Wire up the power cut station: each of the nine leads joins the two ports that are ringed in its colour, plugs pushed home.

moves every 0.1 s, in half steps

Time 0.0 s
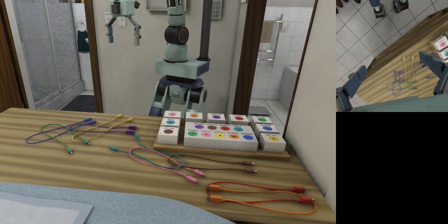C524 R448535527500600500588500452138e500443594

hold
R500494500
R500480500e500482500
R500464500e500464500
R500454500e500456500
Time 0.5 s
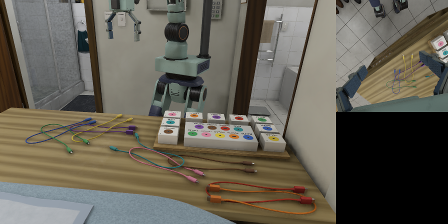C524 R448529527500600500588500452138e501439594

R500450500e501458502
R500454500e500458500
R500464500e499458498
R500476500e497462497
Re497480499
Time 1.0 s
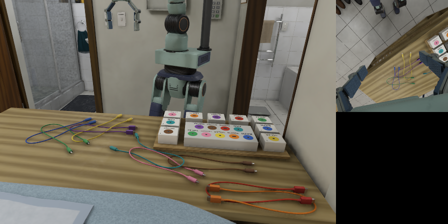C524 R448519527500600500588500452138e500428594

hold
hold
hold
hold
B501501501
B503504505
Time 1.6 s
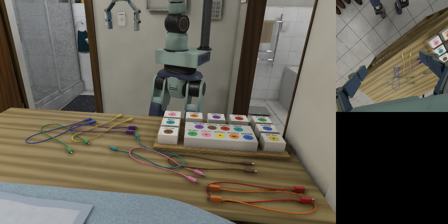C524 R448520527500600500588500452138e500427594

B508510511
B513517517
B517522524
R501500497 B520527529
B523531533
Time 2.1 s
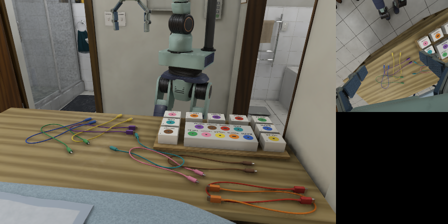C524 R459520512500600500591500458138e507427582

B526534536
B527536538
B527537539
B525535537
B524532535
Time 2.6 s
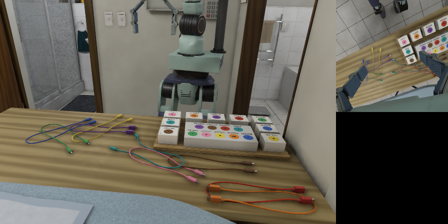C524 R488520481500600500596500473138e522427560

B522529532
B519525527
B515520522
B511514515
B506507508
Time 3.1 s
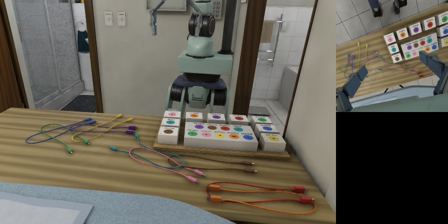C524 R505520467499600500598500481138e533427546

hold
hold
hold
hold
hold
hold
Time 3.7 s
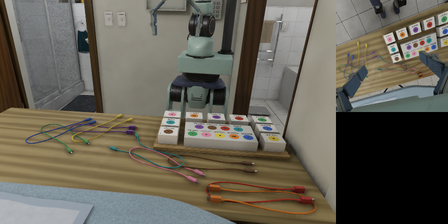C524 R505520466500600500598500481138e534427546

R515516485500494498484
R532532466500488494468
R546548446497478488500
R558558438495468484460
R563564433493460482470
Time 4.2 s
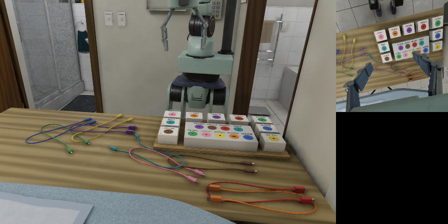C524 R514529456508600499600492497105e530430536

R563566431491456481468
R561564431488454479500
R559562433484452477481
R557560436482452475500
R555560436480450475473
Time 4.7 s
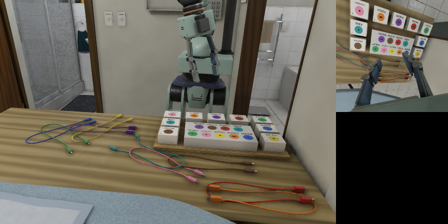C524 R530545439526596497590477537061e520439517

R555560436476452478500
R556560438474452478474
R558560438470454476500
R557564436468454476500
R555564436468458478500
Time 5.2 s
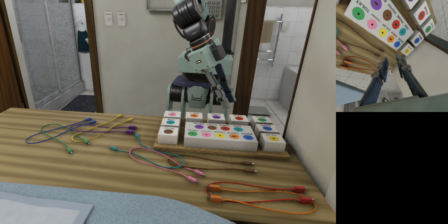C524 R547563421551586493554475580025e507458500

R557568436468460480500
R554580442469462482500
R545592451469466482500
R531598464471474484500
R516596479475480488500
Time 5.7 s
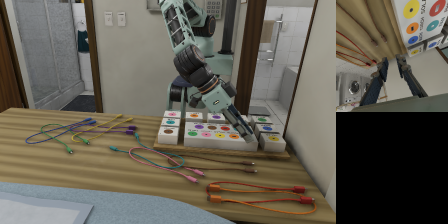C524 R559586407567574492521492598025e499487486

R507570491483488493500
R500544496490494497500
R500520500
hold
hold
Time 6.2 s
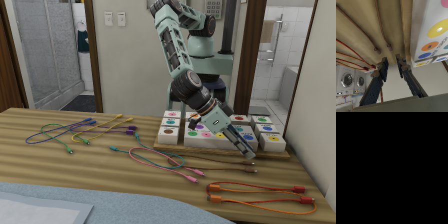C524 R560597405570571490514500599025e496499484

hold
hold
hold
R498502500
R498506500
R496510500
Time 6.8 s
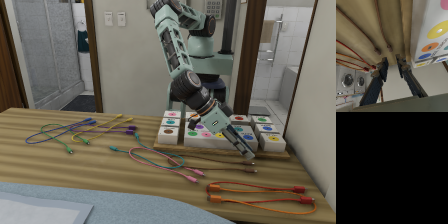C524 R560597405570571490514500599025e496499484

R496512502
R496512502
R498510500
R498510500
R498512502
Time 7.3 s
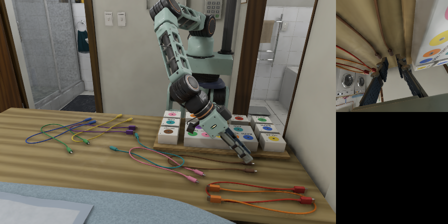C524 R559601406570571490514500599025e495501484

R498512502
R500512500
R500512500
R500510500
R500510500
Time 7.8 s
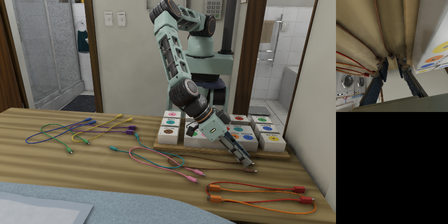C524 R559604406570571490514500599025e495503483

R500512500
R500512500
R500510500
R500500500
hold
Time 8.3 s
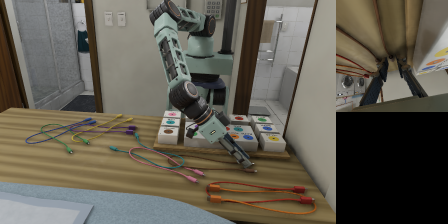C524 R559605406570571490514500599025e495505483

hold
hold
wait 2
R500500500500500500475
hold
hold
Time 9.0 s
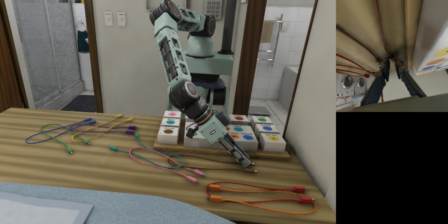C524 R559605406570571490514500599012e495505483

hold
hold
hold
hold
hold
R500476500
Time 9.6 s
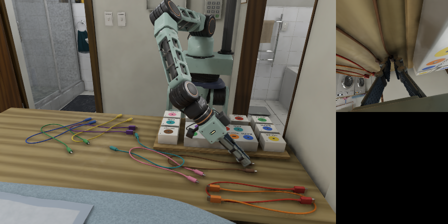C524 R559605406570571490514500599011e495505483

R500448500504500502500
R498426500515502513500
R496416500528504524500
R482416505537508533500
R467426512541510539500
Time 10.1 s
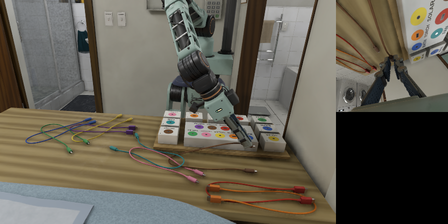C524 R557587406558581501519486597011e506487482

R453442519541512543500
R446462524541514545500
R442482524538516549500
R440494524536516552500
R442500526532514554500
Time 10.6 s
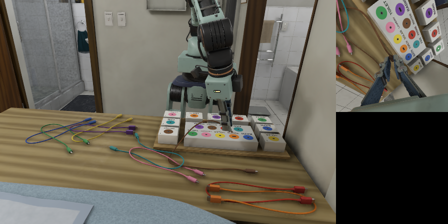C524 R543577412522594527543466583011e525484477

R440502528530514556500
R438502529526516556500
R438504529522514557500
R434504531520512559500
R430504533516512559500
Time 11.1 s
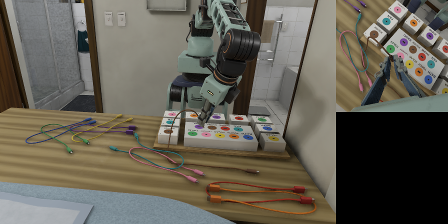C524 R526578420480586547570478568011e539497472

R424504536512510555500
R423506538509506545500
R424512536506504530500
R432520531503502514500
R451524522
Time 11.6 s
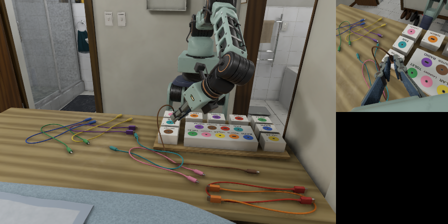C524 R506581429456570556578500563011e540498472

R475526512
R492518505
hold
hold
hold
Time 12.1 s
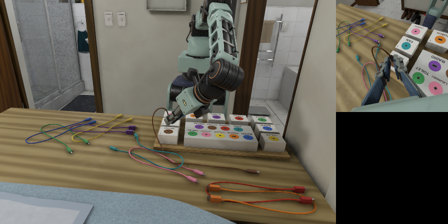C524 R503584431455570555578500563011e539498472

R502508502498500502500
R502518506496500504500
R502520504496500504500
R500518500496500504500
R498518500
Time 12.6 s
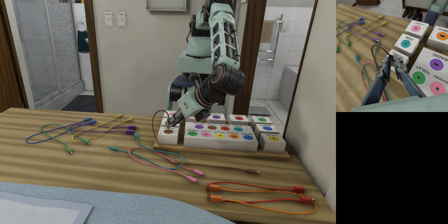C524 R503588432453570554578504563011e540498472

R498514502
R500512502
R500516500
R500520500
R498520500
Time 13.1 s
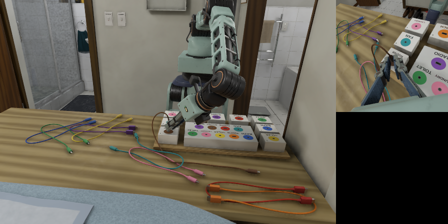C524 R503590432453570554578504563011e541501471

R498524500
R498526500
R498524500
hold
hold
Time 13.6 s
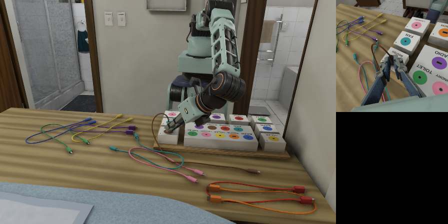C524 R503591432452569554578505563011e541502471

R498522500
R498524500
hold
hold
R498510500
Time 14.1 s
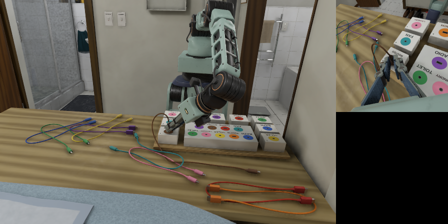C524 R503591432452569554578505563011e541503471

R500500500
R500496500
hold
hold
R500500500
hold
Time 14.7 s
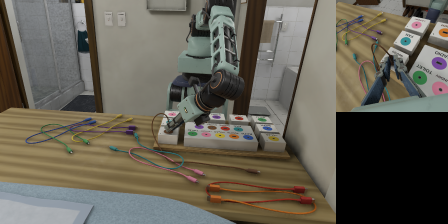C524 R503591432453570553578504563011e541500472

hold
hold
R500500500500500500513
hold
hold
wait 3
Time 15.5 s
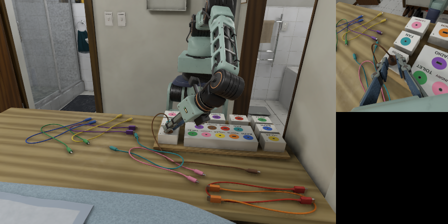C524 R503591432453570553578504563024e541500471

R511478487
R524454472
R533436461500500496500
R541428457497498488500
R549428452492494475500
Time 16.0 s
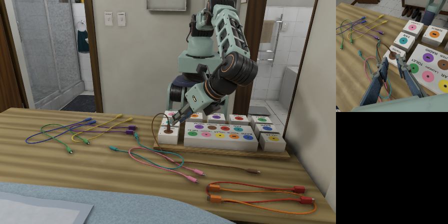C524 R510578424456573552577502563024e542500471

R559434452487492461500
R565450453484490451500
R569466455482488445500
R571486459482488443500
R571500463482488443500
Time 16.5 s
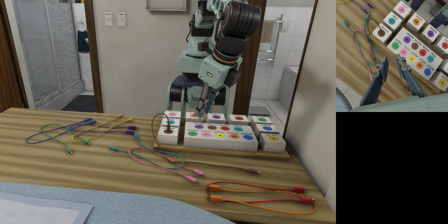C524 R528566412489592537566479572024e536492473

R570512465478486445500
R568518467472486446500
R568522469466486448500
R566530469464486448500
R566538469462486451500
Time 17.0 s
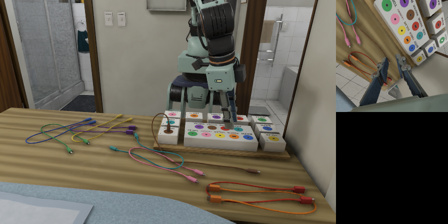C524 R546571403532594514542473587024e523483478

R564550471460488453500
R558566476459490457500
R549582480459490461500
R533590486464494469500
R518588493472496476500
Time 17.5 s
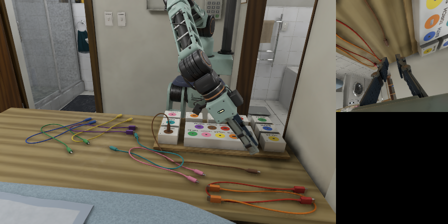C524 R560589396564576488525494597024e505493481

R508570499483498485500
R502546502
R502522502
R500508502
hold
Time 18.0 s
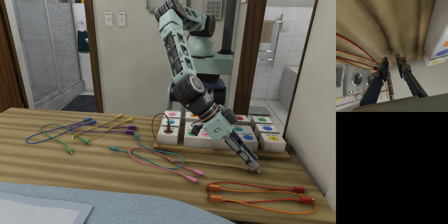C524 R561600396569571483524500597024e500503481

hold
hold
R498504500
R496510498
R496512498
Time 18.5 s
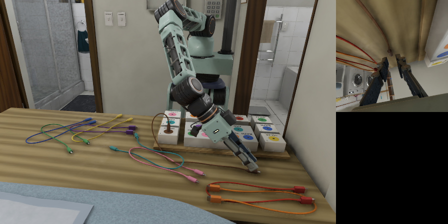C524 R560601396569571483524500597024e500503481

R500512500
R500510500
R500512500
R500512500
R500512500
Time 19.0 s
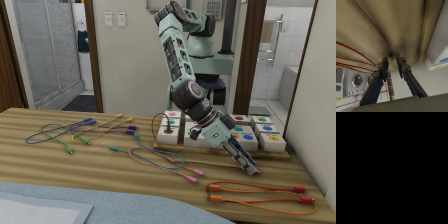C524 R560604396569571483524500597024e500506480

R500510500
R500510500
R500512500
R500500500
hold
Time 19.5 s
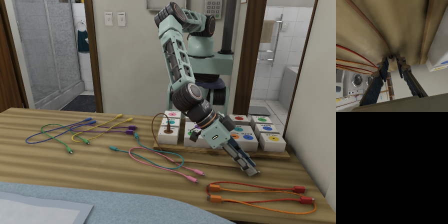C524 R560605396569571483524500597024e500507480

hold
hold
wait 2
R500500500500500500476
hold
hold
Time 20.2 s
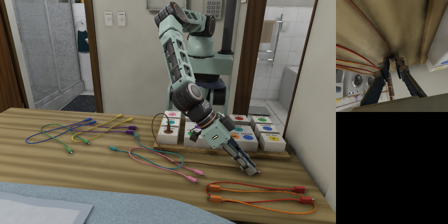C524 R560605396569571483524500597012e500507480

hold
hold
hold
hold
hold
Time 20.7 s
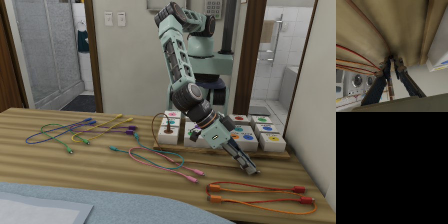C524 R560605396569571483524500597011e500507480

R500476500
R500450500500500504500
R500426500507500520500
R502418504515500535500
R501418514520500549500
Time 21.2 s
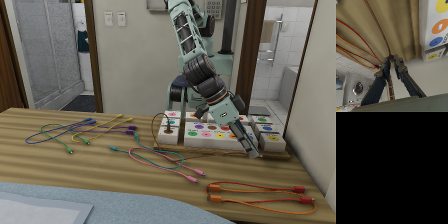C524 R560589397555583488525498597012e507490481

R496426526522502557500
R491438537522502561500
R485456547522502561500
R482474555522502561500
R480486560521502563500
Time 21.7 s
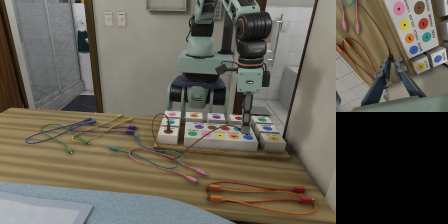C524 R558577407510599503529494595011e537470483

R480496560521502565500
R480500562521504565500
R479504566519504565500
R477504570517502563500
R473506574516500559500
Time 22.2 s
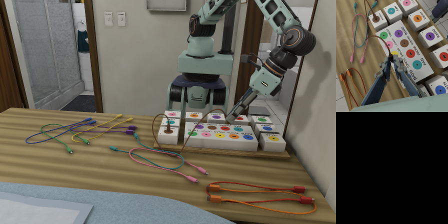C524 R551577426450584521535497594011e562473484

R472510576514500551500
R471520574508502533500
R473530566505500518500
R479536544
R491536521
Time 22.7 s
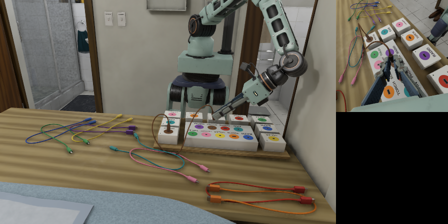C524 R545584442433570525535500594011e572476486

R498522506
R500508502
hold
hold
hold
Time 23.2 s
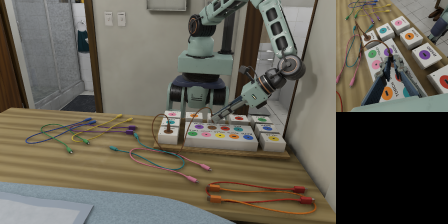C524 R545586443434570526536499593011e572477486

hold
hold
hold
hold
hold
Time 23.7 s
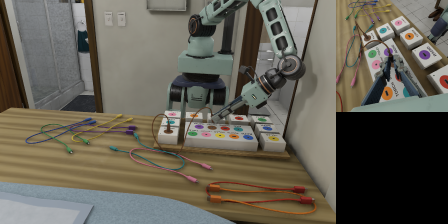C524 R545586443434570526536499593011e572477486

hold
hold
hold
hold
hold
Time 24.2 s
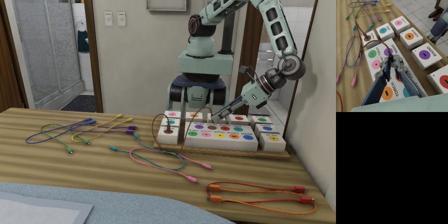C524 R545586443434570526536499593011e572477486

hold
R504512500504502504500
R506522498509502507500
R504524498506500506500
R500516500502498502500
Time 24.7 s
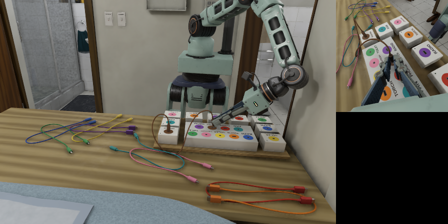C524 R546590442431566529536497593011e574483483

R498512502
R500516500
R500520500
R502524500
R506528500
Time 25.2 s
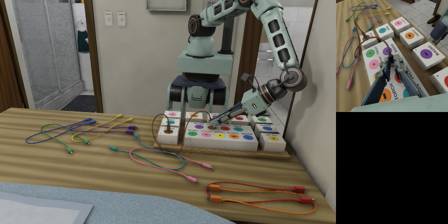C524 R544591443429564530536497593011e575485482

R510530497
hold
hold
hold
R514528495
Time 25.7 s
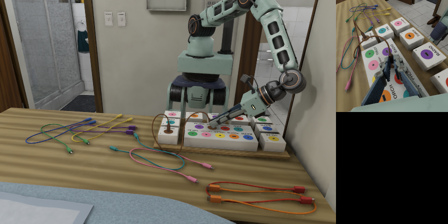C524 R544591443429564530537497593011e575487482

R516534495
hold
R516528493
hold
R496502498502500500500
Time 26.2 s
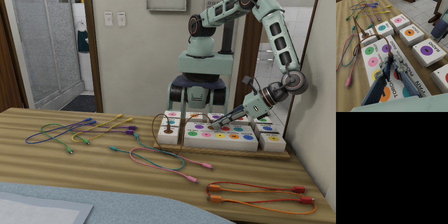C524 R546593442429564529536498593011e576487482

R492502501
hold
R486502503504502504500
hold
R482502505502502502500
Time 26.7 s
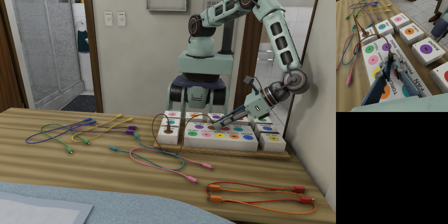C524 R547593442430565528536498593011e576487482

R482502505
R500500498500500500500
hold
R500500498500500500500
hold
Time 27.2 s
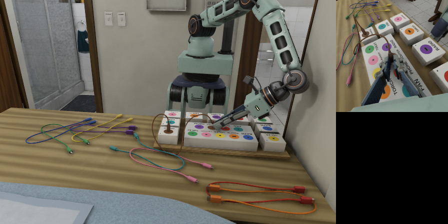C524 R547593442430565528536498593011e576487482

hold
R500476498
R501450492498500496500
R506436473497498484500
R513436453494496474500
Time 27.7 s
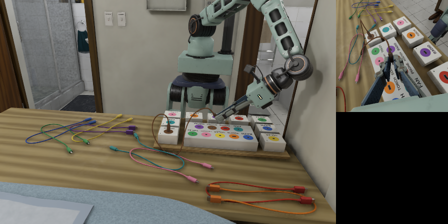C524 R547584439432569526534498594011e573480484

R517452429491496463500
R520472412489494453500
R519488406486492447500
R519498408482492445500
R519512410480490445500
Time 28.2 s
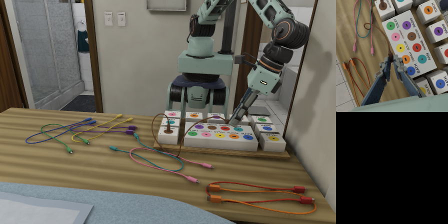C524 R552576417466593514527495596011e556472483

R518528416482490449500
R515554433485492457500
R511574453485494465500
R506586473488496475500
R503588490493498486500
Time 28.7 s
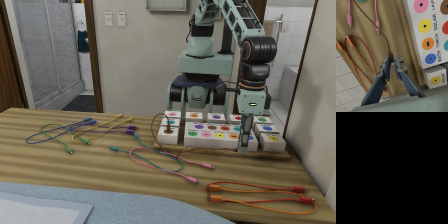C524 R555593401502600500519500598011e540481477

R502572498
R502550502
R500524502
hold
hold
R500502500
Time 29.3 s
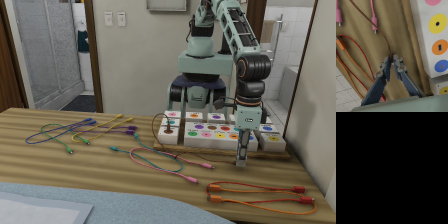C524 R556602401503600499519500598011e539487475

hold
R500506500
R500510502
R500512502
R500510500
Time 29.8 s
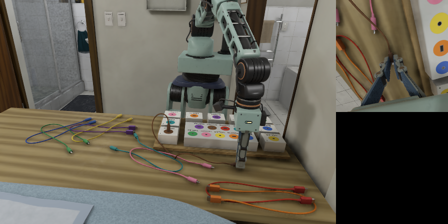C524 R556604401503600499519500598011e539488475

R500510500
R500512500
R500500500
hold
hold
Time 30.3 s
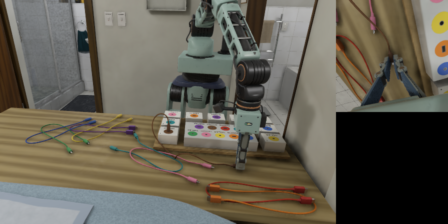C524 R556605401503600499519500598011e539488474

hold
hold
hold
R500500500500500500513
hold
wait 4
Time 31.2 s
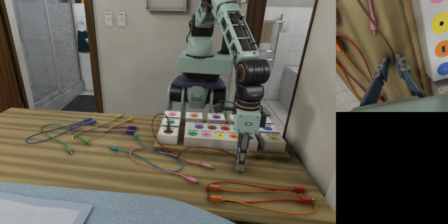C524 R556605401503600499519500598024e539489474

hold
hold
hold
R500488500500500500506
R500476500
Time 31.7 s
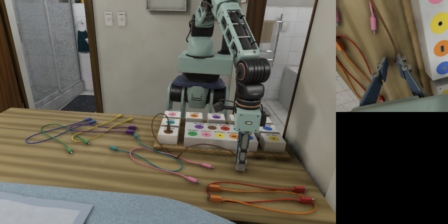C524 R556603401503600499519500598029e539488475

R500472500
R500476500
R500486500
R500494500
hold
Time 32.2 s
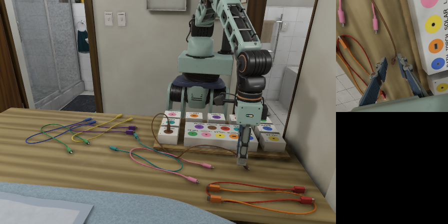C524 R556599401503600499519500598030e539485476

hold
hold
hold
hold
R508476495
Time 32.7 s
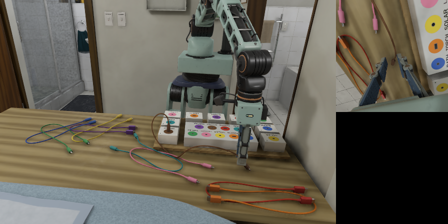C524 R556599401503600500519500598030e539485476

R516456493500502498494
R525464490498512494500
R527492490495526492500
R523512490495540486500
R516522495495548482500
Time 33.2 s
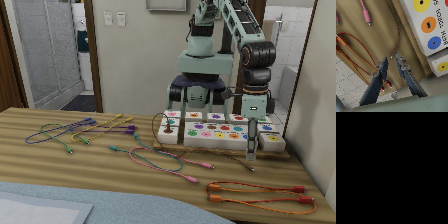C524 R562594398511599495541501591024e540482477

R504528498495536486500
R502528500497522492500
R502518500
R500506500
R500500500498500500500
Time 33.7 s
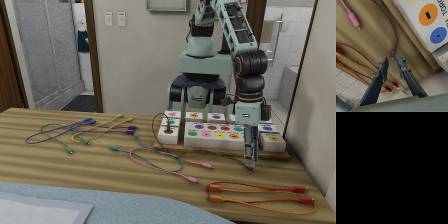C524 R562599398515599491554500584024e538482477

R500500500
hold
R500496500
R500480500
R500464502500502498500
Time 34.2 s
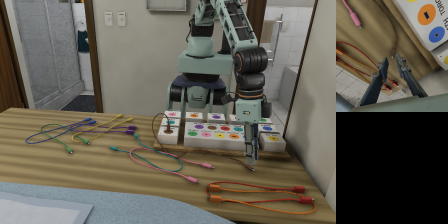C524 R562597398515598490554500584024e538481477

R498468506496510494500
R499484508487518491500
R501502508481528485500
R501512508476536478500
R496516506476538474500
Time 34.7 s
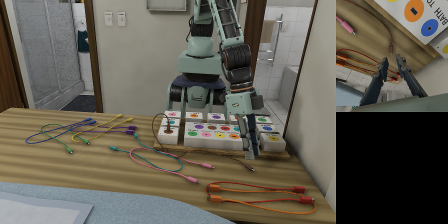C524 R563594400522594474570503571024e532471483

R496516504478534476500
R498518502485524481500
R500516502491514489500
R500510500
R502504500
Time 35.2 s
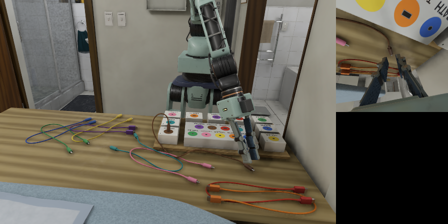C524 R562598401529586457583500556024e522472484

hold
hold
R498502500500500498500
R498504502494502494500
R498508506487502491500
R498508506483502489500
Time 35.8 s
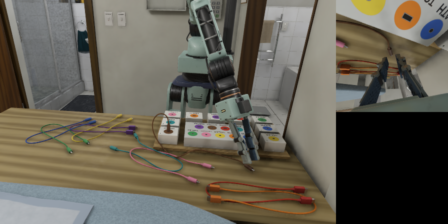C524 R562599401531583453584499555024e516474484

R496508504483504489500
R498508506483504489500
R498508506481502489500
R498508504485502491500
R498508500
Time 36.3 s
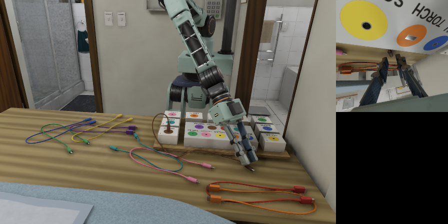C524 R561602403536571440585500552024e499484487

R502510500
R500512500
R500512500
R500512500
R500512500
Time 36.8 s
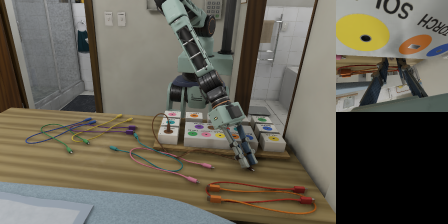C524 R561604402537571440585500552024e497488486

R500512500
R500512500
R500500500
hold
hold
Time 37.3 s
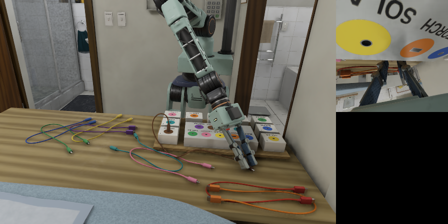C524 R561605402537571440585500552024e497488486

hold
hold
hold
R498500502
R498500504
hold
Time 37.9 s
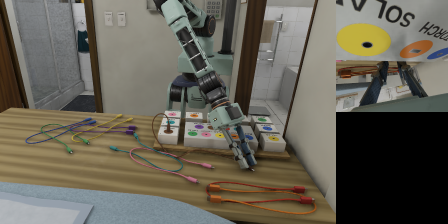C524 R561605403537571440585500552024e497488486

hold
hold
R500500500500500500476
hold
hold
hold
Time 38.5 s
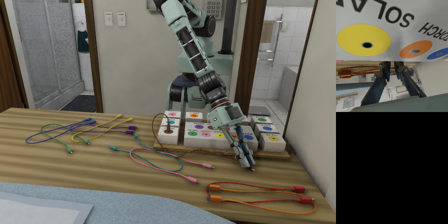C524 R561605403537571440585500552011e497488486

hold
hold
hold
hold
R500476500
R500452500504500502500
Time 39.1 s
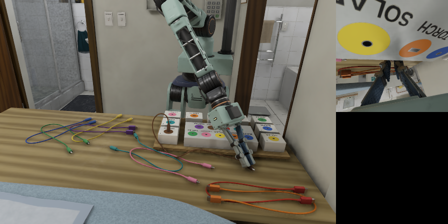C524 R561603403537571440585500552011e497486487

R498436500517500513500
R498428500530498526500
R500424502538498531500
R498426506541500533500e680416519
R493436515545500537500e650458515
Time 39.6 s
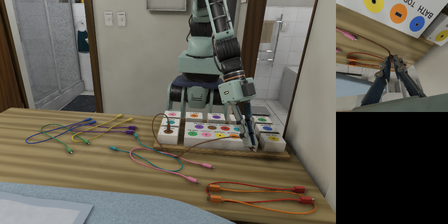C524 R561587404524588458584502554011e531460490

R486446527549498541500e621494503
R481464538551496540500
R479476544553496540500
R477490546553498540500
R477498548553498538500
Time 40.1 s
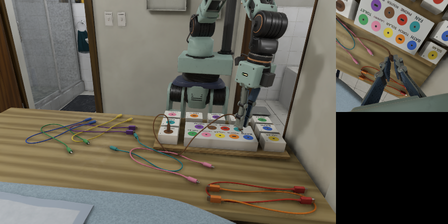C524 R557576413491600503581505558011e554467486

R476502552555496536500
R472504556555496536500
R472508560551498534500e538612465
R471512566548498531500
R469520566536498521500
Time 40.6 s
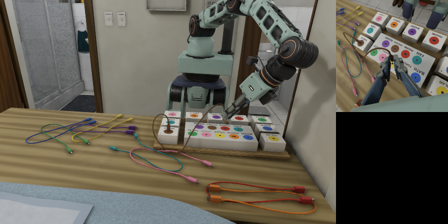C524 R549577430459576550578501562011e563493476

R467530567519500513500
R476534550508500505500
R488536525
R497528508
R498514502
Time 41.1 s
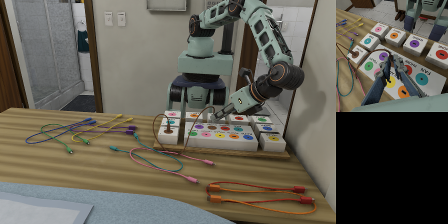C524 R544586441454569557578500563011e565494476

R500502500
hold
hold
R500506500498500500500
R500516500496500500500
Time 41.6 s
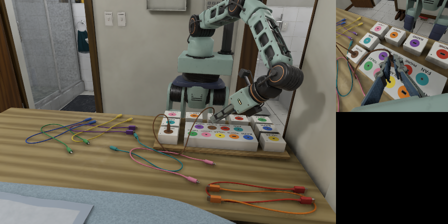C524 R544586441455569556578500563011e565494476

R500520500
R500516500
R500514502
R500514502
R500516500
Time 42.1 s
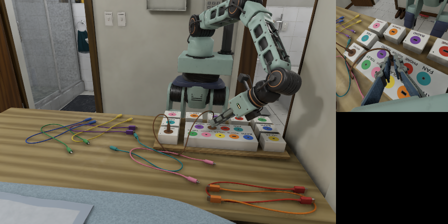C524 R544590441454570555578501563011e565496476

R500518498
R500520500
R500522500
R500524500498500498500
hold
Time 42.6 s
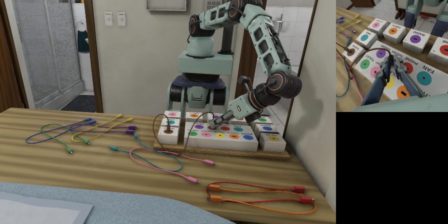C524 R544592441454569556578501563011e565498475

hold
R500518500
R500520500
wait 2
R500508500
R500498500
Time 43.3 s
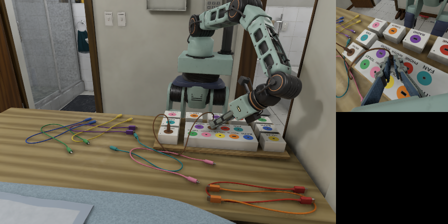C524 R544592441454569556578501563011e565498475

R500496500
hold
hold
R500500500
hold
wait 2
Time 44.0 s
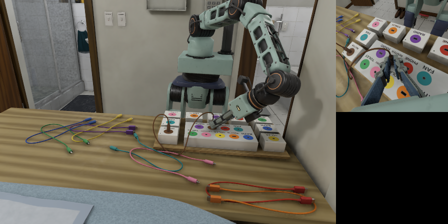C524 R544592441454570555578501563011e565496476

R500500500500500500513
hold
hold
hold
hold
hold
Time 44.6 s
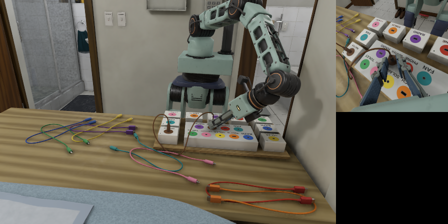C524 R544592441454570555578501563024e565496476

R513478485
R526456468500500500505
R539438453498500496500
R544428447497498488500
R546420442492498477500
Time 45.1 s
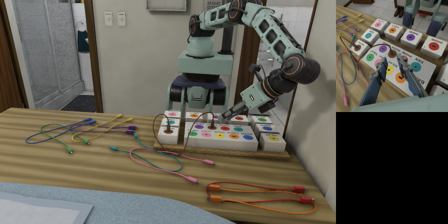C524 R551579432457572554578499563029e565499475

R544416445489496465500
R535418453487494461500
R525434464485494463500
R516464469486496467500
R512496469486494469500
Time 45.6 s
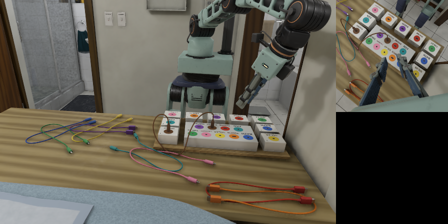C524 R560561420481589542571483568029e557489476

R523516452481492463500
R535524435477490456500
R541530427472488450500
R543536427466488448500
R545536427462488451500
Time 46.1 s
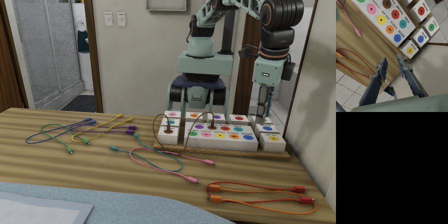C524 R568566405512596524556473578029e546487475

R545538425460488453500
R545546425461490455500
R545552425459490457500
R543562429457492461500
R541576435459494465500
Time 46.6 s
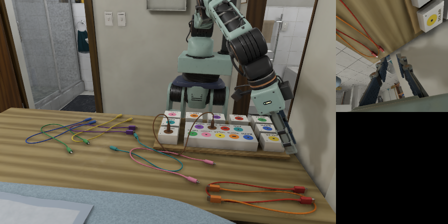C524 R580578385551586494537484591029e533495473

R531588452466496472500
R520592468472498478500
R509572485483498487500
R504548496
R502522500
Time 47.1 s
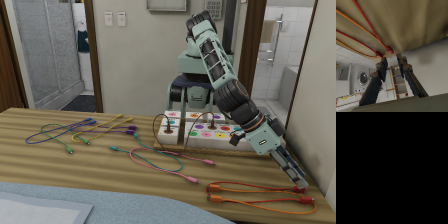C524 R585598376567571477532500595029e528513471

hold
hold
hold
R500506500500502500500
R500512498
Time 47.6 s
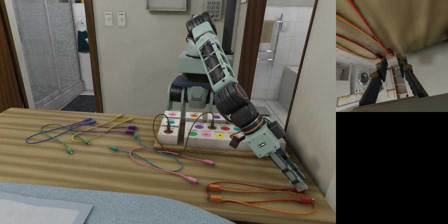C524 R585600376567571477533500594029e528514471

R500514498
R500514498
R500512498
R500512500
hold
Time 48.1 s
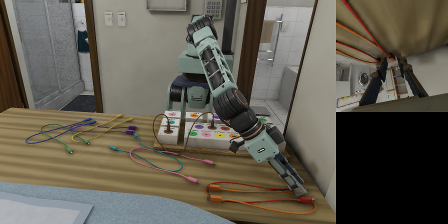C524 R585604375567571477533500594029e528518471

hold
hold
hold
R500500500500500500471
hold
hold
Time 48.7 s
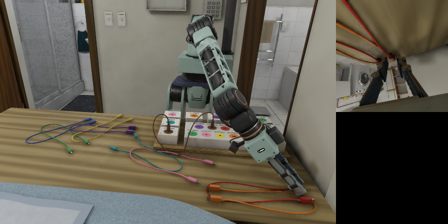C524 R585604375567571477533500594020e528518471

hold
hold
hold
hold
hold
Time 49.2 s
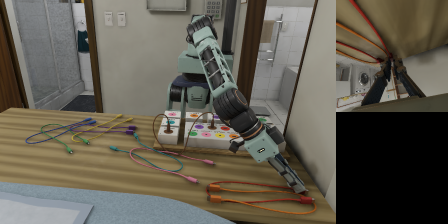C524 R585604375567571477533500594008e528518471

R492476503500502500500
R484450507504504498500
R465432517516514495500
R450432526527524492500
R436430529535532487500
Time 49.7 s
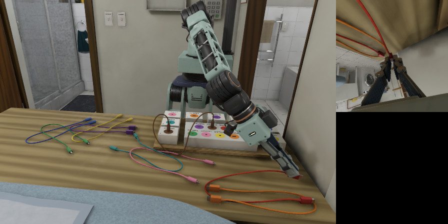C524 R579591379567571477543489590008e521503473

R434436531541538487500
R436444533545540487500
R440448534545540487500
R446454536545540487500
R455456541547542487500
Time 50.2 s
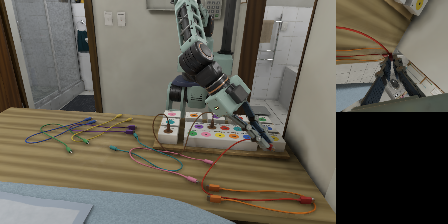C524 R562575388567571480568452556008e513486480

R470462550545542487500e496440528
R482468559545542487500
R495478565547542489500
R505486566547540489500
R511492567547542489500
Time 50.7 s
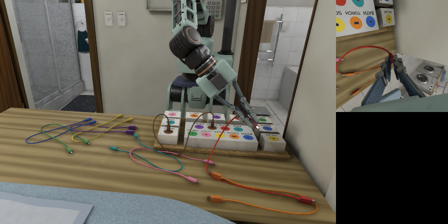C524 R558568404568571483572431500008e512470488

R511494569547542491500
R509496570547542491500
R511498567545540491500
R509500570545542491500
R511498571547542491500
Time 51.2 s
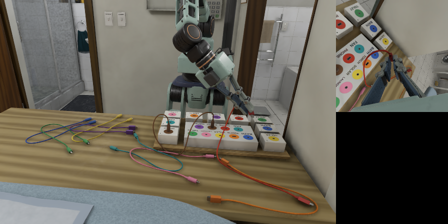C524 R560567423569571486554437444008e516458497

R509498572547540491500
R511500573548540492500
R512500577546542493500
R512500583546542493500
R512502587546540493500
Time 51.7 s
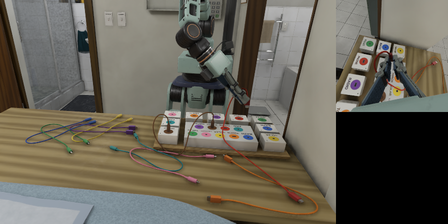C524 R563567443569571489519467407008e520448505

R513508591546538493500
R515524589540534495500
R512544577532528496500
R506562554520516499500
R502572532510506499500
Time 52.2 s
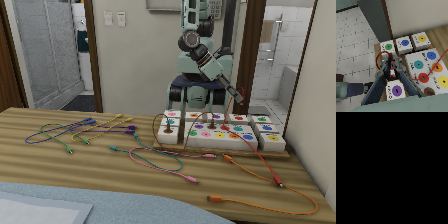C524 R566574464570571491490497401008e520447507

R503560514
R500538504
R500518500
R500506500
R500500500
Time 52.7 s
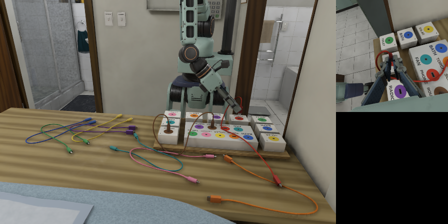C524 R567586466570571492489500401008e516453501

hold
R500500500
R500512500502500502500
R500522498
R502522498
R502514498
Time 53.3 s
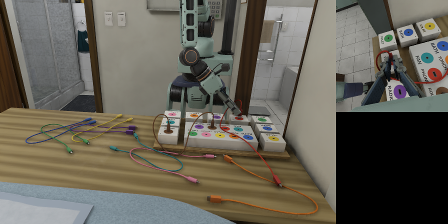C524 R567589466569572493489501401008e516456498

R500512500
R500512500
R500514500
R500516500
R500518500
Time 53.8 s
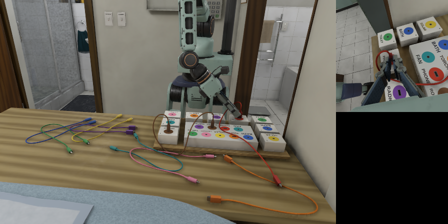C524 R567591466570571493489500401008e515458497

R500518500
hold
R500516500
hold
hold
R500506500
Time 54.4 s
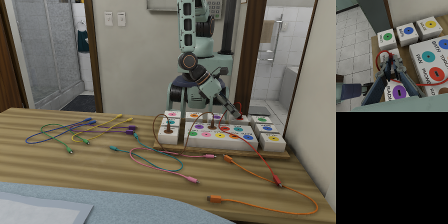C524 R567592466571570492489500401008e514459496

R500498500
R500496502
hold
hold
R500500500
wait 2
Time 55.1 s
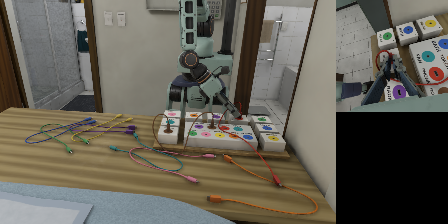C524 R567592466569572493489501401008e515458497

hold
R500500500500500500513
hold
hold
hold
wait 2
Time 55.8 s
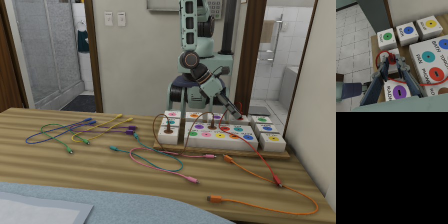C524 R567592466569572493489501401021e515458497

R480478503
R458456505
R440436506496496500500
R432426507492492503500
R426420507484488507500
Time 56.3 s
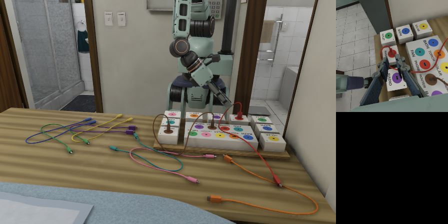C524 R555579467569572492491497400021e516448507

R428418505477482512500
R449428486473478514500
R479444459473476514500
R513464429469472516500
R538484411465468521500
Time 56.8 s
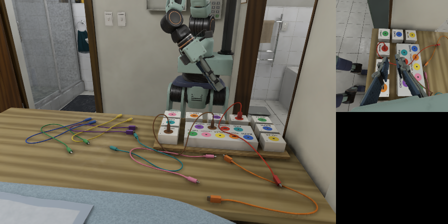C524 R545562460561578486513473405021e521438520

R549496404464466523500
R549502404464466525500
R547504406462464527500
R545506406464462527500
R541510405466462529500
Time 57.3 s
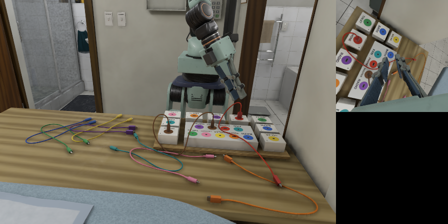C524 R558562435548585478552452429021e528441513

R537516403466462531500
R533520403468462530500
R531522403470460532500
R529528404472460532500
R531534401474462532500
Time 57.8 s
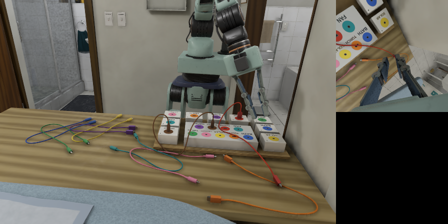C524 R568567408533589469585458469021e537450499

R531542403476464532500
R529552406478464534500
R524572420482466531500
R519590436484470527500
R511598461486476523500
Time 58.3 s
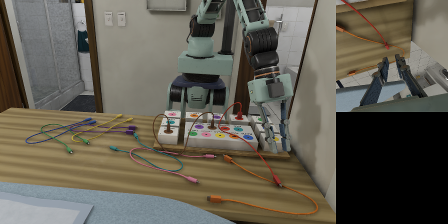C524 R575583385519590462598482504021e550470484

R505592484489482517500
R502566496495490508500
R500540500
R498520502
R498508502
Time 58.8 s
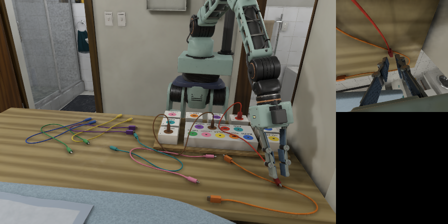C524 R576598383515590459598490514021e553480479

hold
hold
R500506506496498500500
R501514512494498500500
R501516510494498498500
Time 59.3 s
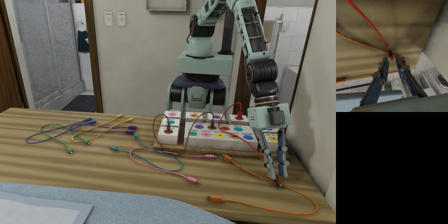C524 R576600385516589456598490515021e553479479

R500514504494498498500
R500516502496498500500
R500516500
hold
hold
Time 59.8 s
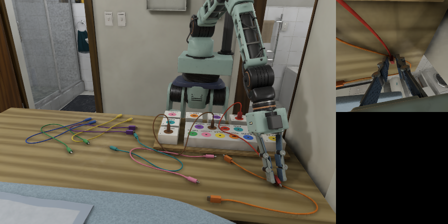C524 R576604385516588454598490516021e551481478

hold
R500500500
R500500500500500500479
hold
hold
hold
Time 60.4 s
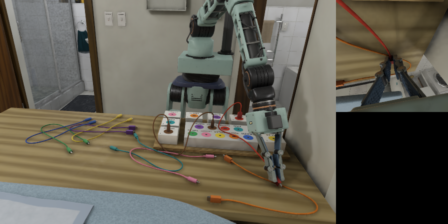C524 R576604385516587454598490516009e551481478

hold
hold
hold
hold
R500474500500502498500
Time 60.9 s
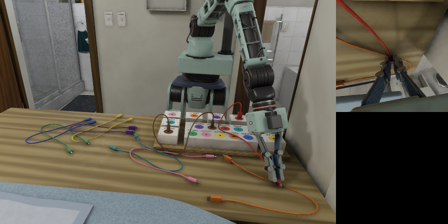C524 R576603385516588454598490516008e551481478

R500446500502504496500
R498422502507514485500
R494414504512526475500
R491412515517534465500
R486416527523540460500
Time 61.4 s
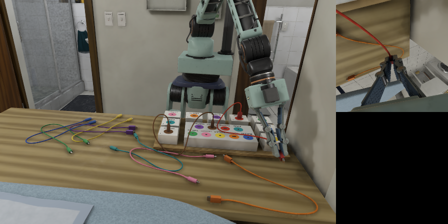C524 R575584386524587458596473497008e545469484

R481430542527542460500
R478446550529542460500
R472462558531544462500
R470472560533544461500
R472480562533542463500e466478525
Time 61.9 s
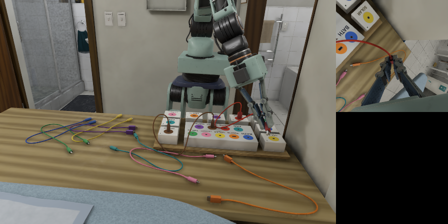C524 R567569402542585469566448446008e532457493

R470486562536542465500
R470490562540540467500
R469494564542540469500
R469496566542538471500
R469500570544538473500
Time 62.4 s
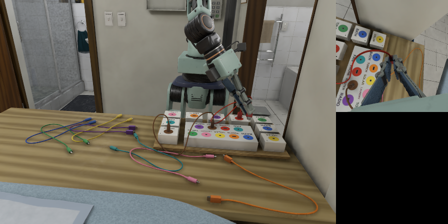C524 R560567418556580480528458413008e524453498

R467502575544536475500
R466508577544534475500
R464522579543532479500
R465540575539526483500
R478558554525516488500
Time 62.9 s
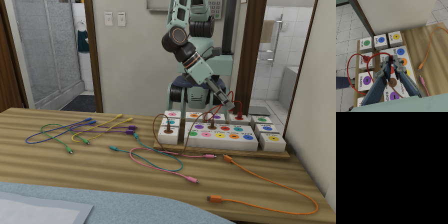C524 R550573440569572491491496400008e517454500

R487570535514508495500
R493562517
R496546506
R500524500
hold
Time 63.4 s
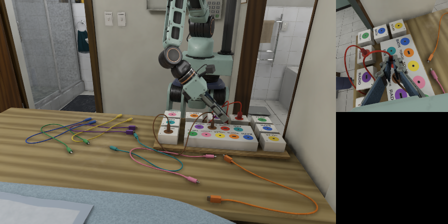C524 R549585443569572492489500401008e512462495

hold
hold
R500510500
R500522500
R502522500
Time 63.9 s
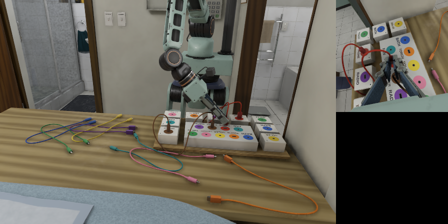C524 R549588443569572492489500401008e512463494

R502516500
R502512500500500500500
R500512500
R500518500
R500522500
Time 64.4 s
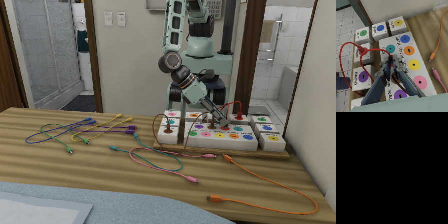C524 R549590443570571492489500401008e511465493

R500528500
R498520500
R500518500
hold
hold
R500506500
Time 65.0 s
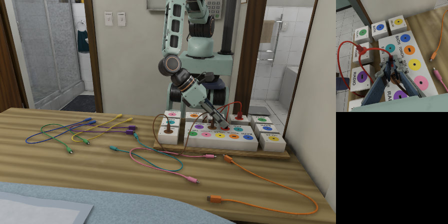C524 R549591443571570492489500401008e510467492

R500498500
R500496500
hold
R498496500
hold
R500500500
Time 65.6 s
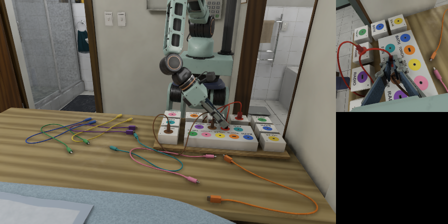C524 R549591443569572493489500401008e511466492

hold
hold
hold
R500500500500500500513
hold
hold
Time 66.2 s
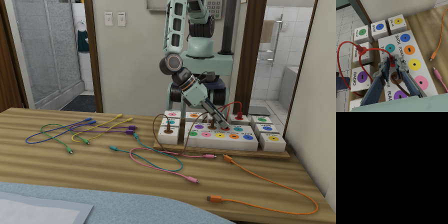C524 R549591443569572493489500401016e511466492

hold
hold
hold
R480478503
R458454505
R440434506504502502500
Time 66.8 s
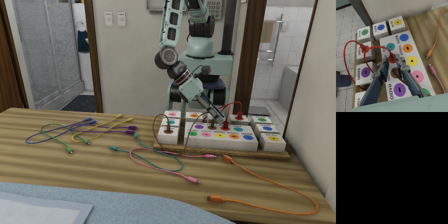C524 R543585444569572492489500401021e510463495

R432420505506502506500
R434408505511504513500
R440398504518508521500
R456392499522512526500
R473392488524514530500
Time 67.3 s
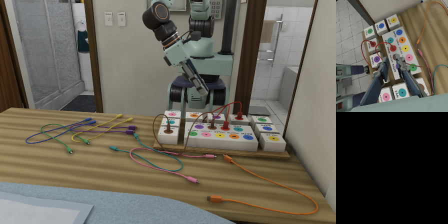C524 R528558444555584498480511403021e519447507

R503410458524516532500
R531436428525518534500
R555468408523520538500
R567492403521522541500
R571510403519524543500
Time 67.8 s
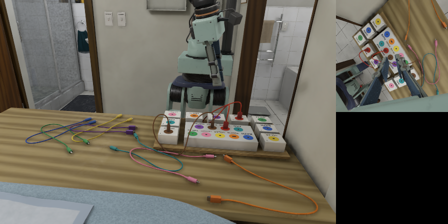C524 R539545424524597511456520413021e537449500

R567526407515524543500
R559558424513524543500
R542588445509522541500
R526610468507522540500
R513620487505522540500
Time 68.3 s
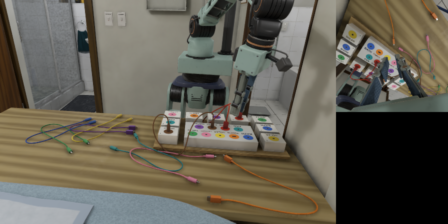C524 R551566408489597521432507427021e556477481

R506622498503518538500
R504622500502516532500
R502612500502512526500
R502600500499508520500
R502570500499504512500
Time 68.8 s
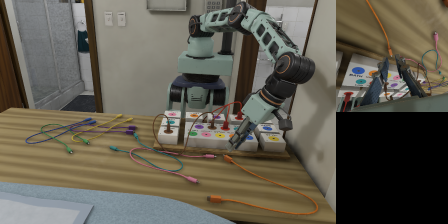C524 R552595408467591526424490436021e566505474

R500542500498502502500
R498518500
R500506500
R502500500500500500500
hold
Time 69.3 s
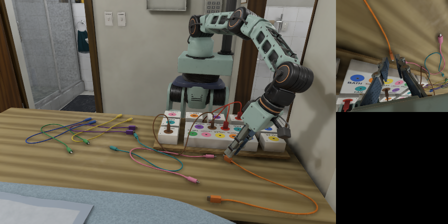C524 R552599408467591525424490436021e566509474

hold
hold
R500500500500504500500
R500504500500506500500
R500508498500504500500
R500510498
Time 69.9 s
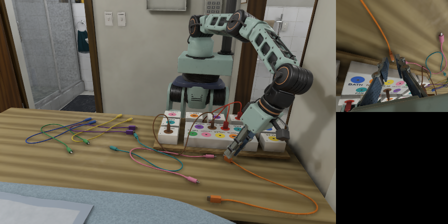C524 R552600408467591526422490438021e565512474

R500510500
R500512500
R500512500
R498512500
R498510500
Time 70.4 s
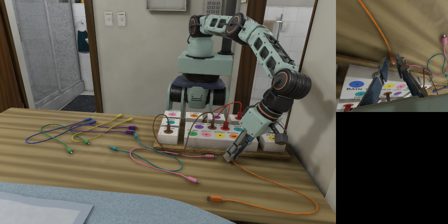C524 R551603408467591526422490439021e564514473

R500512498
R500512498
R498512500
R500500500
hold
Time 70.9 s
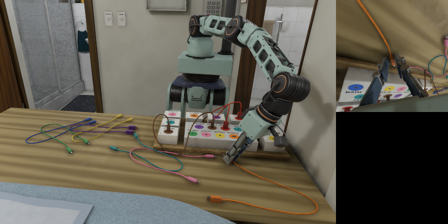C524 R551605408468591526422490439021e564516473

hold
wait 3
R500500500500500500479
hold
hold
R500500498
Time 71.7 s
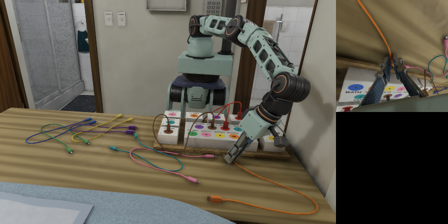C524 R551605408467591526422490438009e564516473

hold
hold
hold
hold
R500474500
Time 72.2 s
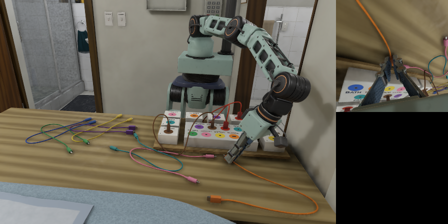C524 R551605408467591526422490438008e564517473

R500442500500500496500
R498412500499496484500
R496398502500490470500
R494386502499486460500
R492388505497484454500
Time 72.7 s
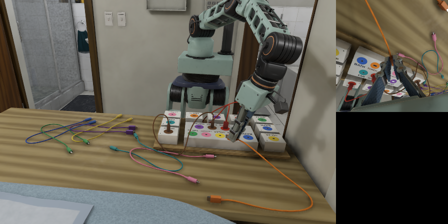C524 R550582408484596523426504433008e560491476

R487392517494482448500
R481404536492480446500
R470430558488480445500
R464456577484480445500
R460480589482480445500
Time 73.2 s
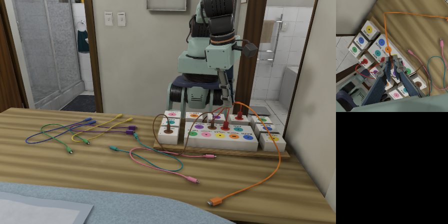C524 R544560420529595514448527419008e538460490

R459494593480480447500
R457504593476480448500
R457506593474482448500
R457506597472484448500
R457506599470486450500
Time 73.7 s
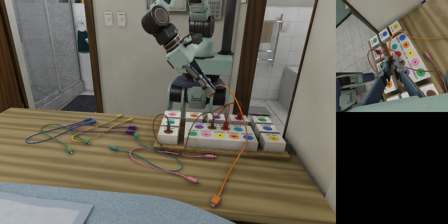C524 R533559445568573502477524406008e513451505

R455514604469490454500
R457526599469492458500
R464556585471492462500
R475582564476494470500
R487592537485496481500
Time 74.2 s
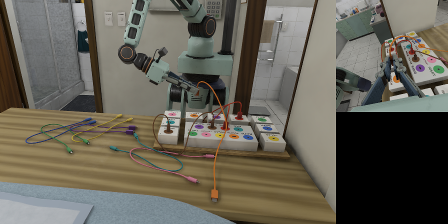C524 R522571469591541491489503401008e486466510

R495588516493498492500
R500568504
R500544500
R498520500
hold
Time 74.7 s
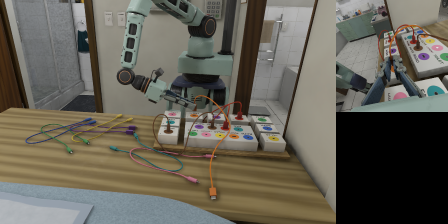C524 R522587471592538490490500401008e478480506

hold
hold
hold
hold
hold
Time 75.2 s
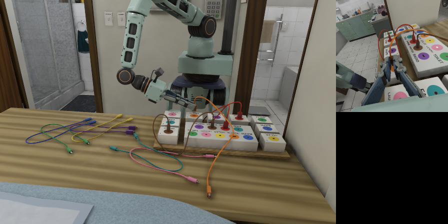C524 R522586471592538490489500401008e478480506

hold
hold
R502512500496500504500
R504522502492500507500
R506520502
R506516500
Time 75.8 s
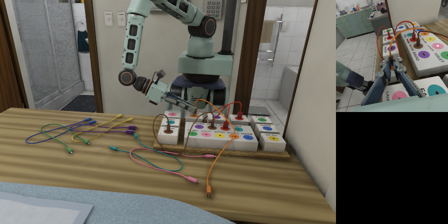C524 R522589471591540489490497401008e478481506

R504514502
R502518500
R502524500
R502528500
R504532500
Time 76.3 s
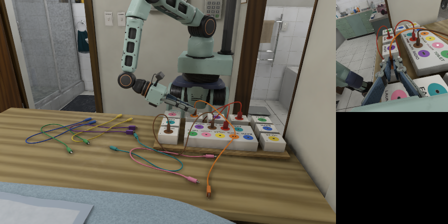C524 R522591471592538489489496401008e477483506

R506524502
R504522502
hold
hold
R504510500
R504498500
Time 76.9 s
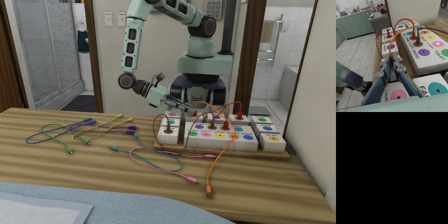C524 R522592471592539489489496401008e477483506

R504496500
R502496502500500502500
hold
hold
R500500500500500500500
hold
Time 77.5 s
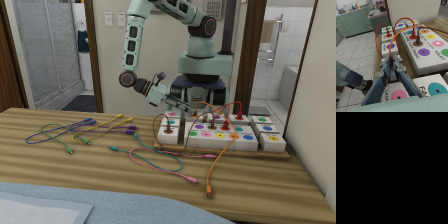C524 R522592471590541489489497401008e478481506

hold
hold
R500500500500500500513
hold
hold
hold
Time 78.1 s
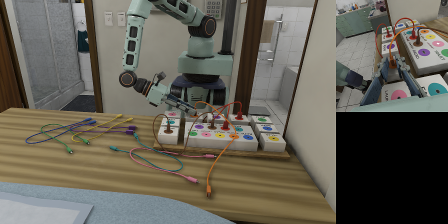C524 R522592471590541489489497401021e478482506

hold
hold
R480478503
R458454505500500500503
R440434508496500500500
R434420509490500503500
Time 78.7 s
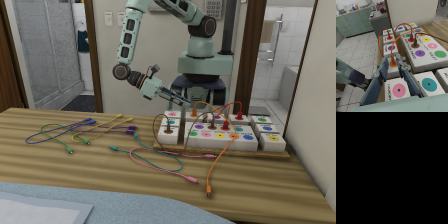C524 R515583472590541488489495401024e478476510

R434408509481500509500
R440398508473498516500
R454392503467498520500
R467392492464498523500
R487406461462496525500
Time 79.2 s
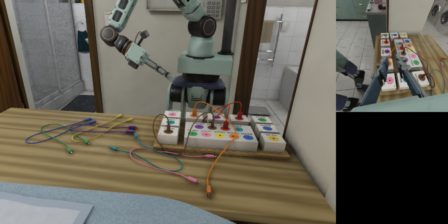C524 R500555473583551476493468405024e487453526

R507432427462494529500
R523462404462492531500
R533484397460492535500
R536496395461492537500
R537500399461490539500
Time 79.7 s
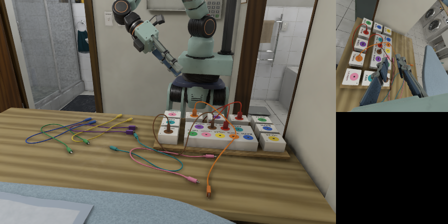C524 R506545449567563461515437423024e500443528

R535502399463490543500
R535502401465490545500
R535510399467488547500
R531520401469488546500
R529532402471486548500
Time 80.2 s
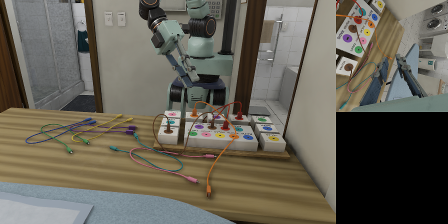C524 R515546425547571448547430447024e508441523

R527542404474486552500
R523552406478486552500
R521562410480486552500
R521568408482486549500
R519570410486488549500
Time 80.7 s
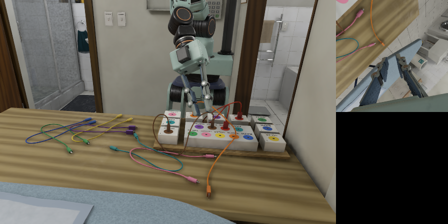C524 R522561397518574435584454472024e509451507

R520578414489488547500
R520586420491488547500
R513600437493490543500
R511610455495492538500
R506606475496494528500
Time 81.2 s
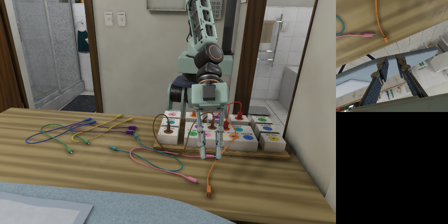C524 R527584377496572431598490484024e519471486

R503594492497494520500e495578460
R500566500499498512500e488556477
R498540502e489534489
R498516502e494514496
Re498504498
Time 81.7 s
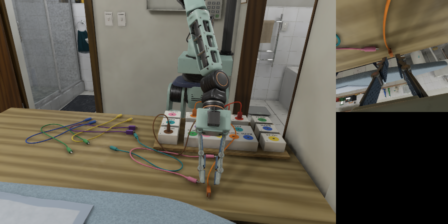C524 R527599376490571430599500486024e518483480

hold
R502502500
hold
R500502498500498500500
R500504498500496500500
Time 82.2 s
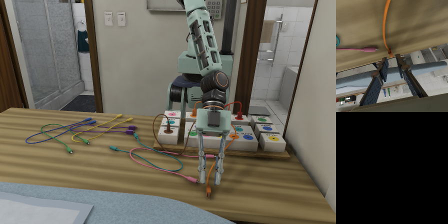C524 R528600376490571430599500486024e517484480

R498508498
R500510498
R502510500
R502510500
R500512500
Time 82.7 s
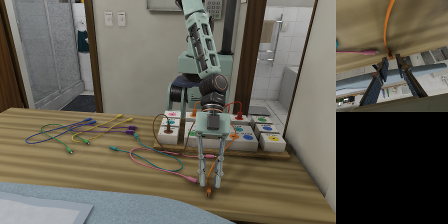C524 R528602376491571430599500487024e517486479

R498512500
R500512500
R500512500
R500512500
R500510500
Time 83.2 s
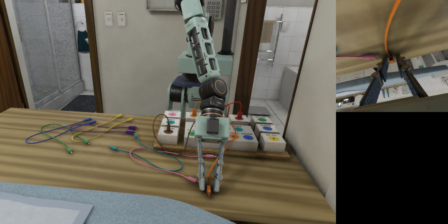C524 R528605376491571430599500487024e516488478

R500500500
hold
hold
hold
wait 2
R500500500500500500476
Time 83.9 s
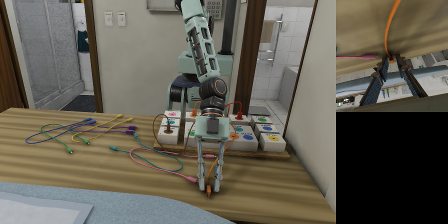C524 R528605376491571430599500487024e516488478

hold
hold
hold
hold
hold
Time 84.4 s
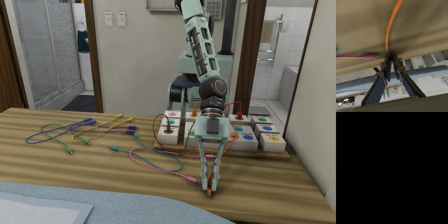C524 R528605376491571430599500487008e516488478

hold
hold
R500474502
R500446504502502494500
R503426512505508480500
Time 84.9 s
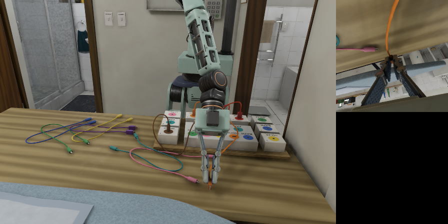C524 R528597377493572430599496486008e517483480

R507422520509516463500
R512426531514522451500
R519434543518524447500
R523444546520526444500
R526456548524528444500
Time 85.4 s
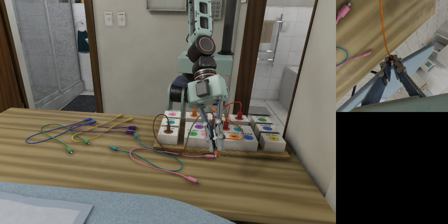C524 R532579387515579441582456463008e523464490

R526466550528528446500
R524472552530528450500
R522474553535528451500
R524476552537530451500
R526480552541530455500
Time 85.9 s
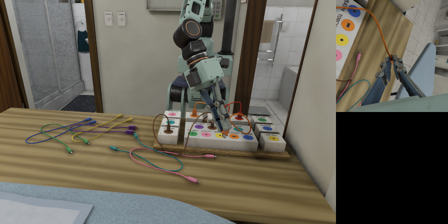C524 R539572401540582458542443429008e530457493

R526480552543528457500
R528482554545526459500
R528484558545528461500
R531490562548526464500
R533496566550526466500
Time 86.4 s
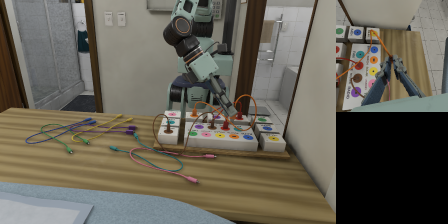C524 R547567417561577480503472404008e529457494

R533518564548522472500
R530540560542518477500
R523564544529510486500
R512574525514504493500
R505564510506502498500
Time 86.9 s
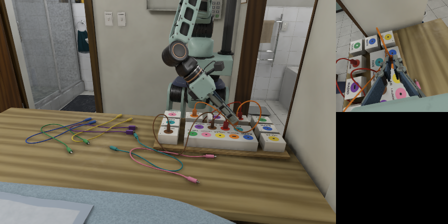C524 R553581429570571493490500401008e527465488

R502546502
R500524500
hold
hold
hold
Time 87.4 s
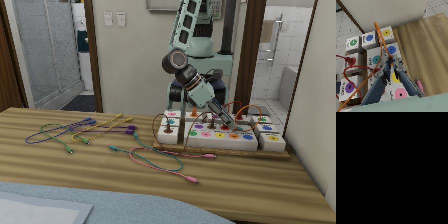C524 R553586429570571493489500401008e526469485

R502510500
R504520500
R504520500
R502514500
R502512502e508506495
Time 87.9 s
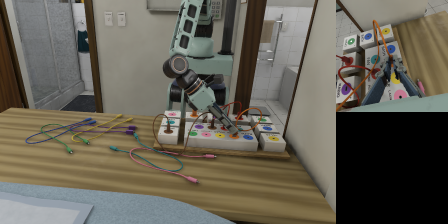C524 R553589428570571492489500401008e525471484

R500516502500500502500
R500518502500500502500
R500522502
R502524502
R502526500
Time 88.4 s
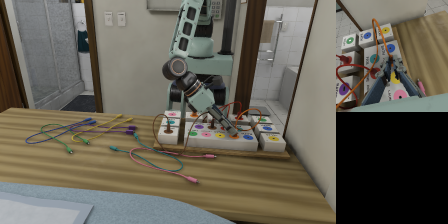C524 R553591428571570492489499401008e525473483

R502524500
hold
hold
R502508502
R500498502
R500496502
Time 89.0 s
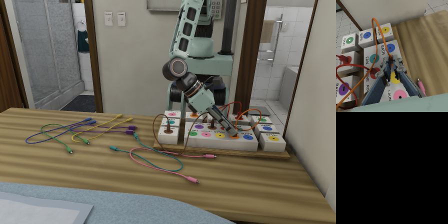C524 R553591428570571492489499401008e526472483

hold
R500496500
hold
R500500500500500500500
hold
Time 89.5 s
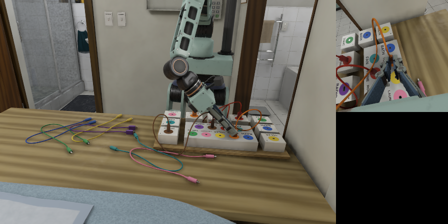C524 R553591428570571492489499401008e526472483

hold
hold
R500500500500500500513
hold
hold
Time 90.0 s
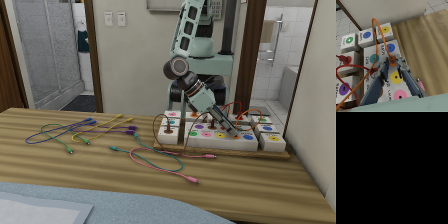C524 R553591428570571492489499401021e526472483

hold
hold
hold
R480478503
R460456505500498500500
R448444506496496500500
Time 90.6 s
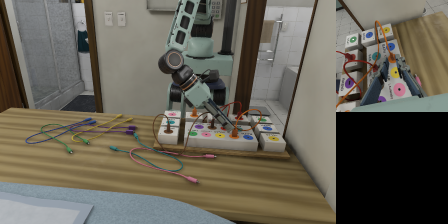C524 R549586429570571492490499401021e525469485

R444440506492490501500
R448438506480474501500
R454440503468460502500
R462444503462454503500
R468446502460452503500
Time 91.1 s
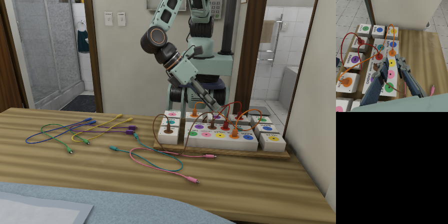C524 R535569430570572495521473406021e519462492

R474450502458452501500
R476450500458450501500
R480452499458450501500
R486454497460452501500
R489456491460452501500
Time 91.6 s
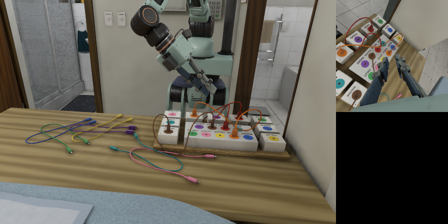C524 R530555430570572499558443442021e515458497

R491460481458452499500
R496470470458450499500
R501482464460450499500
R507494459458450497500e494534474
R509506459458452497500
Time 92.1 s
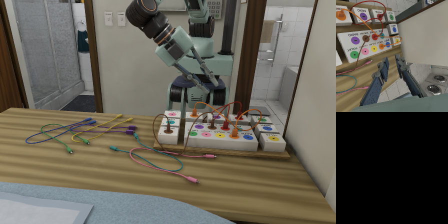C524 R530550421570571504571430500021e512463494

R509520463458452497500
R508532469458452497500
R506540477458452495500
R505542486458452495500
R501546492458452495500
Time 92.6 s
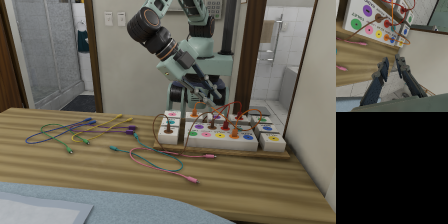C524 R531558415570571508558437552021e508475487

R502548494458452495500
R500550496458452495500
R500550498457452493500
R502554500457452493500
R500556500457452493500
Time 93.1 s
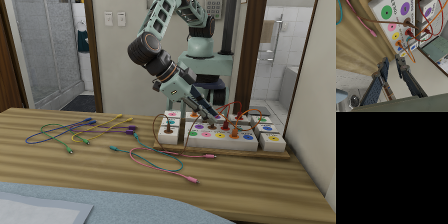C524 R531572414570571511521464591021e504487483

R500562500457452493500
R500566498459454493500
R500566500465460493500
R500560500473470494500
R502546500484484497500
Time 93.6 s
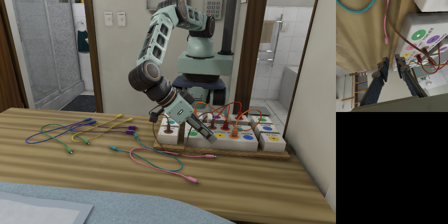C524 R531589414570570515482497598021e502501480

R500534500494494500500
R500516500
R500506500500500500500
hold
hold
R498514498
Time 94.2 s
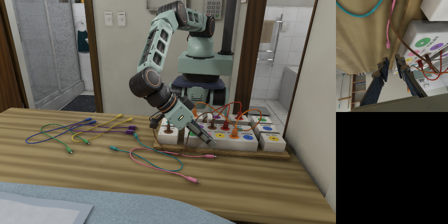C524 R531593414569571515479500598021e502505480

R498528498
R498536498
R498532498
R498518500
R498506500
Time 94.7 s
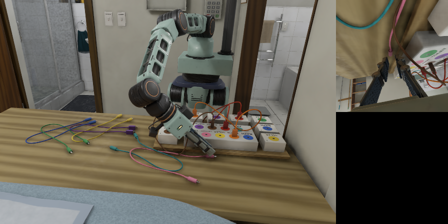C524 R531601414569570515479500598021e502512479

hold
R500500500
hold
R500504500
R500510500
R500512500
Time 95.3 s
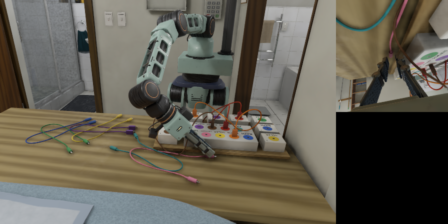C524 R531602414569571515479500598021e502512479

R500512500
R500512500
R500512500
R500510500
R500512500
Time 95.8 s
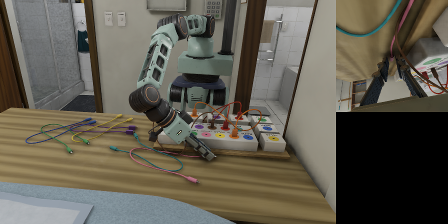C524 R531605413569571515479500598021e502515479

R500512500
R500512502
R500500500
hold
hold
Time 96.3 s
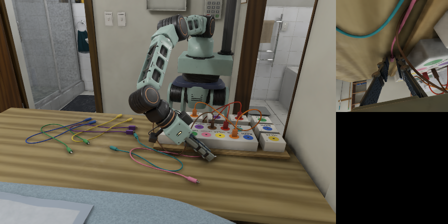C524 R531605413569570515479500598021e502516479

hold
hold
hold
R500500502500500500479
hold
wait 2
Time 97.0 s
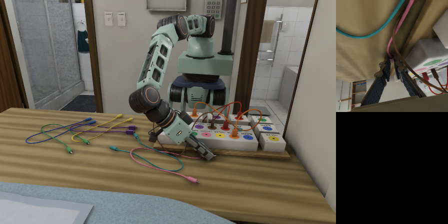C524 R531605414569571515479500598012e502515479

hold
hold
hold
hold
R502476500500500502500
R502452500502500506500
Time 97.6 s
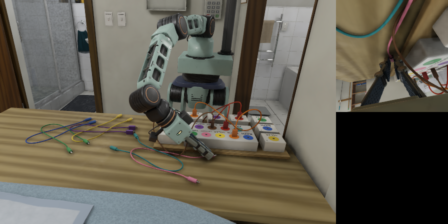C524 R531604414569571515479500598011e502513479

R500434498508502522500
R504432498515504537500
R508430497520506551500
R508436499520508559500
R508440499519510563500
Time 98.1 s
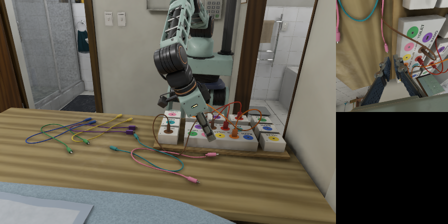C524 R532587413546586521486483598012e516490478

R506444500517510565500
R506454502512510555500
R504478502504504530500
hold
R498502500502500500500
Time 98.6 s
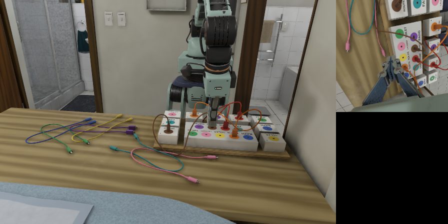C524 R533576414508596528504472596000e534482477

hold
hold
hold
R498472500498500494521
R498442500495502488500
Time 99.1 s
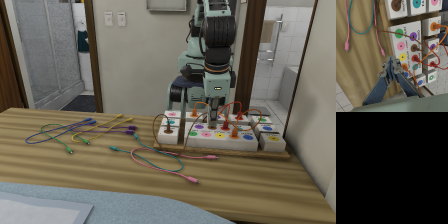C524 R533574413510595528503471596000e533482478

R498416500492504478500
R500412500490504471500
R502436496490502471500
R506478494490502475500
R506538494490504471500
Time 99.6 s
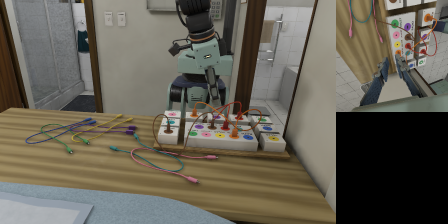C524 R533557413530593520500479598021e523472484

R500582498485506463500
R494612502483506455500
R494622502481506455500
R496624502481506461500
R498614502484506469500
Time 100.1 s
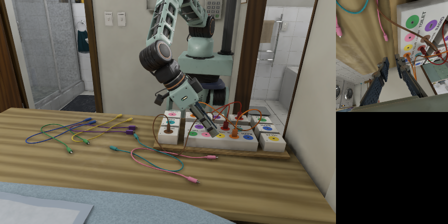C524 R533585413564577504500495600021e503487484

R498588502489504481500
R498558500e488542495
R500530502498502500500
hold
hold
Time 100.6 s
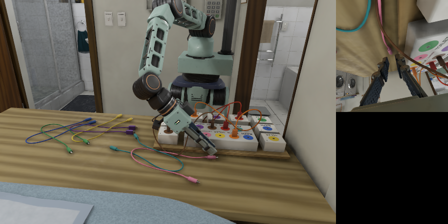C524 R533599413571571498502500600021e497498483

hold
hold
R498504500
R494508500
R492510501
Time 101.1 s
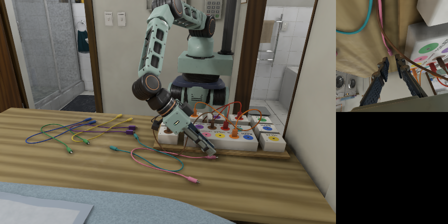C524 R532600413570571498502500600021e497498483

R494510500500502500500
R498510500
R500510500
R500510498
R500512498
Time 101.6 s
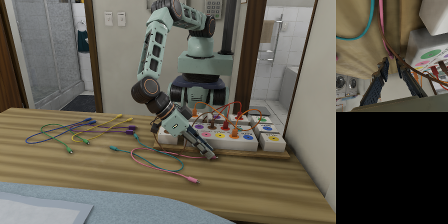C524 R531603413570571498503500600021e497500483

R500512500
R500512502
R500510500
R500510500
R500500500
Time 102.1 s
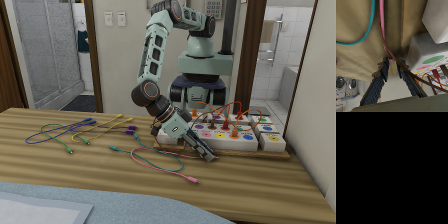C524 R531605413571571498503500600021e496502483

hold
hold
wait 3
R500500500500500500479
hold
hold
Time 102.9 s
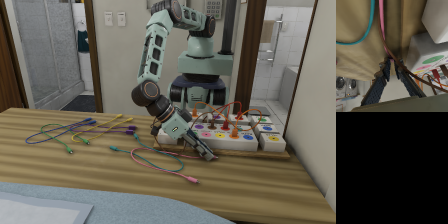C524 R531605413570571498503500600012e496502483

hold
hold
hold
hold
hold
R500476498
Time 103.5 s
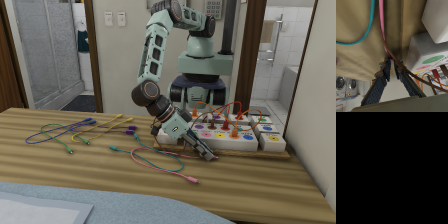C524 R531605413570571498503500600010e496502483

R500452498502500504500
R502436500509502519500
R506432500515502535500
R506430498520502549500
R506434498522504559500
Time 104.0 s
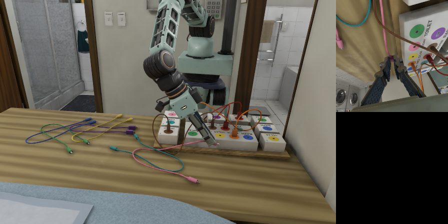C524 R532591413557582502505494600010e509483483

R508438499521506563500
R508442499519506563500
R508444501517508563500
R509448507515508563500
R509452515513508565500
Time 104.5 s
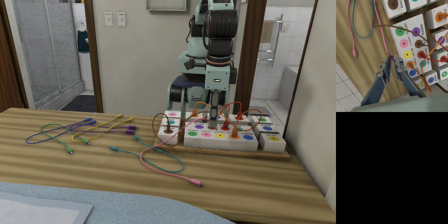C524 R534574414499599517521484596010e540471482

R508458523511508565500
R509470535509506566500
R508488548507506564500
R508516552504506560500e605534512
R508540548504504552500e593552505
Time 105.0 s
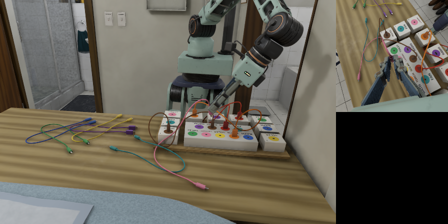C524 R537569424447581525535494594010e568474485

R504560534503502536500
R499568520499500518500
R499562508500500506500
R500548504
R500528500
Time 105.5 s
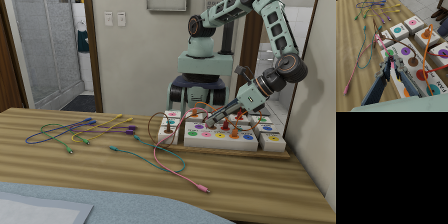C524 R537584429433570526536499593010e577487483

hold
hold
hold
R502502502
R502510502
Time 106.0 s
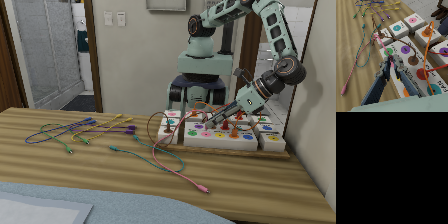C524 R537585429434570526536499593010e577487483

R502520502498500500500
R500520500
R498514500
R498512500
R500516500
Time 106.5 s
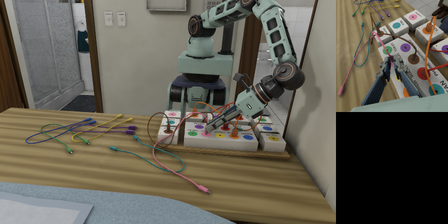C524 R537589429434570525536500593010e578489483

R500518500
R500520500
R500524500
R498526500
R498524500
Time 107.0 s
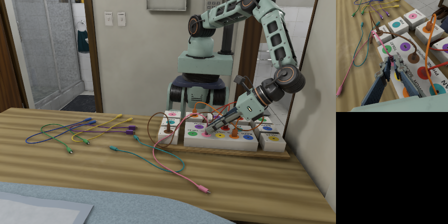C524 R537591429433569526536501593010e578492482

hold
hold
R500508500
R500498500
R500494500
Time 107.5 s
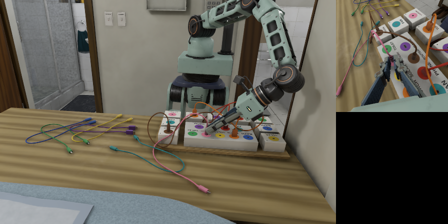C524 R537591429433570526536500593010e578491482

hold
hold
R500496500500500502513
R500498500
R498500500
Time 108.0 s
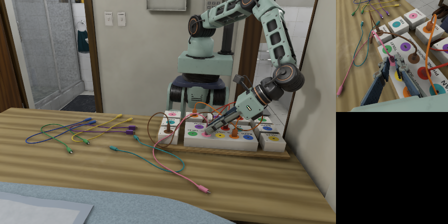C524 R537590429434570525536501593022e578490482

hold
R500504500
hold
hold
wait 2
R520480493
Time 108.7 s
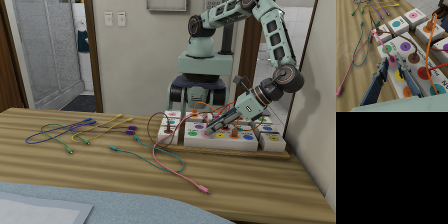C524 R537591429433570525536500593024e578490482

R541456485
R561434478496500494500
R568420475491500489500
R568408473483502481500
R562402475476504472500
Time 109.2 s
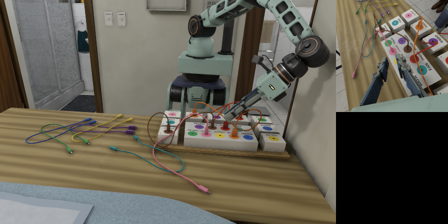C524 R553573423440577520537504593024e579481487

R538400477471504464500
R508410475471504460500
R465454464471506458500
R430500451469508454500e415442518
R419534438468508450500
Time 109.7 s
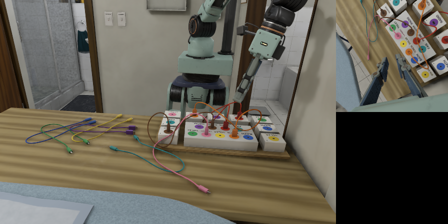C524 R553555416469595500543514589024e562456497

R431548429468508448500
R438556424468508448500
R440562422470508446500
R444564420472506446500
R444568418474506446500
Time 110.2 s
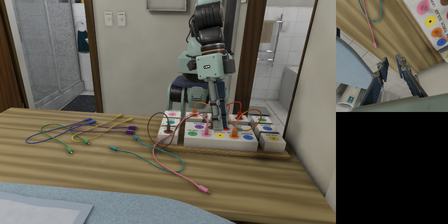C524 R534571394520594471558512580024e529462490

R446578422476506448500
R451590427478506451500
R462598447483504459500
R478598468486502469500
R489578485491502481500
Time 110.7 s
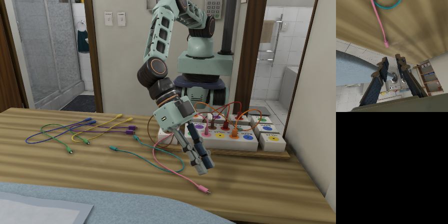C524 R523591378550575457564501577024e500497482

R498552496
R502526500
hold
hold
hold
R500502500
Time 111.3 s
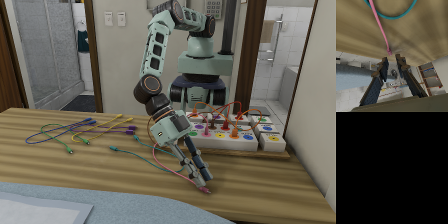C524 R522600377554571455564500576024e498504482

R496504502500502500500
R494506504500504500500
R494508502
R498510500
R500512500
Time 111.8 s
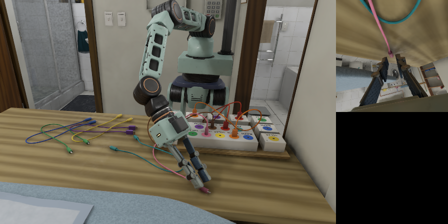C524 R521602377553571454566500575024e497504482

R502512500
R502512500
R500512500
R500510500
R500510500
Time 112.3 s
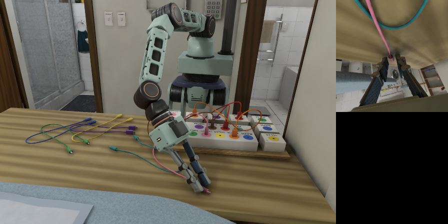C524 R521605377553571454566500575024e497507482

R500512500
R500500500
hold
hold
hold
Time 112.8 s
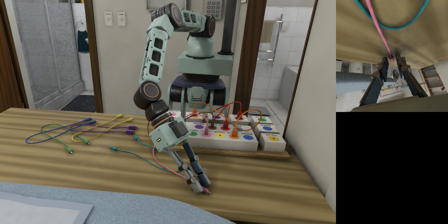C524 R521605377553571453566500575024e497507482

hold
hold
R500500500500500500476
hold
hold
hold
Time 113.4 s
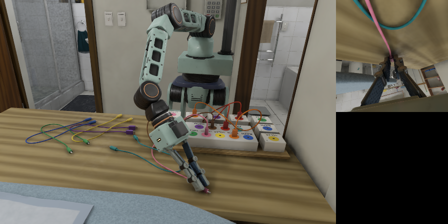C524 R521605377553571454566500575011e497507482

hold
hold
hold
hold
R500472500
R500440500504500500500
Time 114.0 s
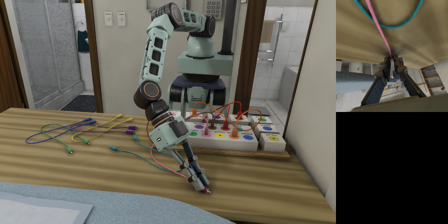C524 R521605377553571454566500575011e497505482

R500408500512502505500
R500392504521502509500
R497384520529502512500
R493390543535502515500
R487404567540504519500
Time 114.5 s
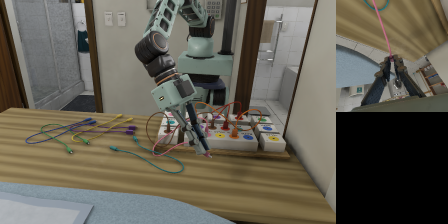C524 R520575382546583468568491573011e508483483

R486422585542506519500
R483438596542506521500
R482450604546506525500
R484460607546506527500
R484468607546508529500
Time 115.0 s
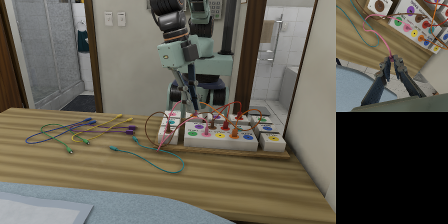C524 R516559408525597500576480562011e520466489

R484480609546508531500
R484488609545508533500
R482496614543508535500
R482500614541508533500e552486504
R482502616539506533500
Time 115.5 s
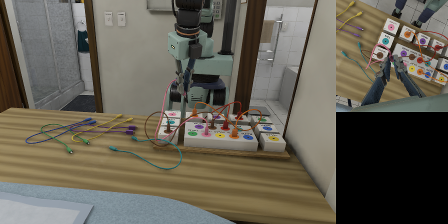C524 R511556438498593536586483548011e533459491

R482504614537506533500
R480516616532506532500
R482534610528504530500
R486568585526502526500
R492596555522502522500
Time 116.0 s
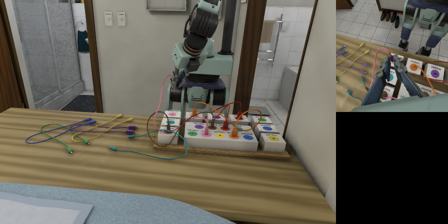C524 R507564466476576560591496541011e543459491

R496604526513502515500
R499596510505500508500
R500566502
R500538500
R500518500
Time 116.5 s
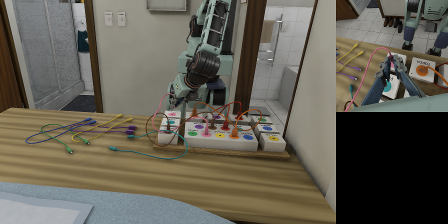C524 R506584469471570565592500540011e545473482

hold
hold
hold
R500508500504500500500
R500518500508500501500
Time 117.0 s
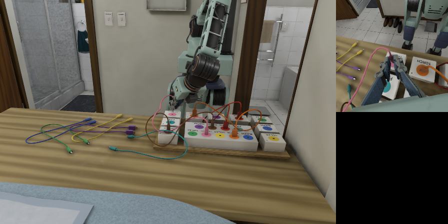C524 R506587469471569566592499540011e545474481

R498520500
R498514500
R500512502
R500514500
R502514500
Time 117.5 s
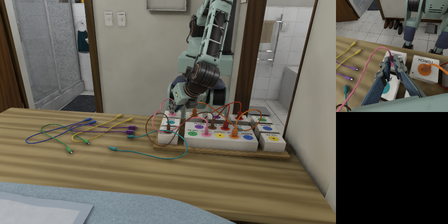C524 R506590469471568568592499540011e545479479

R502516500
R502520500
R500522500
R500520500
hold
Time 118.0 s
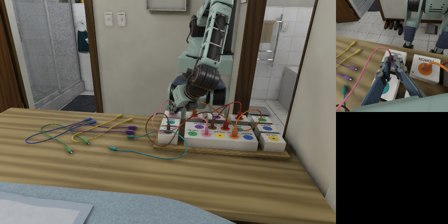C524 R506592469470567568592499540011e545481478

hold
R502506500
R502498500
R502496500
hold
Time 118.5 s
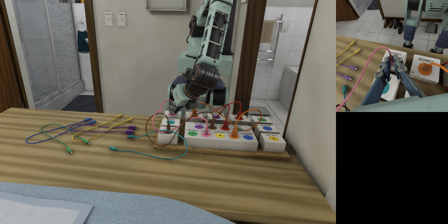C524 R506592469471568567591499540011e545479478

hold
R500500500
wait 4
R500500500500500500513
hold
hold
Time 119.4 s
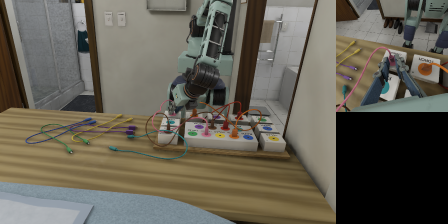C524 R506592469471568567591499540023e545479478

hold
hold
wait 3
R509478481
R517454461
R526430444
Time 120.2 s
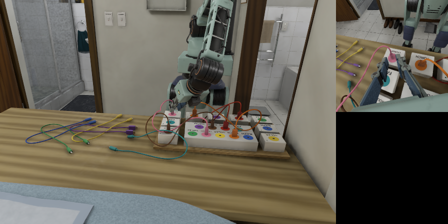C524 R509585464471568567592499540024e545478479

R528414438
R526398442
R519390457
R510382473
R503388490
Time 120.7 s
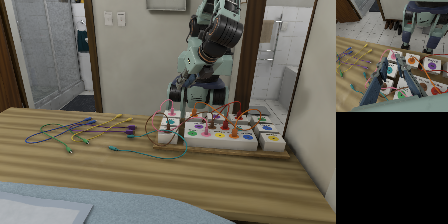C524 R514559452471569567591499541024e546471483

R500412496
R500440498
R500470500
hold
hold
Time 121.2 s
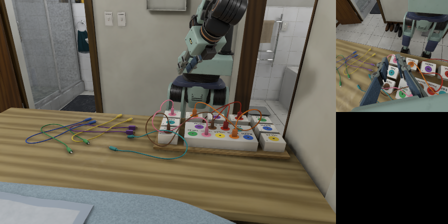C524 R514545452471568567591499540024e546466486

hold
B500499500
B500495500
B501490500
B502484500
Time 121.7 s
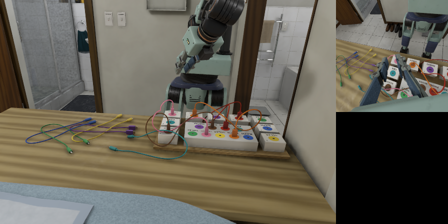C524 R512545452471568567591499540024e544466486

B502480500
B502475500
R498500502 B503471500
B503468500
B503466499
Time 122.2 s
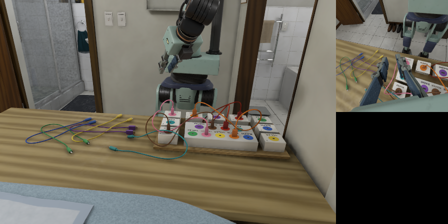C524 R498545453471568567591499540024e530466487

B504464499
B504464500
B504464500
B503465500
B503466500
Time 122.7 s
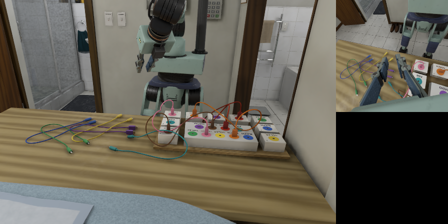C524 R476545455471568567592499540024e510466489

B503468500
B503472500
B502476500
B502480500
B502484500
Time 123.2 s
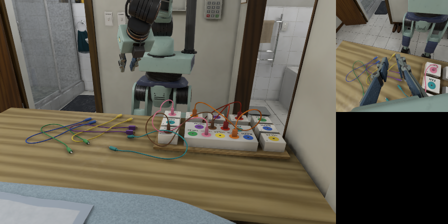C524 R463545457471568567592499540024e495466491

B501489500
B500494500
hold
hold
hold
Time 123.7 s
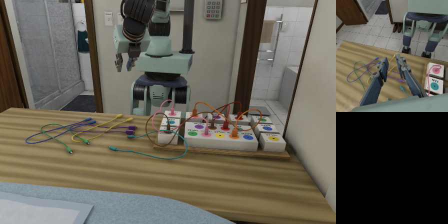C524 R460545457471568567592499540024e492466491

hold
R496502500500500500493
R476516496498498496500
R451532492493496492500
R425548488487492485500
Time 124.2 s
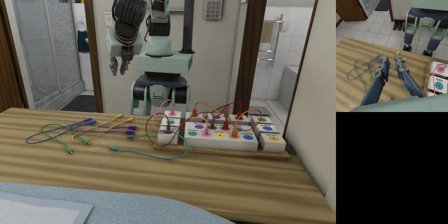C524 R455548456472570565591498542017e489467491

R407560487480488479500
R399564486476484476500
R396564484472480474500
R396564484468476472500
R397566486466474472500
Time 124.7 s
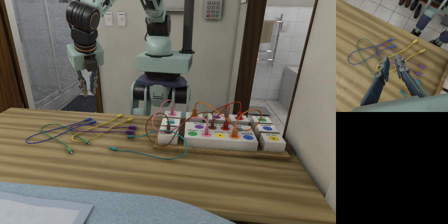C524 R425567452483590541580488559017e471465494

R399566486466474474500
R397566486466474476500
R395568486466476480500
R397570486467476482500
R405570485471480486500
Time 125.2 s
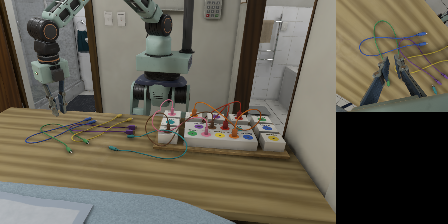C524 R397585448496599511562494578017e446469501

R417570486475484490500
R447560490483488493500
R473542494490494497500
R492522497
hold
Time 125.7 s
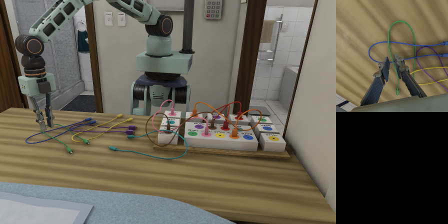C524 R386597446500600500556500583017e432480504

hold
hold
hold
R500518498
R500532496500498500500
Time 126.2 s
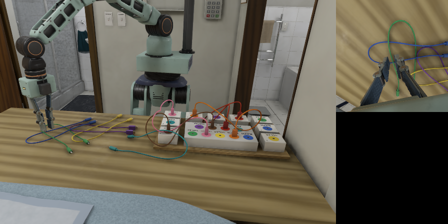C524 R387598446500600500556500583017e432481504

R500526496
hold
hold
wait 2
R500502500
R500508500
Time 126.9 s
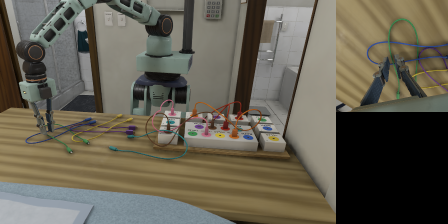C524 R386602445500600500556500583017e432483503

R498512500
R498512500
R500510500
R502512500
R500510500
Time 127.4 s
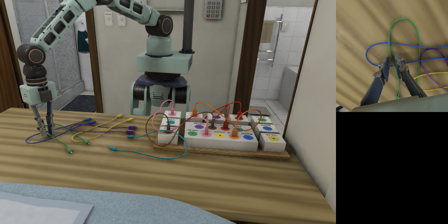C524 R386605445500600500556500583017e431485502

R500504500
hold
hold
hold
R500500500500502500483
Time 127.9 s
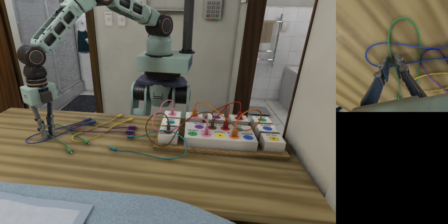C524 R386605445500600500556500583017e431485502

hold
R500500500500500500500
hold
hold
hold
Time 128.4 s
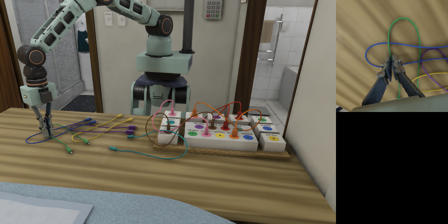C524 R386605445500600500556500583003e431485502

hold
hold
R496476498
R489454493500502500500
R470454480494512504500
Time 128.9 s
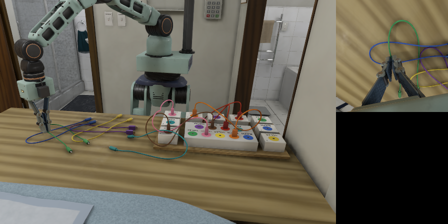C524 R385599444499600499558501582003e431483503

R451470464489522509500
R438486454485532511500
R434496451481536513500
R436510455481532511500
R443522458485526509500
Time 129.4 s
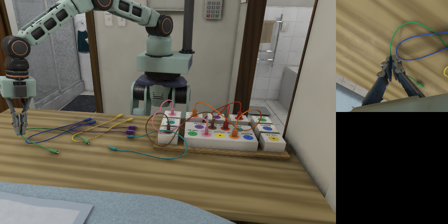C524 R370597433489599488576516563003e430490501

R460536471
R481540483496504502500
R494528494
hold
hold
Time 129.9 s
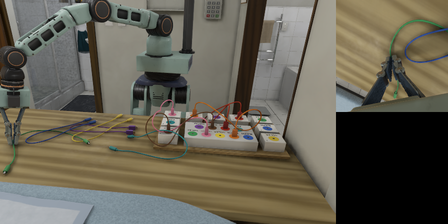C524 R364604429486598484580520557003e428500500

hold
hold
hold
hold
R500500500500500500517
hold
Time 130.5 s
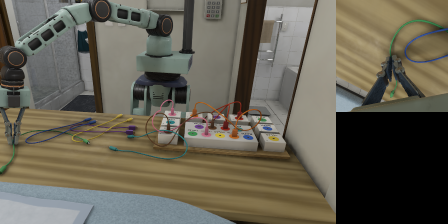C524 R364604429486598484580520557005e428500500

hold
hold
hold
hold
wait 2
R504476502
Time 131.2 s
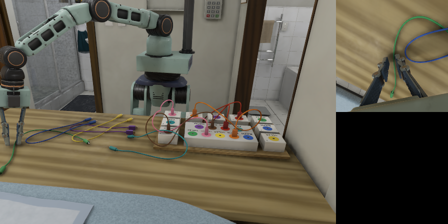C524 R364604429486598485580520557020e428500500

R514452503500500500497
R539444509500502500500
R567456517502504498500
R592470523505512492500e552422496
R608486526511520487500e555440490
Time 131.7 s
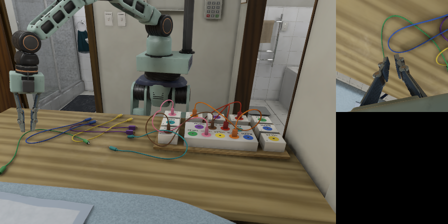C524 R378592433488598486582518554017e436481501

R614496528513526485500e553456486
R612500528515528483500
R608508526513526485500
R598514523511520489500
R569524517507512491500
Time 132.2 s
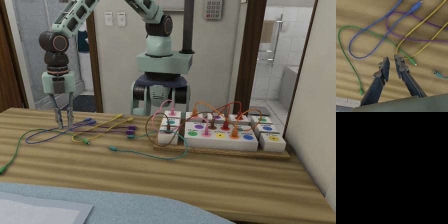C524 R407593440498600498594503535017e449471498

R537528509504506496500
R512520505
hold
hold
R500500498
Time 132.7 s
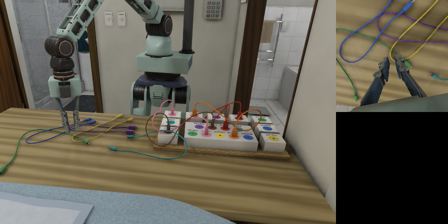C524 R412597441500600500595500532017e451471497

R500504498
R498518498
R494530498
R494524498
R498508498500500500500
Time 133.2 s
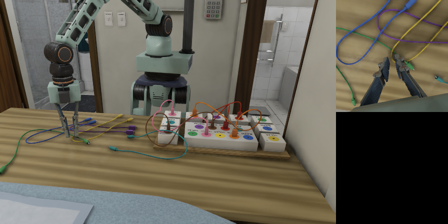C524 R411602440500600500595500532017e449475495

hold
hold
hold
R500504500
R500510500
R500512500
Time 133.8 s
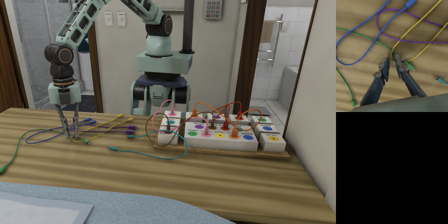C524 R411603441500600500595500532017e449475495

R500512500
R500510500
R500510502
hold
R500504500
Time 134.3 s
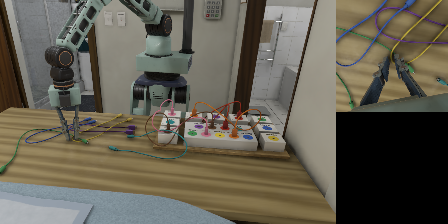C524 R411605441500600500595500532017e449477494

R500500500
hold
hold
hold
hold
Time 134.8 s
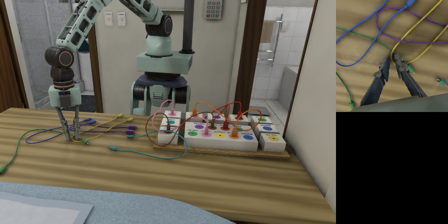C524 R411605441500600500595500532017e449477494

hold
hold
R500500500500500500483
hold
hold
hold
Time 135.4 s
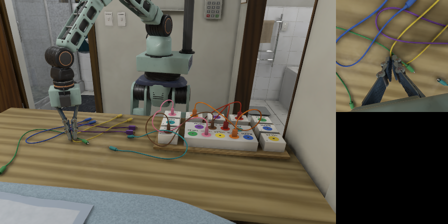C524 R411605441500600500595500532003e449477494

hold
hold
hold
hold
R508478497
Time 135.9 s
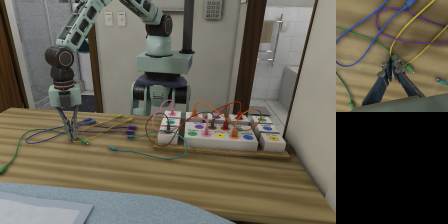C524 R411605441500600500595500532002e449477494

R518458495500504500500
R529456486500518500500
R537472479502536500500
R542488473502552500500
R544496473500562500500
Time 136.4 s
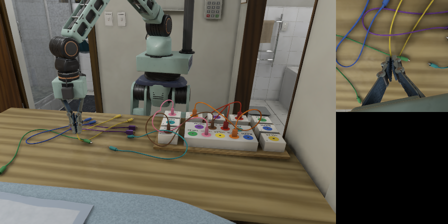C524 R419597436500600501600500508002e457472493

R542498473498566500500
R542500473500566500500
R544500471500566500500
R544502471500564500500
R542506473500552500500
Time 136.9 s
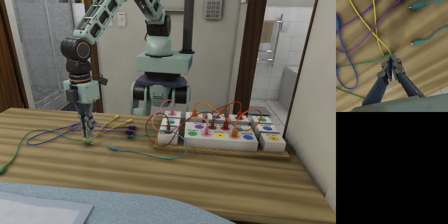C524 R431597429500600500586500449002e468474488

R538516477500536500500
R529530484498520500500
R516538493
R504526500
R500508500500500500500
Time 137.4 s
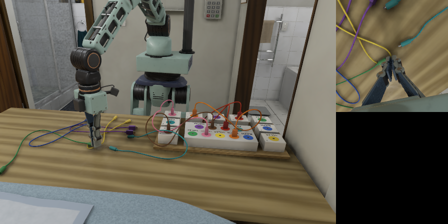C524 R438603425500600500576500434002e472479485

hold
hold
R503500486500502500500
R504500474500508500500
R504502476500524500500
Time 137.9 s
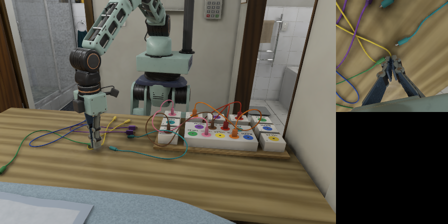C524 R438603423500600500574500433002e473482484

R501500484500540500500
R499500488500550500500
R499500488500556500500
R497502490500554500500
R493502490498544502500
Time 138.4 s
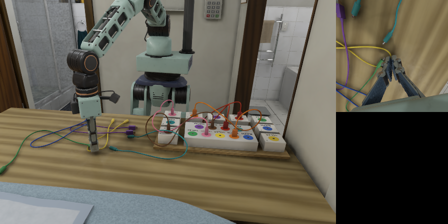C524 R438604419501600501536500407002e475486482

R483502493498526502500
R478504498500512500500
R482504499
hold
hold
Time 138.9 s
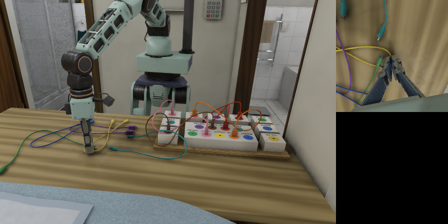C524 R434605418500600500524500403002e474488481

hold
R500500500500500500510
hold
hold
hold
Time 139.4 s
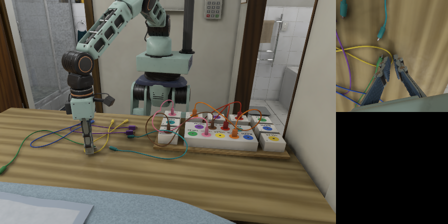C524 R434604418500600500524500403012e474488481

hold
hold
R500474502
R498448504500498500512
R497442510498490498500
R497454516498480494500
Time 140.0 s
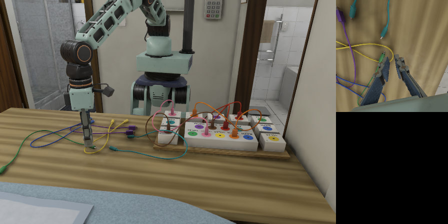C524 R434596419501600499527499404022e474482483

R495474516493464488500e477468518
R495490512491448485500e459478521
R497498508487440485500
R497498508485440485500
R497498508481440485500
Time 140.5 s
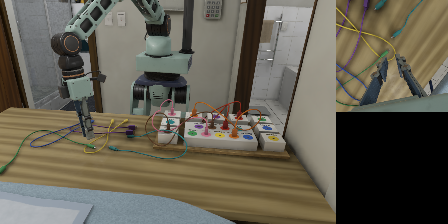C524 R433592422514599493566485427024e463475489

R497500508479438488500
R497502508477438490500
R497502508475440490500
R497502508473440490500
R497504508471440490500
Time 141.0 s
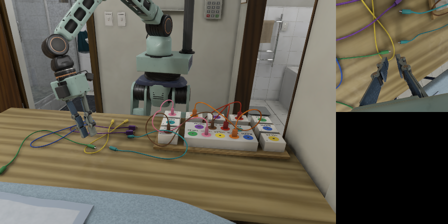C524 R432592425531594484592466480024e447475496

R496504506469442492500
R496504506467442494500
R496504506465444495500
R498506506464446495500
R496508506460446495500
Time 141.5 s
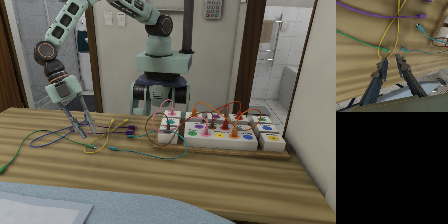C524 R431594426546586477585465540024e432480504

R498508506460448497500e454532526
R496508506458450499500
R498510504456452499500
R496512506458456499500
R498512504462462501500
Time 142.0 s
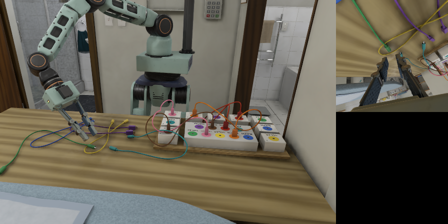C524 R430596428560574469555489583024e419491512

R500516502476476502500
R500520502488490501500
R500514500
hold
R500500500500500500500
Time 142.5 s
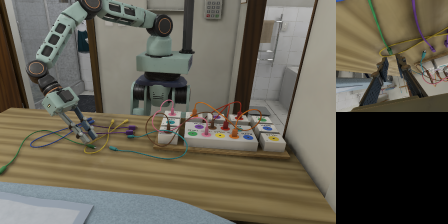C524 R430600428563571468546500589024e416496513

hold
hold
R498504500
R496508502
R496510502
R496510500
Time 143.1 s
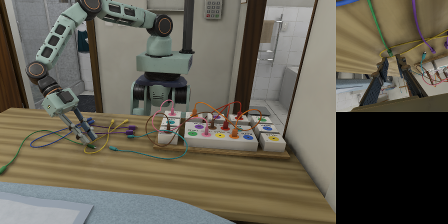C524 R430601429563571468545500589024e416498513

R498512500
R500512500
R500512500
R500510500
R500512500
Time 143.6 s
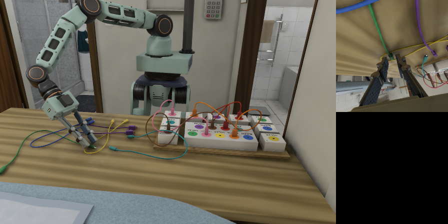C524 R429604429563571468545500589024e416500513

R500512500
R500512500
R500500500
hold
hold
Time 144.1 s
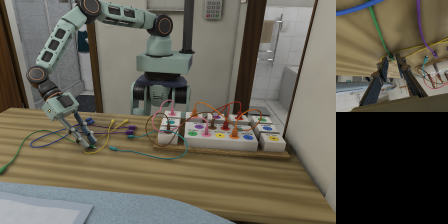C524 R429605429563571468546500589024e416501513

hold
hold
hold
hold
R502500500500500500475
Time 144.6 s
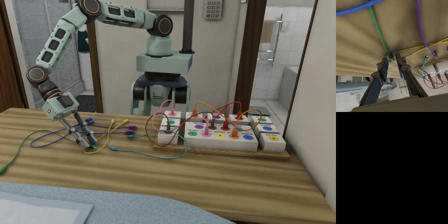C524 R429605429563571468546500589024e416501513

hold
hold
R500500500
hold
hold
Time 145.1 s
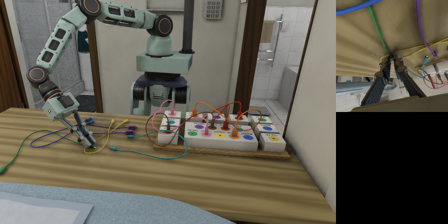C524 R429605429563571468546500589011e416500513

hold
hold
R506476496502502500500
R515450487506506498500
R532436474516514493500
R549438460527524486500
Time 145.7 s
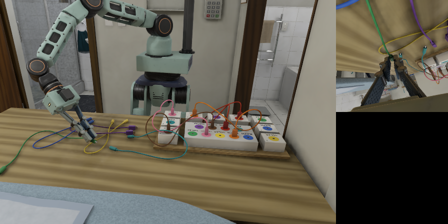C524 R432598427563571468549497587011e418494512

R559446451537534483500
R560454449543540481500
R561460451545542481500
R559464457545542481500
R560464465545544481500
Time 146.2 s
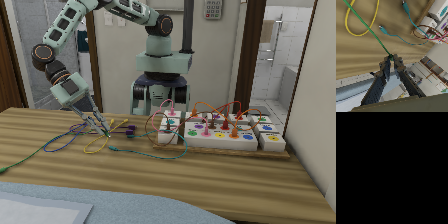C524 R448584414564571472570459558011e431487501

R558466476547544480500
R559466486547544482500
R558468496547542484500
R559468508547542484500
R557472516547542484500
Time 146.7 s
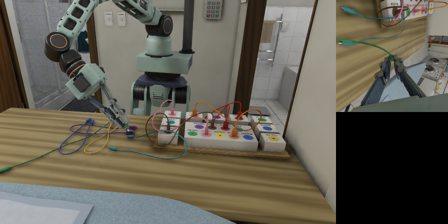C524 R465574410566572478573432497011e443478497

R556474520547542484500
R556478524547542484500
R558480526549544486500
R560484528549544486500
R562488527549542488500
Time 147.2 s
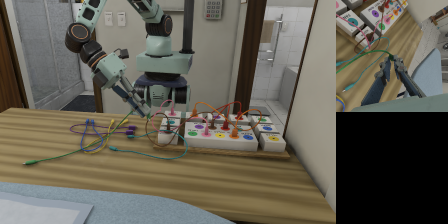C524 R481569417568572483551438441011e453468498

R564490527549542488500
R566494529547542488500
R573498533549542490500
R577500534549542490500
R579508534548542492500
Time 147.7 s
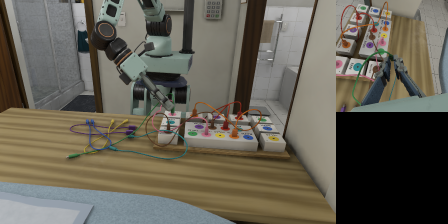C524 R500567425569571488514471405011e465460499

R577524534544538493500
R570544531536530495500
R550564522524520496500
R529572514512510497500
R513560507
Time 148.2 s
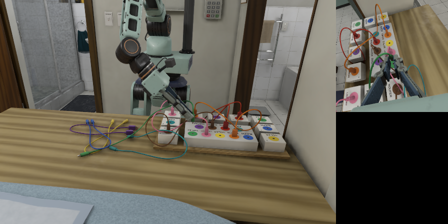C524 R516580432570571492490498401011e471464494

R504542502
R500520500498500502500
hold
R500500502
hold
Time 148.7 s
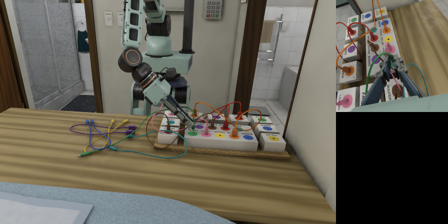C524 R517586432569571491489498401011e471467492

hold
R500506500502500504500
R500514498505500508500
R502516498503500508500
R500516500
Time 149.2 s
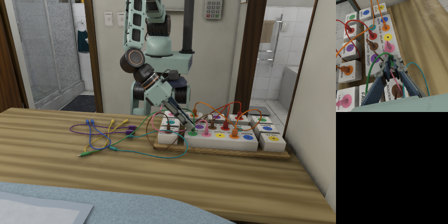C524 R517588432567574493490500401011e473467491

R500514502
R498518502
R500522500
R500524500
R500524498
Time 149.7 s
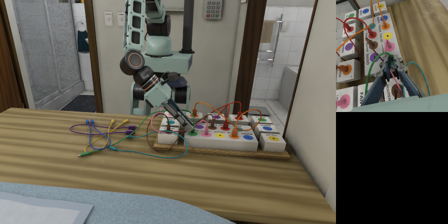C524 R517590433567574492490499401011e472469491

R500528498
hold
hold
R500508500
R500498500
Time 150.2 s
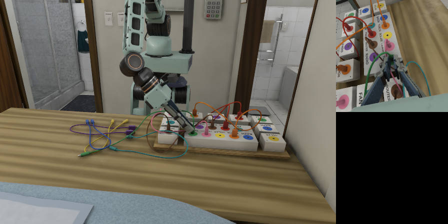C524 R517591433568573492490499401011e472470490

R500496500
hold
hold
R500498500500500500513
hold
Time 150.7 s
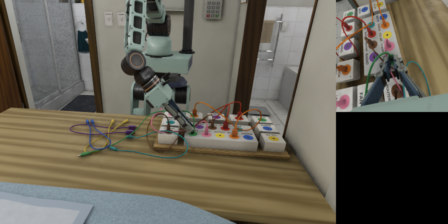C524 R517591433566575493489500401011e473468491

hold
R498500500
hold
hold
R500502500
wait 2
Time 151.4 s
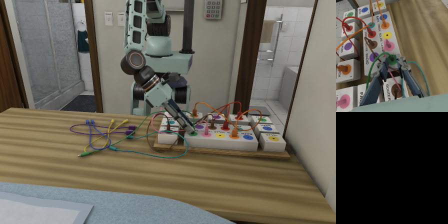C524 R517590432566575493489499401024e473468491

hold
R480480501
R460454505
R442428506496500504500e497450536
R434410509495498508500e506436550
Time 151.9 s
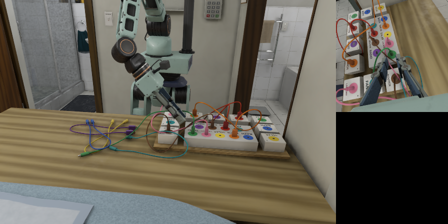C524 R507579433564576491489497401024e472462496

R438396509489494517500
R446392506486490525500
R456388503484488531500
R462396499483486535500
R457432487484486533500
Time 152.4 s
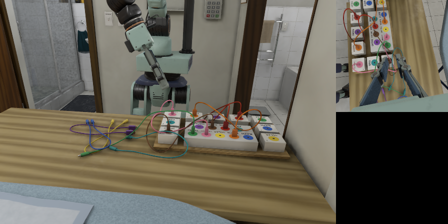C524 R494550435544588484502481402024e479442516

R448478476486488531500
R431522469487486537500
R418548470485482543500
R410560473486480549500
R410564475488480551500
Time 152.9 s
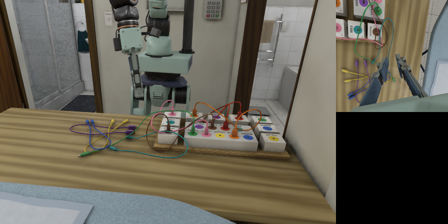C524 R473559427511597476525474407024e483442515

R410566475490480551500
R408566477492482549500
R404570475496482548500
R406570475498482548500
R408574475499484546500
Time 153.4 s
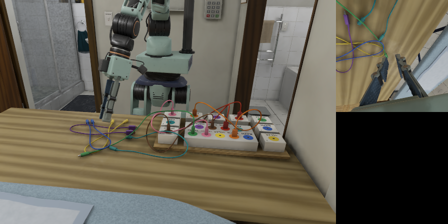C524 R447578420473592470550487415024e491453502

R412576477499488540500
R426582479500490532500
R445584486502492526500
R469566492501496516500
R490544497
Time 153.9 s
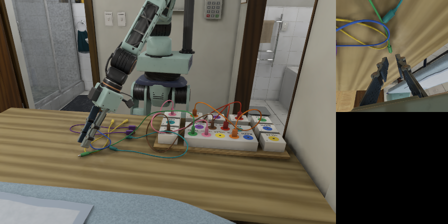C524 R433597416456584469558500418024e500474487

R498522500498500502500
hold
hold
hold
hold
R500506500496504506500
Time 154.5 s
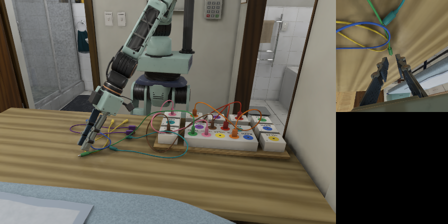C524 R433599416455584468558500418024e501477486

R502510498491506515500
R506510496489508517500
R504506494489508517500
R500508496489508519500
R502508496491506515500
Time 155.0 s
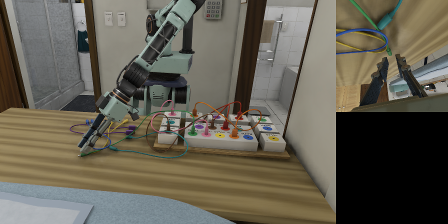C524 R433601415442573465552501414024e520491485

R502510496
R500510500
R498512502
R500512502
R500512500
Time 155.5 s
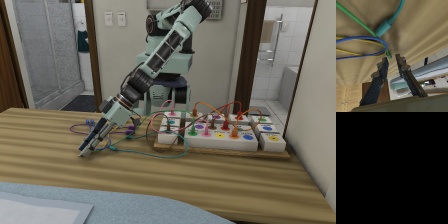C524 R433604415439571465551500414024e524497485

R500512500
R500512500
R500510500
R500500500
hold
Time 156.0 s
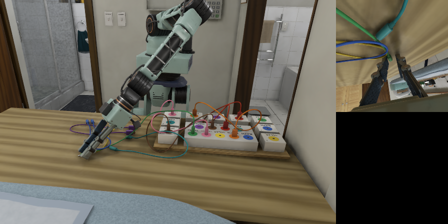C524 R433606415439571464551500414024e524499485

hold
hold
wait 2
R506500504
R510500505
R508500505
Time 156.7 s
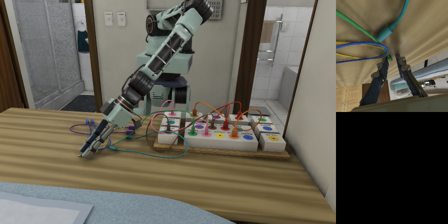C524 R434606415439571464551500414024e525498486

hold
hold
hold
R500500498500500500476
hold
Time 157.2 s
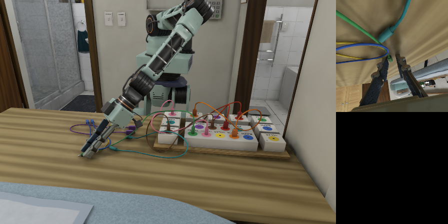C524 R435606416439571464551500414023e525498486

R500500500
hold
hold
hold
hold
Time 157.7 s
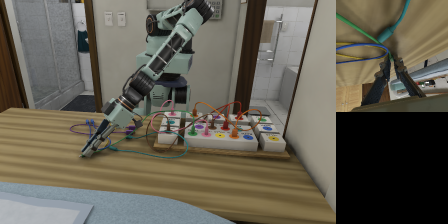C524 R435606416439571465551500414011e525498486

hold
R506470500
R518440495502500498500
R543420487508500493500
R569416481513500491500
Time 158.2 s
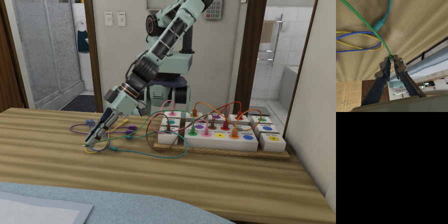C524 R439595414441573466551501414011e525488489

R589420479519498489500
R599428483521498486500
R606432492523498482500
R609438506525498480500
R608444522526496478500
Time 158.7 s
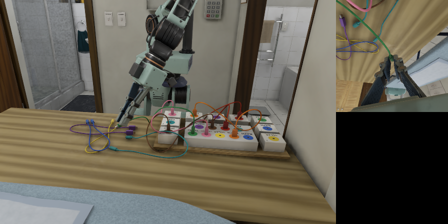C524 R466575412452586480554510416011e524471497

R607454534528496476500
R611464540530496474500
R611476542530494474500
R611490542530494472500
R613496542530494470500
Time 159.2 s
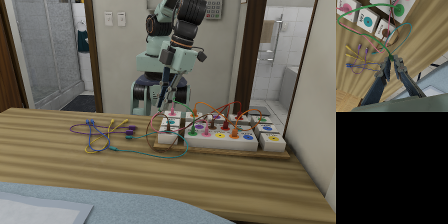C524 R498566424477597505562519424011e520463501

R613500542530494470500
R614502544528494470500
R616504543528494468500
R614506544528494466500
R616506543526496466500
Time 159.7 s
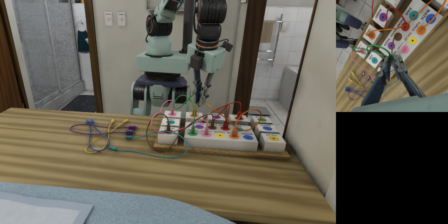C524 R526566434500597526571518432011e518466497

R616504543524496468500
R616504543522496468500
R616504543522496468500
R614504544520496468500e515530487
R614504544516496471500
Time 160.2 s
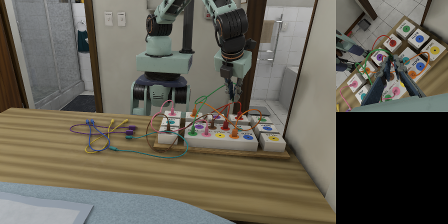C524 R560566447527584547579508439011e520474493

R616506545514498475500
R616510543514498477500
R607528540512498479500
R597550537509500481500
R566572525505502488500
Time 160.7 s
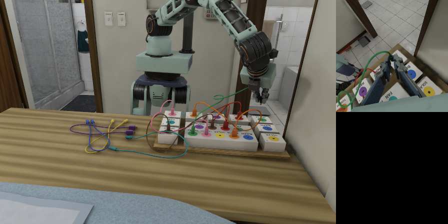C524 R589574458540572556581500442011e526484491

R533580516
R512562505
R502536500
hold
R498506500500500500500
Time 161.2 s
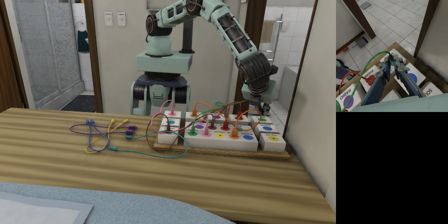C524 R591586460542571556581499441011e528493489

hold
R500500500
R500500500
R502508500
R504516502502500500500
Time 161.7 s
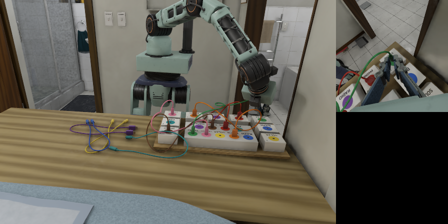C524 R591587460542571556581499441011e528494489

R504518502
R502514502
R500512502
R500512500
R500514498
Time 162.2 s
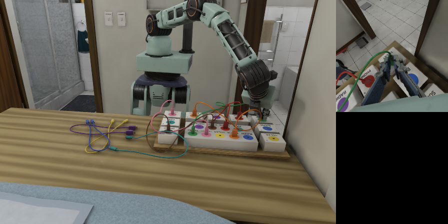C524 R592590460542570557581500441011e529497488

R500516498
R500518498
R500520498
R500518498
R500514498
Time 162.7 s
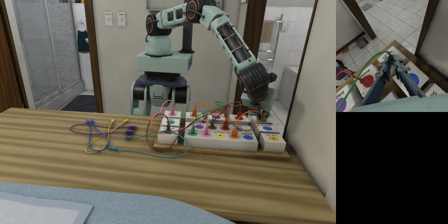C524 R592592460542570558581499441011e529499487

hold
hold
R500516498
R500518498
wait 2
R500508498
R500498498
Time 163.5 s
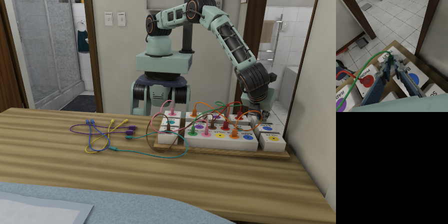C524 R592592460542570558581500441011e529499487

R500496500
hold
R500496498500500500500
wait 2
R500500500
hold
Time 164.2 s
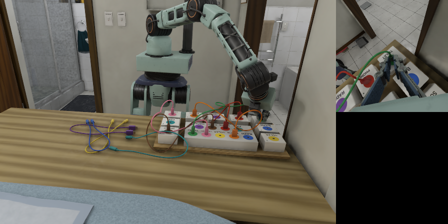C524 R592592460542571557581500441011e529498488

hold
hold
R500500500500500500513
hold
hold
hold
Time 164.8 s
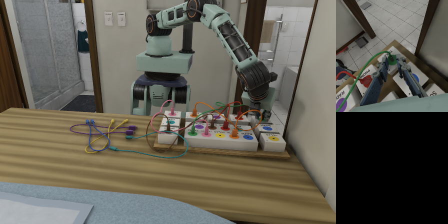C524 R592592460542571557581500441024e529498488

hold
hold
R487478483
R473452462
R462428445502504504500
R457416441507508508500
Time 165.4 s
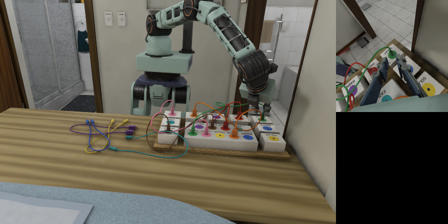C524 R586580451542571557579502439024e525497486

R460404443509512513500
R462398451509518517500
R467390460509526519500
R466386470510532521500
R447398488514530527500
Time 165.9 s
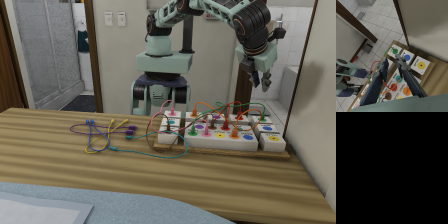C524 R577554441541573554565518426024e519492485

R422420504520526533500
R403454517527522536500
R392480528531522540500
R390496534527524542500
R389498538521528543500e488440525
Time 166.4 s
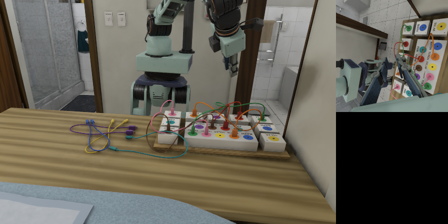C524 R548542446529573563529556422024e512480487

R389500540517530543500e490440529
R389502538517532543500e488452525
R390504536515532543500e490462521
R390506536515532545500
R392514534513532545500
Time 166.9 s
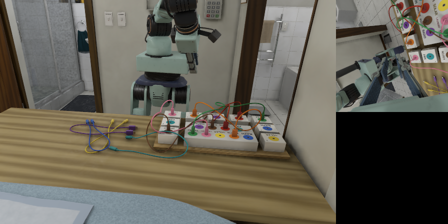C524 R518542456520573565480569430024e508466494

R392524532513532545500
R394536530511530545500
R398548526512530547500
R401556523510530547500
R403562519507530546500
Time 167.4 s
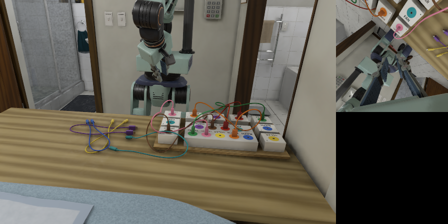C524 R490554463510572568434556450024e507467493

R403564521505530544500
R401566521505528542500
R401566519503526540500
R401566519503526540500
R401564521503524538500
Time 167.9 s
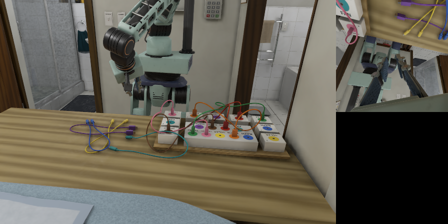C524 R463572469502571570407527475024e503478486

R401566521501522534500
R405574521500520532500
R415582518500518528500
R441584512498514522500
R464578507497510516500
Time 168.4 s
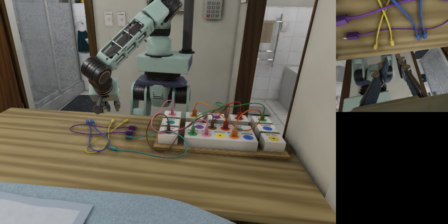C524 R442593474497570571400503492024e496495478

R484556503499504510500
R496532500
R502512498
hold
hold
hold
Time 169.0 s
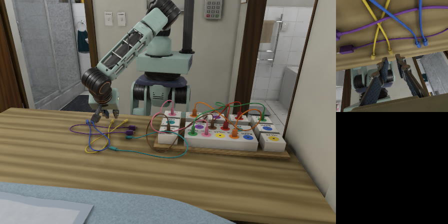C524 R441600474495571571400500493024e494501477

R500502500
R498508500500502500500
R498510498500504500500
R498510498
R500512500
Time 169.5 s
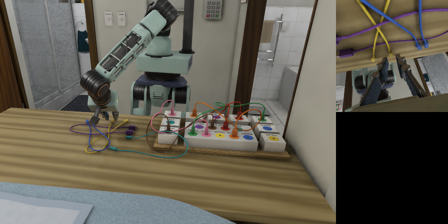C524 R440602474496571571400500495024e493503477

R500512500
R500512500
R500512500
R500512500
R500510500
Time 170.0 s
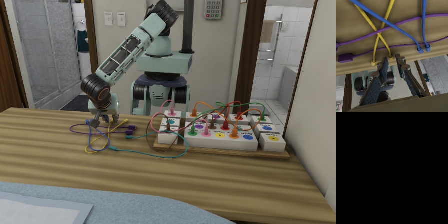C524 R441605473496571571400500495024e493505476

R500510500
R500510500
R500500500
hold
hold
hold
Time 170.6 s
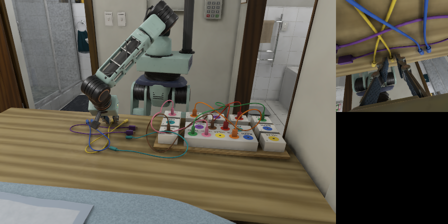C524 R441606473496571571400500495024e492506476

hold
hold
R500500500500500500476
hold
hold
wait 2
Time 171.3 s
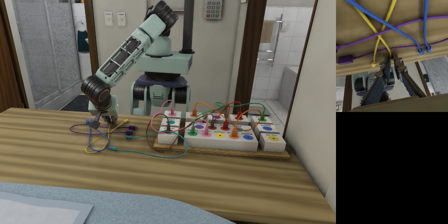C524 R441606473496571571400500495011e492506476

hold
hold
hold
R505474510500500498500
R512450525498500496500
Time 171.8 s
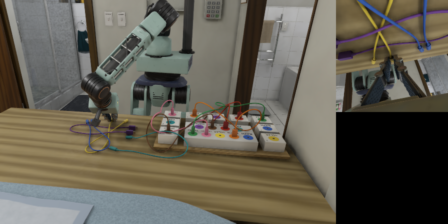C524 R441604474497571571400500495011e493504476

R524452558495496488500
R537466591495494480500
R546484609492492475500
R550494611490488471500
R560486602488486469500
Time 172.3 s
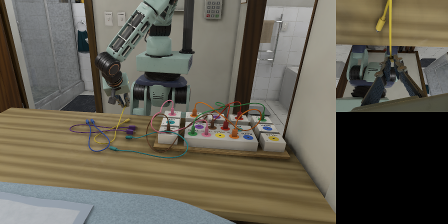C524 R452596501507576564403521486011e499480484

R575472585483486465500
R586452554481484463500
R592436521479482463500
R592426495477482462500
R589426481477482462500
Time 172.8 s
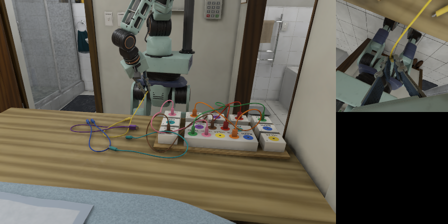C524 R476580509525583550419546464011e498453503

R586430470473480462500
R587438457471480462500
R584452442469480464500
R579466426465478464500
R572482412463478467500
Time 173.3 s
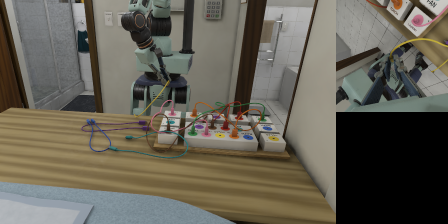C524 R499567495543584532446553434011e495439520

R565494403462480469500
R563500401462482473500
R563502399460482475500
R563502399460482477500
R562504395460484479500
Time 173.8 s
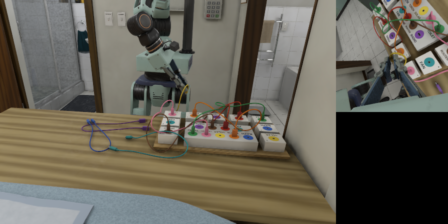C524 R514566471557580515470538413011e493443514

R562504395460486481500e503526464
R562504395461488483500
R564504395465488487500
R564508395467490488500
R563528401471492490500
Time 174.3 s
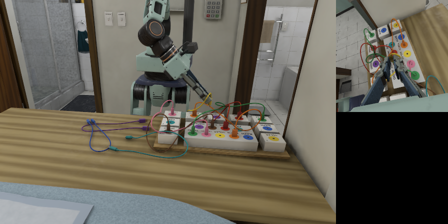C524 R534568441568573497487508401011e494451503

R554550414475494492500
R536570439484498495500
R517578465
R505562486
R500538496
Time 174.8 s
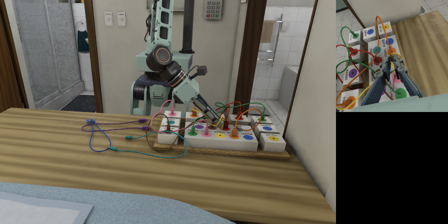C524 R541584430571570492489499401011e494466491

R500516500
hold
R498502498
hold
hold
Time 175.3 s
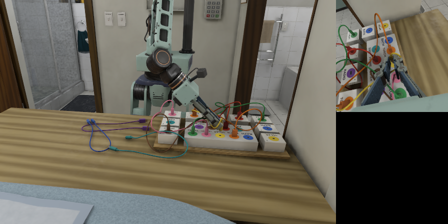C524 R541585430571570492489499401011e494467490

hold
hold
hold
hold
hold
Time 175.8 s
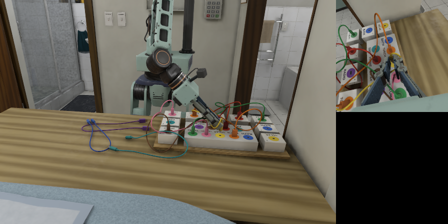C524 R541585430571570492489499401011e494467490

hold
hold
hold
hold
hold
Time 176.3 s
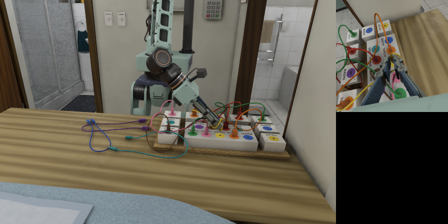C524 R541585430571570492489499401011e494468490

hold
hold
hold
hold
hold
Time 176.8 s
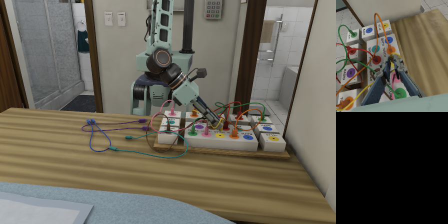C524 R541585430571570492489499401011e494468490

hold
R502508500
R502516502
R502518502
R502514500498500500500
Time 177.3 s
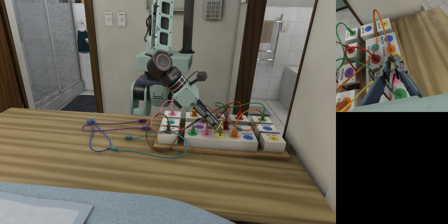C524 R541588430571570492489499401011e494469489

R502512498
R500514500e508510495
R500520500
R500524500
R502528500
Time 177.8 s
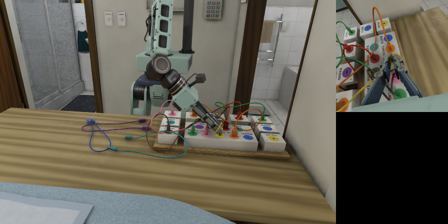C524 R541589430572569491489498401011e494471488

R502526500
hold
hold
hold
R502508500
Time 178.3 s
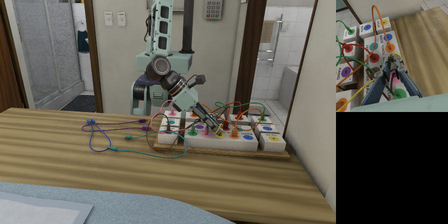C524 R541590430572569491489498401011e494472488

R500498500
R500496500
hold
hold
R500496500500500500513
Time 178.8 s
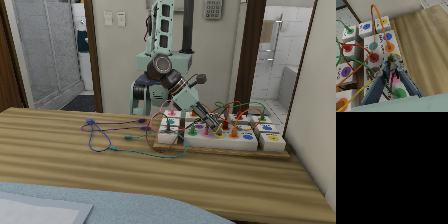C524 R541590430570571491489499401011e495471488

hold
hold
hold
hold
hold
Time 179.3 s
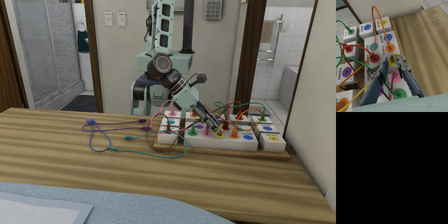C524 R541590430570571491489498401024e495470489

R480480501
R458458505500500500504
R442438506496496502500
R434424505488490507500
R430408501477482514500
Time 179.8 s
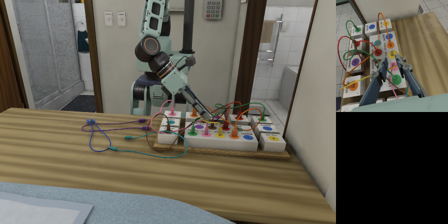C524 R529575432568573491495492400027e491461495

R440406508469472518500
R454404507464466525500
R469406510462462527500
R484412525462458529500
R497426542464456531500
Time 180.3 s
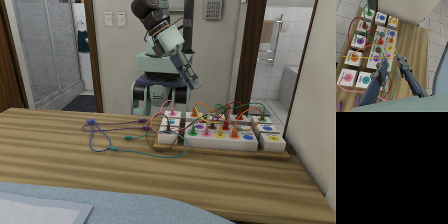C524 R519550436554583484533462413028e491442515

R510446559466454531500
R519468571468454532500
R526486574470452532500
R529494572476450532500
R529500568490446533500
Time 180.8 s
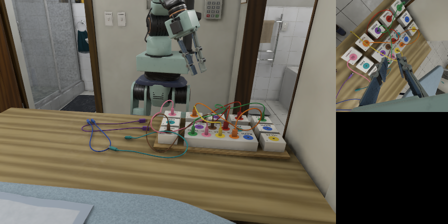C524 R525544455535591480577459451028e493431539

R527504564504442532500
R527510562508442531500
R525514562508442531500
R523516564506444532500
R521520563502446530500
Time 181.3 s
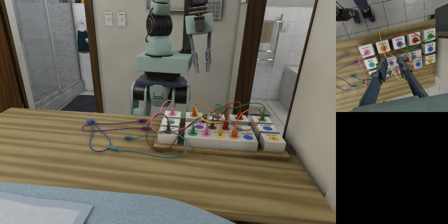C524 R531547471514599497599485494028e497430543

R519526563500446530500
R517530561498448528500
R515534561496448528500
R512534559492446529500
R512538559488444527500
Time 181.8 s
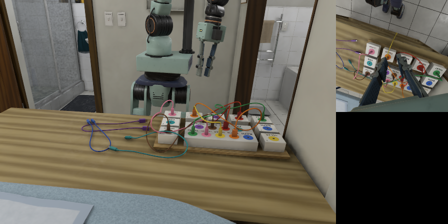C524 R536556489486599492586517548028e503430546

R512540559484444525500
R508546558478442526500
R508552556476440524500
R510560547490444529500
R509566535507450536500
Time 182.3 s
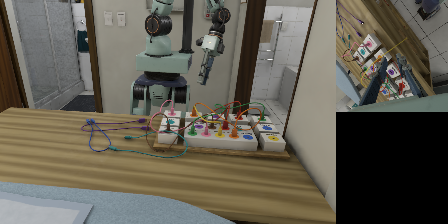C524 R538571504472590466543543579028e514432549

R507572519515452541500
R505576514517454541500
R503584508519454541500
R502586502521456539500
R502592500523458540500
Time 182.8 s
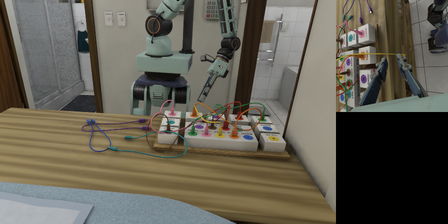C524 R540593506453581465489533594028e541451536

R502596500525460538500
R502602500527462536500
R502606500527466534500
R502596500520472529500
R502580500515480519500
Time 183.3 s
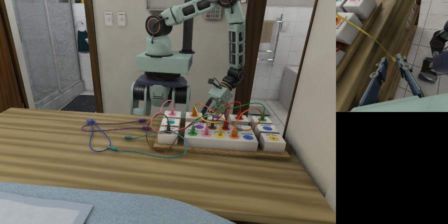C524 R540620506438571465454503589028e561483526

R500554502509490507500
R498532500
R500514500
hold
hold
R500500500500500500500
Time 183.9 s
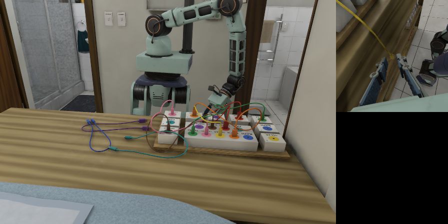C524 R540626506438571466452500588028e564492525

hold
R500502498
R493514492502500500500
R485528487506500498500
R479538486508500497500
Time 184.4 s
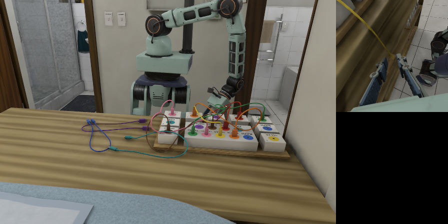C524 R539630505438572467452499588028e564494523

R477542484510500497500
R479540484508500497500
R483532487506500498500
R489518493
hold
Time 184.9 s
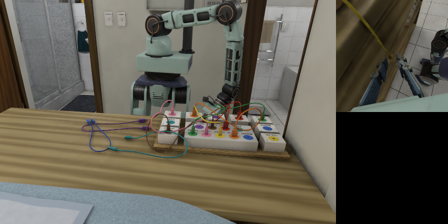C524 R534638501439574472452494587028e562500518

R500500500
hold
R500500500500500500472
R500502500
R500504498
hold
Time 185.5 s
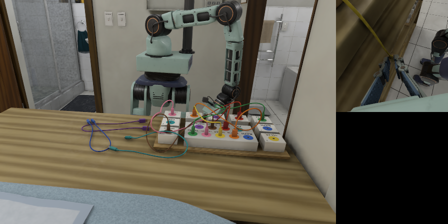C524 R534639501440574471452494587014e562501518

hold
hold
hold
hold
R500472500
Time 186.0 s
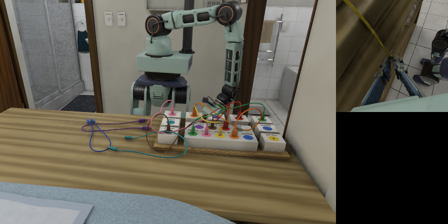C524 R534639501440574471452494587011e562501518

R500440500500498500500
R500410500502494498500
R498392502502492500500
R500382502500490500500
R500378502500486500500
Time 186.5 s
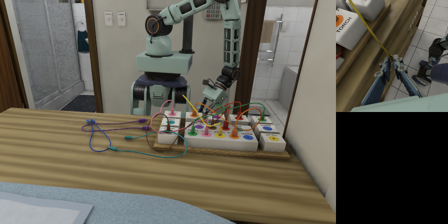C524 R534615501443576468446495584011e555476521

R498376500500484498500
R498378500500482498500
R500378500500482500500
R500378500500480500500
R502378498500478500500
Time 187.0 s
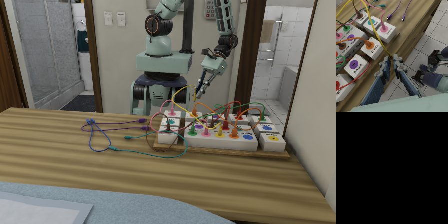C524 R533581502452577459432497573011e534446534

R507380489500478500500
R526398468498478500500
R548420442498476500500
R564452421498476500500
R571480410496476500500
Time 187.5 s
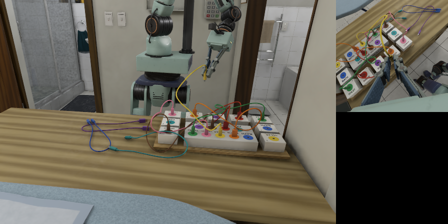C524 R540558493462578450419498558011e516434543

R577496404496474498500
R577500404496474498500
R575502404494474498500
R577502406494476498500
R577502406494476498500
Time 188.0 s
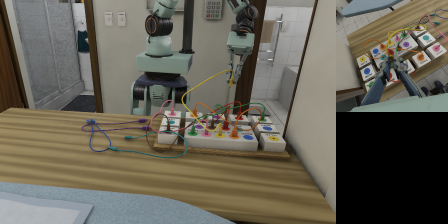C524 R560556468474576440408499539011e524441532

R577502406494476498500
R577502406494478498500e534538465
R577506406494480498500
R575520408494480500500
R570540415494482500500
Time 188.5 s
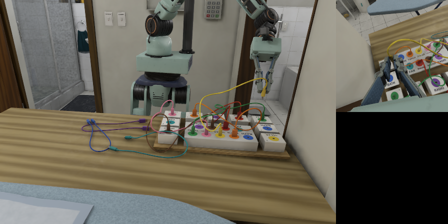C524 R583558440486573433402499519011e532453521

R553572434494486498500
R533598459494488498500
R517602483496490498500
R506592498
R500566502
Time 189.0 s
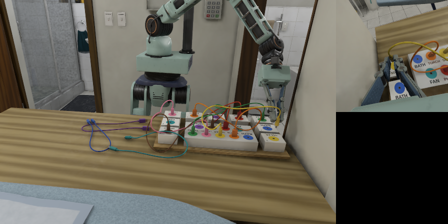C524 R591581430492571430401500511011e543470513

R500538502
hold
R500504502
hold
hold
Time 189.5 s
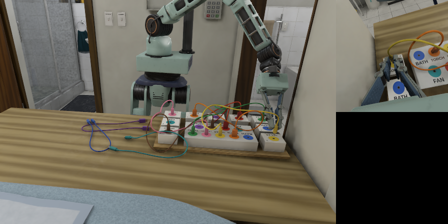C524 R591585430493571430401500511011e545473512

R502510502500500502500
R502518502500500504500
R502518500
R500514498
R500512498
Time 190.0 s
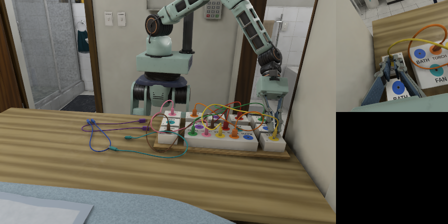C524 R591589430491571430401498511011e547476512

R500514500
R500516500
R500518500
R500522500
R500524500502500500500
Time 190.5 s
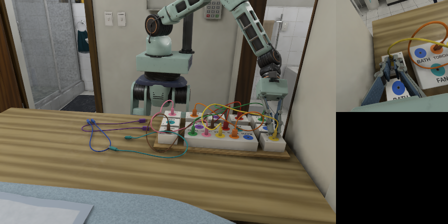C524 R591591430491570429401499511011e548477512

R500524500
hold
hold
R500506500
R500498500
R500496500
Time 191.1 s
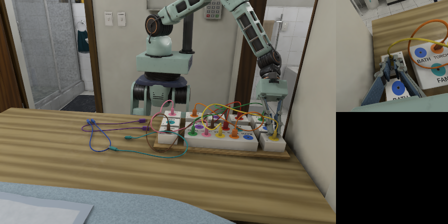C524 R591591430491570429401499511011e547477512

hold
hold
R500498500500500500513
hold
R500498502
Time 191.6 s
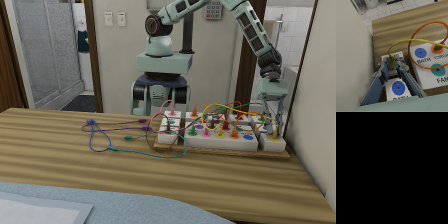C524 R591591430491571430401499511023e547477511

hold
hold
hold
R501482520
R505458542
R508432560500502496500
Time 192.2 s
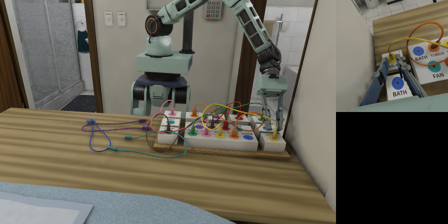C524 R591588433492571430401499511024e546472514

R509418568501504492500
R507406566503506486500
R504398560506508479500
R502390550508512473500
R493390539510514471500
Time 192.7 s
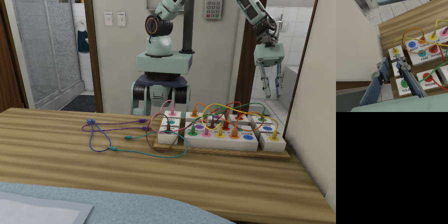C524 R593560451499574432402514517024e534451526

R464400531512516467500
R432416523513516465500
R401448515515518465500
R388478508517518465500
R398494500524518472500
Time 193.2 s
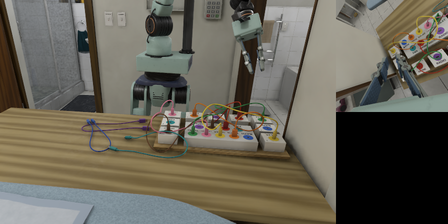C524 R577543457513579440413539532024e508433540

R415498494531516480500
R425498492535512481500
R427498493537510481500
R430498497535508481500
R432500501535508481500
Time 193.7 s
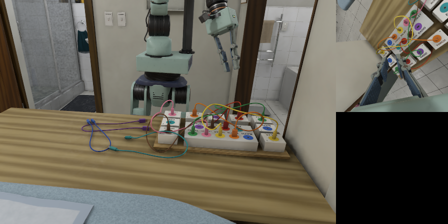C524 R552542456525590465428542556024e491430540

R422500504534510477500
R402500505532514472500e450502496
R384500507528520468500
R380500509522526466500
R380506509514532469500
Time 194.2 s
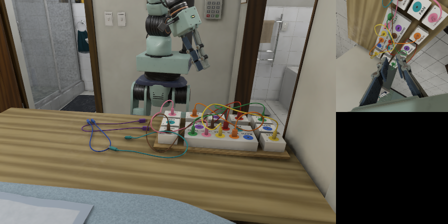C524 R525542457546587483450541576024e477431540

R384514509508536475500
R386526511508538479500
R391538512512534479500
R393552512521528480500
R396564510529522480500
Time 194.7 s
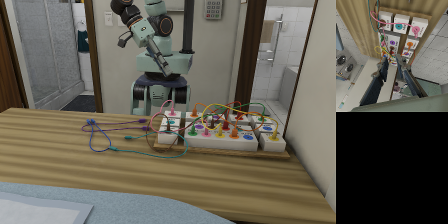C524 R494550460558578476486538592024e463434539

R408576509531518482500
R423590510531516484500
R440602508531514486500
R462612505529512488500
R480612501523510490500
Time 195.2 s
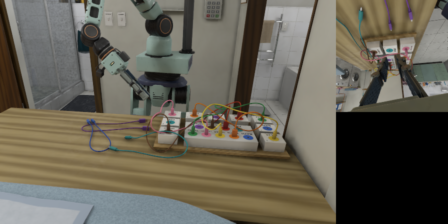C524 R475575462568573489504511599024e439454521

R494602500518508495500
R498576500512506497500
R500548500506504500500
R498522500502502500500
R500506500
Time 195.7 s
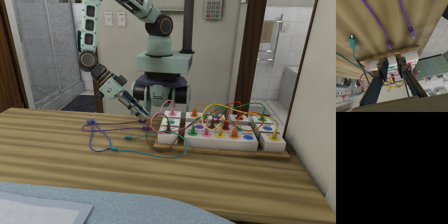C524 R474593462571570493509500600024e432469512

hold
R502500500500500502500
hold
hold
R500514500
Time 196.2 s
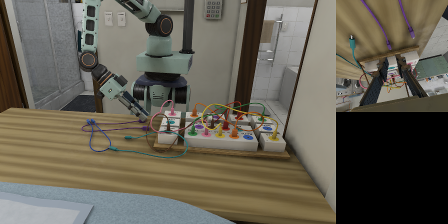C524 R474593462570571494509500600024e432469512

R500528500e499520484
R500534500e497524482
R502528498e493524488
R500518500500500500500
hold
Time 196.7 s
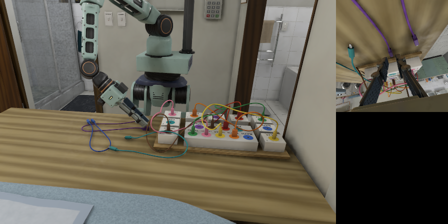C524 R474600462570571494509500600024e431475509

hold
hold
R500502500
R500508500
R500510500
R500512500
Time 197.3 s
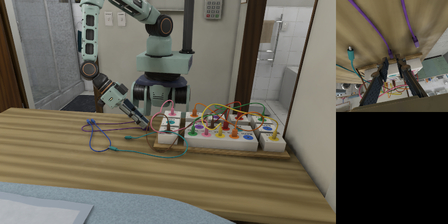C524 R474602462571571494509500600024e431476508

R500512500
R500512500
R498510500
R498510500
R500512500
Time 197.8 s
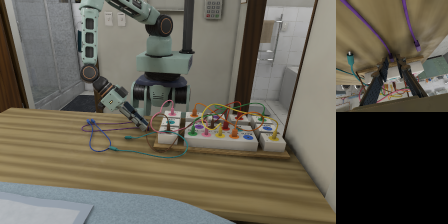C524 R474605462571571494509500600024e430478508

R500512500
R500500500
hold
hold
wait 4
R498500500
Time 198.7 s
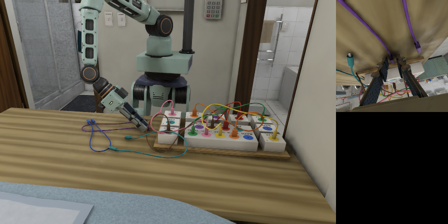C524 R474605462570571494509500600024e429479508

R496500500
hold
hold
hold
R500500500500498500476
hold
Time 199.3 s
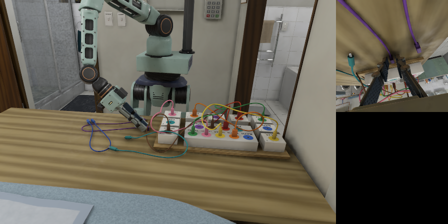C524 R474605462571571494508500600017e429479508

hold
R500500500
hold
hold
hold
hold
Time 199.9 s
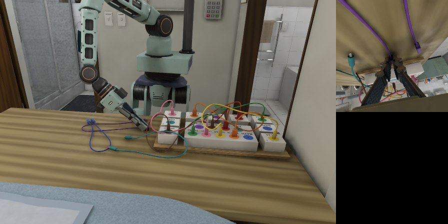C524 R474605462571571494508500600008e429479507

R500474500502502500500
R500446500504506500500
R500426500516518499500
R502418500530530498500
R500416498540538497500
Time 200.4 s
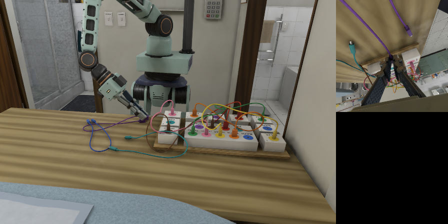C524 R474591462570571493521488597008e435466512

R500416498544542495500
R500422500546544495500
R502428500546546495500
R508434497546546495500
R512438495546546495500
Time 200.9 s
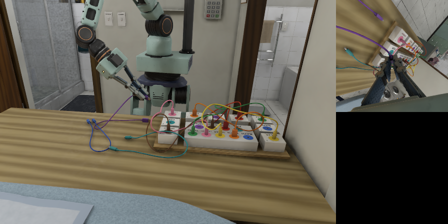C524 R474570462570571494556451567008e448452517

R519444493546548495500
R529452490546548495500
R539462487546546495500
R547472484546546495500
R551484484546546495500
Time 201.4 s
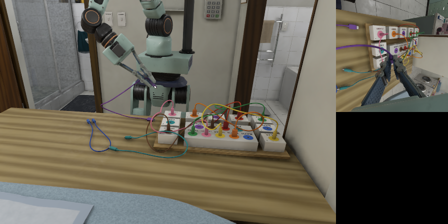C524 R482558459570571493571432517008e459445519

R553490484546546495500
R555496484546548495500
R555498482546548497500
R555500482546548497500
R557500482546548495500
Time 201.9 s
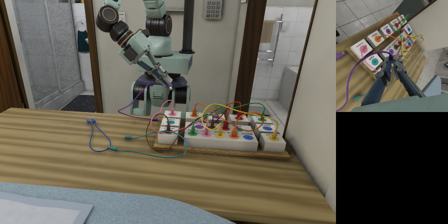C524 R498557454570571493560437451008e468443517

R559502482546548495500
R559502482546548495500
R561504481546548495500
R563510481546546495500
R563526481544546495500
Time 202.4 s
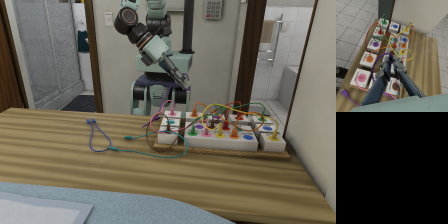C524 R513557450570571493529462412008e476444513

R559544482544546497500e534522465
R543564487540544497500e527532456
R527576490534538497500
R512582497522524496500
R502580500510512499500
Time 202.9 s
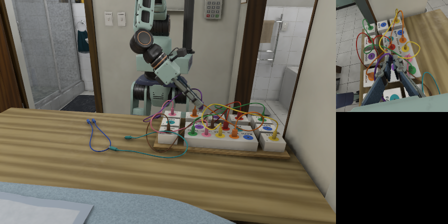C524 R525575446570571493491499400008e481454501

R498562500
R498542500
R500520502
hold
R500500500
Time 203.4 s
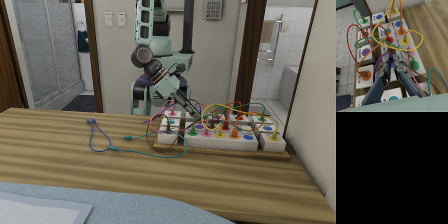C524 R525585446570571492489500401008e480460496

hold
hold
hold
hold
hold
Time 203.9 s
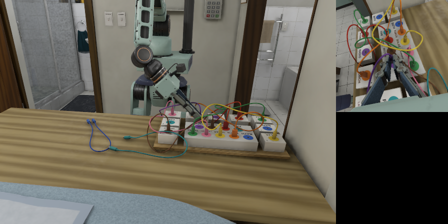C524 R525585446570571492489500401008e480460496

hold
hold
hold
hold
hold
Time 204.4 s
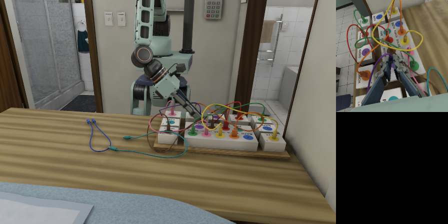C524 R525585446570571492489500401008e480460496

hold
hold
hold
hold
hold
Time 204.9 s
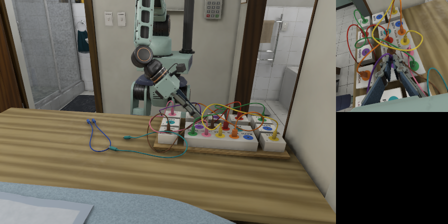C524 R525585446570571492489500401008e480460496

hold
hold
hold
hold
hold
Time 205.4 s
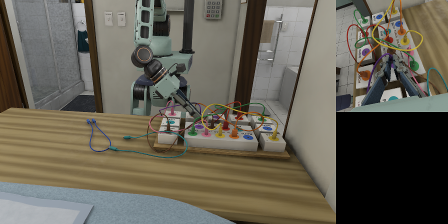C524 R525585446570571492489500401008e480460496

hold
hold
hold
hold
hold
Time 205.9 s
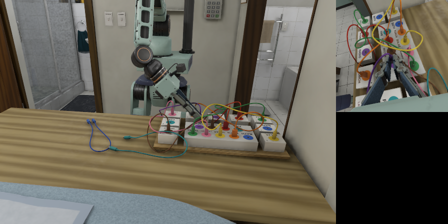C524 R525585446570571492489500401008e480460496

hold
R500510500502500502500
R500520500
R502522500502500502500
R502516498
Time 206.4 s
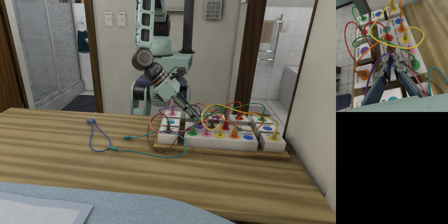C524 R525589446569572493489501401008e480462494

R502512500
R500514502
R500518502
R500520502
R500522502
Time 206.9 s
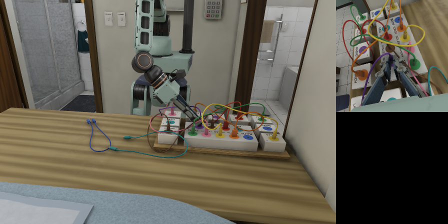C524 R525590446570571493489500401008e479464493

R500522502
R500520502
hold
hold
R500508500
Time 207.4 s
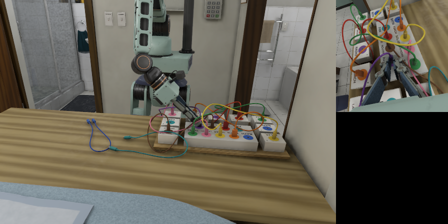C524 R525591446570571493489500401008e479465492

R500498500
R500496500
hold
hold
R500500500
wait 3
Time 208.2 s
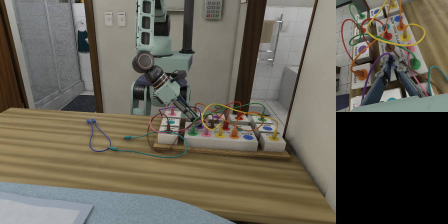C524 R525591446569572493489501401008e480464493

R500500500500500500513
hold
hold
hold
hold
hold
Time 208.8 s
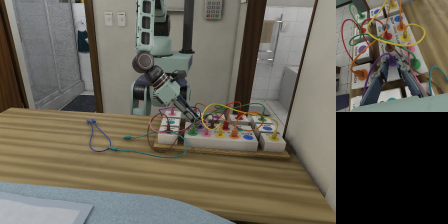C524 R525591446569572493489501401021e480464493

R480478503
R460456505500500500503
R444434506504500502500
R436422505509500507500
R436410503517502517500
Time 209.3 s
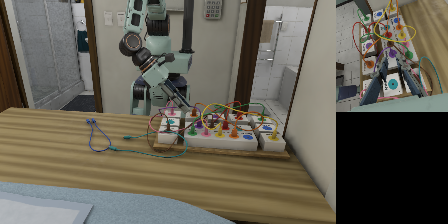C524 R513575447566575496488505401024e478455501

R444402502524506524500
R454394501530508530500
R460396499535510536500
R455406491535510539500
R447426486533512542500
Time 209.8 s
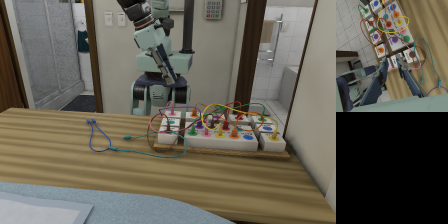C524 R501551447543589512477524406024e489444512

R433472483532512546500
R422516480530514548500
R420544478528514548500
R418554482526514552500
R421562486522514554500
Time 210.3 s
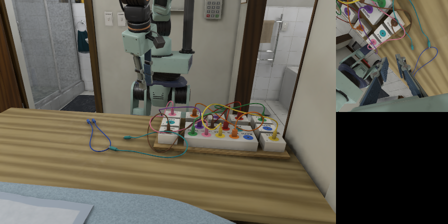C524 R480554442505594534451532419024e496457498

R427570487518514555500
R437582487516512553500
R449594490512510551500
R465608493510508551500
R484612495508506548500
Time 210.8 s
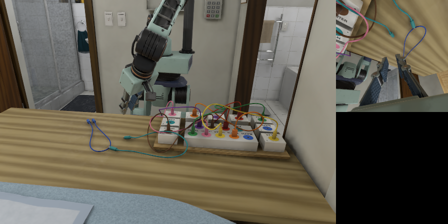C524 R464580439464579550430512430024e506485483

R496612498505506538500
R500600500502504528500
R500572500499500516500
R502544500
R500516500
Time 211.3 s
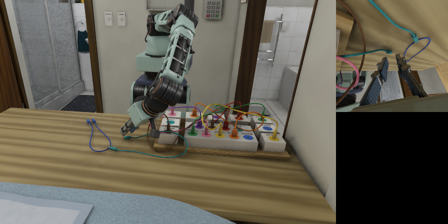C524 R464599439452570552427500432024e511508479

hold
R500500500
R502500500500500500500
hold
hold
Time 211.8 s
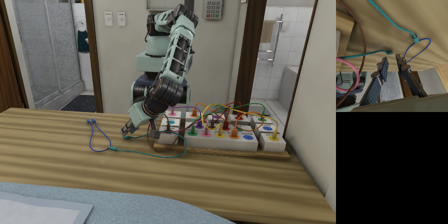C524 R464599439452571552427500432024e511508479

R496500504493492490500
R492498507487484481500
R495494510480476473500
R495496512476470470500
R495496512476472474500
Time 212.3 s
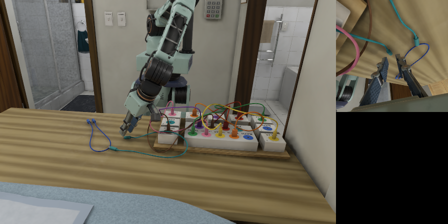C524 R462599441460586530442501418024e513487484

R495496510482478479500
R498498504491488489500
hold
hold
hold
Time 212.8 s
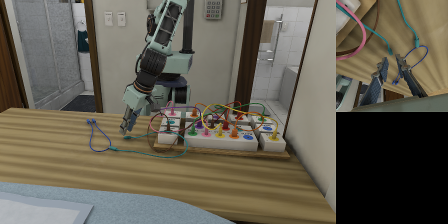C524 R462598442464591522449500414024e511477488

R500502500
R502506500
R504508498
R504510498
R504510498
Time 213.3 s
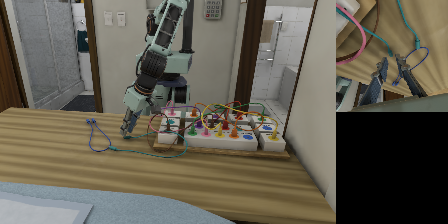C524 R463600442464591522448500414024e511478488

R504512498
R504512498
R502510500
R502510498
R502510498
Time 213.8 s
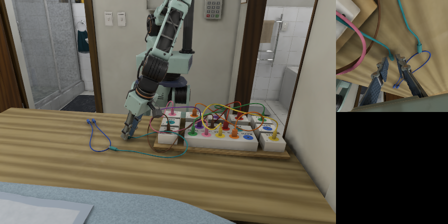C524 R464603441464591522448500414024e512481487

hold
hold
hold
R500500500500500502476
hold
hold
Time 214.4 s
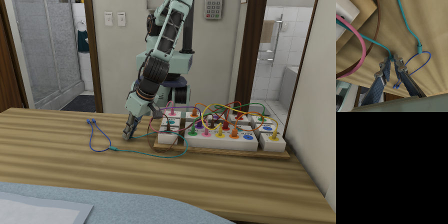C524 R464604441463590522448500414012e512481486

hold
hold
hold
hold
hold
R500474500500500498500
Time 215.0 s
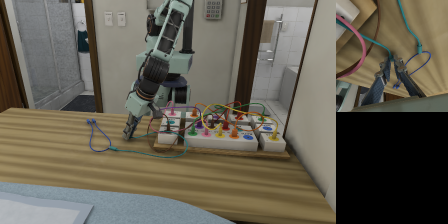C524 R464604441463590522448500414011e512481486

R500444500500500494500
R500418502499496482500
R498406504497492466500
R502400506492488452500
R513404509490486445500
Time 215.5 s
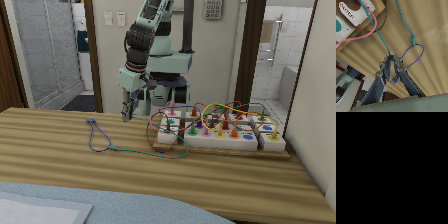C524 R464585442479596518453506412011e499461495

R531416514488482443500
R550434518486482441500
R564456523484482441500
R574472527480484443500
R582486530478484444500
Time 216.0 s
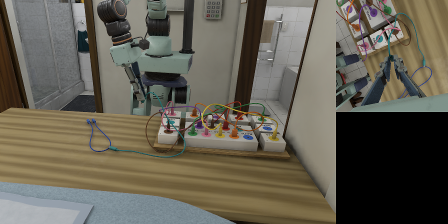C524 R475567447528596505474512404011e478446510

R587496532476486446500
R580522528476488452500e450514498
R568548523479490459500
R549572516486494473500
R525582510493498486500
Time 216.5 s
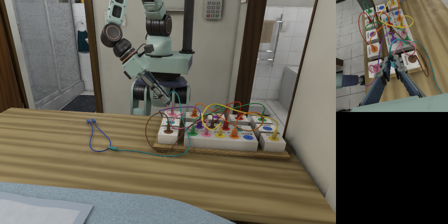C524 R496572454566575492489500401011e464451508

R512572505498500494500
R504550502
R500524500
hold
hold
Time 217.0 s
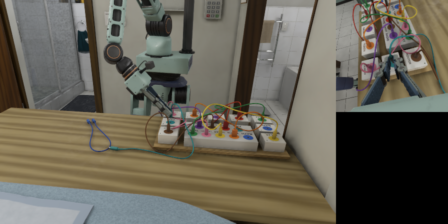C524 R498586455569572491489498401011e460459502

hold
R498510502
R498518502498500500500
R500518500
R502514500
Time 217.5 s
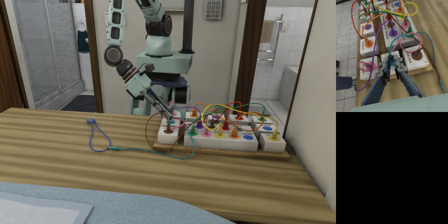C524 R498589455568572491489497401011e459460501

R502514500
R500514500
R500516500
R500518500
R500522500500500502500
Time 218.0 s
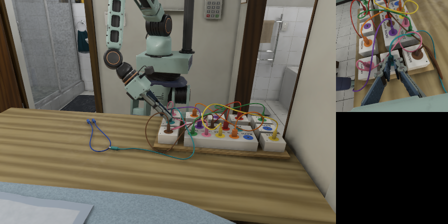C524 R498590455569572490489497401011e458462500

R500524500
hold
hold
R500506500
R500498500
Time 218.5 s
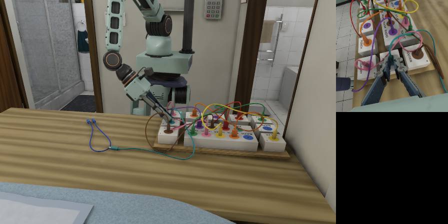C524 R498591455570571490489497401011e457463500

R500496500
hold
hold
R500500500
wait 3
R500500500500500500513
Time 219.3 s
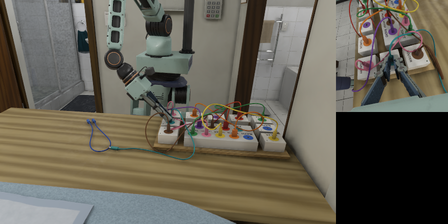C524 R498591455568572490489497401011e458462500

hold
hold
hold
hold
hold
R482476503
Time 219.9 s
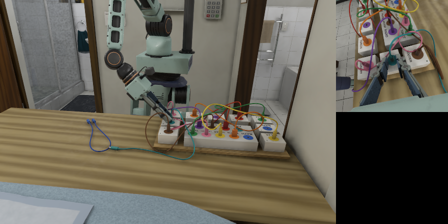C524 R498591455568572490489497401024e458462500

R464448505
R450430506502500506500
R446424506509500515500
R446424502518502531500
R449432494526504546500
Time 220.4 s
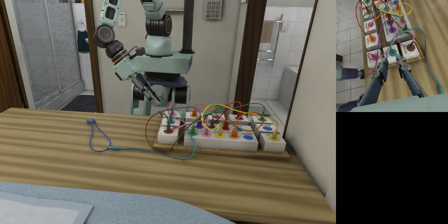C524 R485573456559581495488502401024e465449510

R454452477526506554500
R459472461526508558500
R462492449525510560500
R463504441523510562500
R465510440521510565500
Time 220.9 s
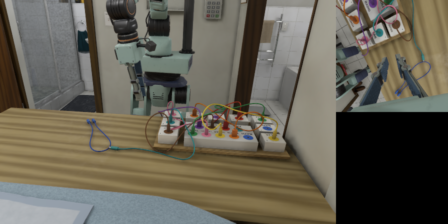C524 R474566446511599513475515404024e487449506

R465512438519508569500
R463512437515508569500
R463514437511508567500
R459518433509506568500
R459524435509504562500
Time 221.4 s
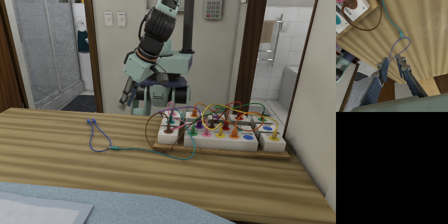C524 R463569429455585528459508409024e509475489

R468530450505502546500
R480532469502500528500
R489520485499500514500
hold
hold
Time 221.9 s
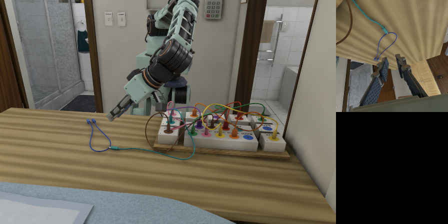C524 R458575421436571532456500410024e511495481

hold
R498526502500494500500
R496556506500486500500
R497582510500476500500
R497592510500468500500
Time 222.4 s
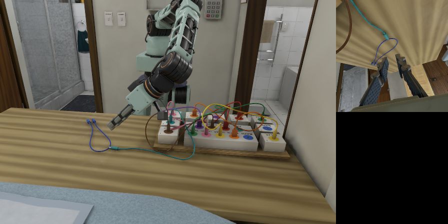C524 R458583422434571527462500407024e515496482

R499582510500474500500
R498560506500484500500
R498534504500492498500
hold
hold
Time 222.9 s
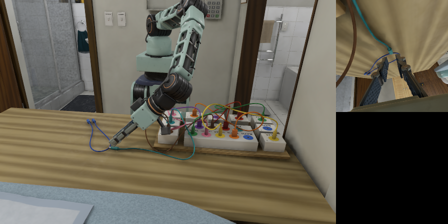C524 R457600424431571515479500402024e520499483

hold
hold
R500504500
R500508498
R502512498
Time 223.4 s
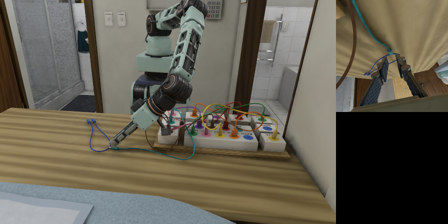C524 R457601424431571515479500402024e520500483

R502512500
R500512502
R498512500
R500512500
R500510500
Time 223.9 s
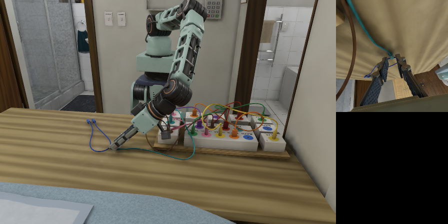C524 R457604424431571515478500402024e519502483

R500510500
R500512500
R500512500
R500512500
R500500500
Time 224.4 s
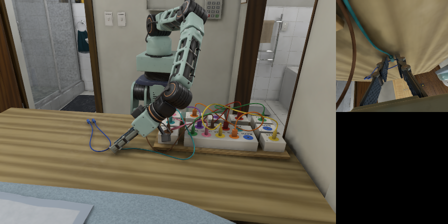C524 R457606424431571515479500402024e519504482

hold
hold
hold
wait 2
R500500500500500500476
hold
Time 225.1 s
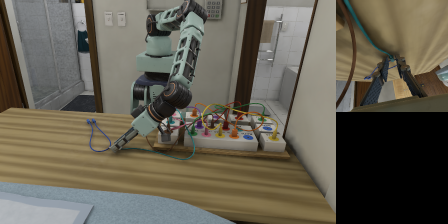C524 R457606424431571515479500402017e519504482

hold
hold
hold
hold
hold
hold
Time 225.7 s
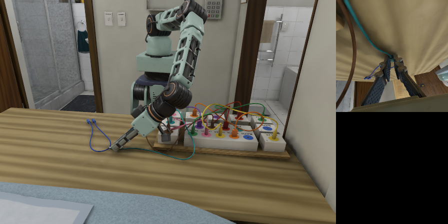C524 R457606424431571515479500402011e519504482

R500474498500498500500
R500446500504494500500
R502422502514482495500
R504412502521468492500
R514410503529456492500
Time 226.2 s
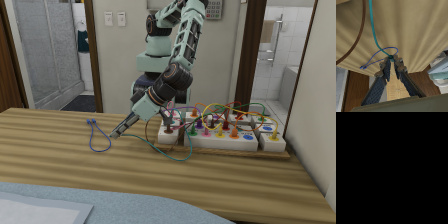C524 R458591424432572511493509401011e520489486

R525414506533450491500
R539426509536448493500
R549440510536446495500
R557458512534446495500
R561470511534446495500
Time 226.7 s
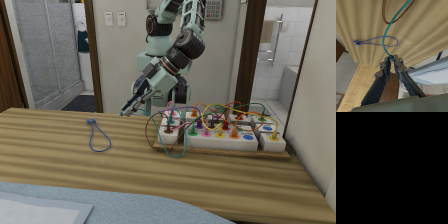C524 R469572427433574500542538418011e521469497

R561478511534446497500
R563484511534446499500
R559488512534446501500
R559490512534444501500
R559494512532444504500
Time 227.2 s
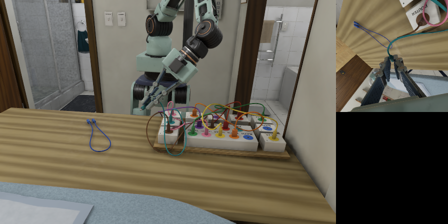C524 R486568430436576489574557465011e522460505

R559496512533444506500
R557498510531446506500
R557500510531446506500
R557500510531444508500
R557500512531444510500
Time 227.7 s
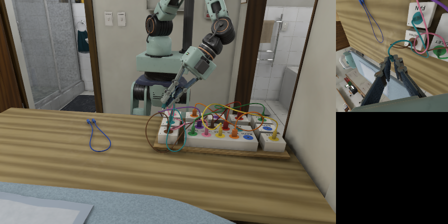C524 R501567433440577478573564524011e523455510

R557500512529444512500
R557500512527444514500
R557500512527444514500
R557500512527444516500
R557500510527444518500
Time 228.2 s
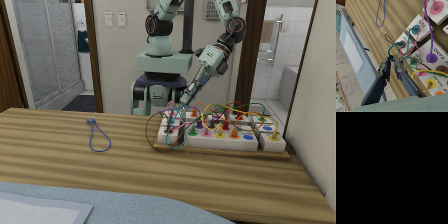C524 R517567436444576467538559572011e525453514

R559500510525444518500
R561502511526444520500
R563502511526444522500
R565502511524446522500
R569500513522446522500
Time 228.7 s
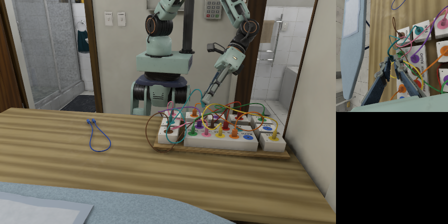C524 R532567439449575457488543590011e528453516

R571500515522444524500
R573502515522444526500
R581506514520446529500
R583512514518450529500
R579528514516454525500
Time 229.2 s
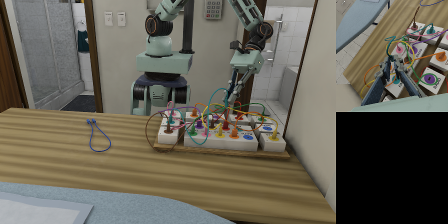C524 R555568443455572447433513573011e535457518

R569546511514462521500
R547564509507476514500
R529572506502488506500
R512558501
R504536500
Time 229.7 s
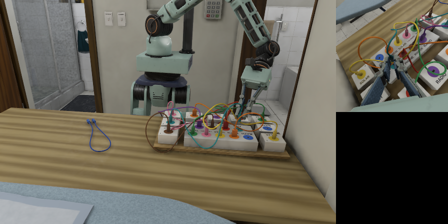C524 R567584445458570442419500559011e545470515

R500518500
hold
hold
hold
R502508502502500500500
R502516502
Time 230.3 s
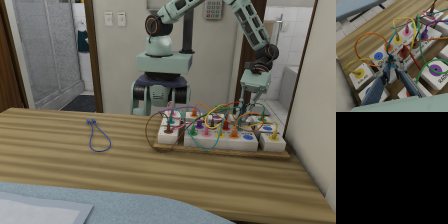C524 R567587445458571443419500559011e546471514

R502518500
R500516500
R500514500
R500514500
R500518500
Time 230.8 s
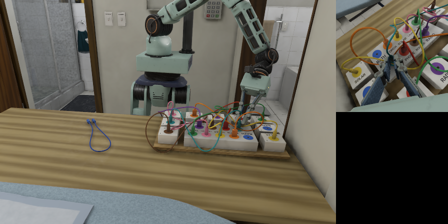C524 R567590445458570443419500559011e548474514

R500520498
R500524498
R500526498
hold
hold
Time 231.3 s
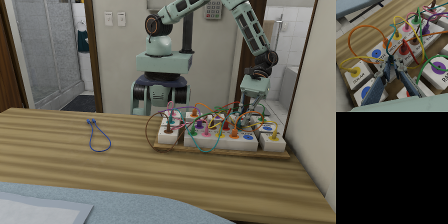C524 R567591446458570442419500559011e549476514

R500508500
R500498500
R500496500
hold
hold
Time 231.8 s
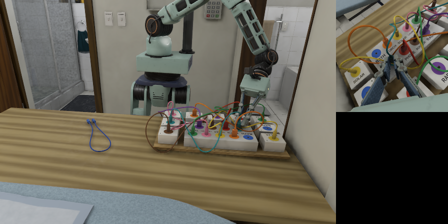C524 R567591445458571443419500559011e547474514

R500498500500500500513
hold
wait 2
R500500500
hold
hold
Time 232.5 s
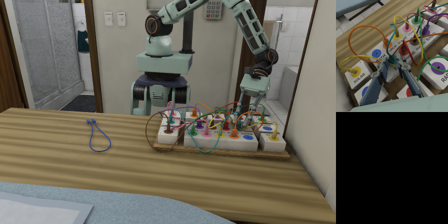C524 R567591445458571443419500559024e547474514

R511482515
R522460530
R535434545
R540416553
R536402549
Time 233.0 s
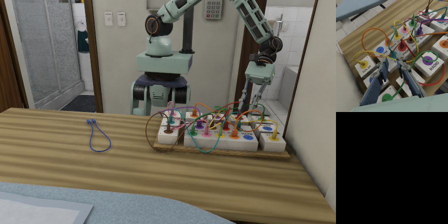C524 R574578454459571443419500558024e546466520

R527392538
R518388523
R509394509
R502418502
R500444500
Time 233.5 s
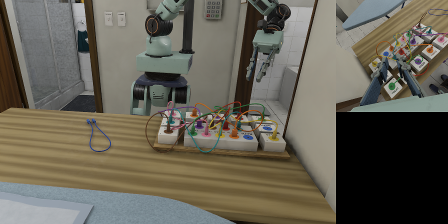C524 R578550460459571443419500558024e538453528

R502474500
R502492500
hold
hold
hold
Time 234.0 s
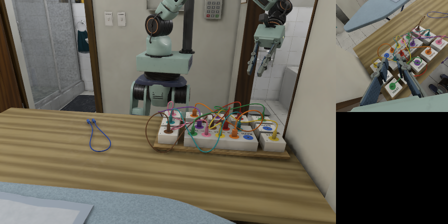C524 R578546460459571443419500559024e538452529

B500496500
B501489500
B501481500
B502474501
B502470501
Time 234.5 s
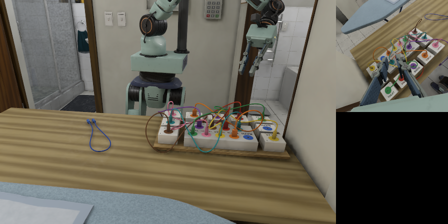C524 R570546462458571443419499559024e530452530

B502469501
B502469500
R500500500 B502472500
B501476500
B501483501
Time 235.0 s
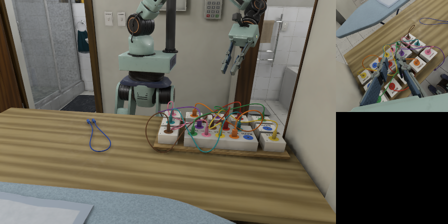C524 R554546464459571443419500558024e515452532

B501490501
hold
hold
hold
hold
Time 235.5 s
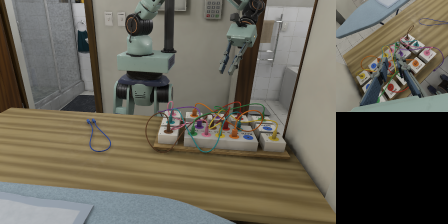C524 R553546464459571443419500558024e512452532

hold
R483490515
R464484533
R440498554
R425522567
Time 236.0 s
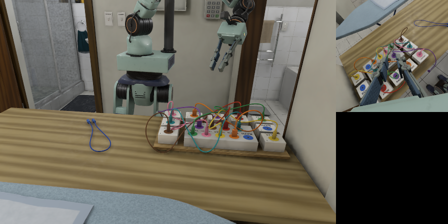C524 R544546473459571443419500558024e507446536

R419542574
R421552574
R421556572
R421558572
R423558572
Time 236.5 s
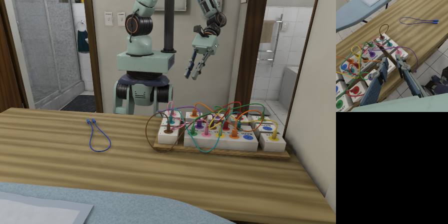C524 R522561492459571442418500558024e501440543

R423560572
R427564567
R428574563
R442588552
R459602539
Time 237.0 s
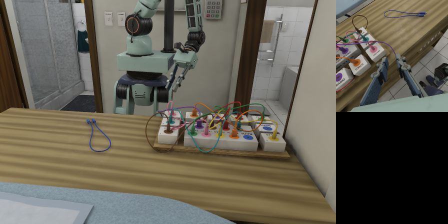C524 R504581509459571442418500558024e510445544

R475614522500502500500
R489618511500502500500
R498620504
R500620500
R500620500
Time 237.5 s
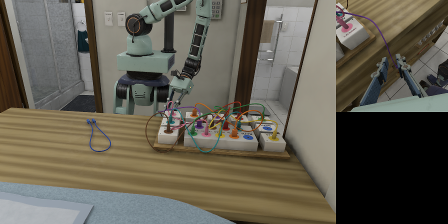C524 R501614511458570443419500559024e535475537

R500618500e552620496
R500610500
R500594500
R500568502
R502540502
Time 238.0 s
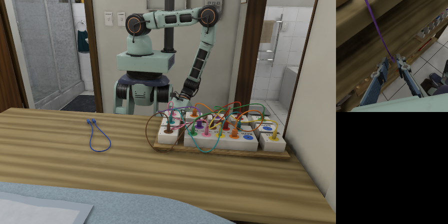C524 R501639511458570443419500559024e545504537

R502518500
hold
hold
hold
hold
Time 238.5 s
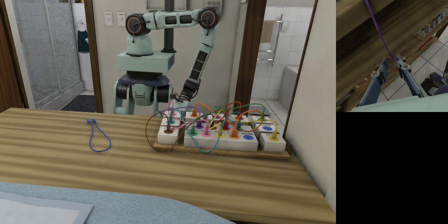C524 R501640511458571443419500559024e545506537

R496514494498502500500
R491532489496504500500
R489542485494506500500
R491542485492506501500
R491540487494504500500
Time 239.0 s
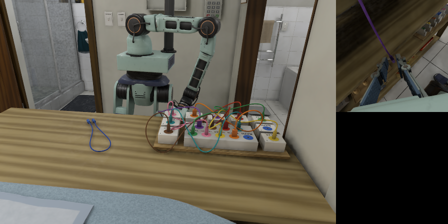C524 R499650507455567441422502562024e546516536

R493534488496502500500
R495520492498502500500
hold
hold
hold
R500502498500500500476
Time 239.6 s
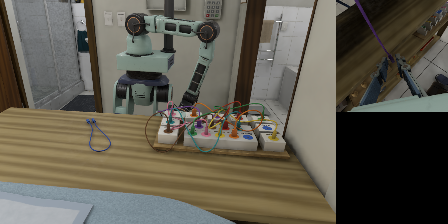C524 R498653506455567441422503563024e545521535

R500506498
hold
hold
hold
hold
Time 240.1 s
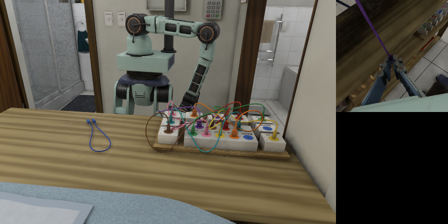C524 R498654506454567441422503563008e545522535

hold
R500470500
R500438500500500498500
R500418500498504494500
R498412500495508488500
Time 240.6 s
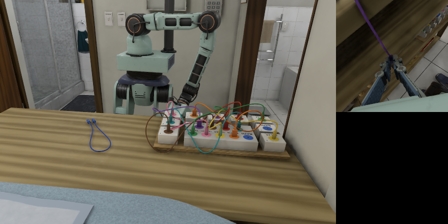C524 R498640506456568441424507564008e545510535

R498412500490518475500
R498416500483528461500
R498424500483536453500
R496430500484538449500
R496436500486538449500
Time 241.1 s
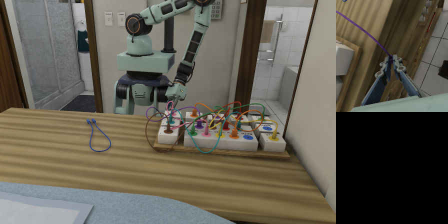C524 R498619506469576443454541579008e537483533

R498440500488540451500
R500444498497548454500
R500446494507554461500
R500448496516558467500e393394492
R498448498520560469500e392402508
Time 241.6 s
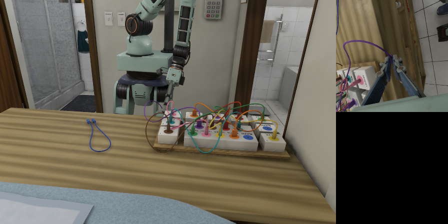C524 R497603505475588459514545588008e515457527

R498450498520558469500e395416515
R500452498518556469500
R500454498518554469500
R500454498518554471500
R498458496518550473500
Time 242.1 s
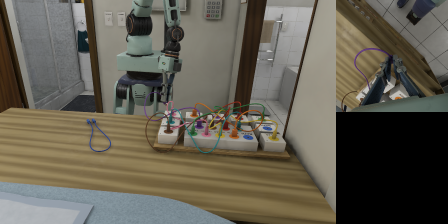C524 R497590505488598485567519572008e486439531

R498462496518544477500e408476501
R500462498518546475500e416480510
R498460500520548475500e425484517
R498458498520550473500e436486525
R504458498520550471500e444488526
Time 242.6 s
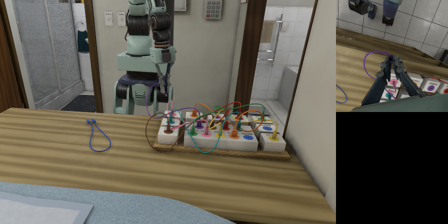C524 R496579504510599503593489536008e464433535

R510458497516550473500e454490527
R514460497514552475500
R520466495516552477500
R528470492521552478500
R533476490523552480500
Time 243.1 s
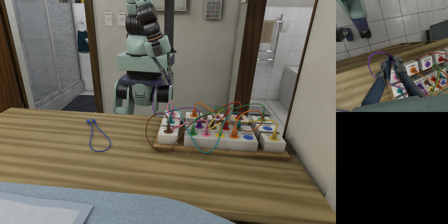C524 R501569502534594508593467486008e456431542

R537480489521554482500
R539482489519554483500
R539486489517554483500
R541488489517556483500
R545490489517558481500
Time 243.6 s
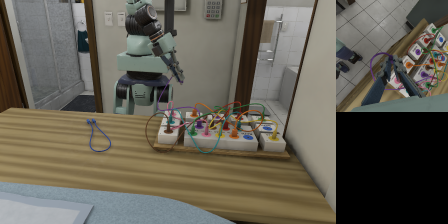C524 R513565499552586501566460436008e454431541

R547494489519558481500
R549498486523556480500
R553504486527554478500
R557510484528554476500
R557520482533550478500
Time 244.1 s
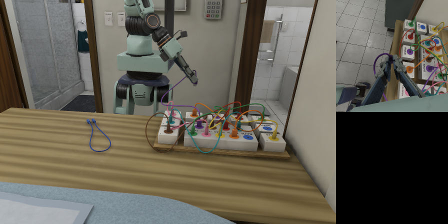C524 R527566495565575490517473405008e449436532

R559530482538546477500
R559534480537536481500
R553532480533526486500
R549536462521516490500
R549546434510508495500
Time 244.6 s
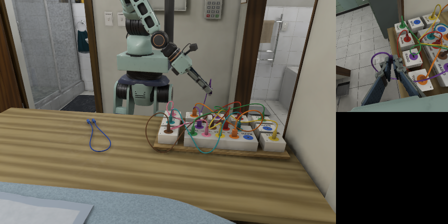C524 R542575487573568492489500401008e445452508

R538548419
R512538413e470574448
R495528424e488546469
R492522448
R500516474
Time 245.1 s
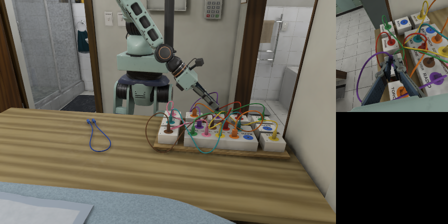C524 R545585470573568493489501401008e444467495

R499506488
R498500496
hold
hold
R500502500
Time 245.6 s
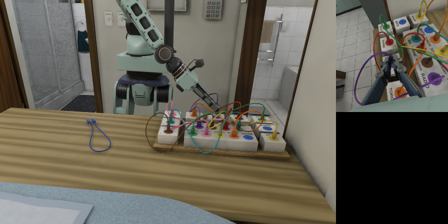C524 R545585469573568492489501401008e445468495

R500510500
R500518500
R502518500
R502516500
R500514498
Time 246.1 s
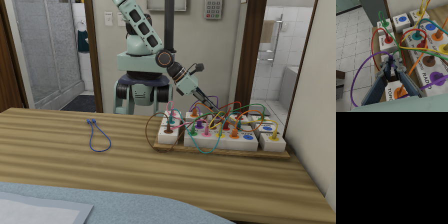C524 R546589469573568492489500401008e443473492

R500514500
R500518502500500502500
R498522502
R498526502
R498530502e516508493
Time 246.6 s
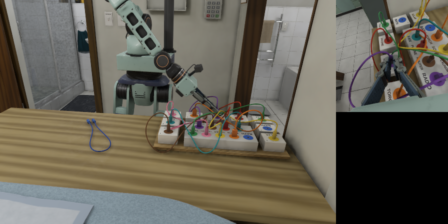C524 R545589468574567491489499401008e441475491

hold
hold
hold
R500520502
R500510502
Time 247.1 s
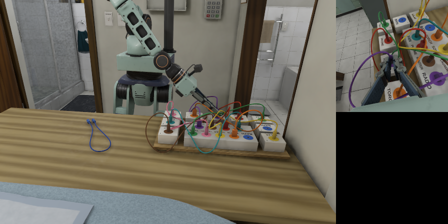C524 R545589469574567492489500401008e442475492

R500500502
R502492500
R502482498
R500478500
R500486502
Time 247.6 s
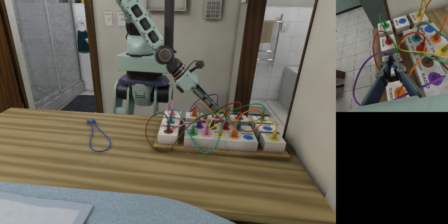C524 R545586469572569492489500401008e445469494

hold
R500500500
hold
R502498498
R517490487
R530478476
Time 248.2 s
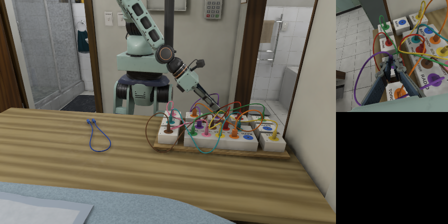C524 R547585468573568492489500401008e447467495

R527460480
R514444493
R499448514
R492464535
R491484545
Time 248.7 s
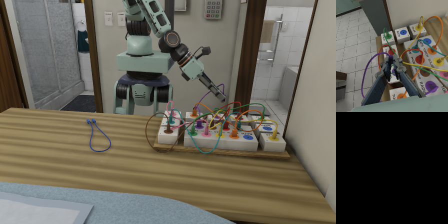C524 R550573469572569492489500401008e453456503

R491498547
R496504530
hold
R500502502
hold
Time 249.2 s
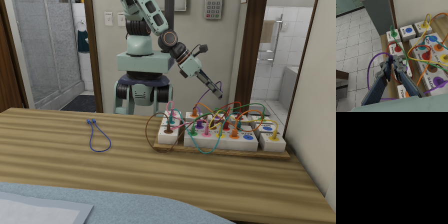C524 R549573475572569492489500401008e449456504

R496500500
R485500493
R473502486
R471508484
R477516486
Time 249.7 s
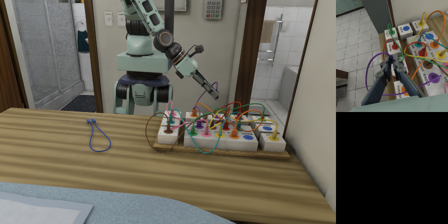C524 R544574473572569492489500401008e448455504

R487526491
R494536496
R498540500
R500540500
R502538502
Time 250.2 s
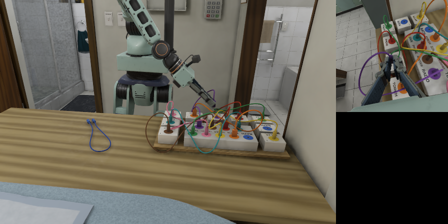C524 R542583472572569492489500401008e443464498

R502534502e478542475
R498520500
hold
R500500500
hold
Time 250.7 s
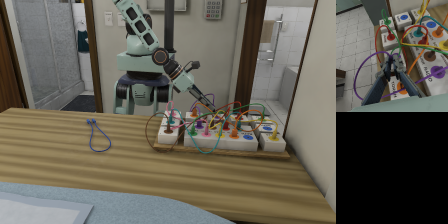C524 R542588472572569492489500401008e441470494

hold
hold
R500502500
R500506500
R500508500
R500506500
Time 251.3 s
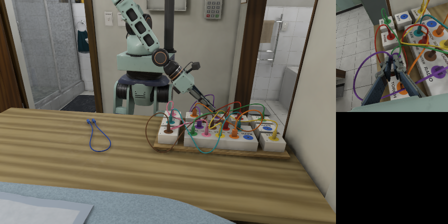C524 R542589472572569492489500401008e441471494

R500504500
R500506500
R500506500
R500506500
R500506500
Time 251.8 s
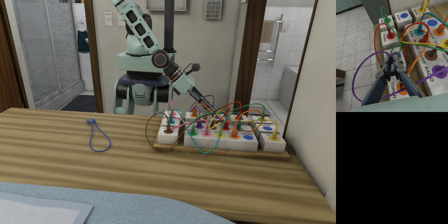C524 R542590472573568492489500401008e441472493

R500508500
R500500500
hold
hold
hold
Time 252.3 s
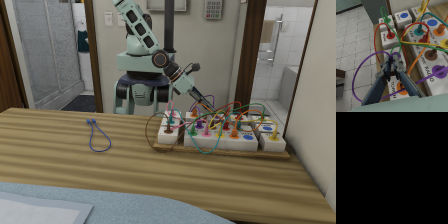C524 R542590472572569492489500401008e441472493

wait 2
R502500498
R506498496
R511498491
R517498487
R521500480
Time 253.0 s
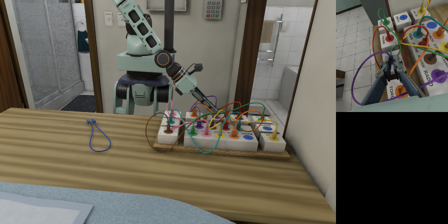C524 R545589470572569492489500401008e442473493

R523500478
R523500480
R517498483498500500500
R502498496
R489500511
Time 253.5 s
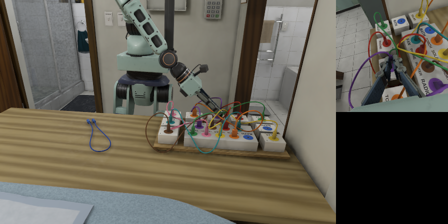C524 R548589467572569492489499401008e447473491

R483498515
R485500513
R493500509
hold
hold
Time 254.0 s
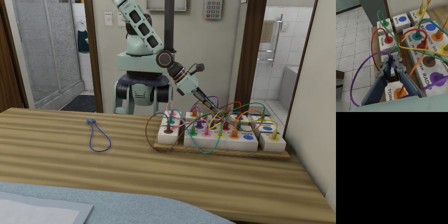C524 R546589469572569492489500401008e443473492

hold
R498498500
R498494500
R500500500
R502508500
R500514500
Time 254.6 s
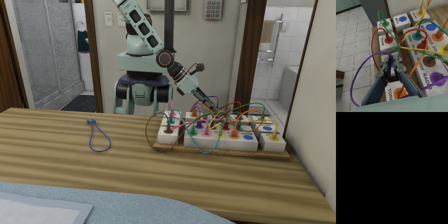C524 R546589469572569492489500401008e443473492

R500514500e506508494
R500514500502500500500e514502495
R500516500e518502495
R500518500
R500520500
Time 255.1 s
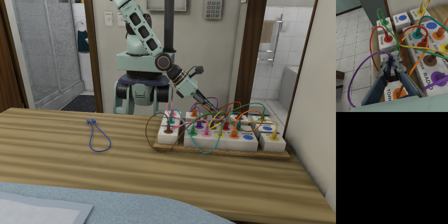C524 R546591469573567492489500401008e444474491

R500520500
hold
hold
R500506500
R500500500
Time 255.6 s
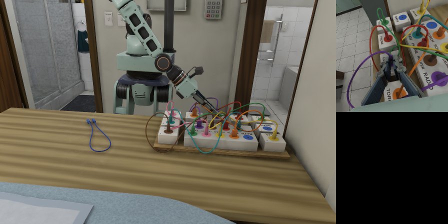C524 R546592469573567492489500401008e444475491

R500498500
hold
hold
R500498500500500500513
hold
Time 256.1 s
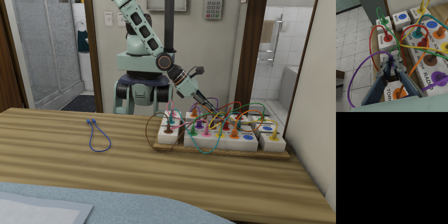C524 R546592469572568492489500401011e445474491

hold
hold
hold
hold
R478478502
R454454503500500500497
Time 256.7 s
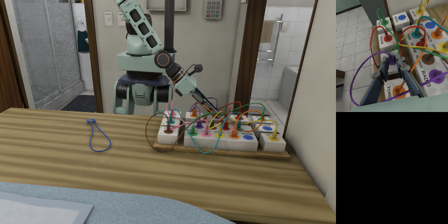C524 R543588468572569492489500401021e444471493

R436432507502500502500
R428416507508502505500
R430400507517502513500
R438392506525504516500
R446386504531506520500
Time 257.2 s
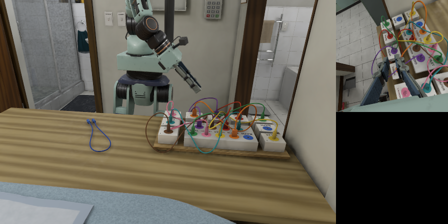C524 R525563470566575500485513402018e454443516

R450388504534508524500
R434408503534508530500
R414438502534510532500
R398484501536512534500
R392524502537514538500
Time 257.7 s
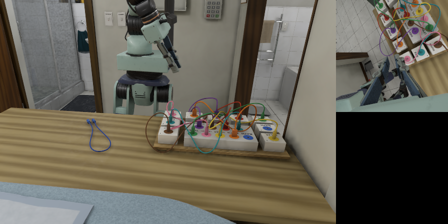C524 R502547471543588520468536412018e461435529

R392548504535514540500
R398556505531514542500
R400558505529514544500
R400560503527514546500
R400562503523514546500
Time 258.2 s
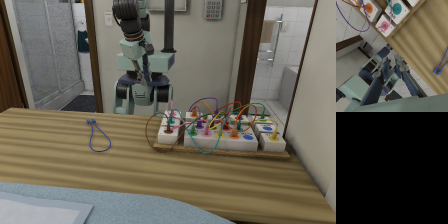C524 R475562472512590541441540430018e464444515

R398562505521514547500
R398562505519514547500
R398562505515512547500e516560445
R396564507513510545500
R392566508511508543500
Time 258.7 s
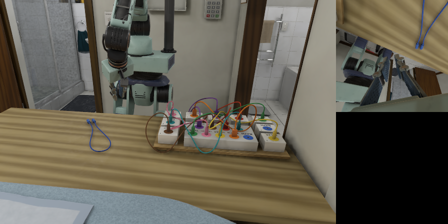C524 R446579474482581556420521444018e468460499

R394566505509506539500
R398566505505506536500
R410570506502504530500
R428570505502502522500
R460554503501500512500
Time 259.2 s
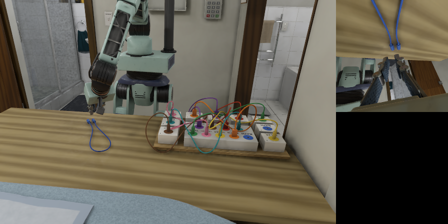C524 R423597475465571561414501449018e469479487

R482536501
R496516500
R500506500
hold
hold
R511506485
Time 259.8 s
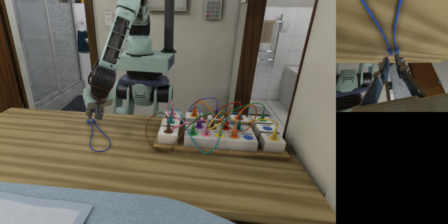C524 R422600475464571560414500448018e469483485

R518510475
R513510481
R504504494
hold
hold
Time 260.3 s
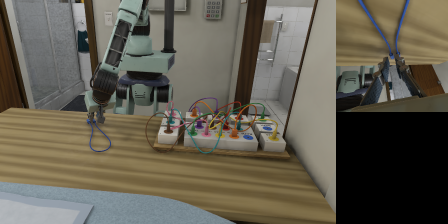C524 R424602472464571560414500448018e470486484

hold
R500504500
R500510500
R500512500
R500512500
R500512500
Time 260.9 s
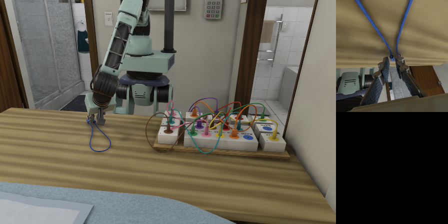C524 R424603472464571560414500448018e469488484

R500510500
R500510500
R500512500
R500498500
hold
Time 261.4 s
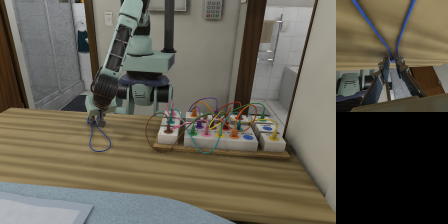C524 R424605472463571560414500448018e470489483

hold
hold
hold
hold
R500500500500502500482
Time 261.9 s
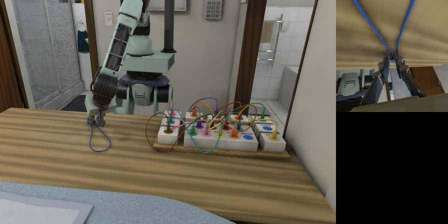C524 R424605472464571560414500448018e470489483

hold
hold
hold
hold
hold
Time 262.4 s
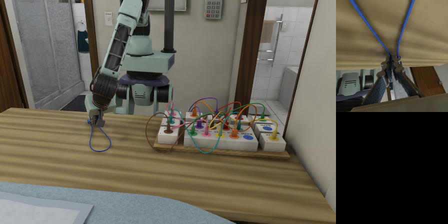C524 R424605472464571561414500449003e469489483

hold
hold
R513500507
R521498513
R517498511
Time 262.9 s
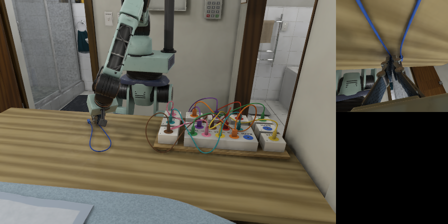C524 R427605473464571561414500449002e471488484

hold
hold
hold
R500500500500500500522
hold
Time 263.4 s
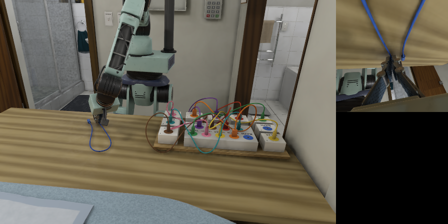C524 R427605474464571561414500449005e471488484

hold
hold
hold
hold
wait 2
R496490506
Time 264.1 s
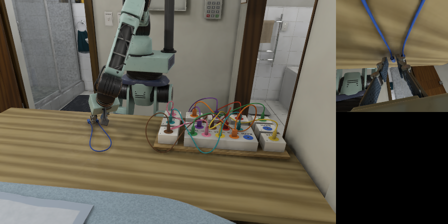C524 R427605474464571561414500449025e471488484

R491482515
R489478519
R491478517
R495486510
hold
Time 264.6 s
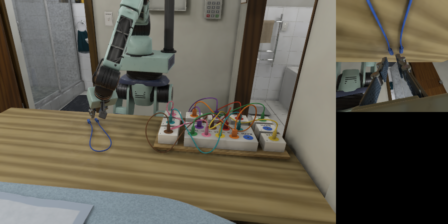C524 R425600478464571560414500449025e471482486

hold
hold
R500504500500498502500
R500508500500496502500
R498510500502494500500
R498510500
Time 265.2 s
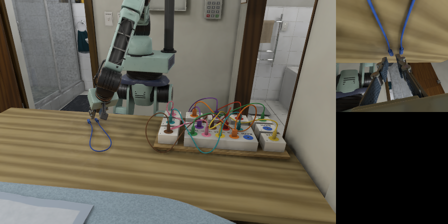C524 R425601478462570560415500447025e472483486

R500512500
R500512500
R500512500
R500510500
R500510500
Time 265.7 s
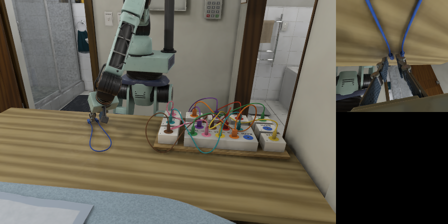C524 R425604478462570560416500446025e472486485

R500512500
R500512500
R500512500
R500500500
hold
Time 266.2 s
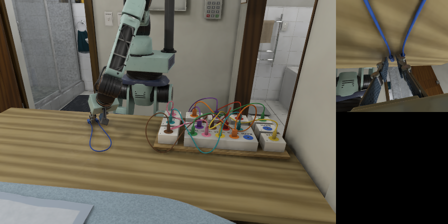C524 R425606478462570560416500446025e472487484

hold
hold
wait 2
R500500502500500500475
hold
hold
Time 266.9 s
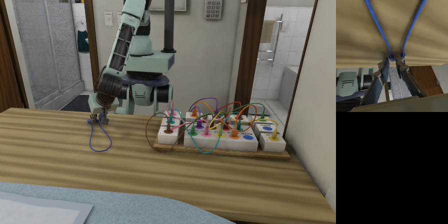C524 R425606478462570560416500446013e472487484

hold
hold
hold
hold
hold
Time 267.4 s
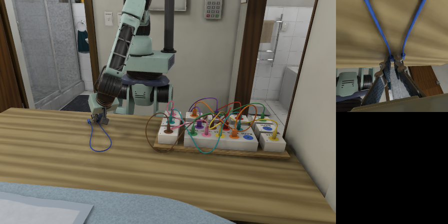C524 R425606478462570560416500446011e472487484

R505474492498500500500
R513446481496500498500
R533436456492500497500
R551440430488500495500
R564450411483500493500
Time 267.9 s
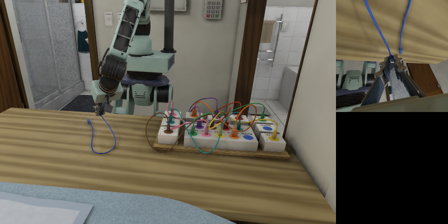C524 R433592466464576554416498446011e474478488

R568462409481500491500
R568468409479502489500
R566468407475502490500
R568466407473500488500
R570466407471500486500
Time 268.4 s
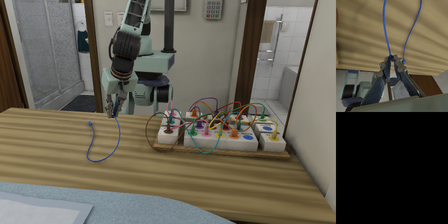C524 R450583443472588538415495447011e477475490

R570468409469502486500
R572470413467502486500e499482510
R581470422467502484500e503478512
R587470430467502482500
R598474441467502482500
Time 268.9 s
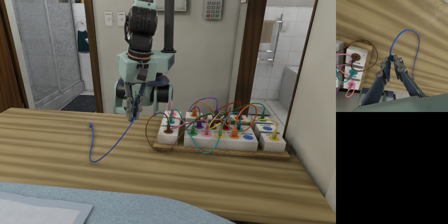C524 R474574419487599508413492451011e479470493

R605478450467502482500
R609478460467502482500
R610478464467502482500
R610480464467502482500
R610482466469500482500e542482529
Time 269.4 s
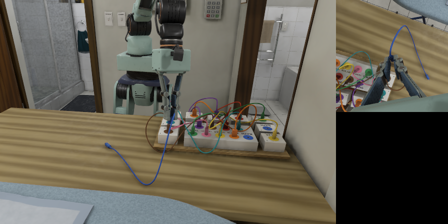C524 R504568408503597477411493455011e486463501

R612482472469500482500e561488534
R615484480469502482500e565492540
R618488502471502484500e570490549
R616494524473502484500e570488559
R610500546473500484500e563482566
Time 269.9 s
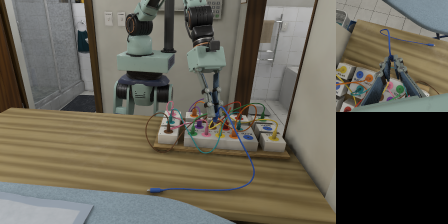C524 R533565408516588455409495458011e504460513

R603506563475500486500e551482565
R597508569479502487500e540484557
R595514569481502487500e529492544
R591536564483500489500
R578560557485498491500
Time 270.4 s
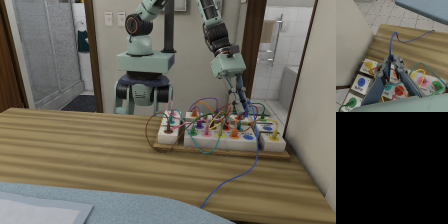C524 R559570426525574438408498460011e514457526

R553576538
R527578520
R511556507
R502532500
R498512498
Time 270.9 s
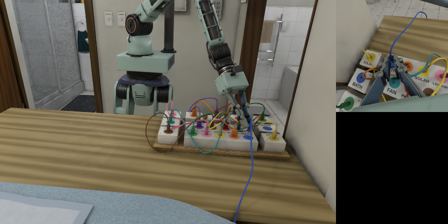C524 R567586431528571436409499459011e515465517

R498506500500500500500
hold
hold
R500500498
hold
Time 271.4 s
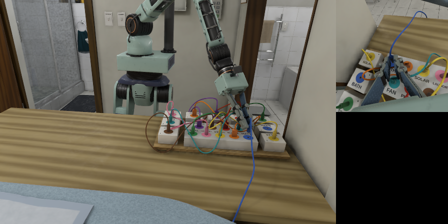C524 R567586431528571436409499459011e515466517

hold
hold
hold
hold
hold
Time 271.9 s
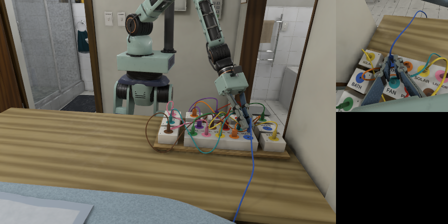C524 R567586431528571436409499459011e515466517

hold
hold
hold
hold
hold
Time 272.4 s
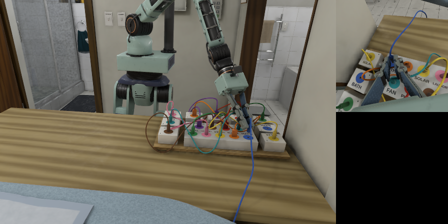C524 R567586431528571436409499459011e515466517

hold
hold
hold
hold
R502508504500500498500
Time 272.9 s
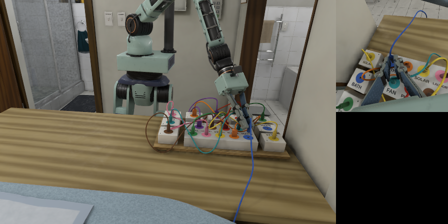C524 R567586431528571436409499459011e515466517

R504516506
R504518504
R504516502
R502518502500500500500e495512484
R500520502e493512480
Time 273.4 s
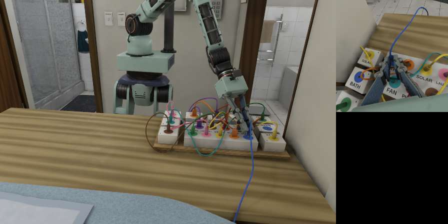C524 R568589432528571435409499460011e514468514

R500520502
R500522502
R500526504
R500528504
hold
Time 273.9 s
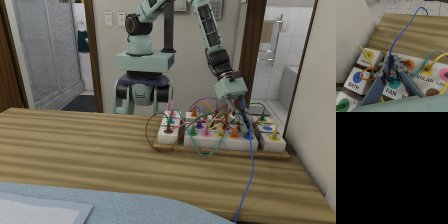C524 R568590431528570434408499460011e513469512

hold
hold
hold
R500528504
R500534504
hold
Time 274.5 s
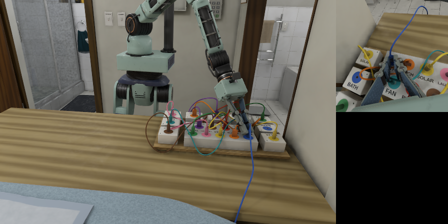C524 R568591431528570434408499460011e513470511

hold
R500514504
R500502504
R500500504
R500500504
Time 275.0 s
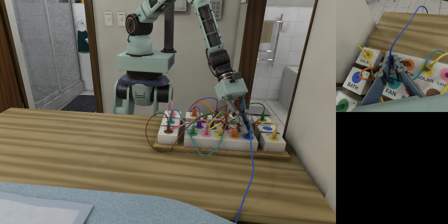C524 R568591431528571435409499460011e513469512

hold
hold
R500500500
hold
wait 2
R500500502500500500513
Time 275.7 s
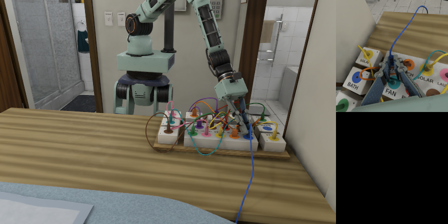C524 R568591431528571436409499459011e513469512

hold
hold
R500502500
hold
hold
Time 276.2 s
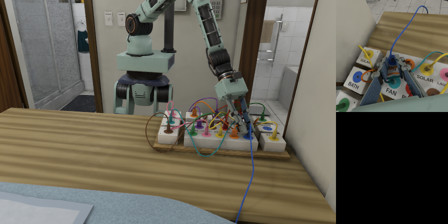C524 R568591431528571436409499459023e513469512

hold
hold
R491482519498500500500
R483460541
R476432558502500502500
R472422560504500506500
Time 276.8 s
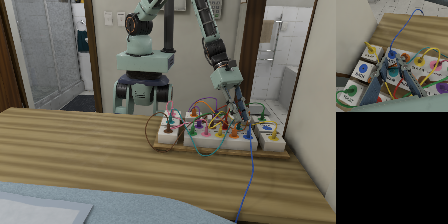C524 R564580441528572436409499459024e510460518

R479438546506500506500
R490466523506500506500
R497478508504500506500
R497478508504500506500e523488548
R495478512e528492556
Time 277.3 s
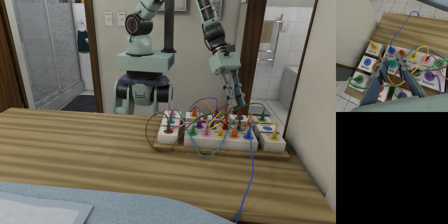C524 R561571447525576440409496458024e511450532

R495480512504500504500e537498564
R491486511504500506500e560514582
R499476508502500504500e571526595
R503470510502500502500e558526586
R495462510504500506500
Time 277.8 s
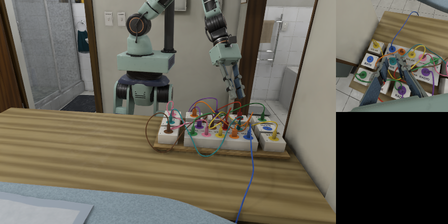C524 R561566450523579443410496458024e524453553

R489442513511500511500
R487422517515498517500
R467418512522498521500
R436422501528498524500
R407442485532496528500
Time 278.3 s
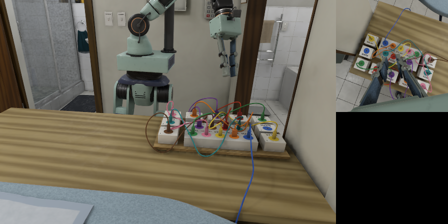C524 R553546453511590458412489454024e528456564

R392468472534494530500
R385488462536494528500
R383498458540494527500
R385502460540494525500
R387504462540492525500e482550381
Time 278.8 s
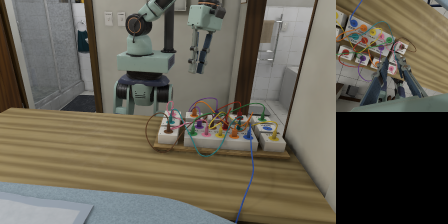C524 R523542444488599491419485444024e524460537

R385508464540492523500e473560380
R387516466538494521500e460560383
R388528470537494519500e448564387
R392544474537494517500
R402564477535494518500
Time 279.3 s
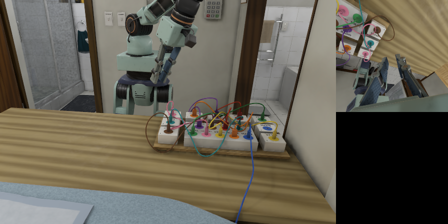C524 R489549434466590527426492433024e513478505

R415584482531496516500
R437596488525496512500
R463596493521496509500
R482582497514498505500
R494554498508500503500
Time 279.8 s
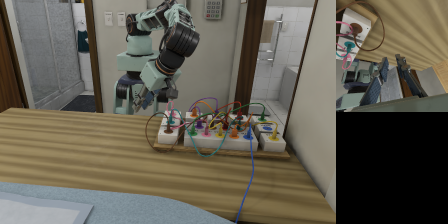C524 R477571432458579543428500431024e500504488

R500528500
hold
hold
hold
hold
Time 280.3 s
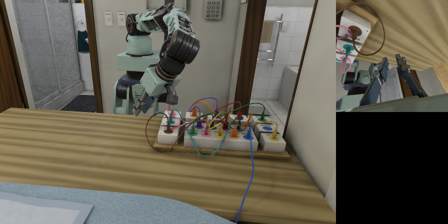C524 R477575432457579544428500431024e499507487

R500472498
R500444500
R500432500
R500440500
R500466500
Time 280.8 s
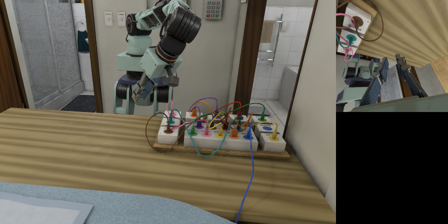C524 R477562432457579544428500431024e498501488

R500488500
R500500500
hold
hold
hold
B500501500
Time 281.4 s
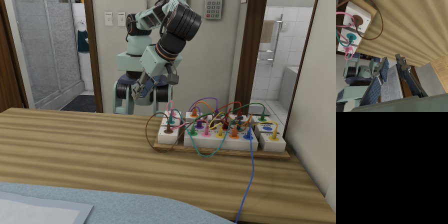C524 R477561432457579544428500431024e498500488

B500505500
B499510500
B498515500
B498520500
B498524500
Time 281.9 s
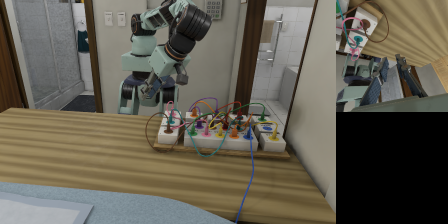C524 R485561431457579544428500431024e504501487

B498528500
B497531500
B497533500
B497535500
B497536500
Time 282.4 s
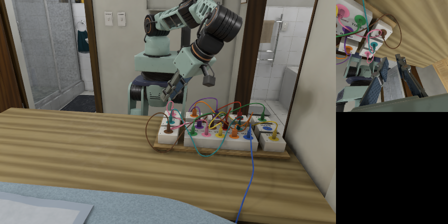C524 R502561429457579544428500431024e521501485

B496537500
B496536500
B497535500
B497533500
B497530500
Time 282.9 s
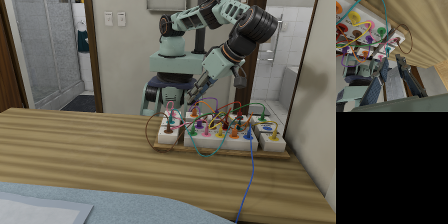C524 R522561427457579544428500431024e541501484

B498527500
B498523500
B498519500
B499515500
B499510500
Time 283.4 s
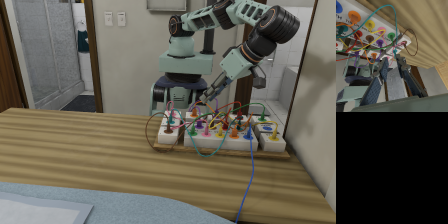C524 R532561426457579544428500431024e553501482

hold
hold
hold
hold
hold
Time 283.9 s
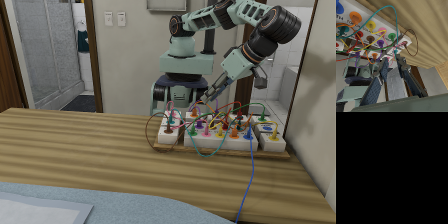C524 R533561426457579544428500431024e553501482

hold
R500474500500490494500
R502448496499478488500
R507432481497466482500
R511440461496454478500
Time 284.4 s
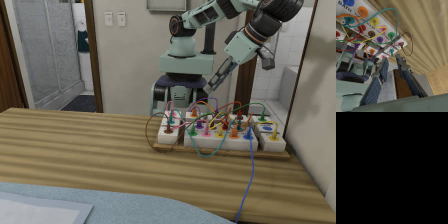C524 R534550423458584535443505418024e556491486

R516470445496444476500
R520502436494440478500
R519520434495438480500
R520528438495436484500
R518532443493436486500
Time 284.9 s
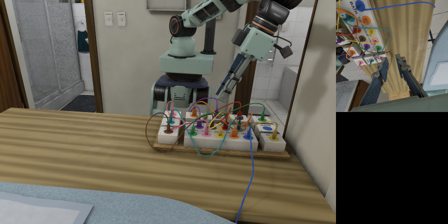C524 R539552407462592508499508400024e556485488

R516532445491436489500
R516532447489436493500
R516534447490436497500
R516536447488434501500e517484517
R516536445488436503500
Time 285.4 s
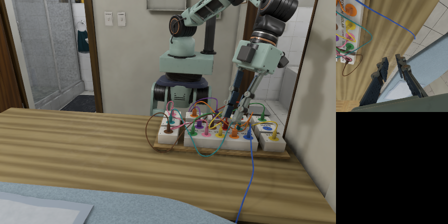C524 R543562392470593478556499417024e560480493

R518538441486436507500
R518542437487436509500
R519548434487442511500
R518550437487450511500
R513548453489462511500
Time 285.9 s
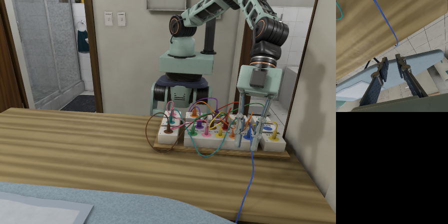C524 R548574375479587454591499458024e558483490

R506538474492478507500
R503522490496490502500
hold
hold
hold
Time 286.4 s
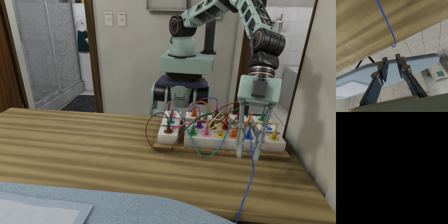C524 R549577373481585451593500464024e558486489

R507516491498504500497
R515534481498508500500
R519558479498512500500
R515568481498514500500
R509562491498512500500
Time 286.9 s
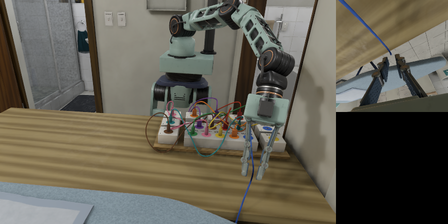C524 R552590369476584452589500455021e559501485

R502546498498508500500
R500524500498504500500
hold
hold
hold
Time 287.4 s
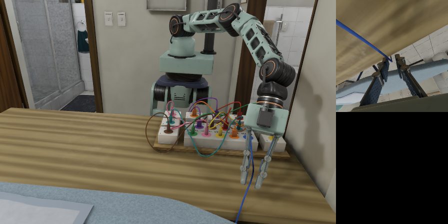C524 R552595369474584452588500453021e559507484

R500500500500500500479
hold
hold
hold
hold
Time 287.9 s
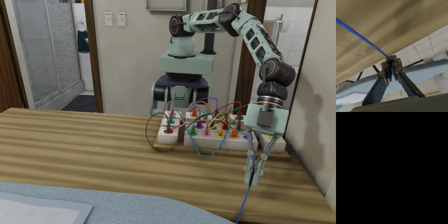C524 R552595369474584452588500453002e560507484

hold
R500496500
R500478504498500500500
R499456508496500502500
R497440512492502505500
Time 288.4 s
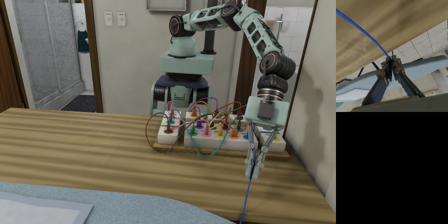C524 R552588370474582450588499453002e561502486

R495436514490504507500
R495434518489504509500
R495432520489504509500
R494434525487504509500
R492438529486504507500
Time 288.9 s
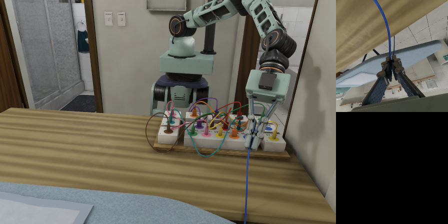C524 R550570375467574442587500450002e571488497

R490438531488504507500
R488440531490504507500
R490450527492502505500
R491464521496502504500
R495480512
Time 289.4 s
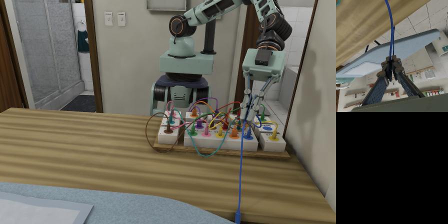C524 R548557382463568437586500448002e577479508

hold
hold
hold
R500498500
R494482504500508500500
R487464513502516498500
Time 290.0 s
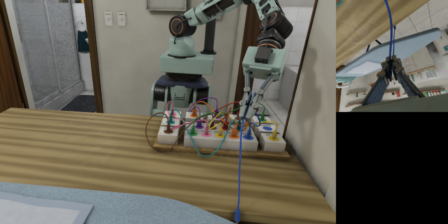C524 R547556383461568438584500446002e577478509

R477458522504526498500
R468462526502536498500
R462478531502542498500
R458490533502544500500
R454498533500544502500e505538480
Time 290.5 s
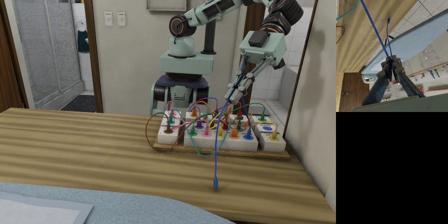C524 R539548391445571456563500422002e578480508

R452502535500544502500e502540478
R454504535500542504500
R456504535498536504500
R458504531498528504500
R466502526498520502500
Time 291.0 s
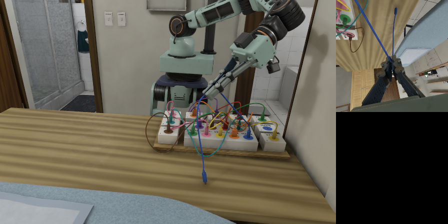C524 R527549400431569477531500405002e578488503

R479502514
hold
hold
hold
hold
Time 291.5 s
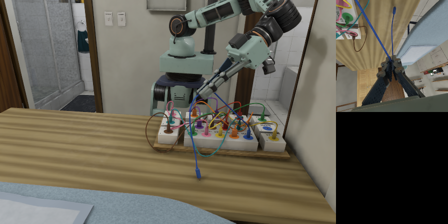C524 R524549402430568480528500404002e578488503

hold
hold
hold
hold
R510490505500504504500
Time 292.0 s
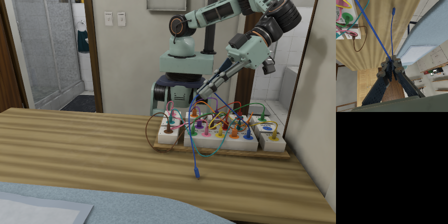C524 R524549402430568480528500404002e578488503

R521482513498508506500
R527478516499510508500
R527480516499510508500
R527482516499510508500
R525484516499508508500
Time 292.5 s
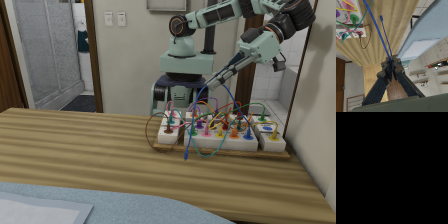C524 R531544406424563485519500402002e580492504

R515490509
hold
hold
hold
hold
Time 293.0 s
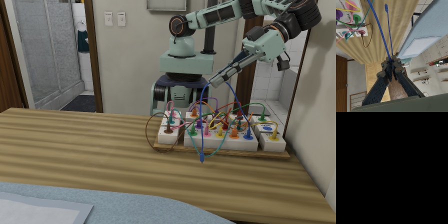C524 R532543407422562486517500402002e580492504

hold
hold
hold
hold
hold
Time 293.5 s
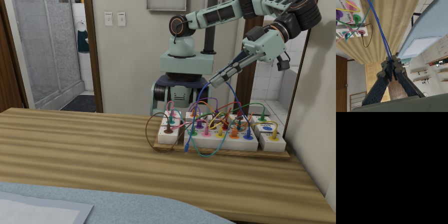C524 R533543407422562486518500402002e581492504

hold
hold
hold
hold
hold
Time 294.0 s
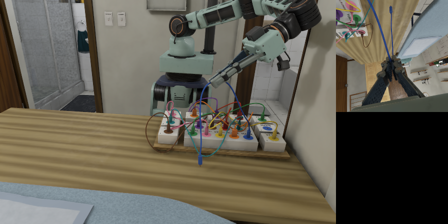C524 R533543407422562486518500402002e581492504

hold
hold
hold
hold
hold
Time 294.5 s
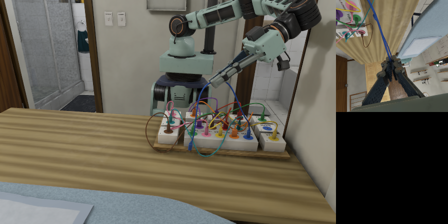C524 R532543407422562486518500402002e581492504

hold
hold
hold
hold
hold
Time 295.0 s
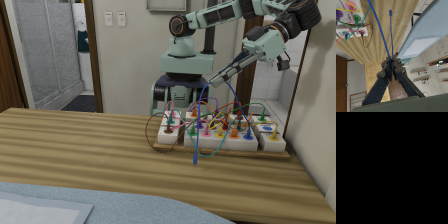C524 R533543407422562486518500402002e581492504

hold
hold
hold
hold
hold
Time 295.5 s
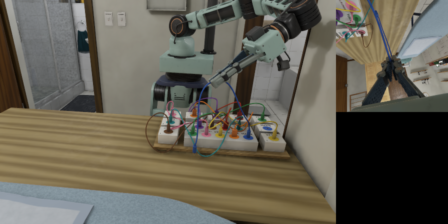C524 R532543407422562486518500402002e581492504

hold
hold
hold
hold
hold
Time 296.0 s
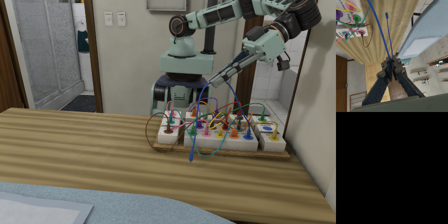C524 R532543407422562486518500402002e581492504

hold
hold
hold
hold
hold
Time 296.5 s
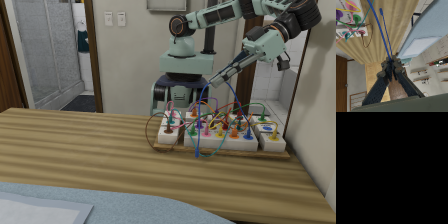C524 R533543407422562486518500402002e581492504

hold
hold
hold
hold
hold
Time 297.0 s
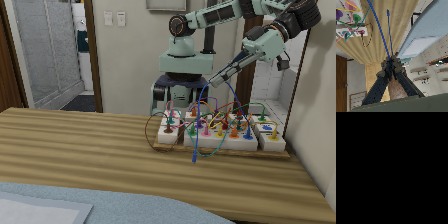C524 R532543407422562486518500402002e581492504

R493510484
R486522467
R481532457500500496500
R487532459499498492500
R510526475497496488500
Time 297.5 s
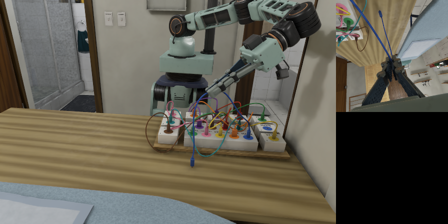C524 R529548399424564486517500402002e574497496

R535520491497494484500
R551514506496492478500
R551512514496494476500
R549514517496494476500
R547520515498494474500
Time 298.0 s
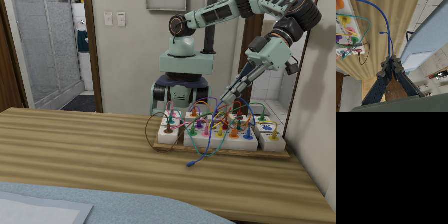C524 R541553400438576480522493403002e577490501

R543528513498494472500
R539534511498492472500
R537536509496492474500
R537538509496494474500
R535540508498494476500e497480510
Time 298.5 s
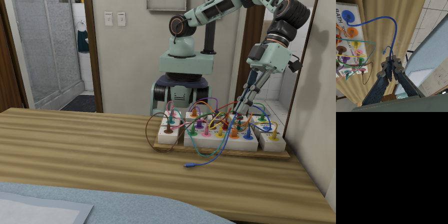C524 R552562403460588474526484405002e577480507

R531542508498494476500e496486504
R528546506498494478500e492486503
R527550506499496482500
R524550504499496488500
R522550504499498492500
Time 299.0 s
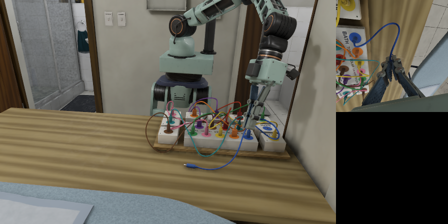C524 R560575405478593472527478406002e576479507

R520542505
R516534503
R512522501
hold
hold
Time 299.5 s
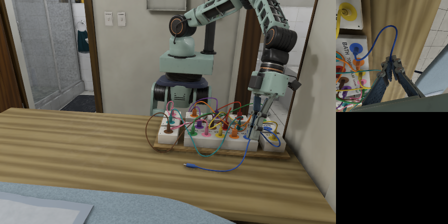C524 R564583406479594472527478406002e577482506

hold
hold
R511516509
R522532521
R526540524
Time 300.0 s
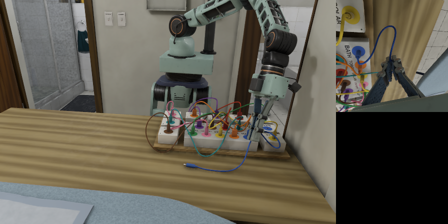C524 R566586408479594472526478406002e579483507

R524536522
R515522511
hold
hold
hold
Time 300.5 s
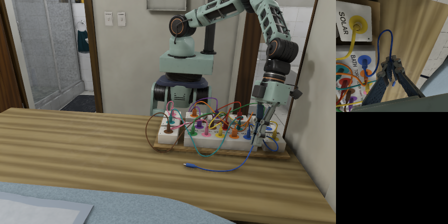C524 R569591410479594472527478406002e581486508

R500500502500500500524
hold
hold
hold
hold
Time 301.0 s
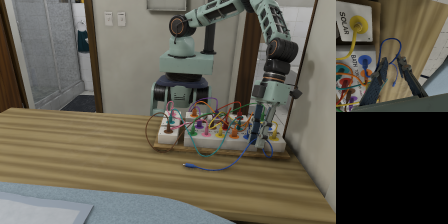C524 R569591411479594472527478406026e581485508

hold
hold
R498472494
R493446488
R473432484
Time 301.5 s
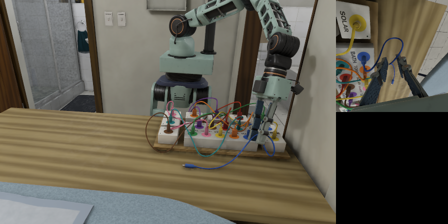C524 R569585410479594472527478406026e580483509

R448438480502502504500
R418464480505510514500
R400496481508516526500
R390514482510522533500
R388520482513524539500
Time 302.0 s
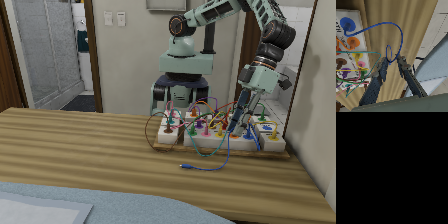C524 R547578404462590480519487403026e576487501

R389532484511524541500
R397548485509524541500
R417568490509520535500
R443582494506514528500
R468572500503508516500
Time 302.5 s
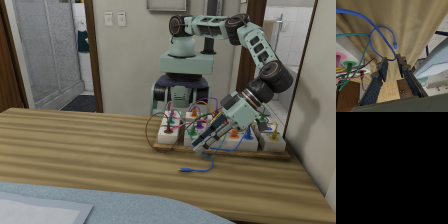C524 R522593401431573499501500400026e564518486

R484552501
R494524500
hold
hold
R502500498500500500500
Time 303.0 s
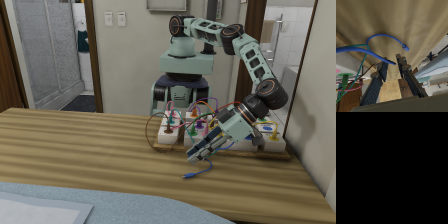C524 R520600402430571500500500400026e561524485

hold
hold
hold
hold
hold
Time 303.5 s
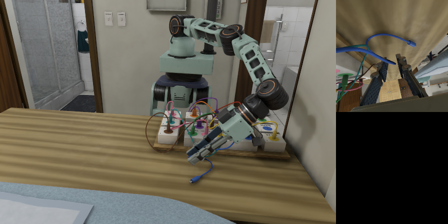C524 R520600401429571500500500400026e561525485

hold
hold
hold
hold
hold
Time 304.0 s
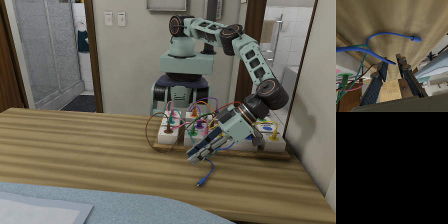C524 R520600401430571500500500400026e561525485

hold
hold
hold
hold
hold
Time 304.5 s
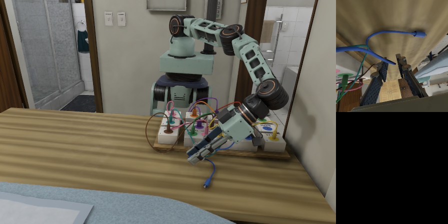C524 R520600401430571500500500400026e561525485

hold
hold
hold
hold
hold
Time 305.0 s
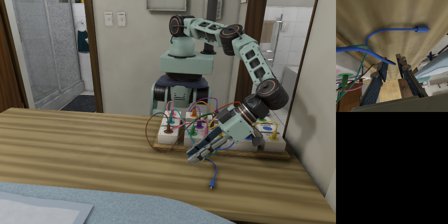C524 R520600401430571500500500400026e561525485

hold
hold
hold
hold
hold
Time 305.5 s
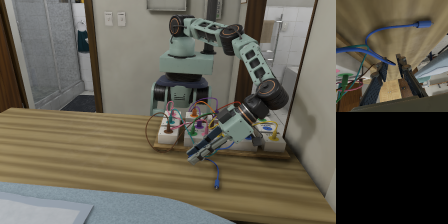C524 R520600401430571500500500400026e561525485

hold
hold
hold
hold
hold
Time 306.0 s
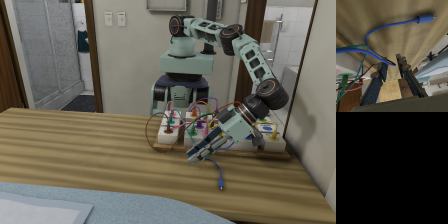C524 R520600401430571500500500400026e561525485

hold
hold
hold
hold
hold
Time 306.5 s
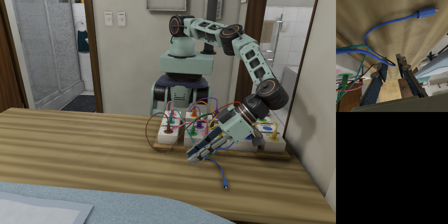C524 R520600401430571500500500400026e561525485

hold
hold
hold
hold
hold
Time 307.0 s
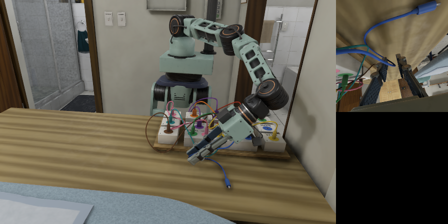C524 R520600401430571500500500400026e561525485

hold
hold
hold
hold
hold
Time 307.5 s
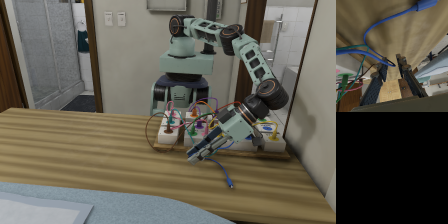C524 R520600401430571500500500400026e561525485

hold
hold
hold
hold
hold
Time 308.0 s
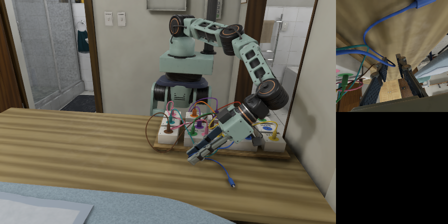C524 R520600401430571500500500400026e561525485

hold
hold
hold
hold
hold
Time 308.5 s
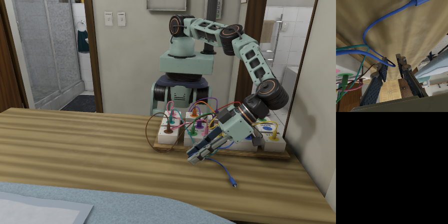C524 R520600401430571500500500400026e561525485

hold
hold
hold
hold
hold
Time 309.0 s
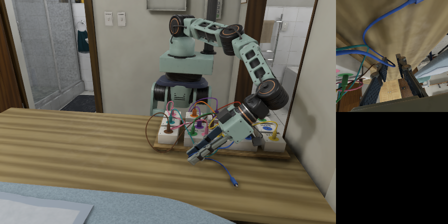C524 R520600401430571500500500400026e561525485

hold
hold
hold
hold
hold
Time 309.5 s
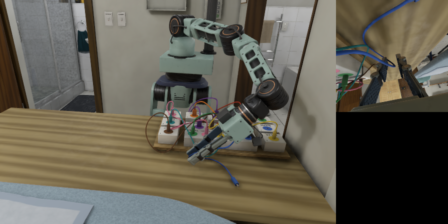C524 R520600401430571500500500400026e561525485

R500494500
R500470500
R500440500e521466511
R500408500
R500386500
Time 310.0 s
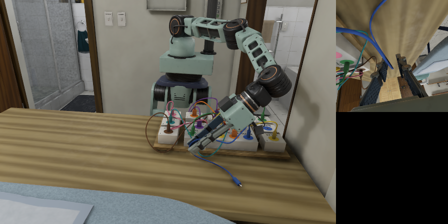C524 R520588401430571500500500400026e564517487

R500374502
R503376508
R512394525500502502500
R519422541
R523496544
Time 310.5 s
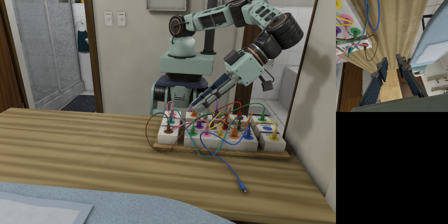C524 R522558406430571500500500400026e571498493

R521566539
R512614523
R505626510e512572493
R500624502500502500500e499580486
R500614500
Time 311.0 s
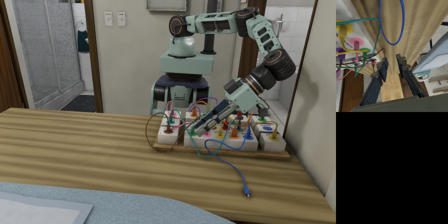C524 R525585412429570501499500400026e576511495

R498584500
R500556500
R502526500
hold
hold
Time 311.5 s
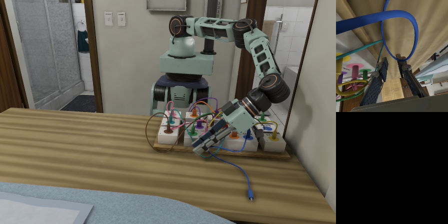C524 R525598412429570501499500400026e574519494

hold
hold
hold
hold
hold
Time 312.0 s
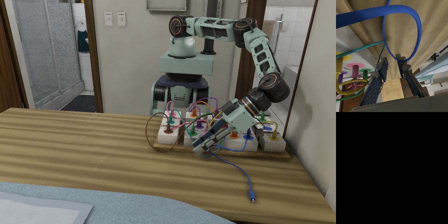C524 R525598412429571501499500400026e574519494

hold
hold
hold
hold
hold
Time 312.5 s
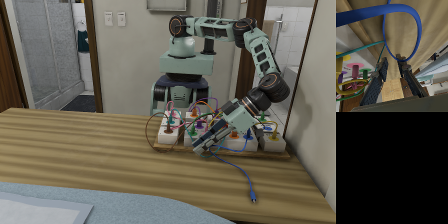C524 R525598412429571501499500400026e574519494

R500472500500500500505
R500440500500498500500
R500410500500496500500
R500388500500494500500
R498378498500494500500
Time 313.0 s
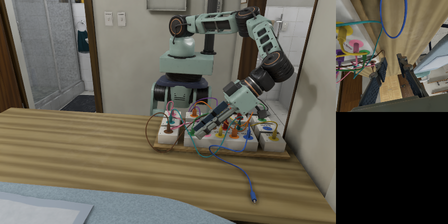C524 R525580412429571498502500400031e577506497

R496380498500494500500
R483398487500494500500e495450508
R470424474502494502500e481474491
R449478456502494502500
R432530441500492502500
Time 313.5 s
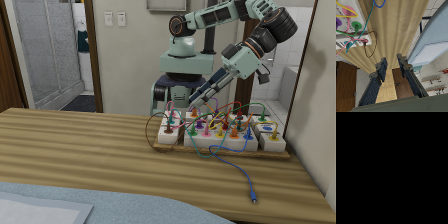C524 R519557406430571494508500400031e574494497

R425566437500492500500
R436584442500492500500
R453604459498490500500
R472620474498490500500
R489618489498492500500
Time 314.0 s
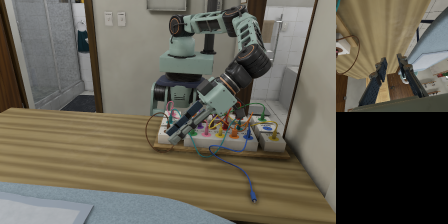C524 R504581393430571489515500401031e562510485

R496610496
R500582500
R500552500500498500500
R500522500
R500508500
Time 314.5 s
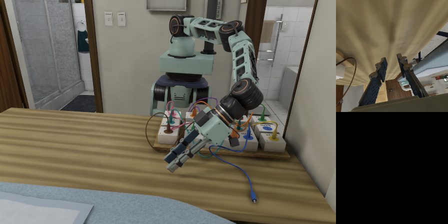C524 R503600393430570488517500402031e560521484

hold
hold
R500472500
R500442500
R504420500502496498500
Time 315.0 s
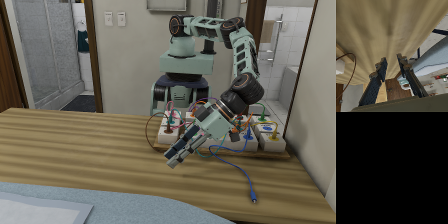C524 R503594393430571487518500402031e561517485

R508414499508492495500e513440513
R518418499515478489500e507424510
R526432498525464482500
R538446495529454480500
R544460495529448480500
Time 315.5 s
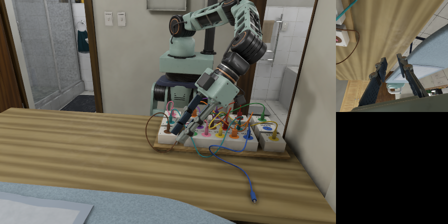C524 R509574392443581483543512411031e561495488

R548472493529444478500
R548480493525444478500
R548486493521442478500
R550492494519440479500
R552492492515438479500
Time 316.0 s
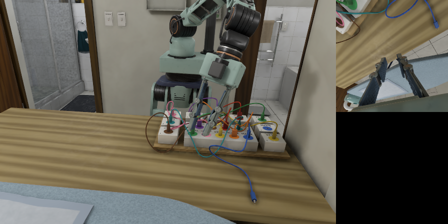C524 R521569391468592479582516445031e551478489

R554492492511438481500
R558492492507440481500
R560490492505442482500
R552492492501456486500
R542494493499472492500e492498499
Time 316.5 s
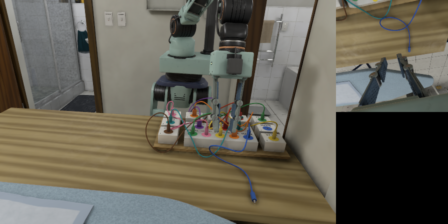C524 R538566388498597476600502501031e540472489

R526498496500486496500e502502498
hold
hold
hold
hold
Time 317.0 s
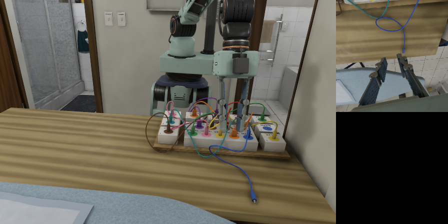C524 R541566388502597476600500507031e540472489

hold
R513512487496502500493
R528528472490506501500
R543546457478510502500
R550556446468514502500
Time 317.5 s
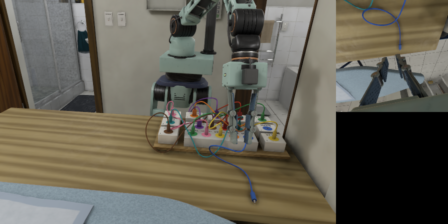C524 R548573381499594465600501501024e544476488

R551566450464516503500
R543574459464516503500
R528582472466514500500
R515584485470512500500
R506572496480508499500
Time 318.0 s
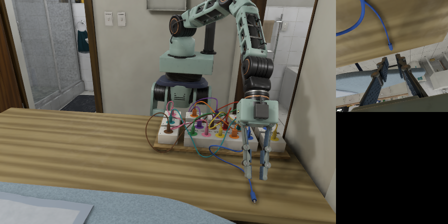C524 R556594373492580441599501488024e559490488

R502550500
R500524500
R500508500
hold
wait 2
R500504498
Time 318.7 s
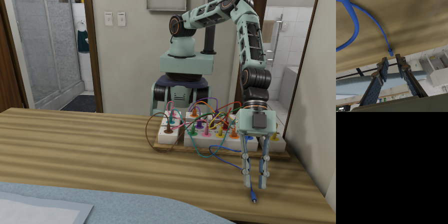C524 R556599373492579439599500487024e561494488

R502508496500502500500
R502512496500504500500
R502512500
R500510500
R498512500
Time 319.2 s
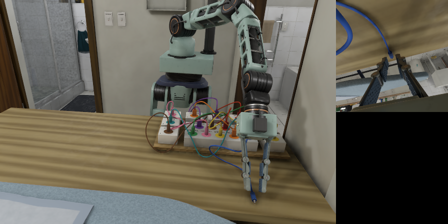C524 R557602372491579439599500486024e562497487

R498512500
R500512500
R500510500
R500512500
R500512500
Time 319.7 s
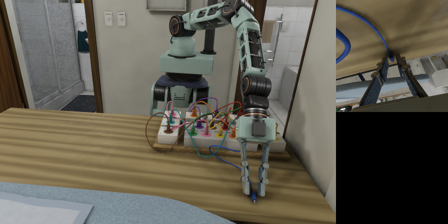C524 R556605372491579439599500486024e562500487

R500512500
R500500500
hold
hold
hold
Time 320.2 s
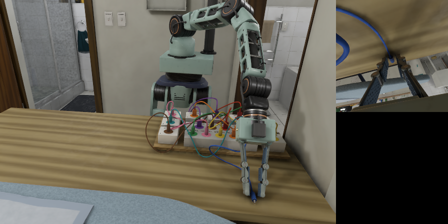C524 R557605372491579439599500486024e562500487

hold
hold
R498500500500500500476
hold
hold
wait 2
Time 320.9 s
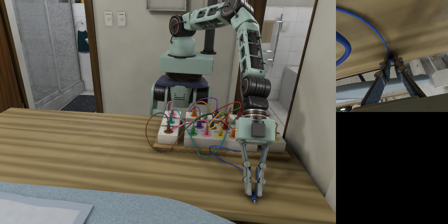C524 R556605372491579439599500486011e561500487

hold
hold
hold
R500474500
R500446500500502496500
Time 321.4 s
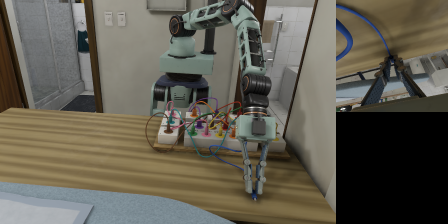C524 R556602372492579439599499486011e561498487

R502418506503508484500
R503406514506514470500
R510404529509520459500
R519410545511524453500
R528426560514526449500
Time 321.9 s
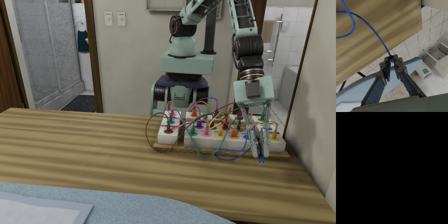C524 R559577380509582444589469468011e550474491

R529444570518526449500
R531458572522526448500
R533462572524528448500
R531468572529528450500
R531472574531526452500
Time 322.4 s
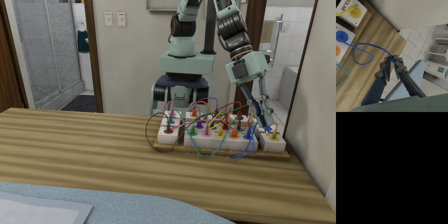C524 R567566399535583456556444439011e533456498

R531476572533526452500
R533480574535528453500
R535486576539526455500e477484514
R536492578541524459500
R536496580543522461500
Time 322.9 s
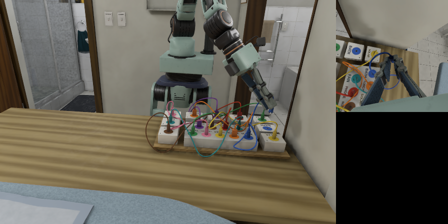C524 R576562420559576472516455412011e524450503

R536502584543522463500
R538510588546520465500
R540520587544518469500
R536546578540514475500
R526570560533510480500
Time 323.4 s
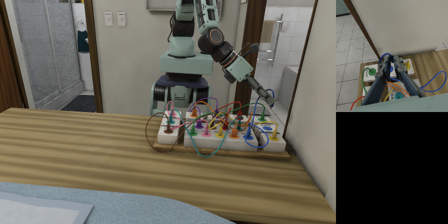C524 R586569442576564489492492401011e520452501

R517584537523506486500
R507584516
R502564506502502500500
R500540502
R498518500
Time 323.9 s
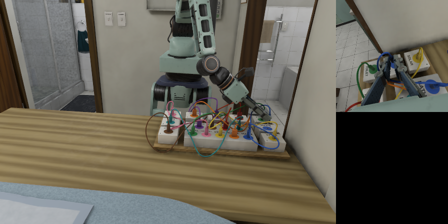C524 R588585446578561491489500401011e518465490

hold
hold
hold
R500508498504498498500
R500516496508498495500
R502518496506500498500
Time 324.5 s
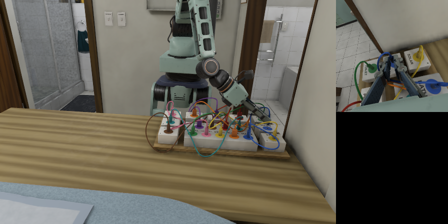C524 R588587445579561493490502401011e518468488

R502514498
R502512500
R500514500
R500518500
R500520502
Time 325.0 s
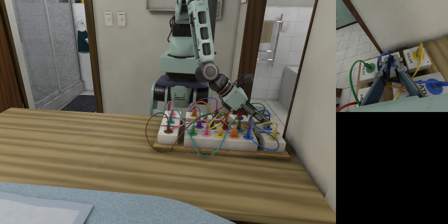C524 R588590445580560493490503401011e517470486

R500522502
R500524502
R500522502
hold
hold
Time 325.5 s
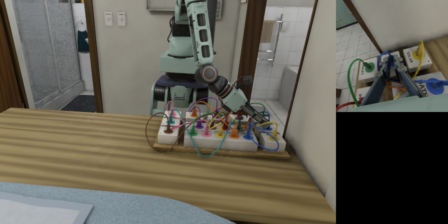C524 R588591445580559493490503401011e517472485

R500508502e512498501
R500498502e513490507
Re508492505
R500498502
hold
hold
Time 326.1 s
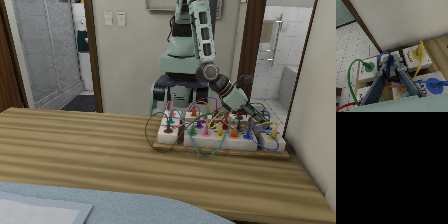C524 R588591445579561493489503401011e518470486

R498498502502500500513
hold
hold
hold
hold
hold
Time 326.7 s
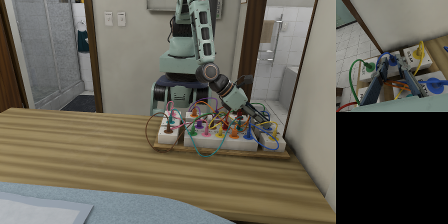C524 R588591445579561494489504401024e518470486

R482482501
R464460503500500500536
R444438504
R436420509
R443402512
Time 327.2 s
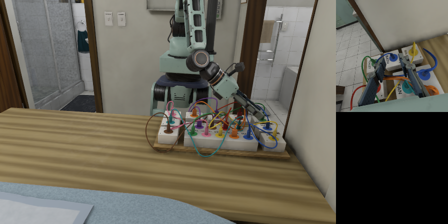C524 R577578446579561493489504401045e514460494

R455392517500498498500
R471384518
R487386517
R499390516
R503398516
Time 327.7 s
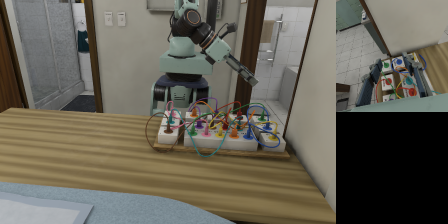C524 R570548450579561493489503401060e514441515

R503422512
R502448506
R502476504
hold
hold
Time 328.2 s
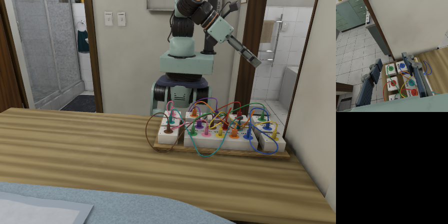C524 R570535453579561494490503401060e514436524

hold
hold
hold
hold
hold
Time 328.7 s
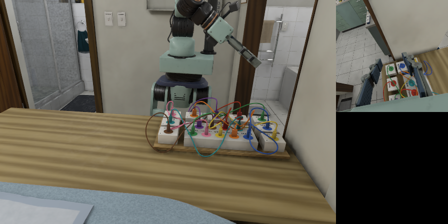C524 R571536453579561494490504401060e514436523

hold
hold
hold
hold
hold
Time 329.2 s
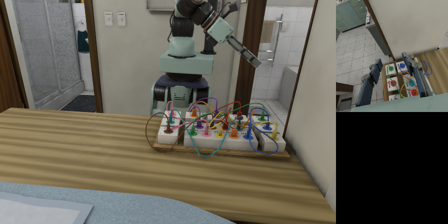C524 R571536453579561494490504401060e514436523

done
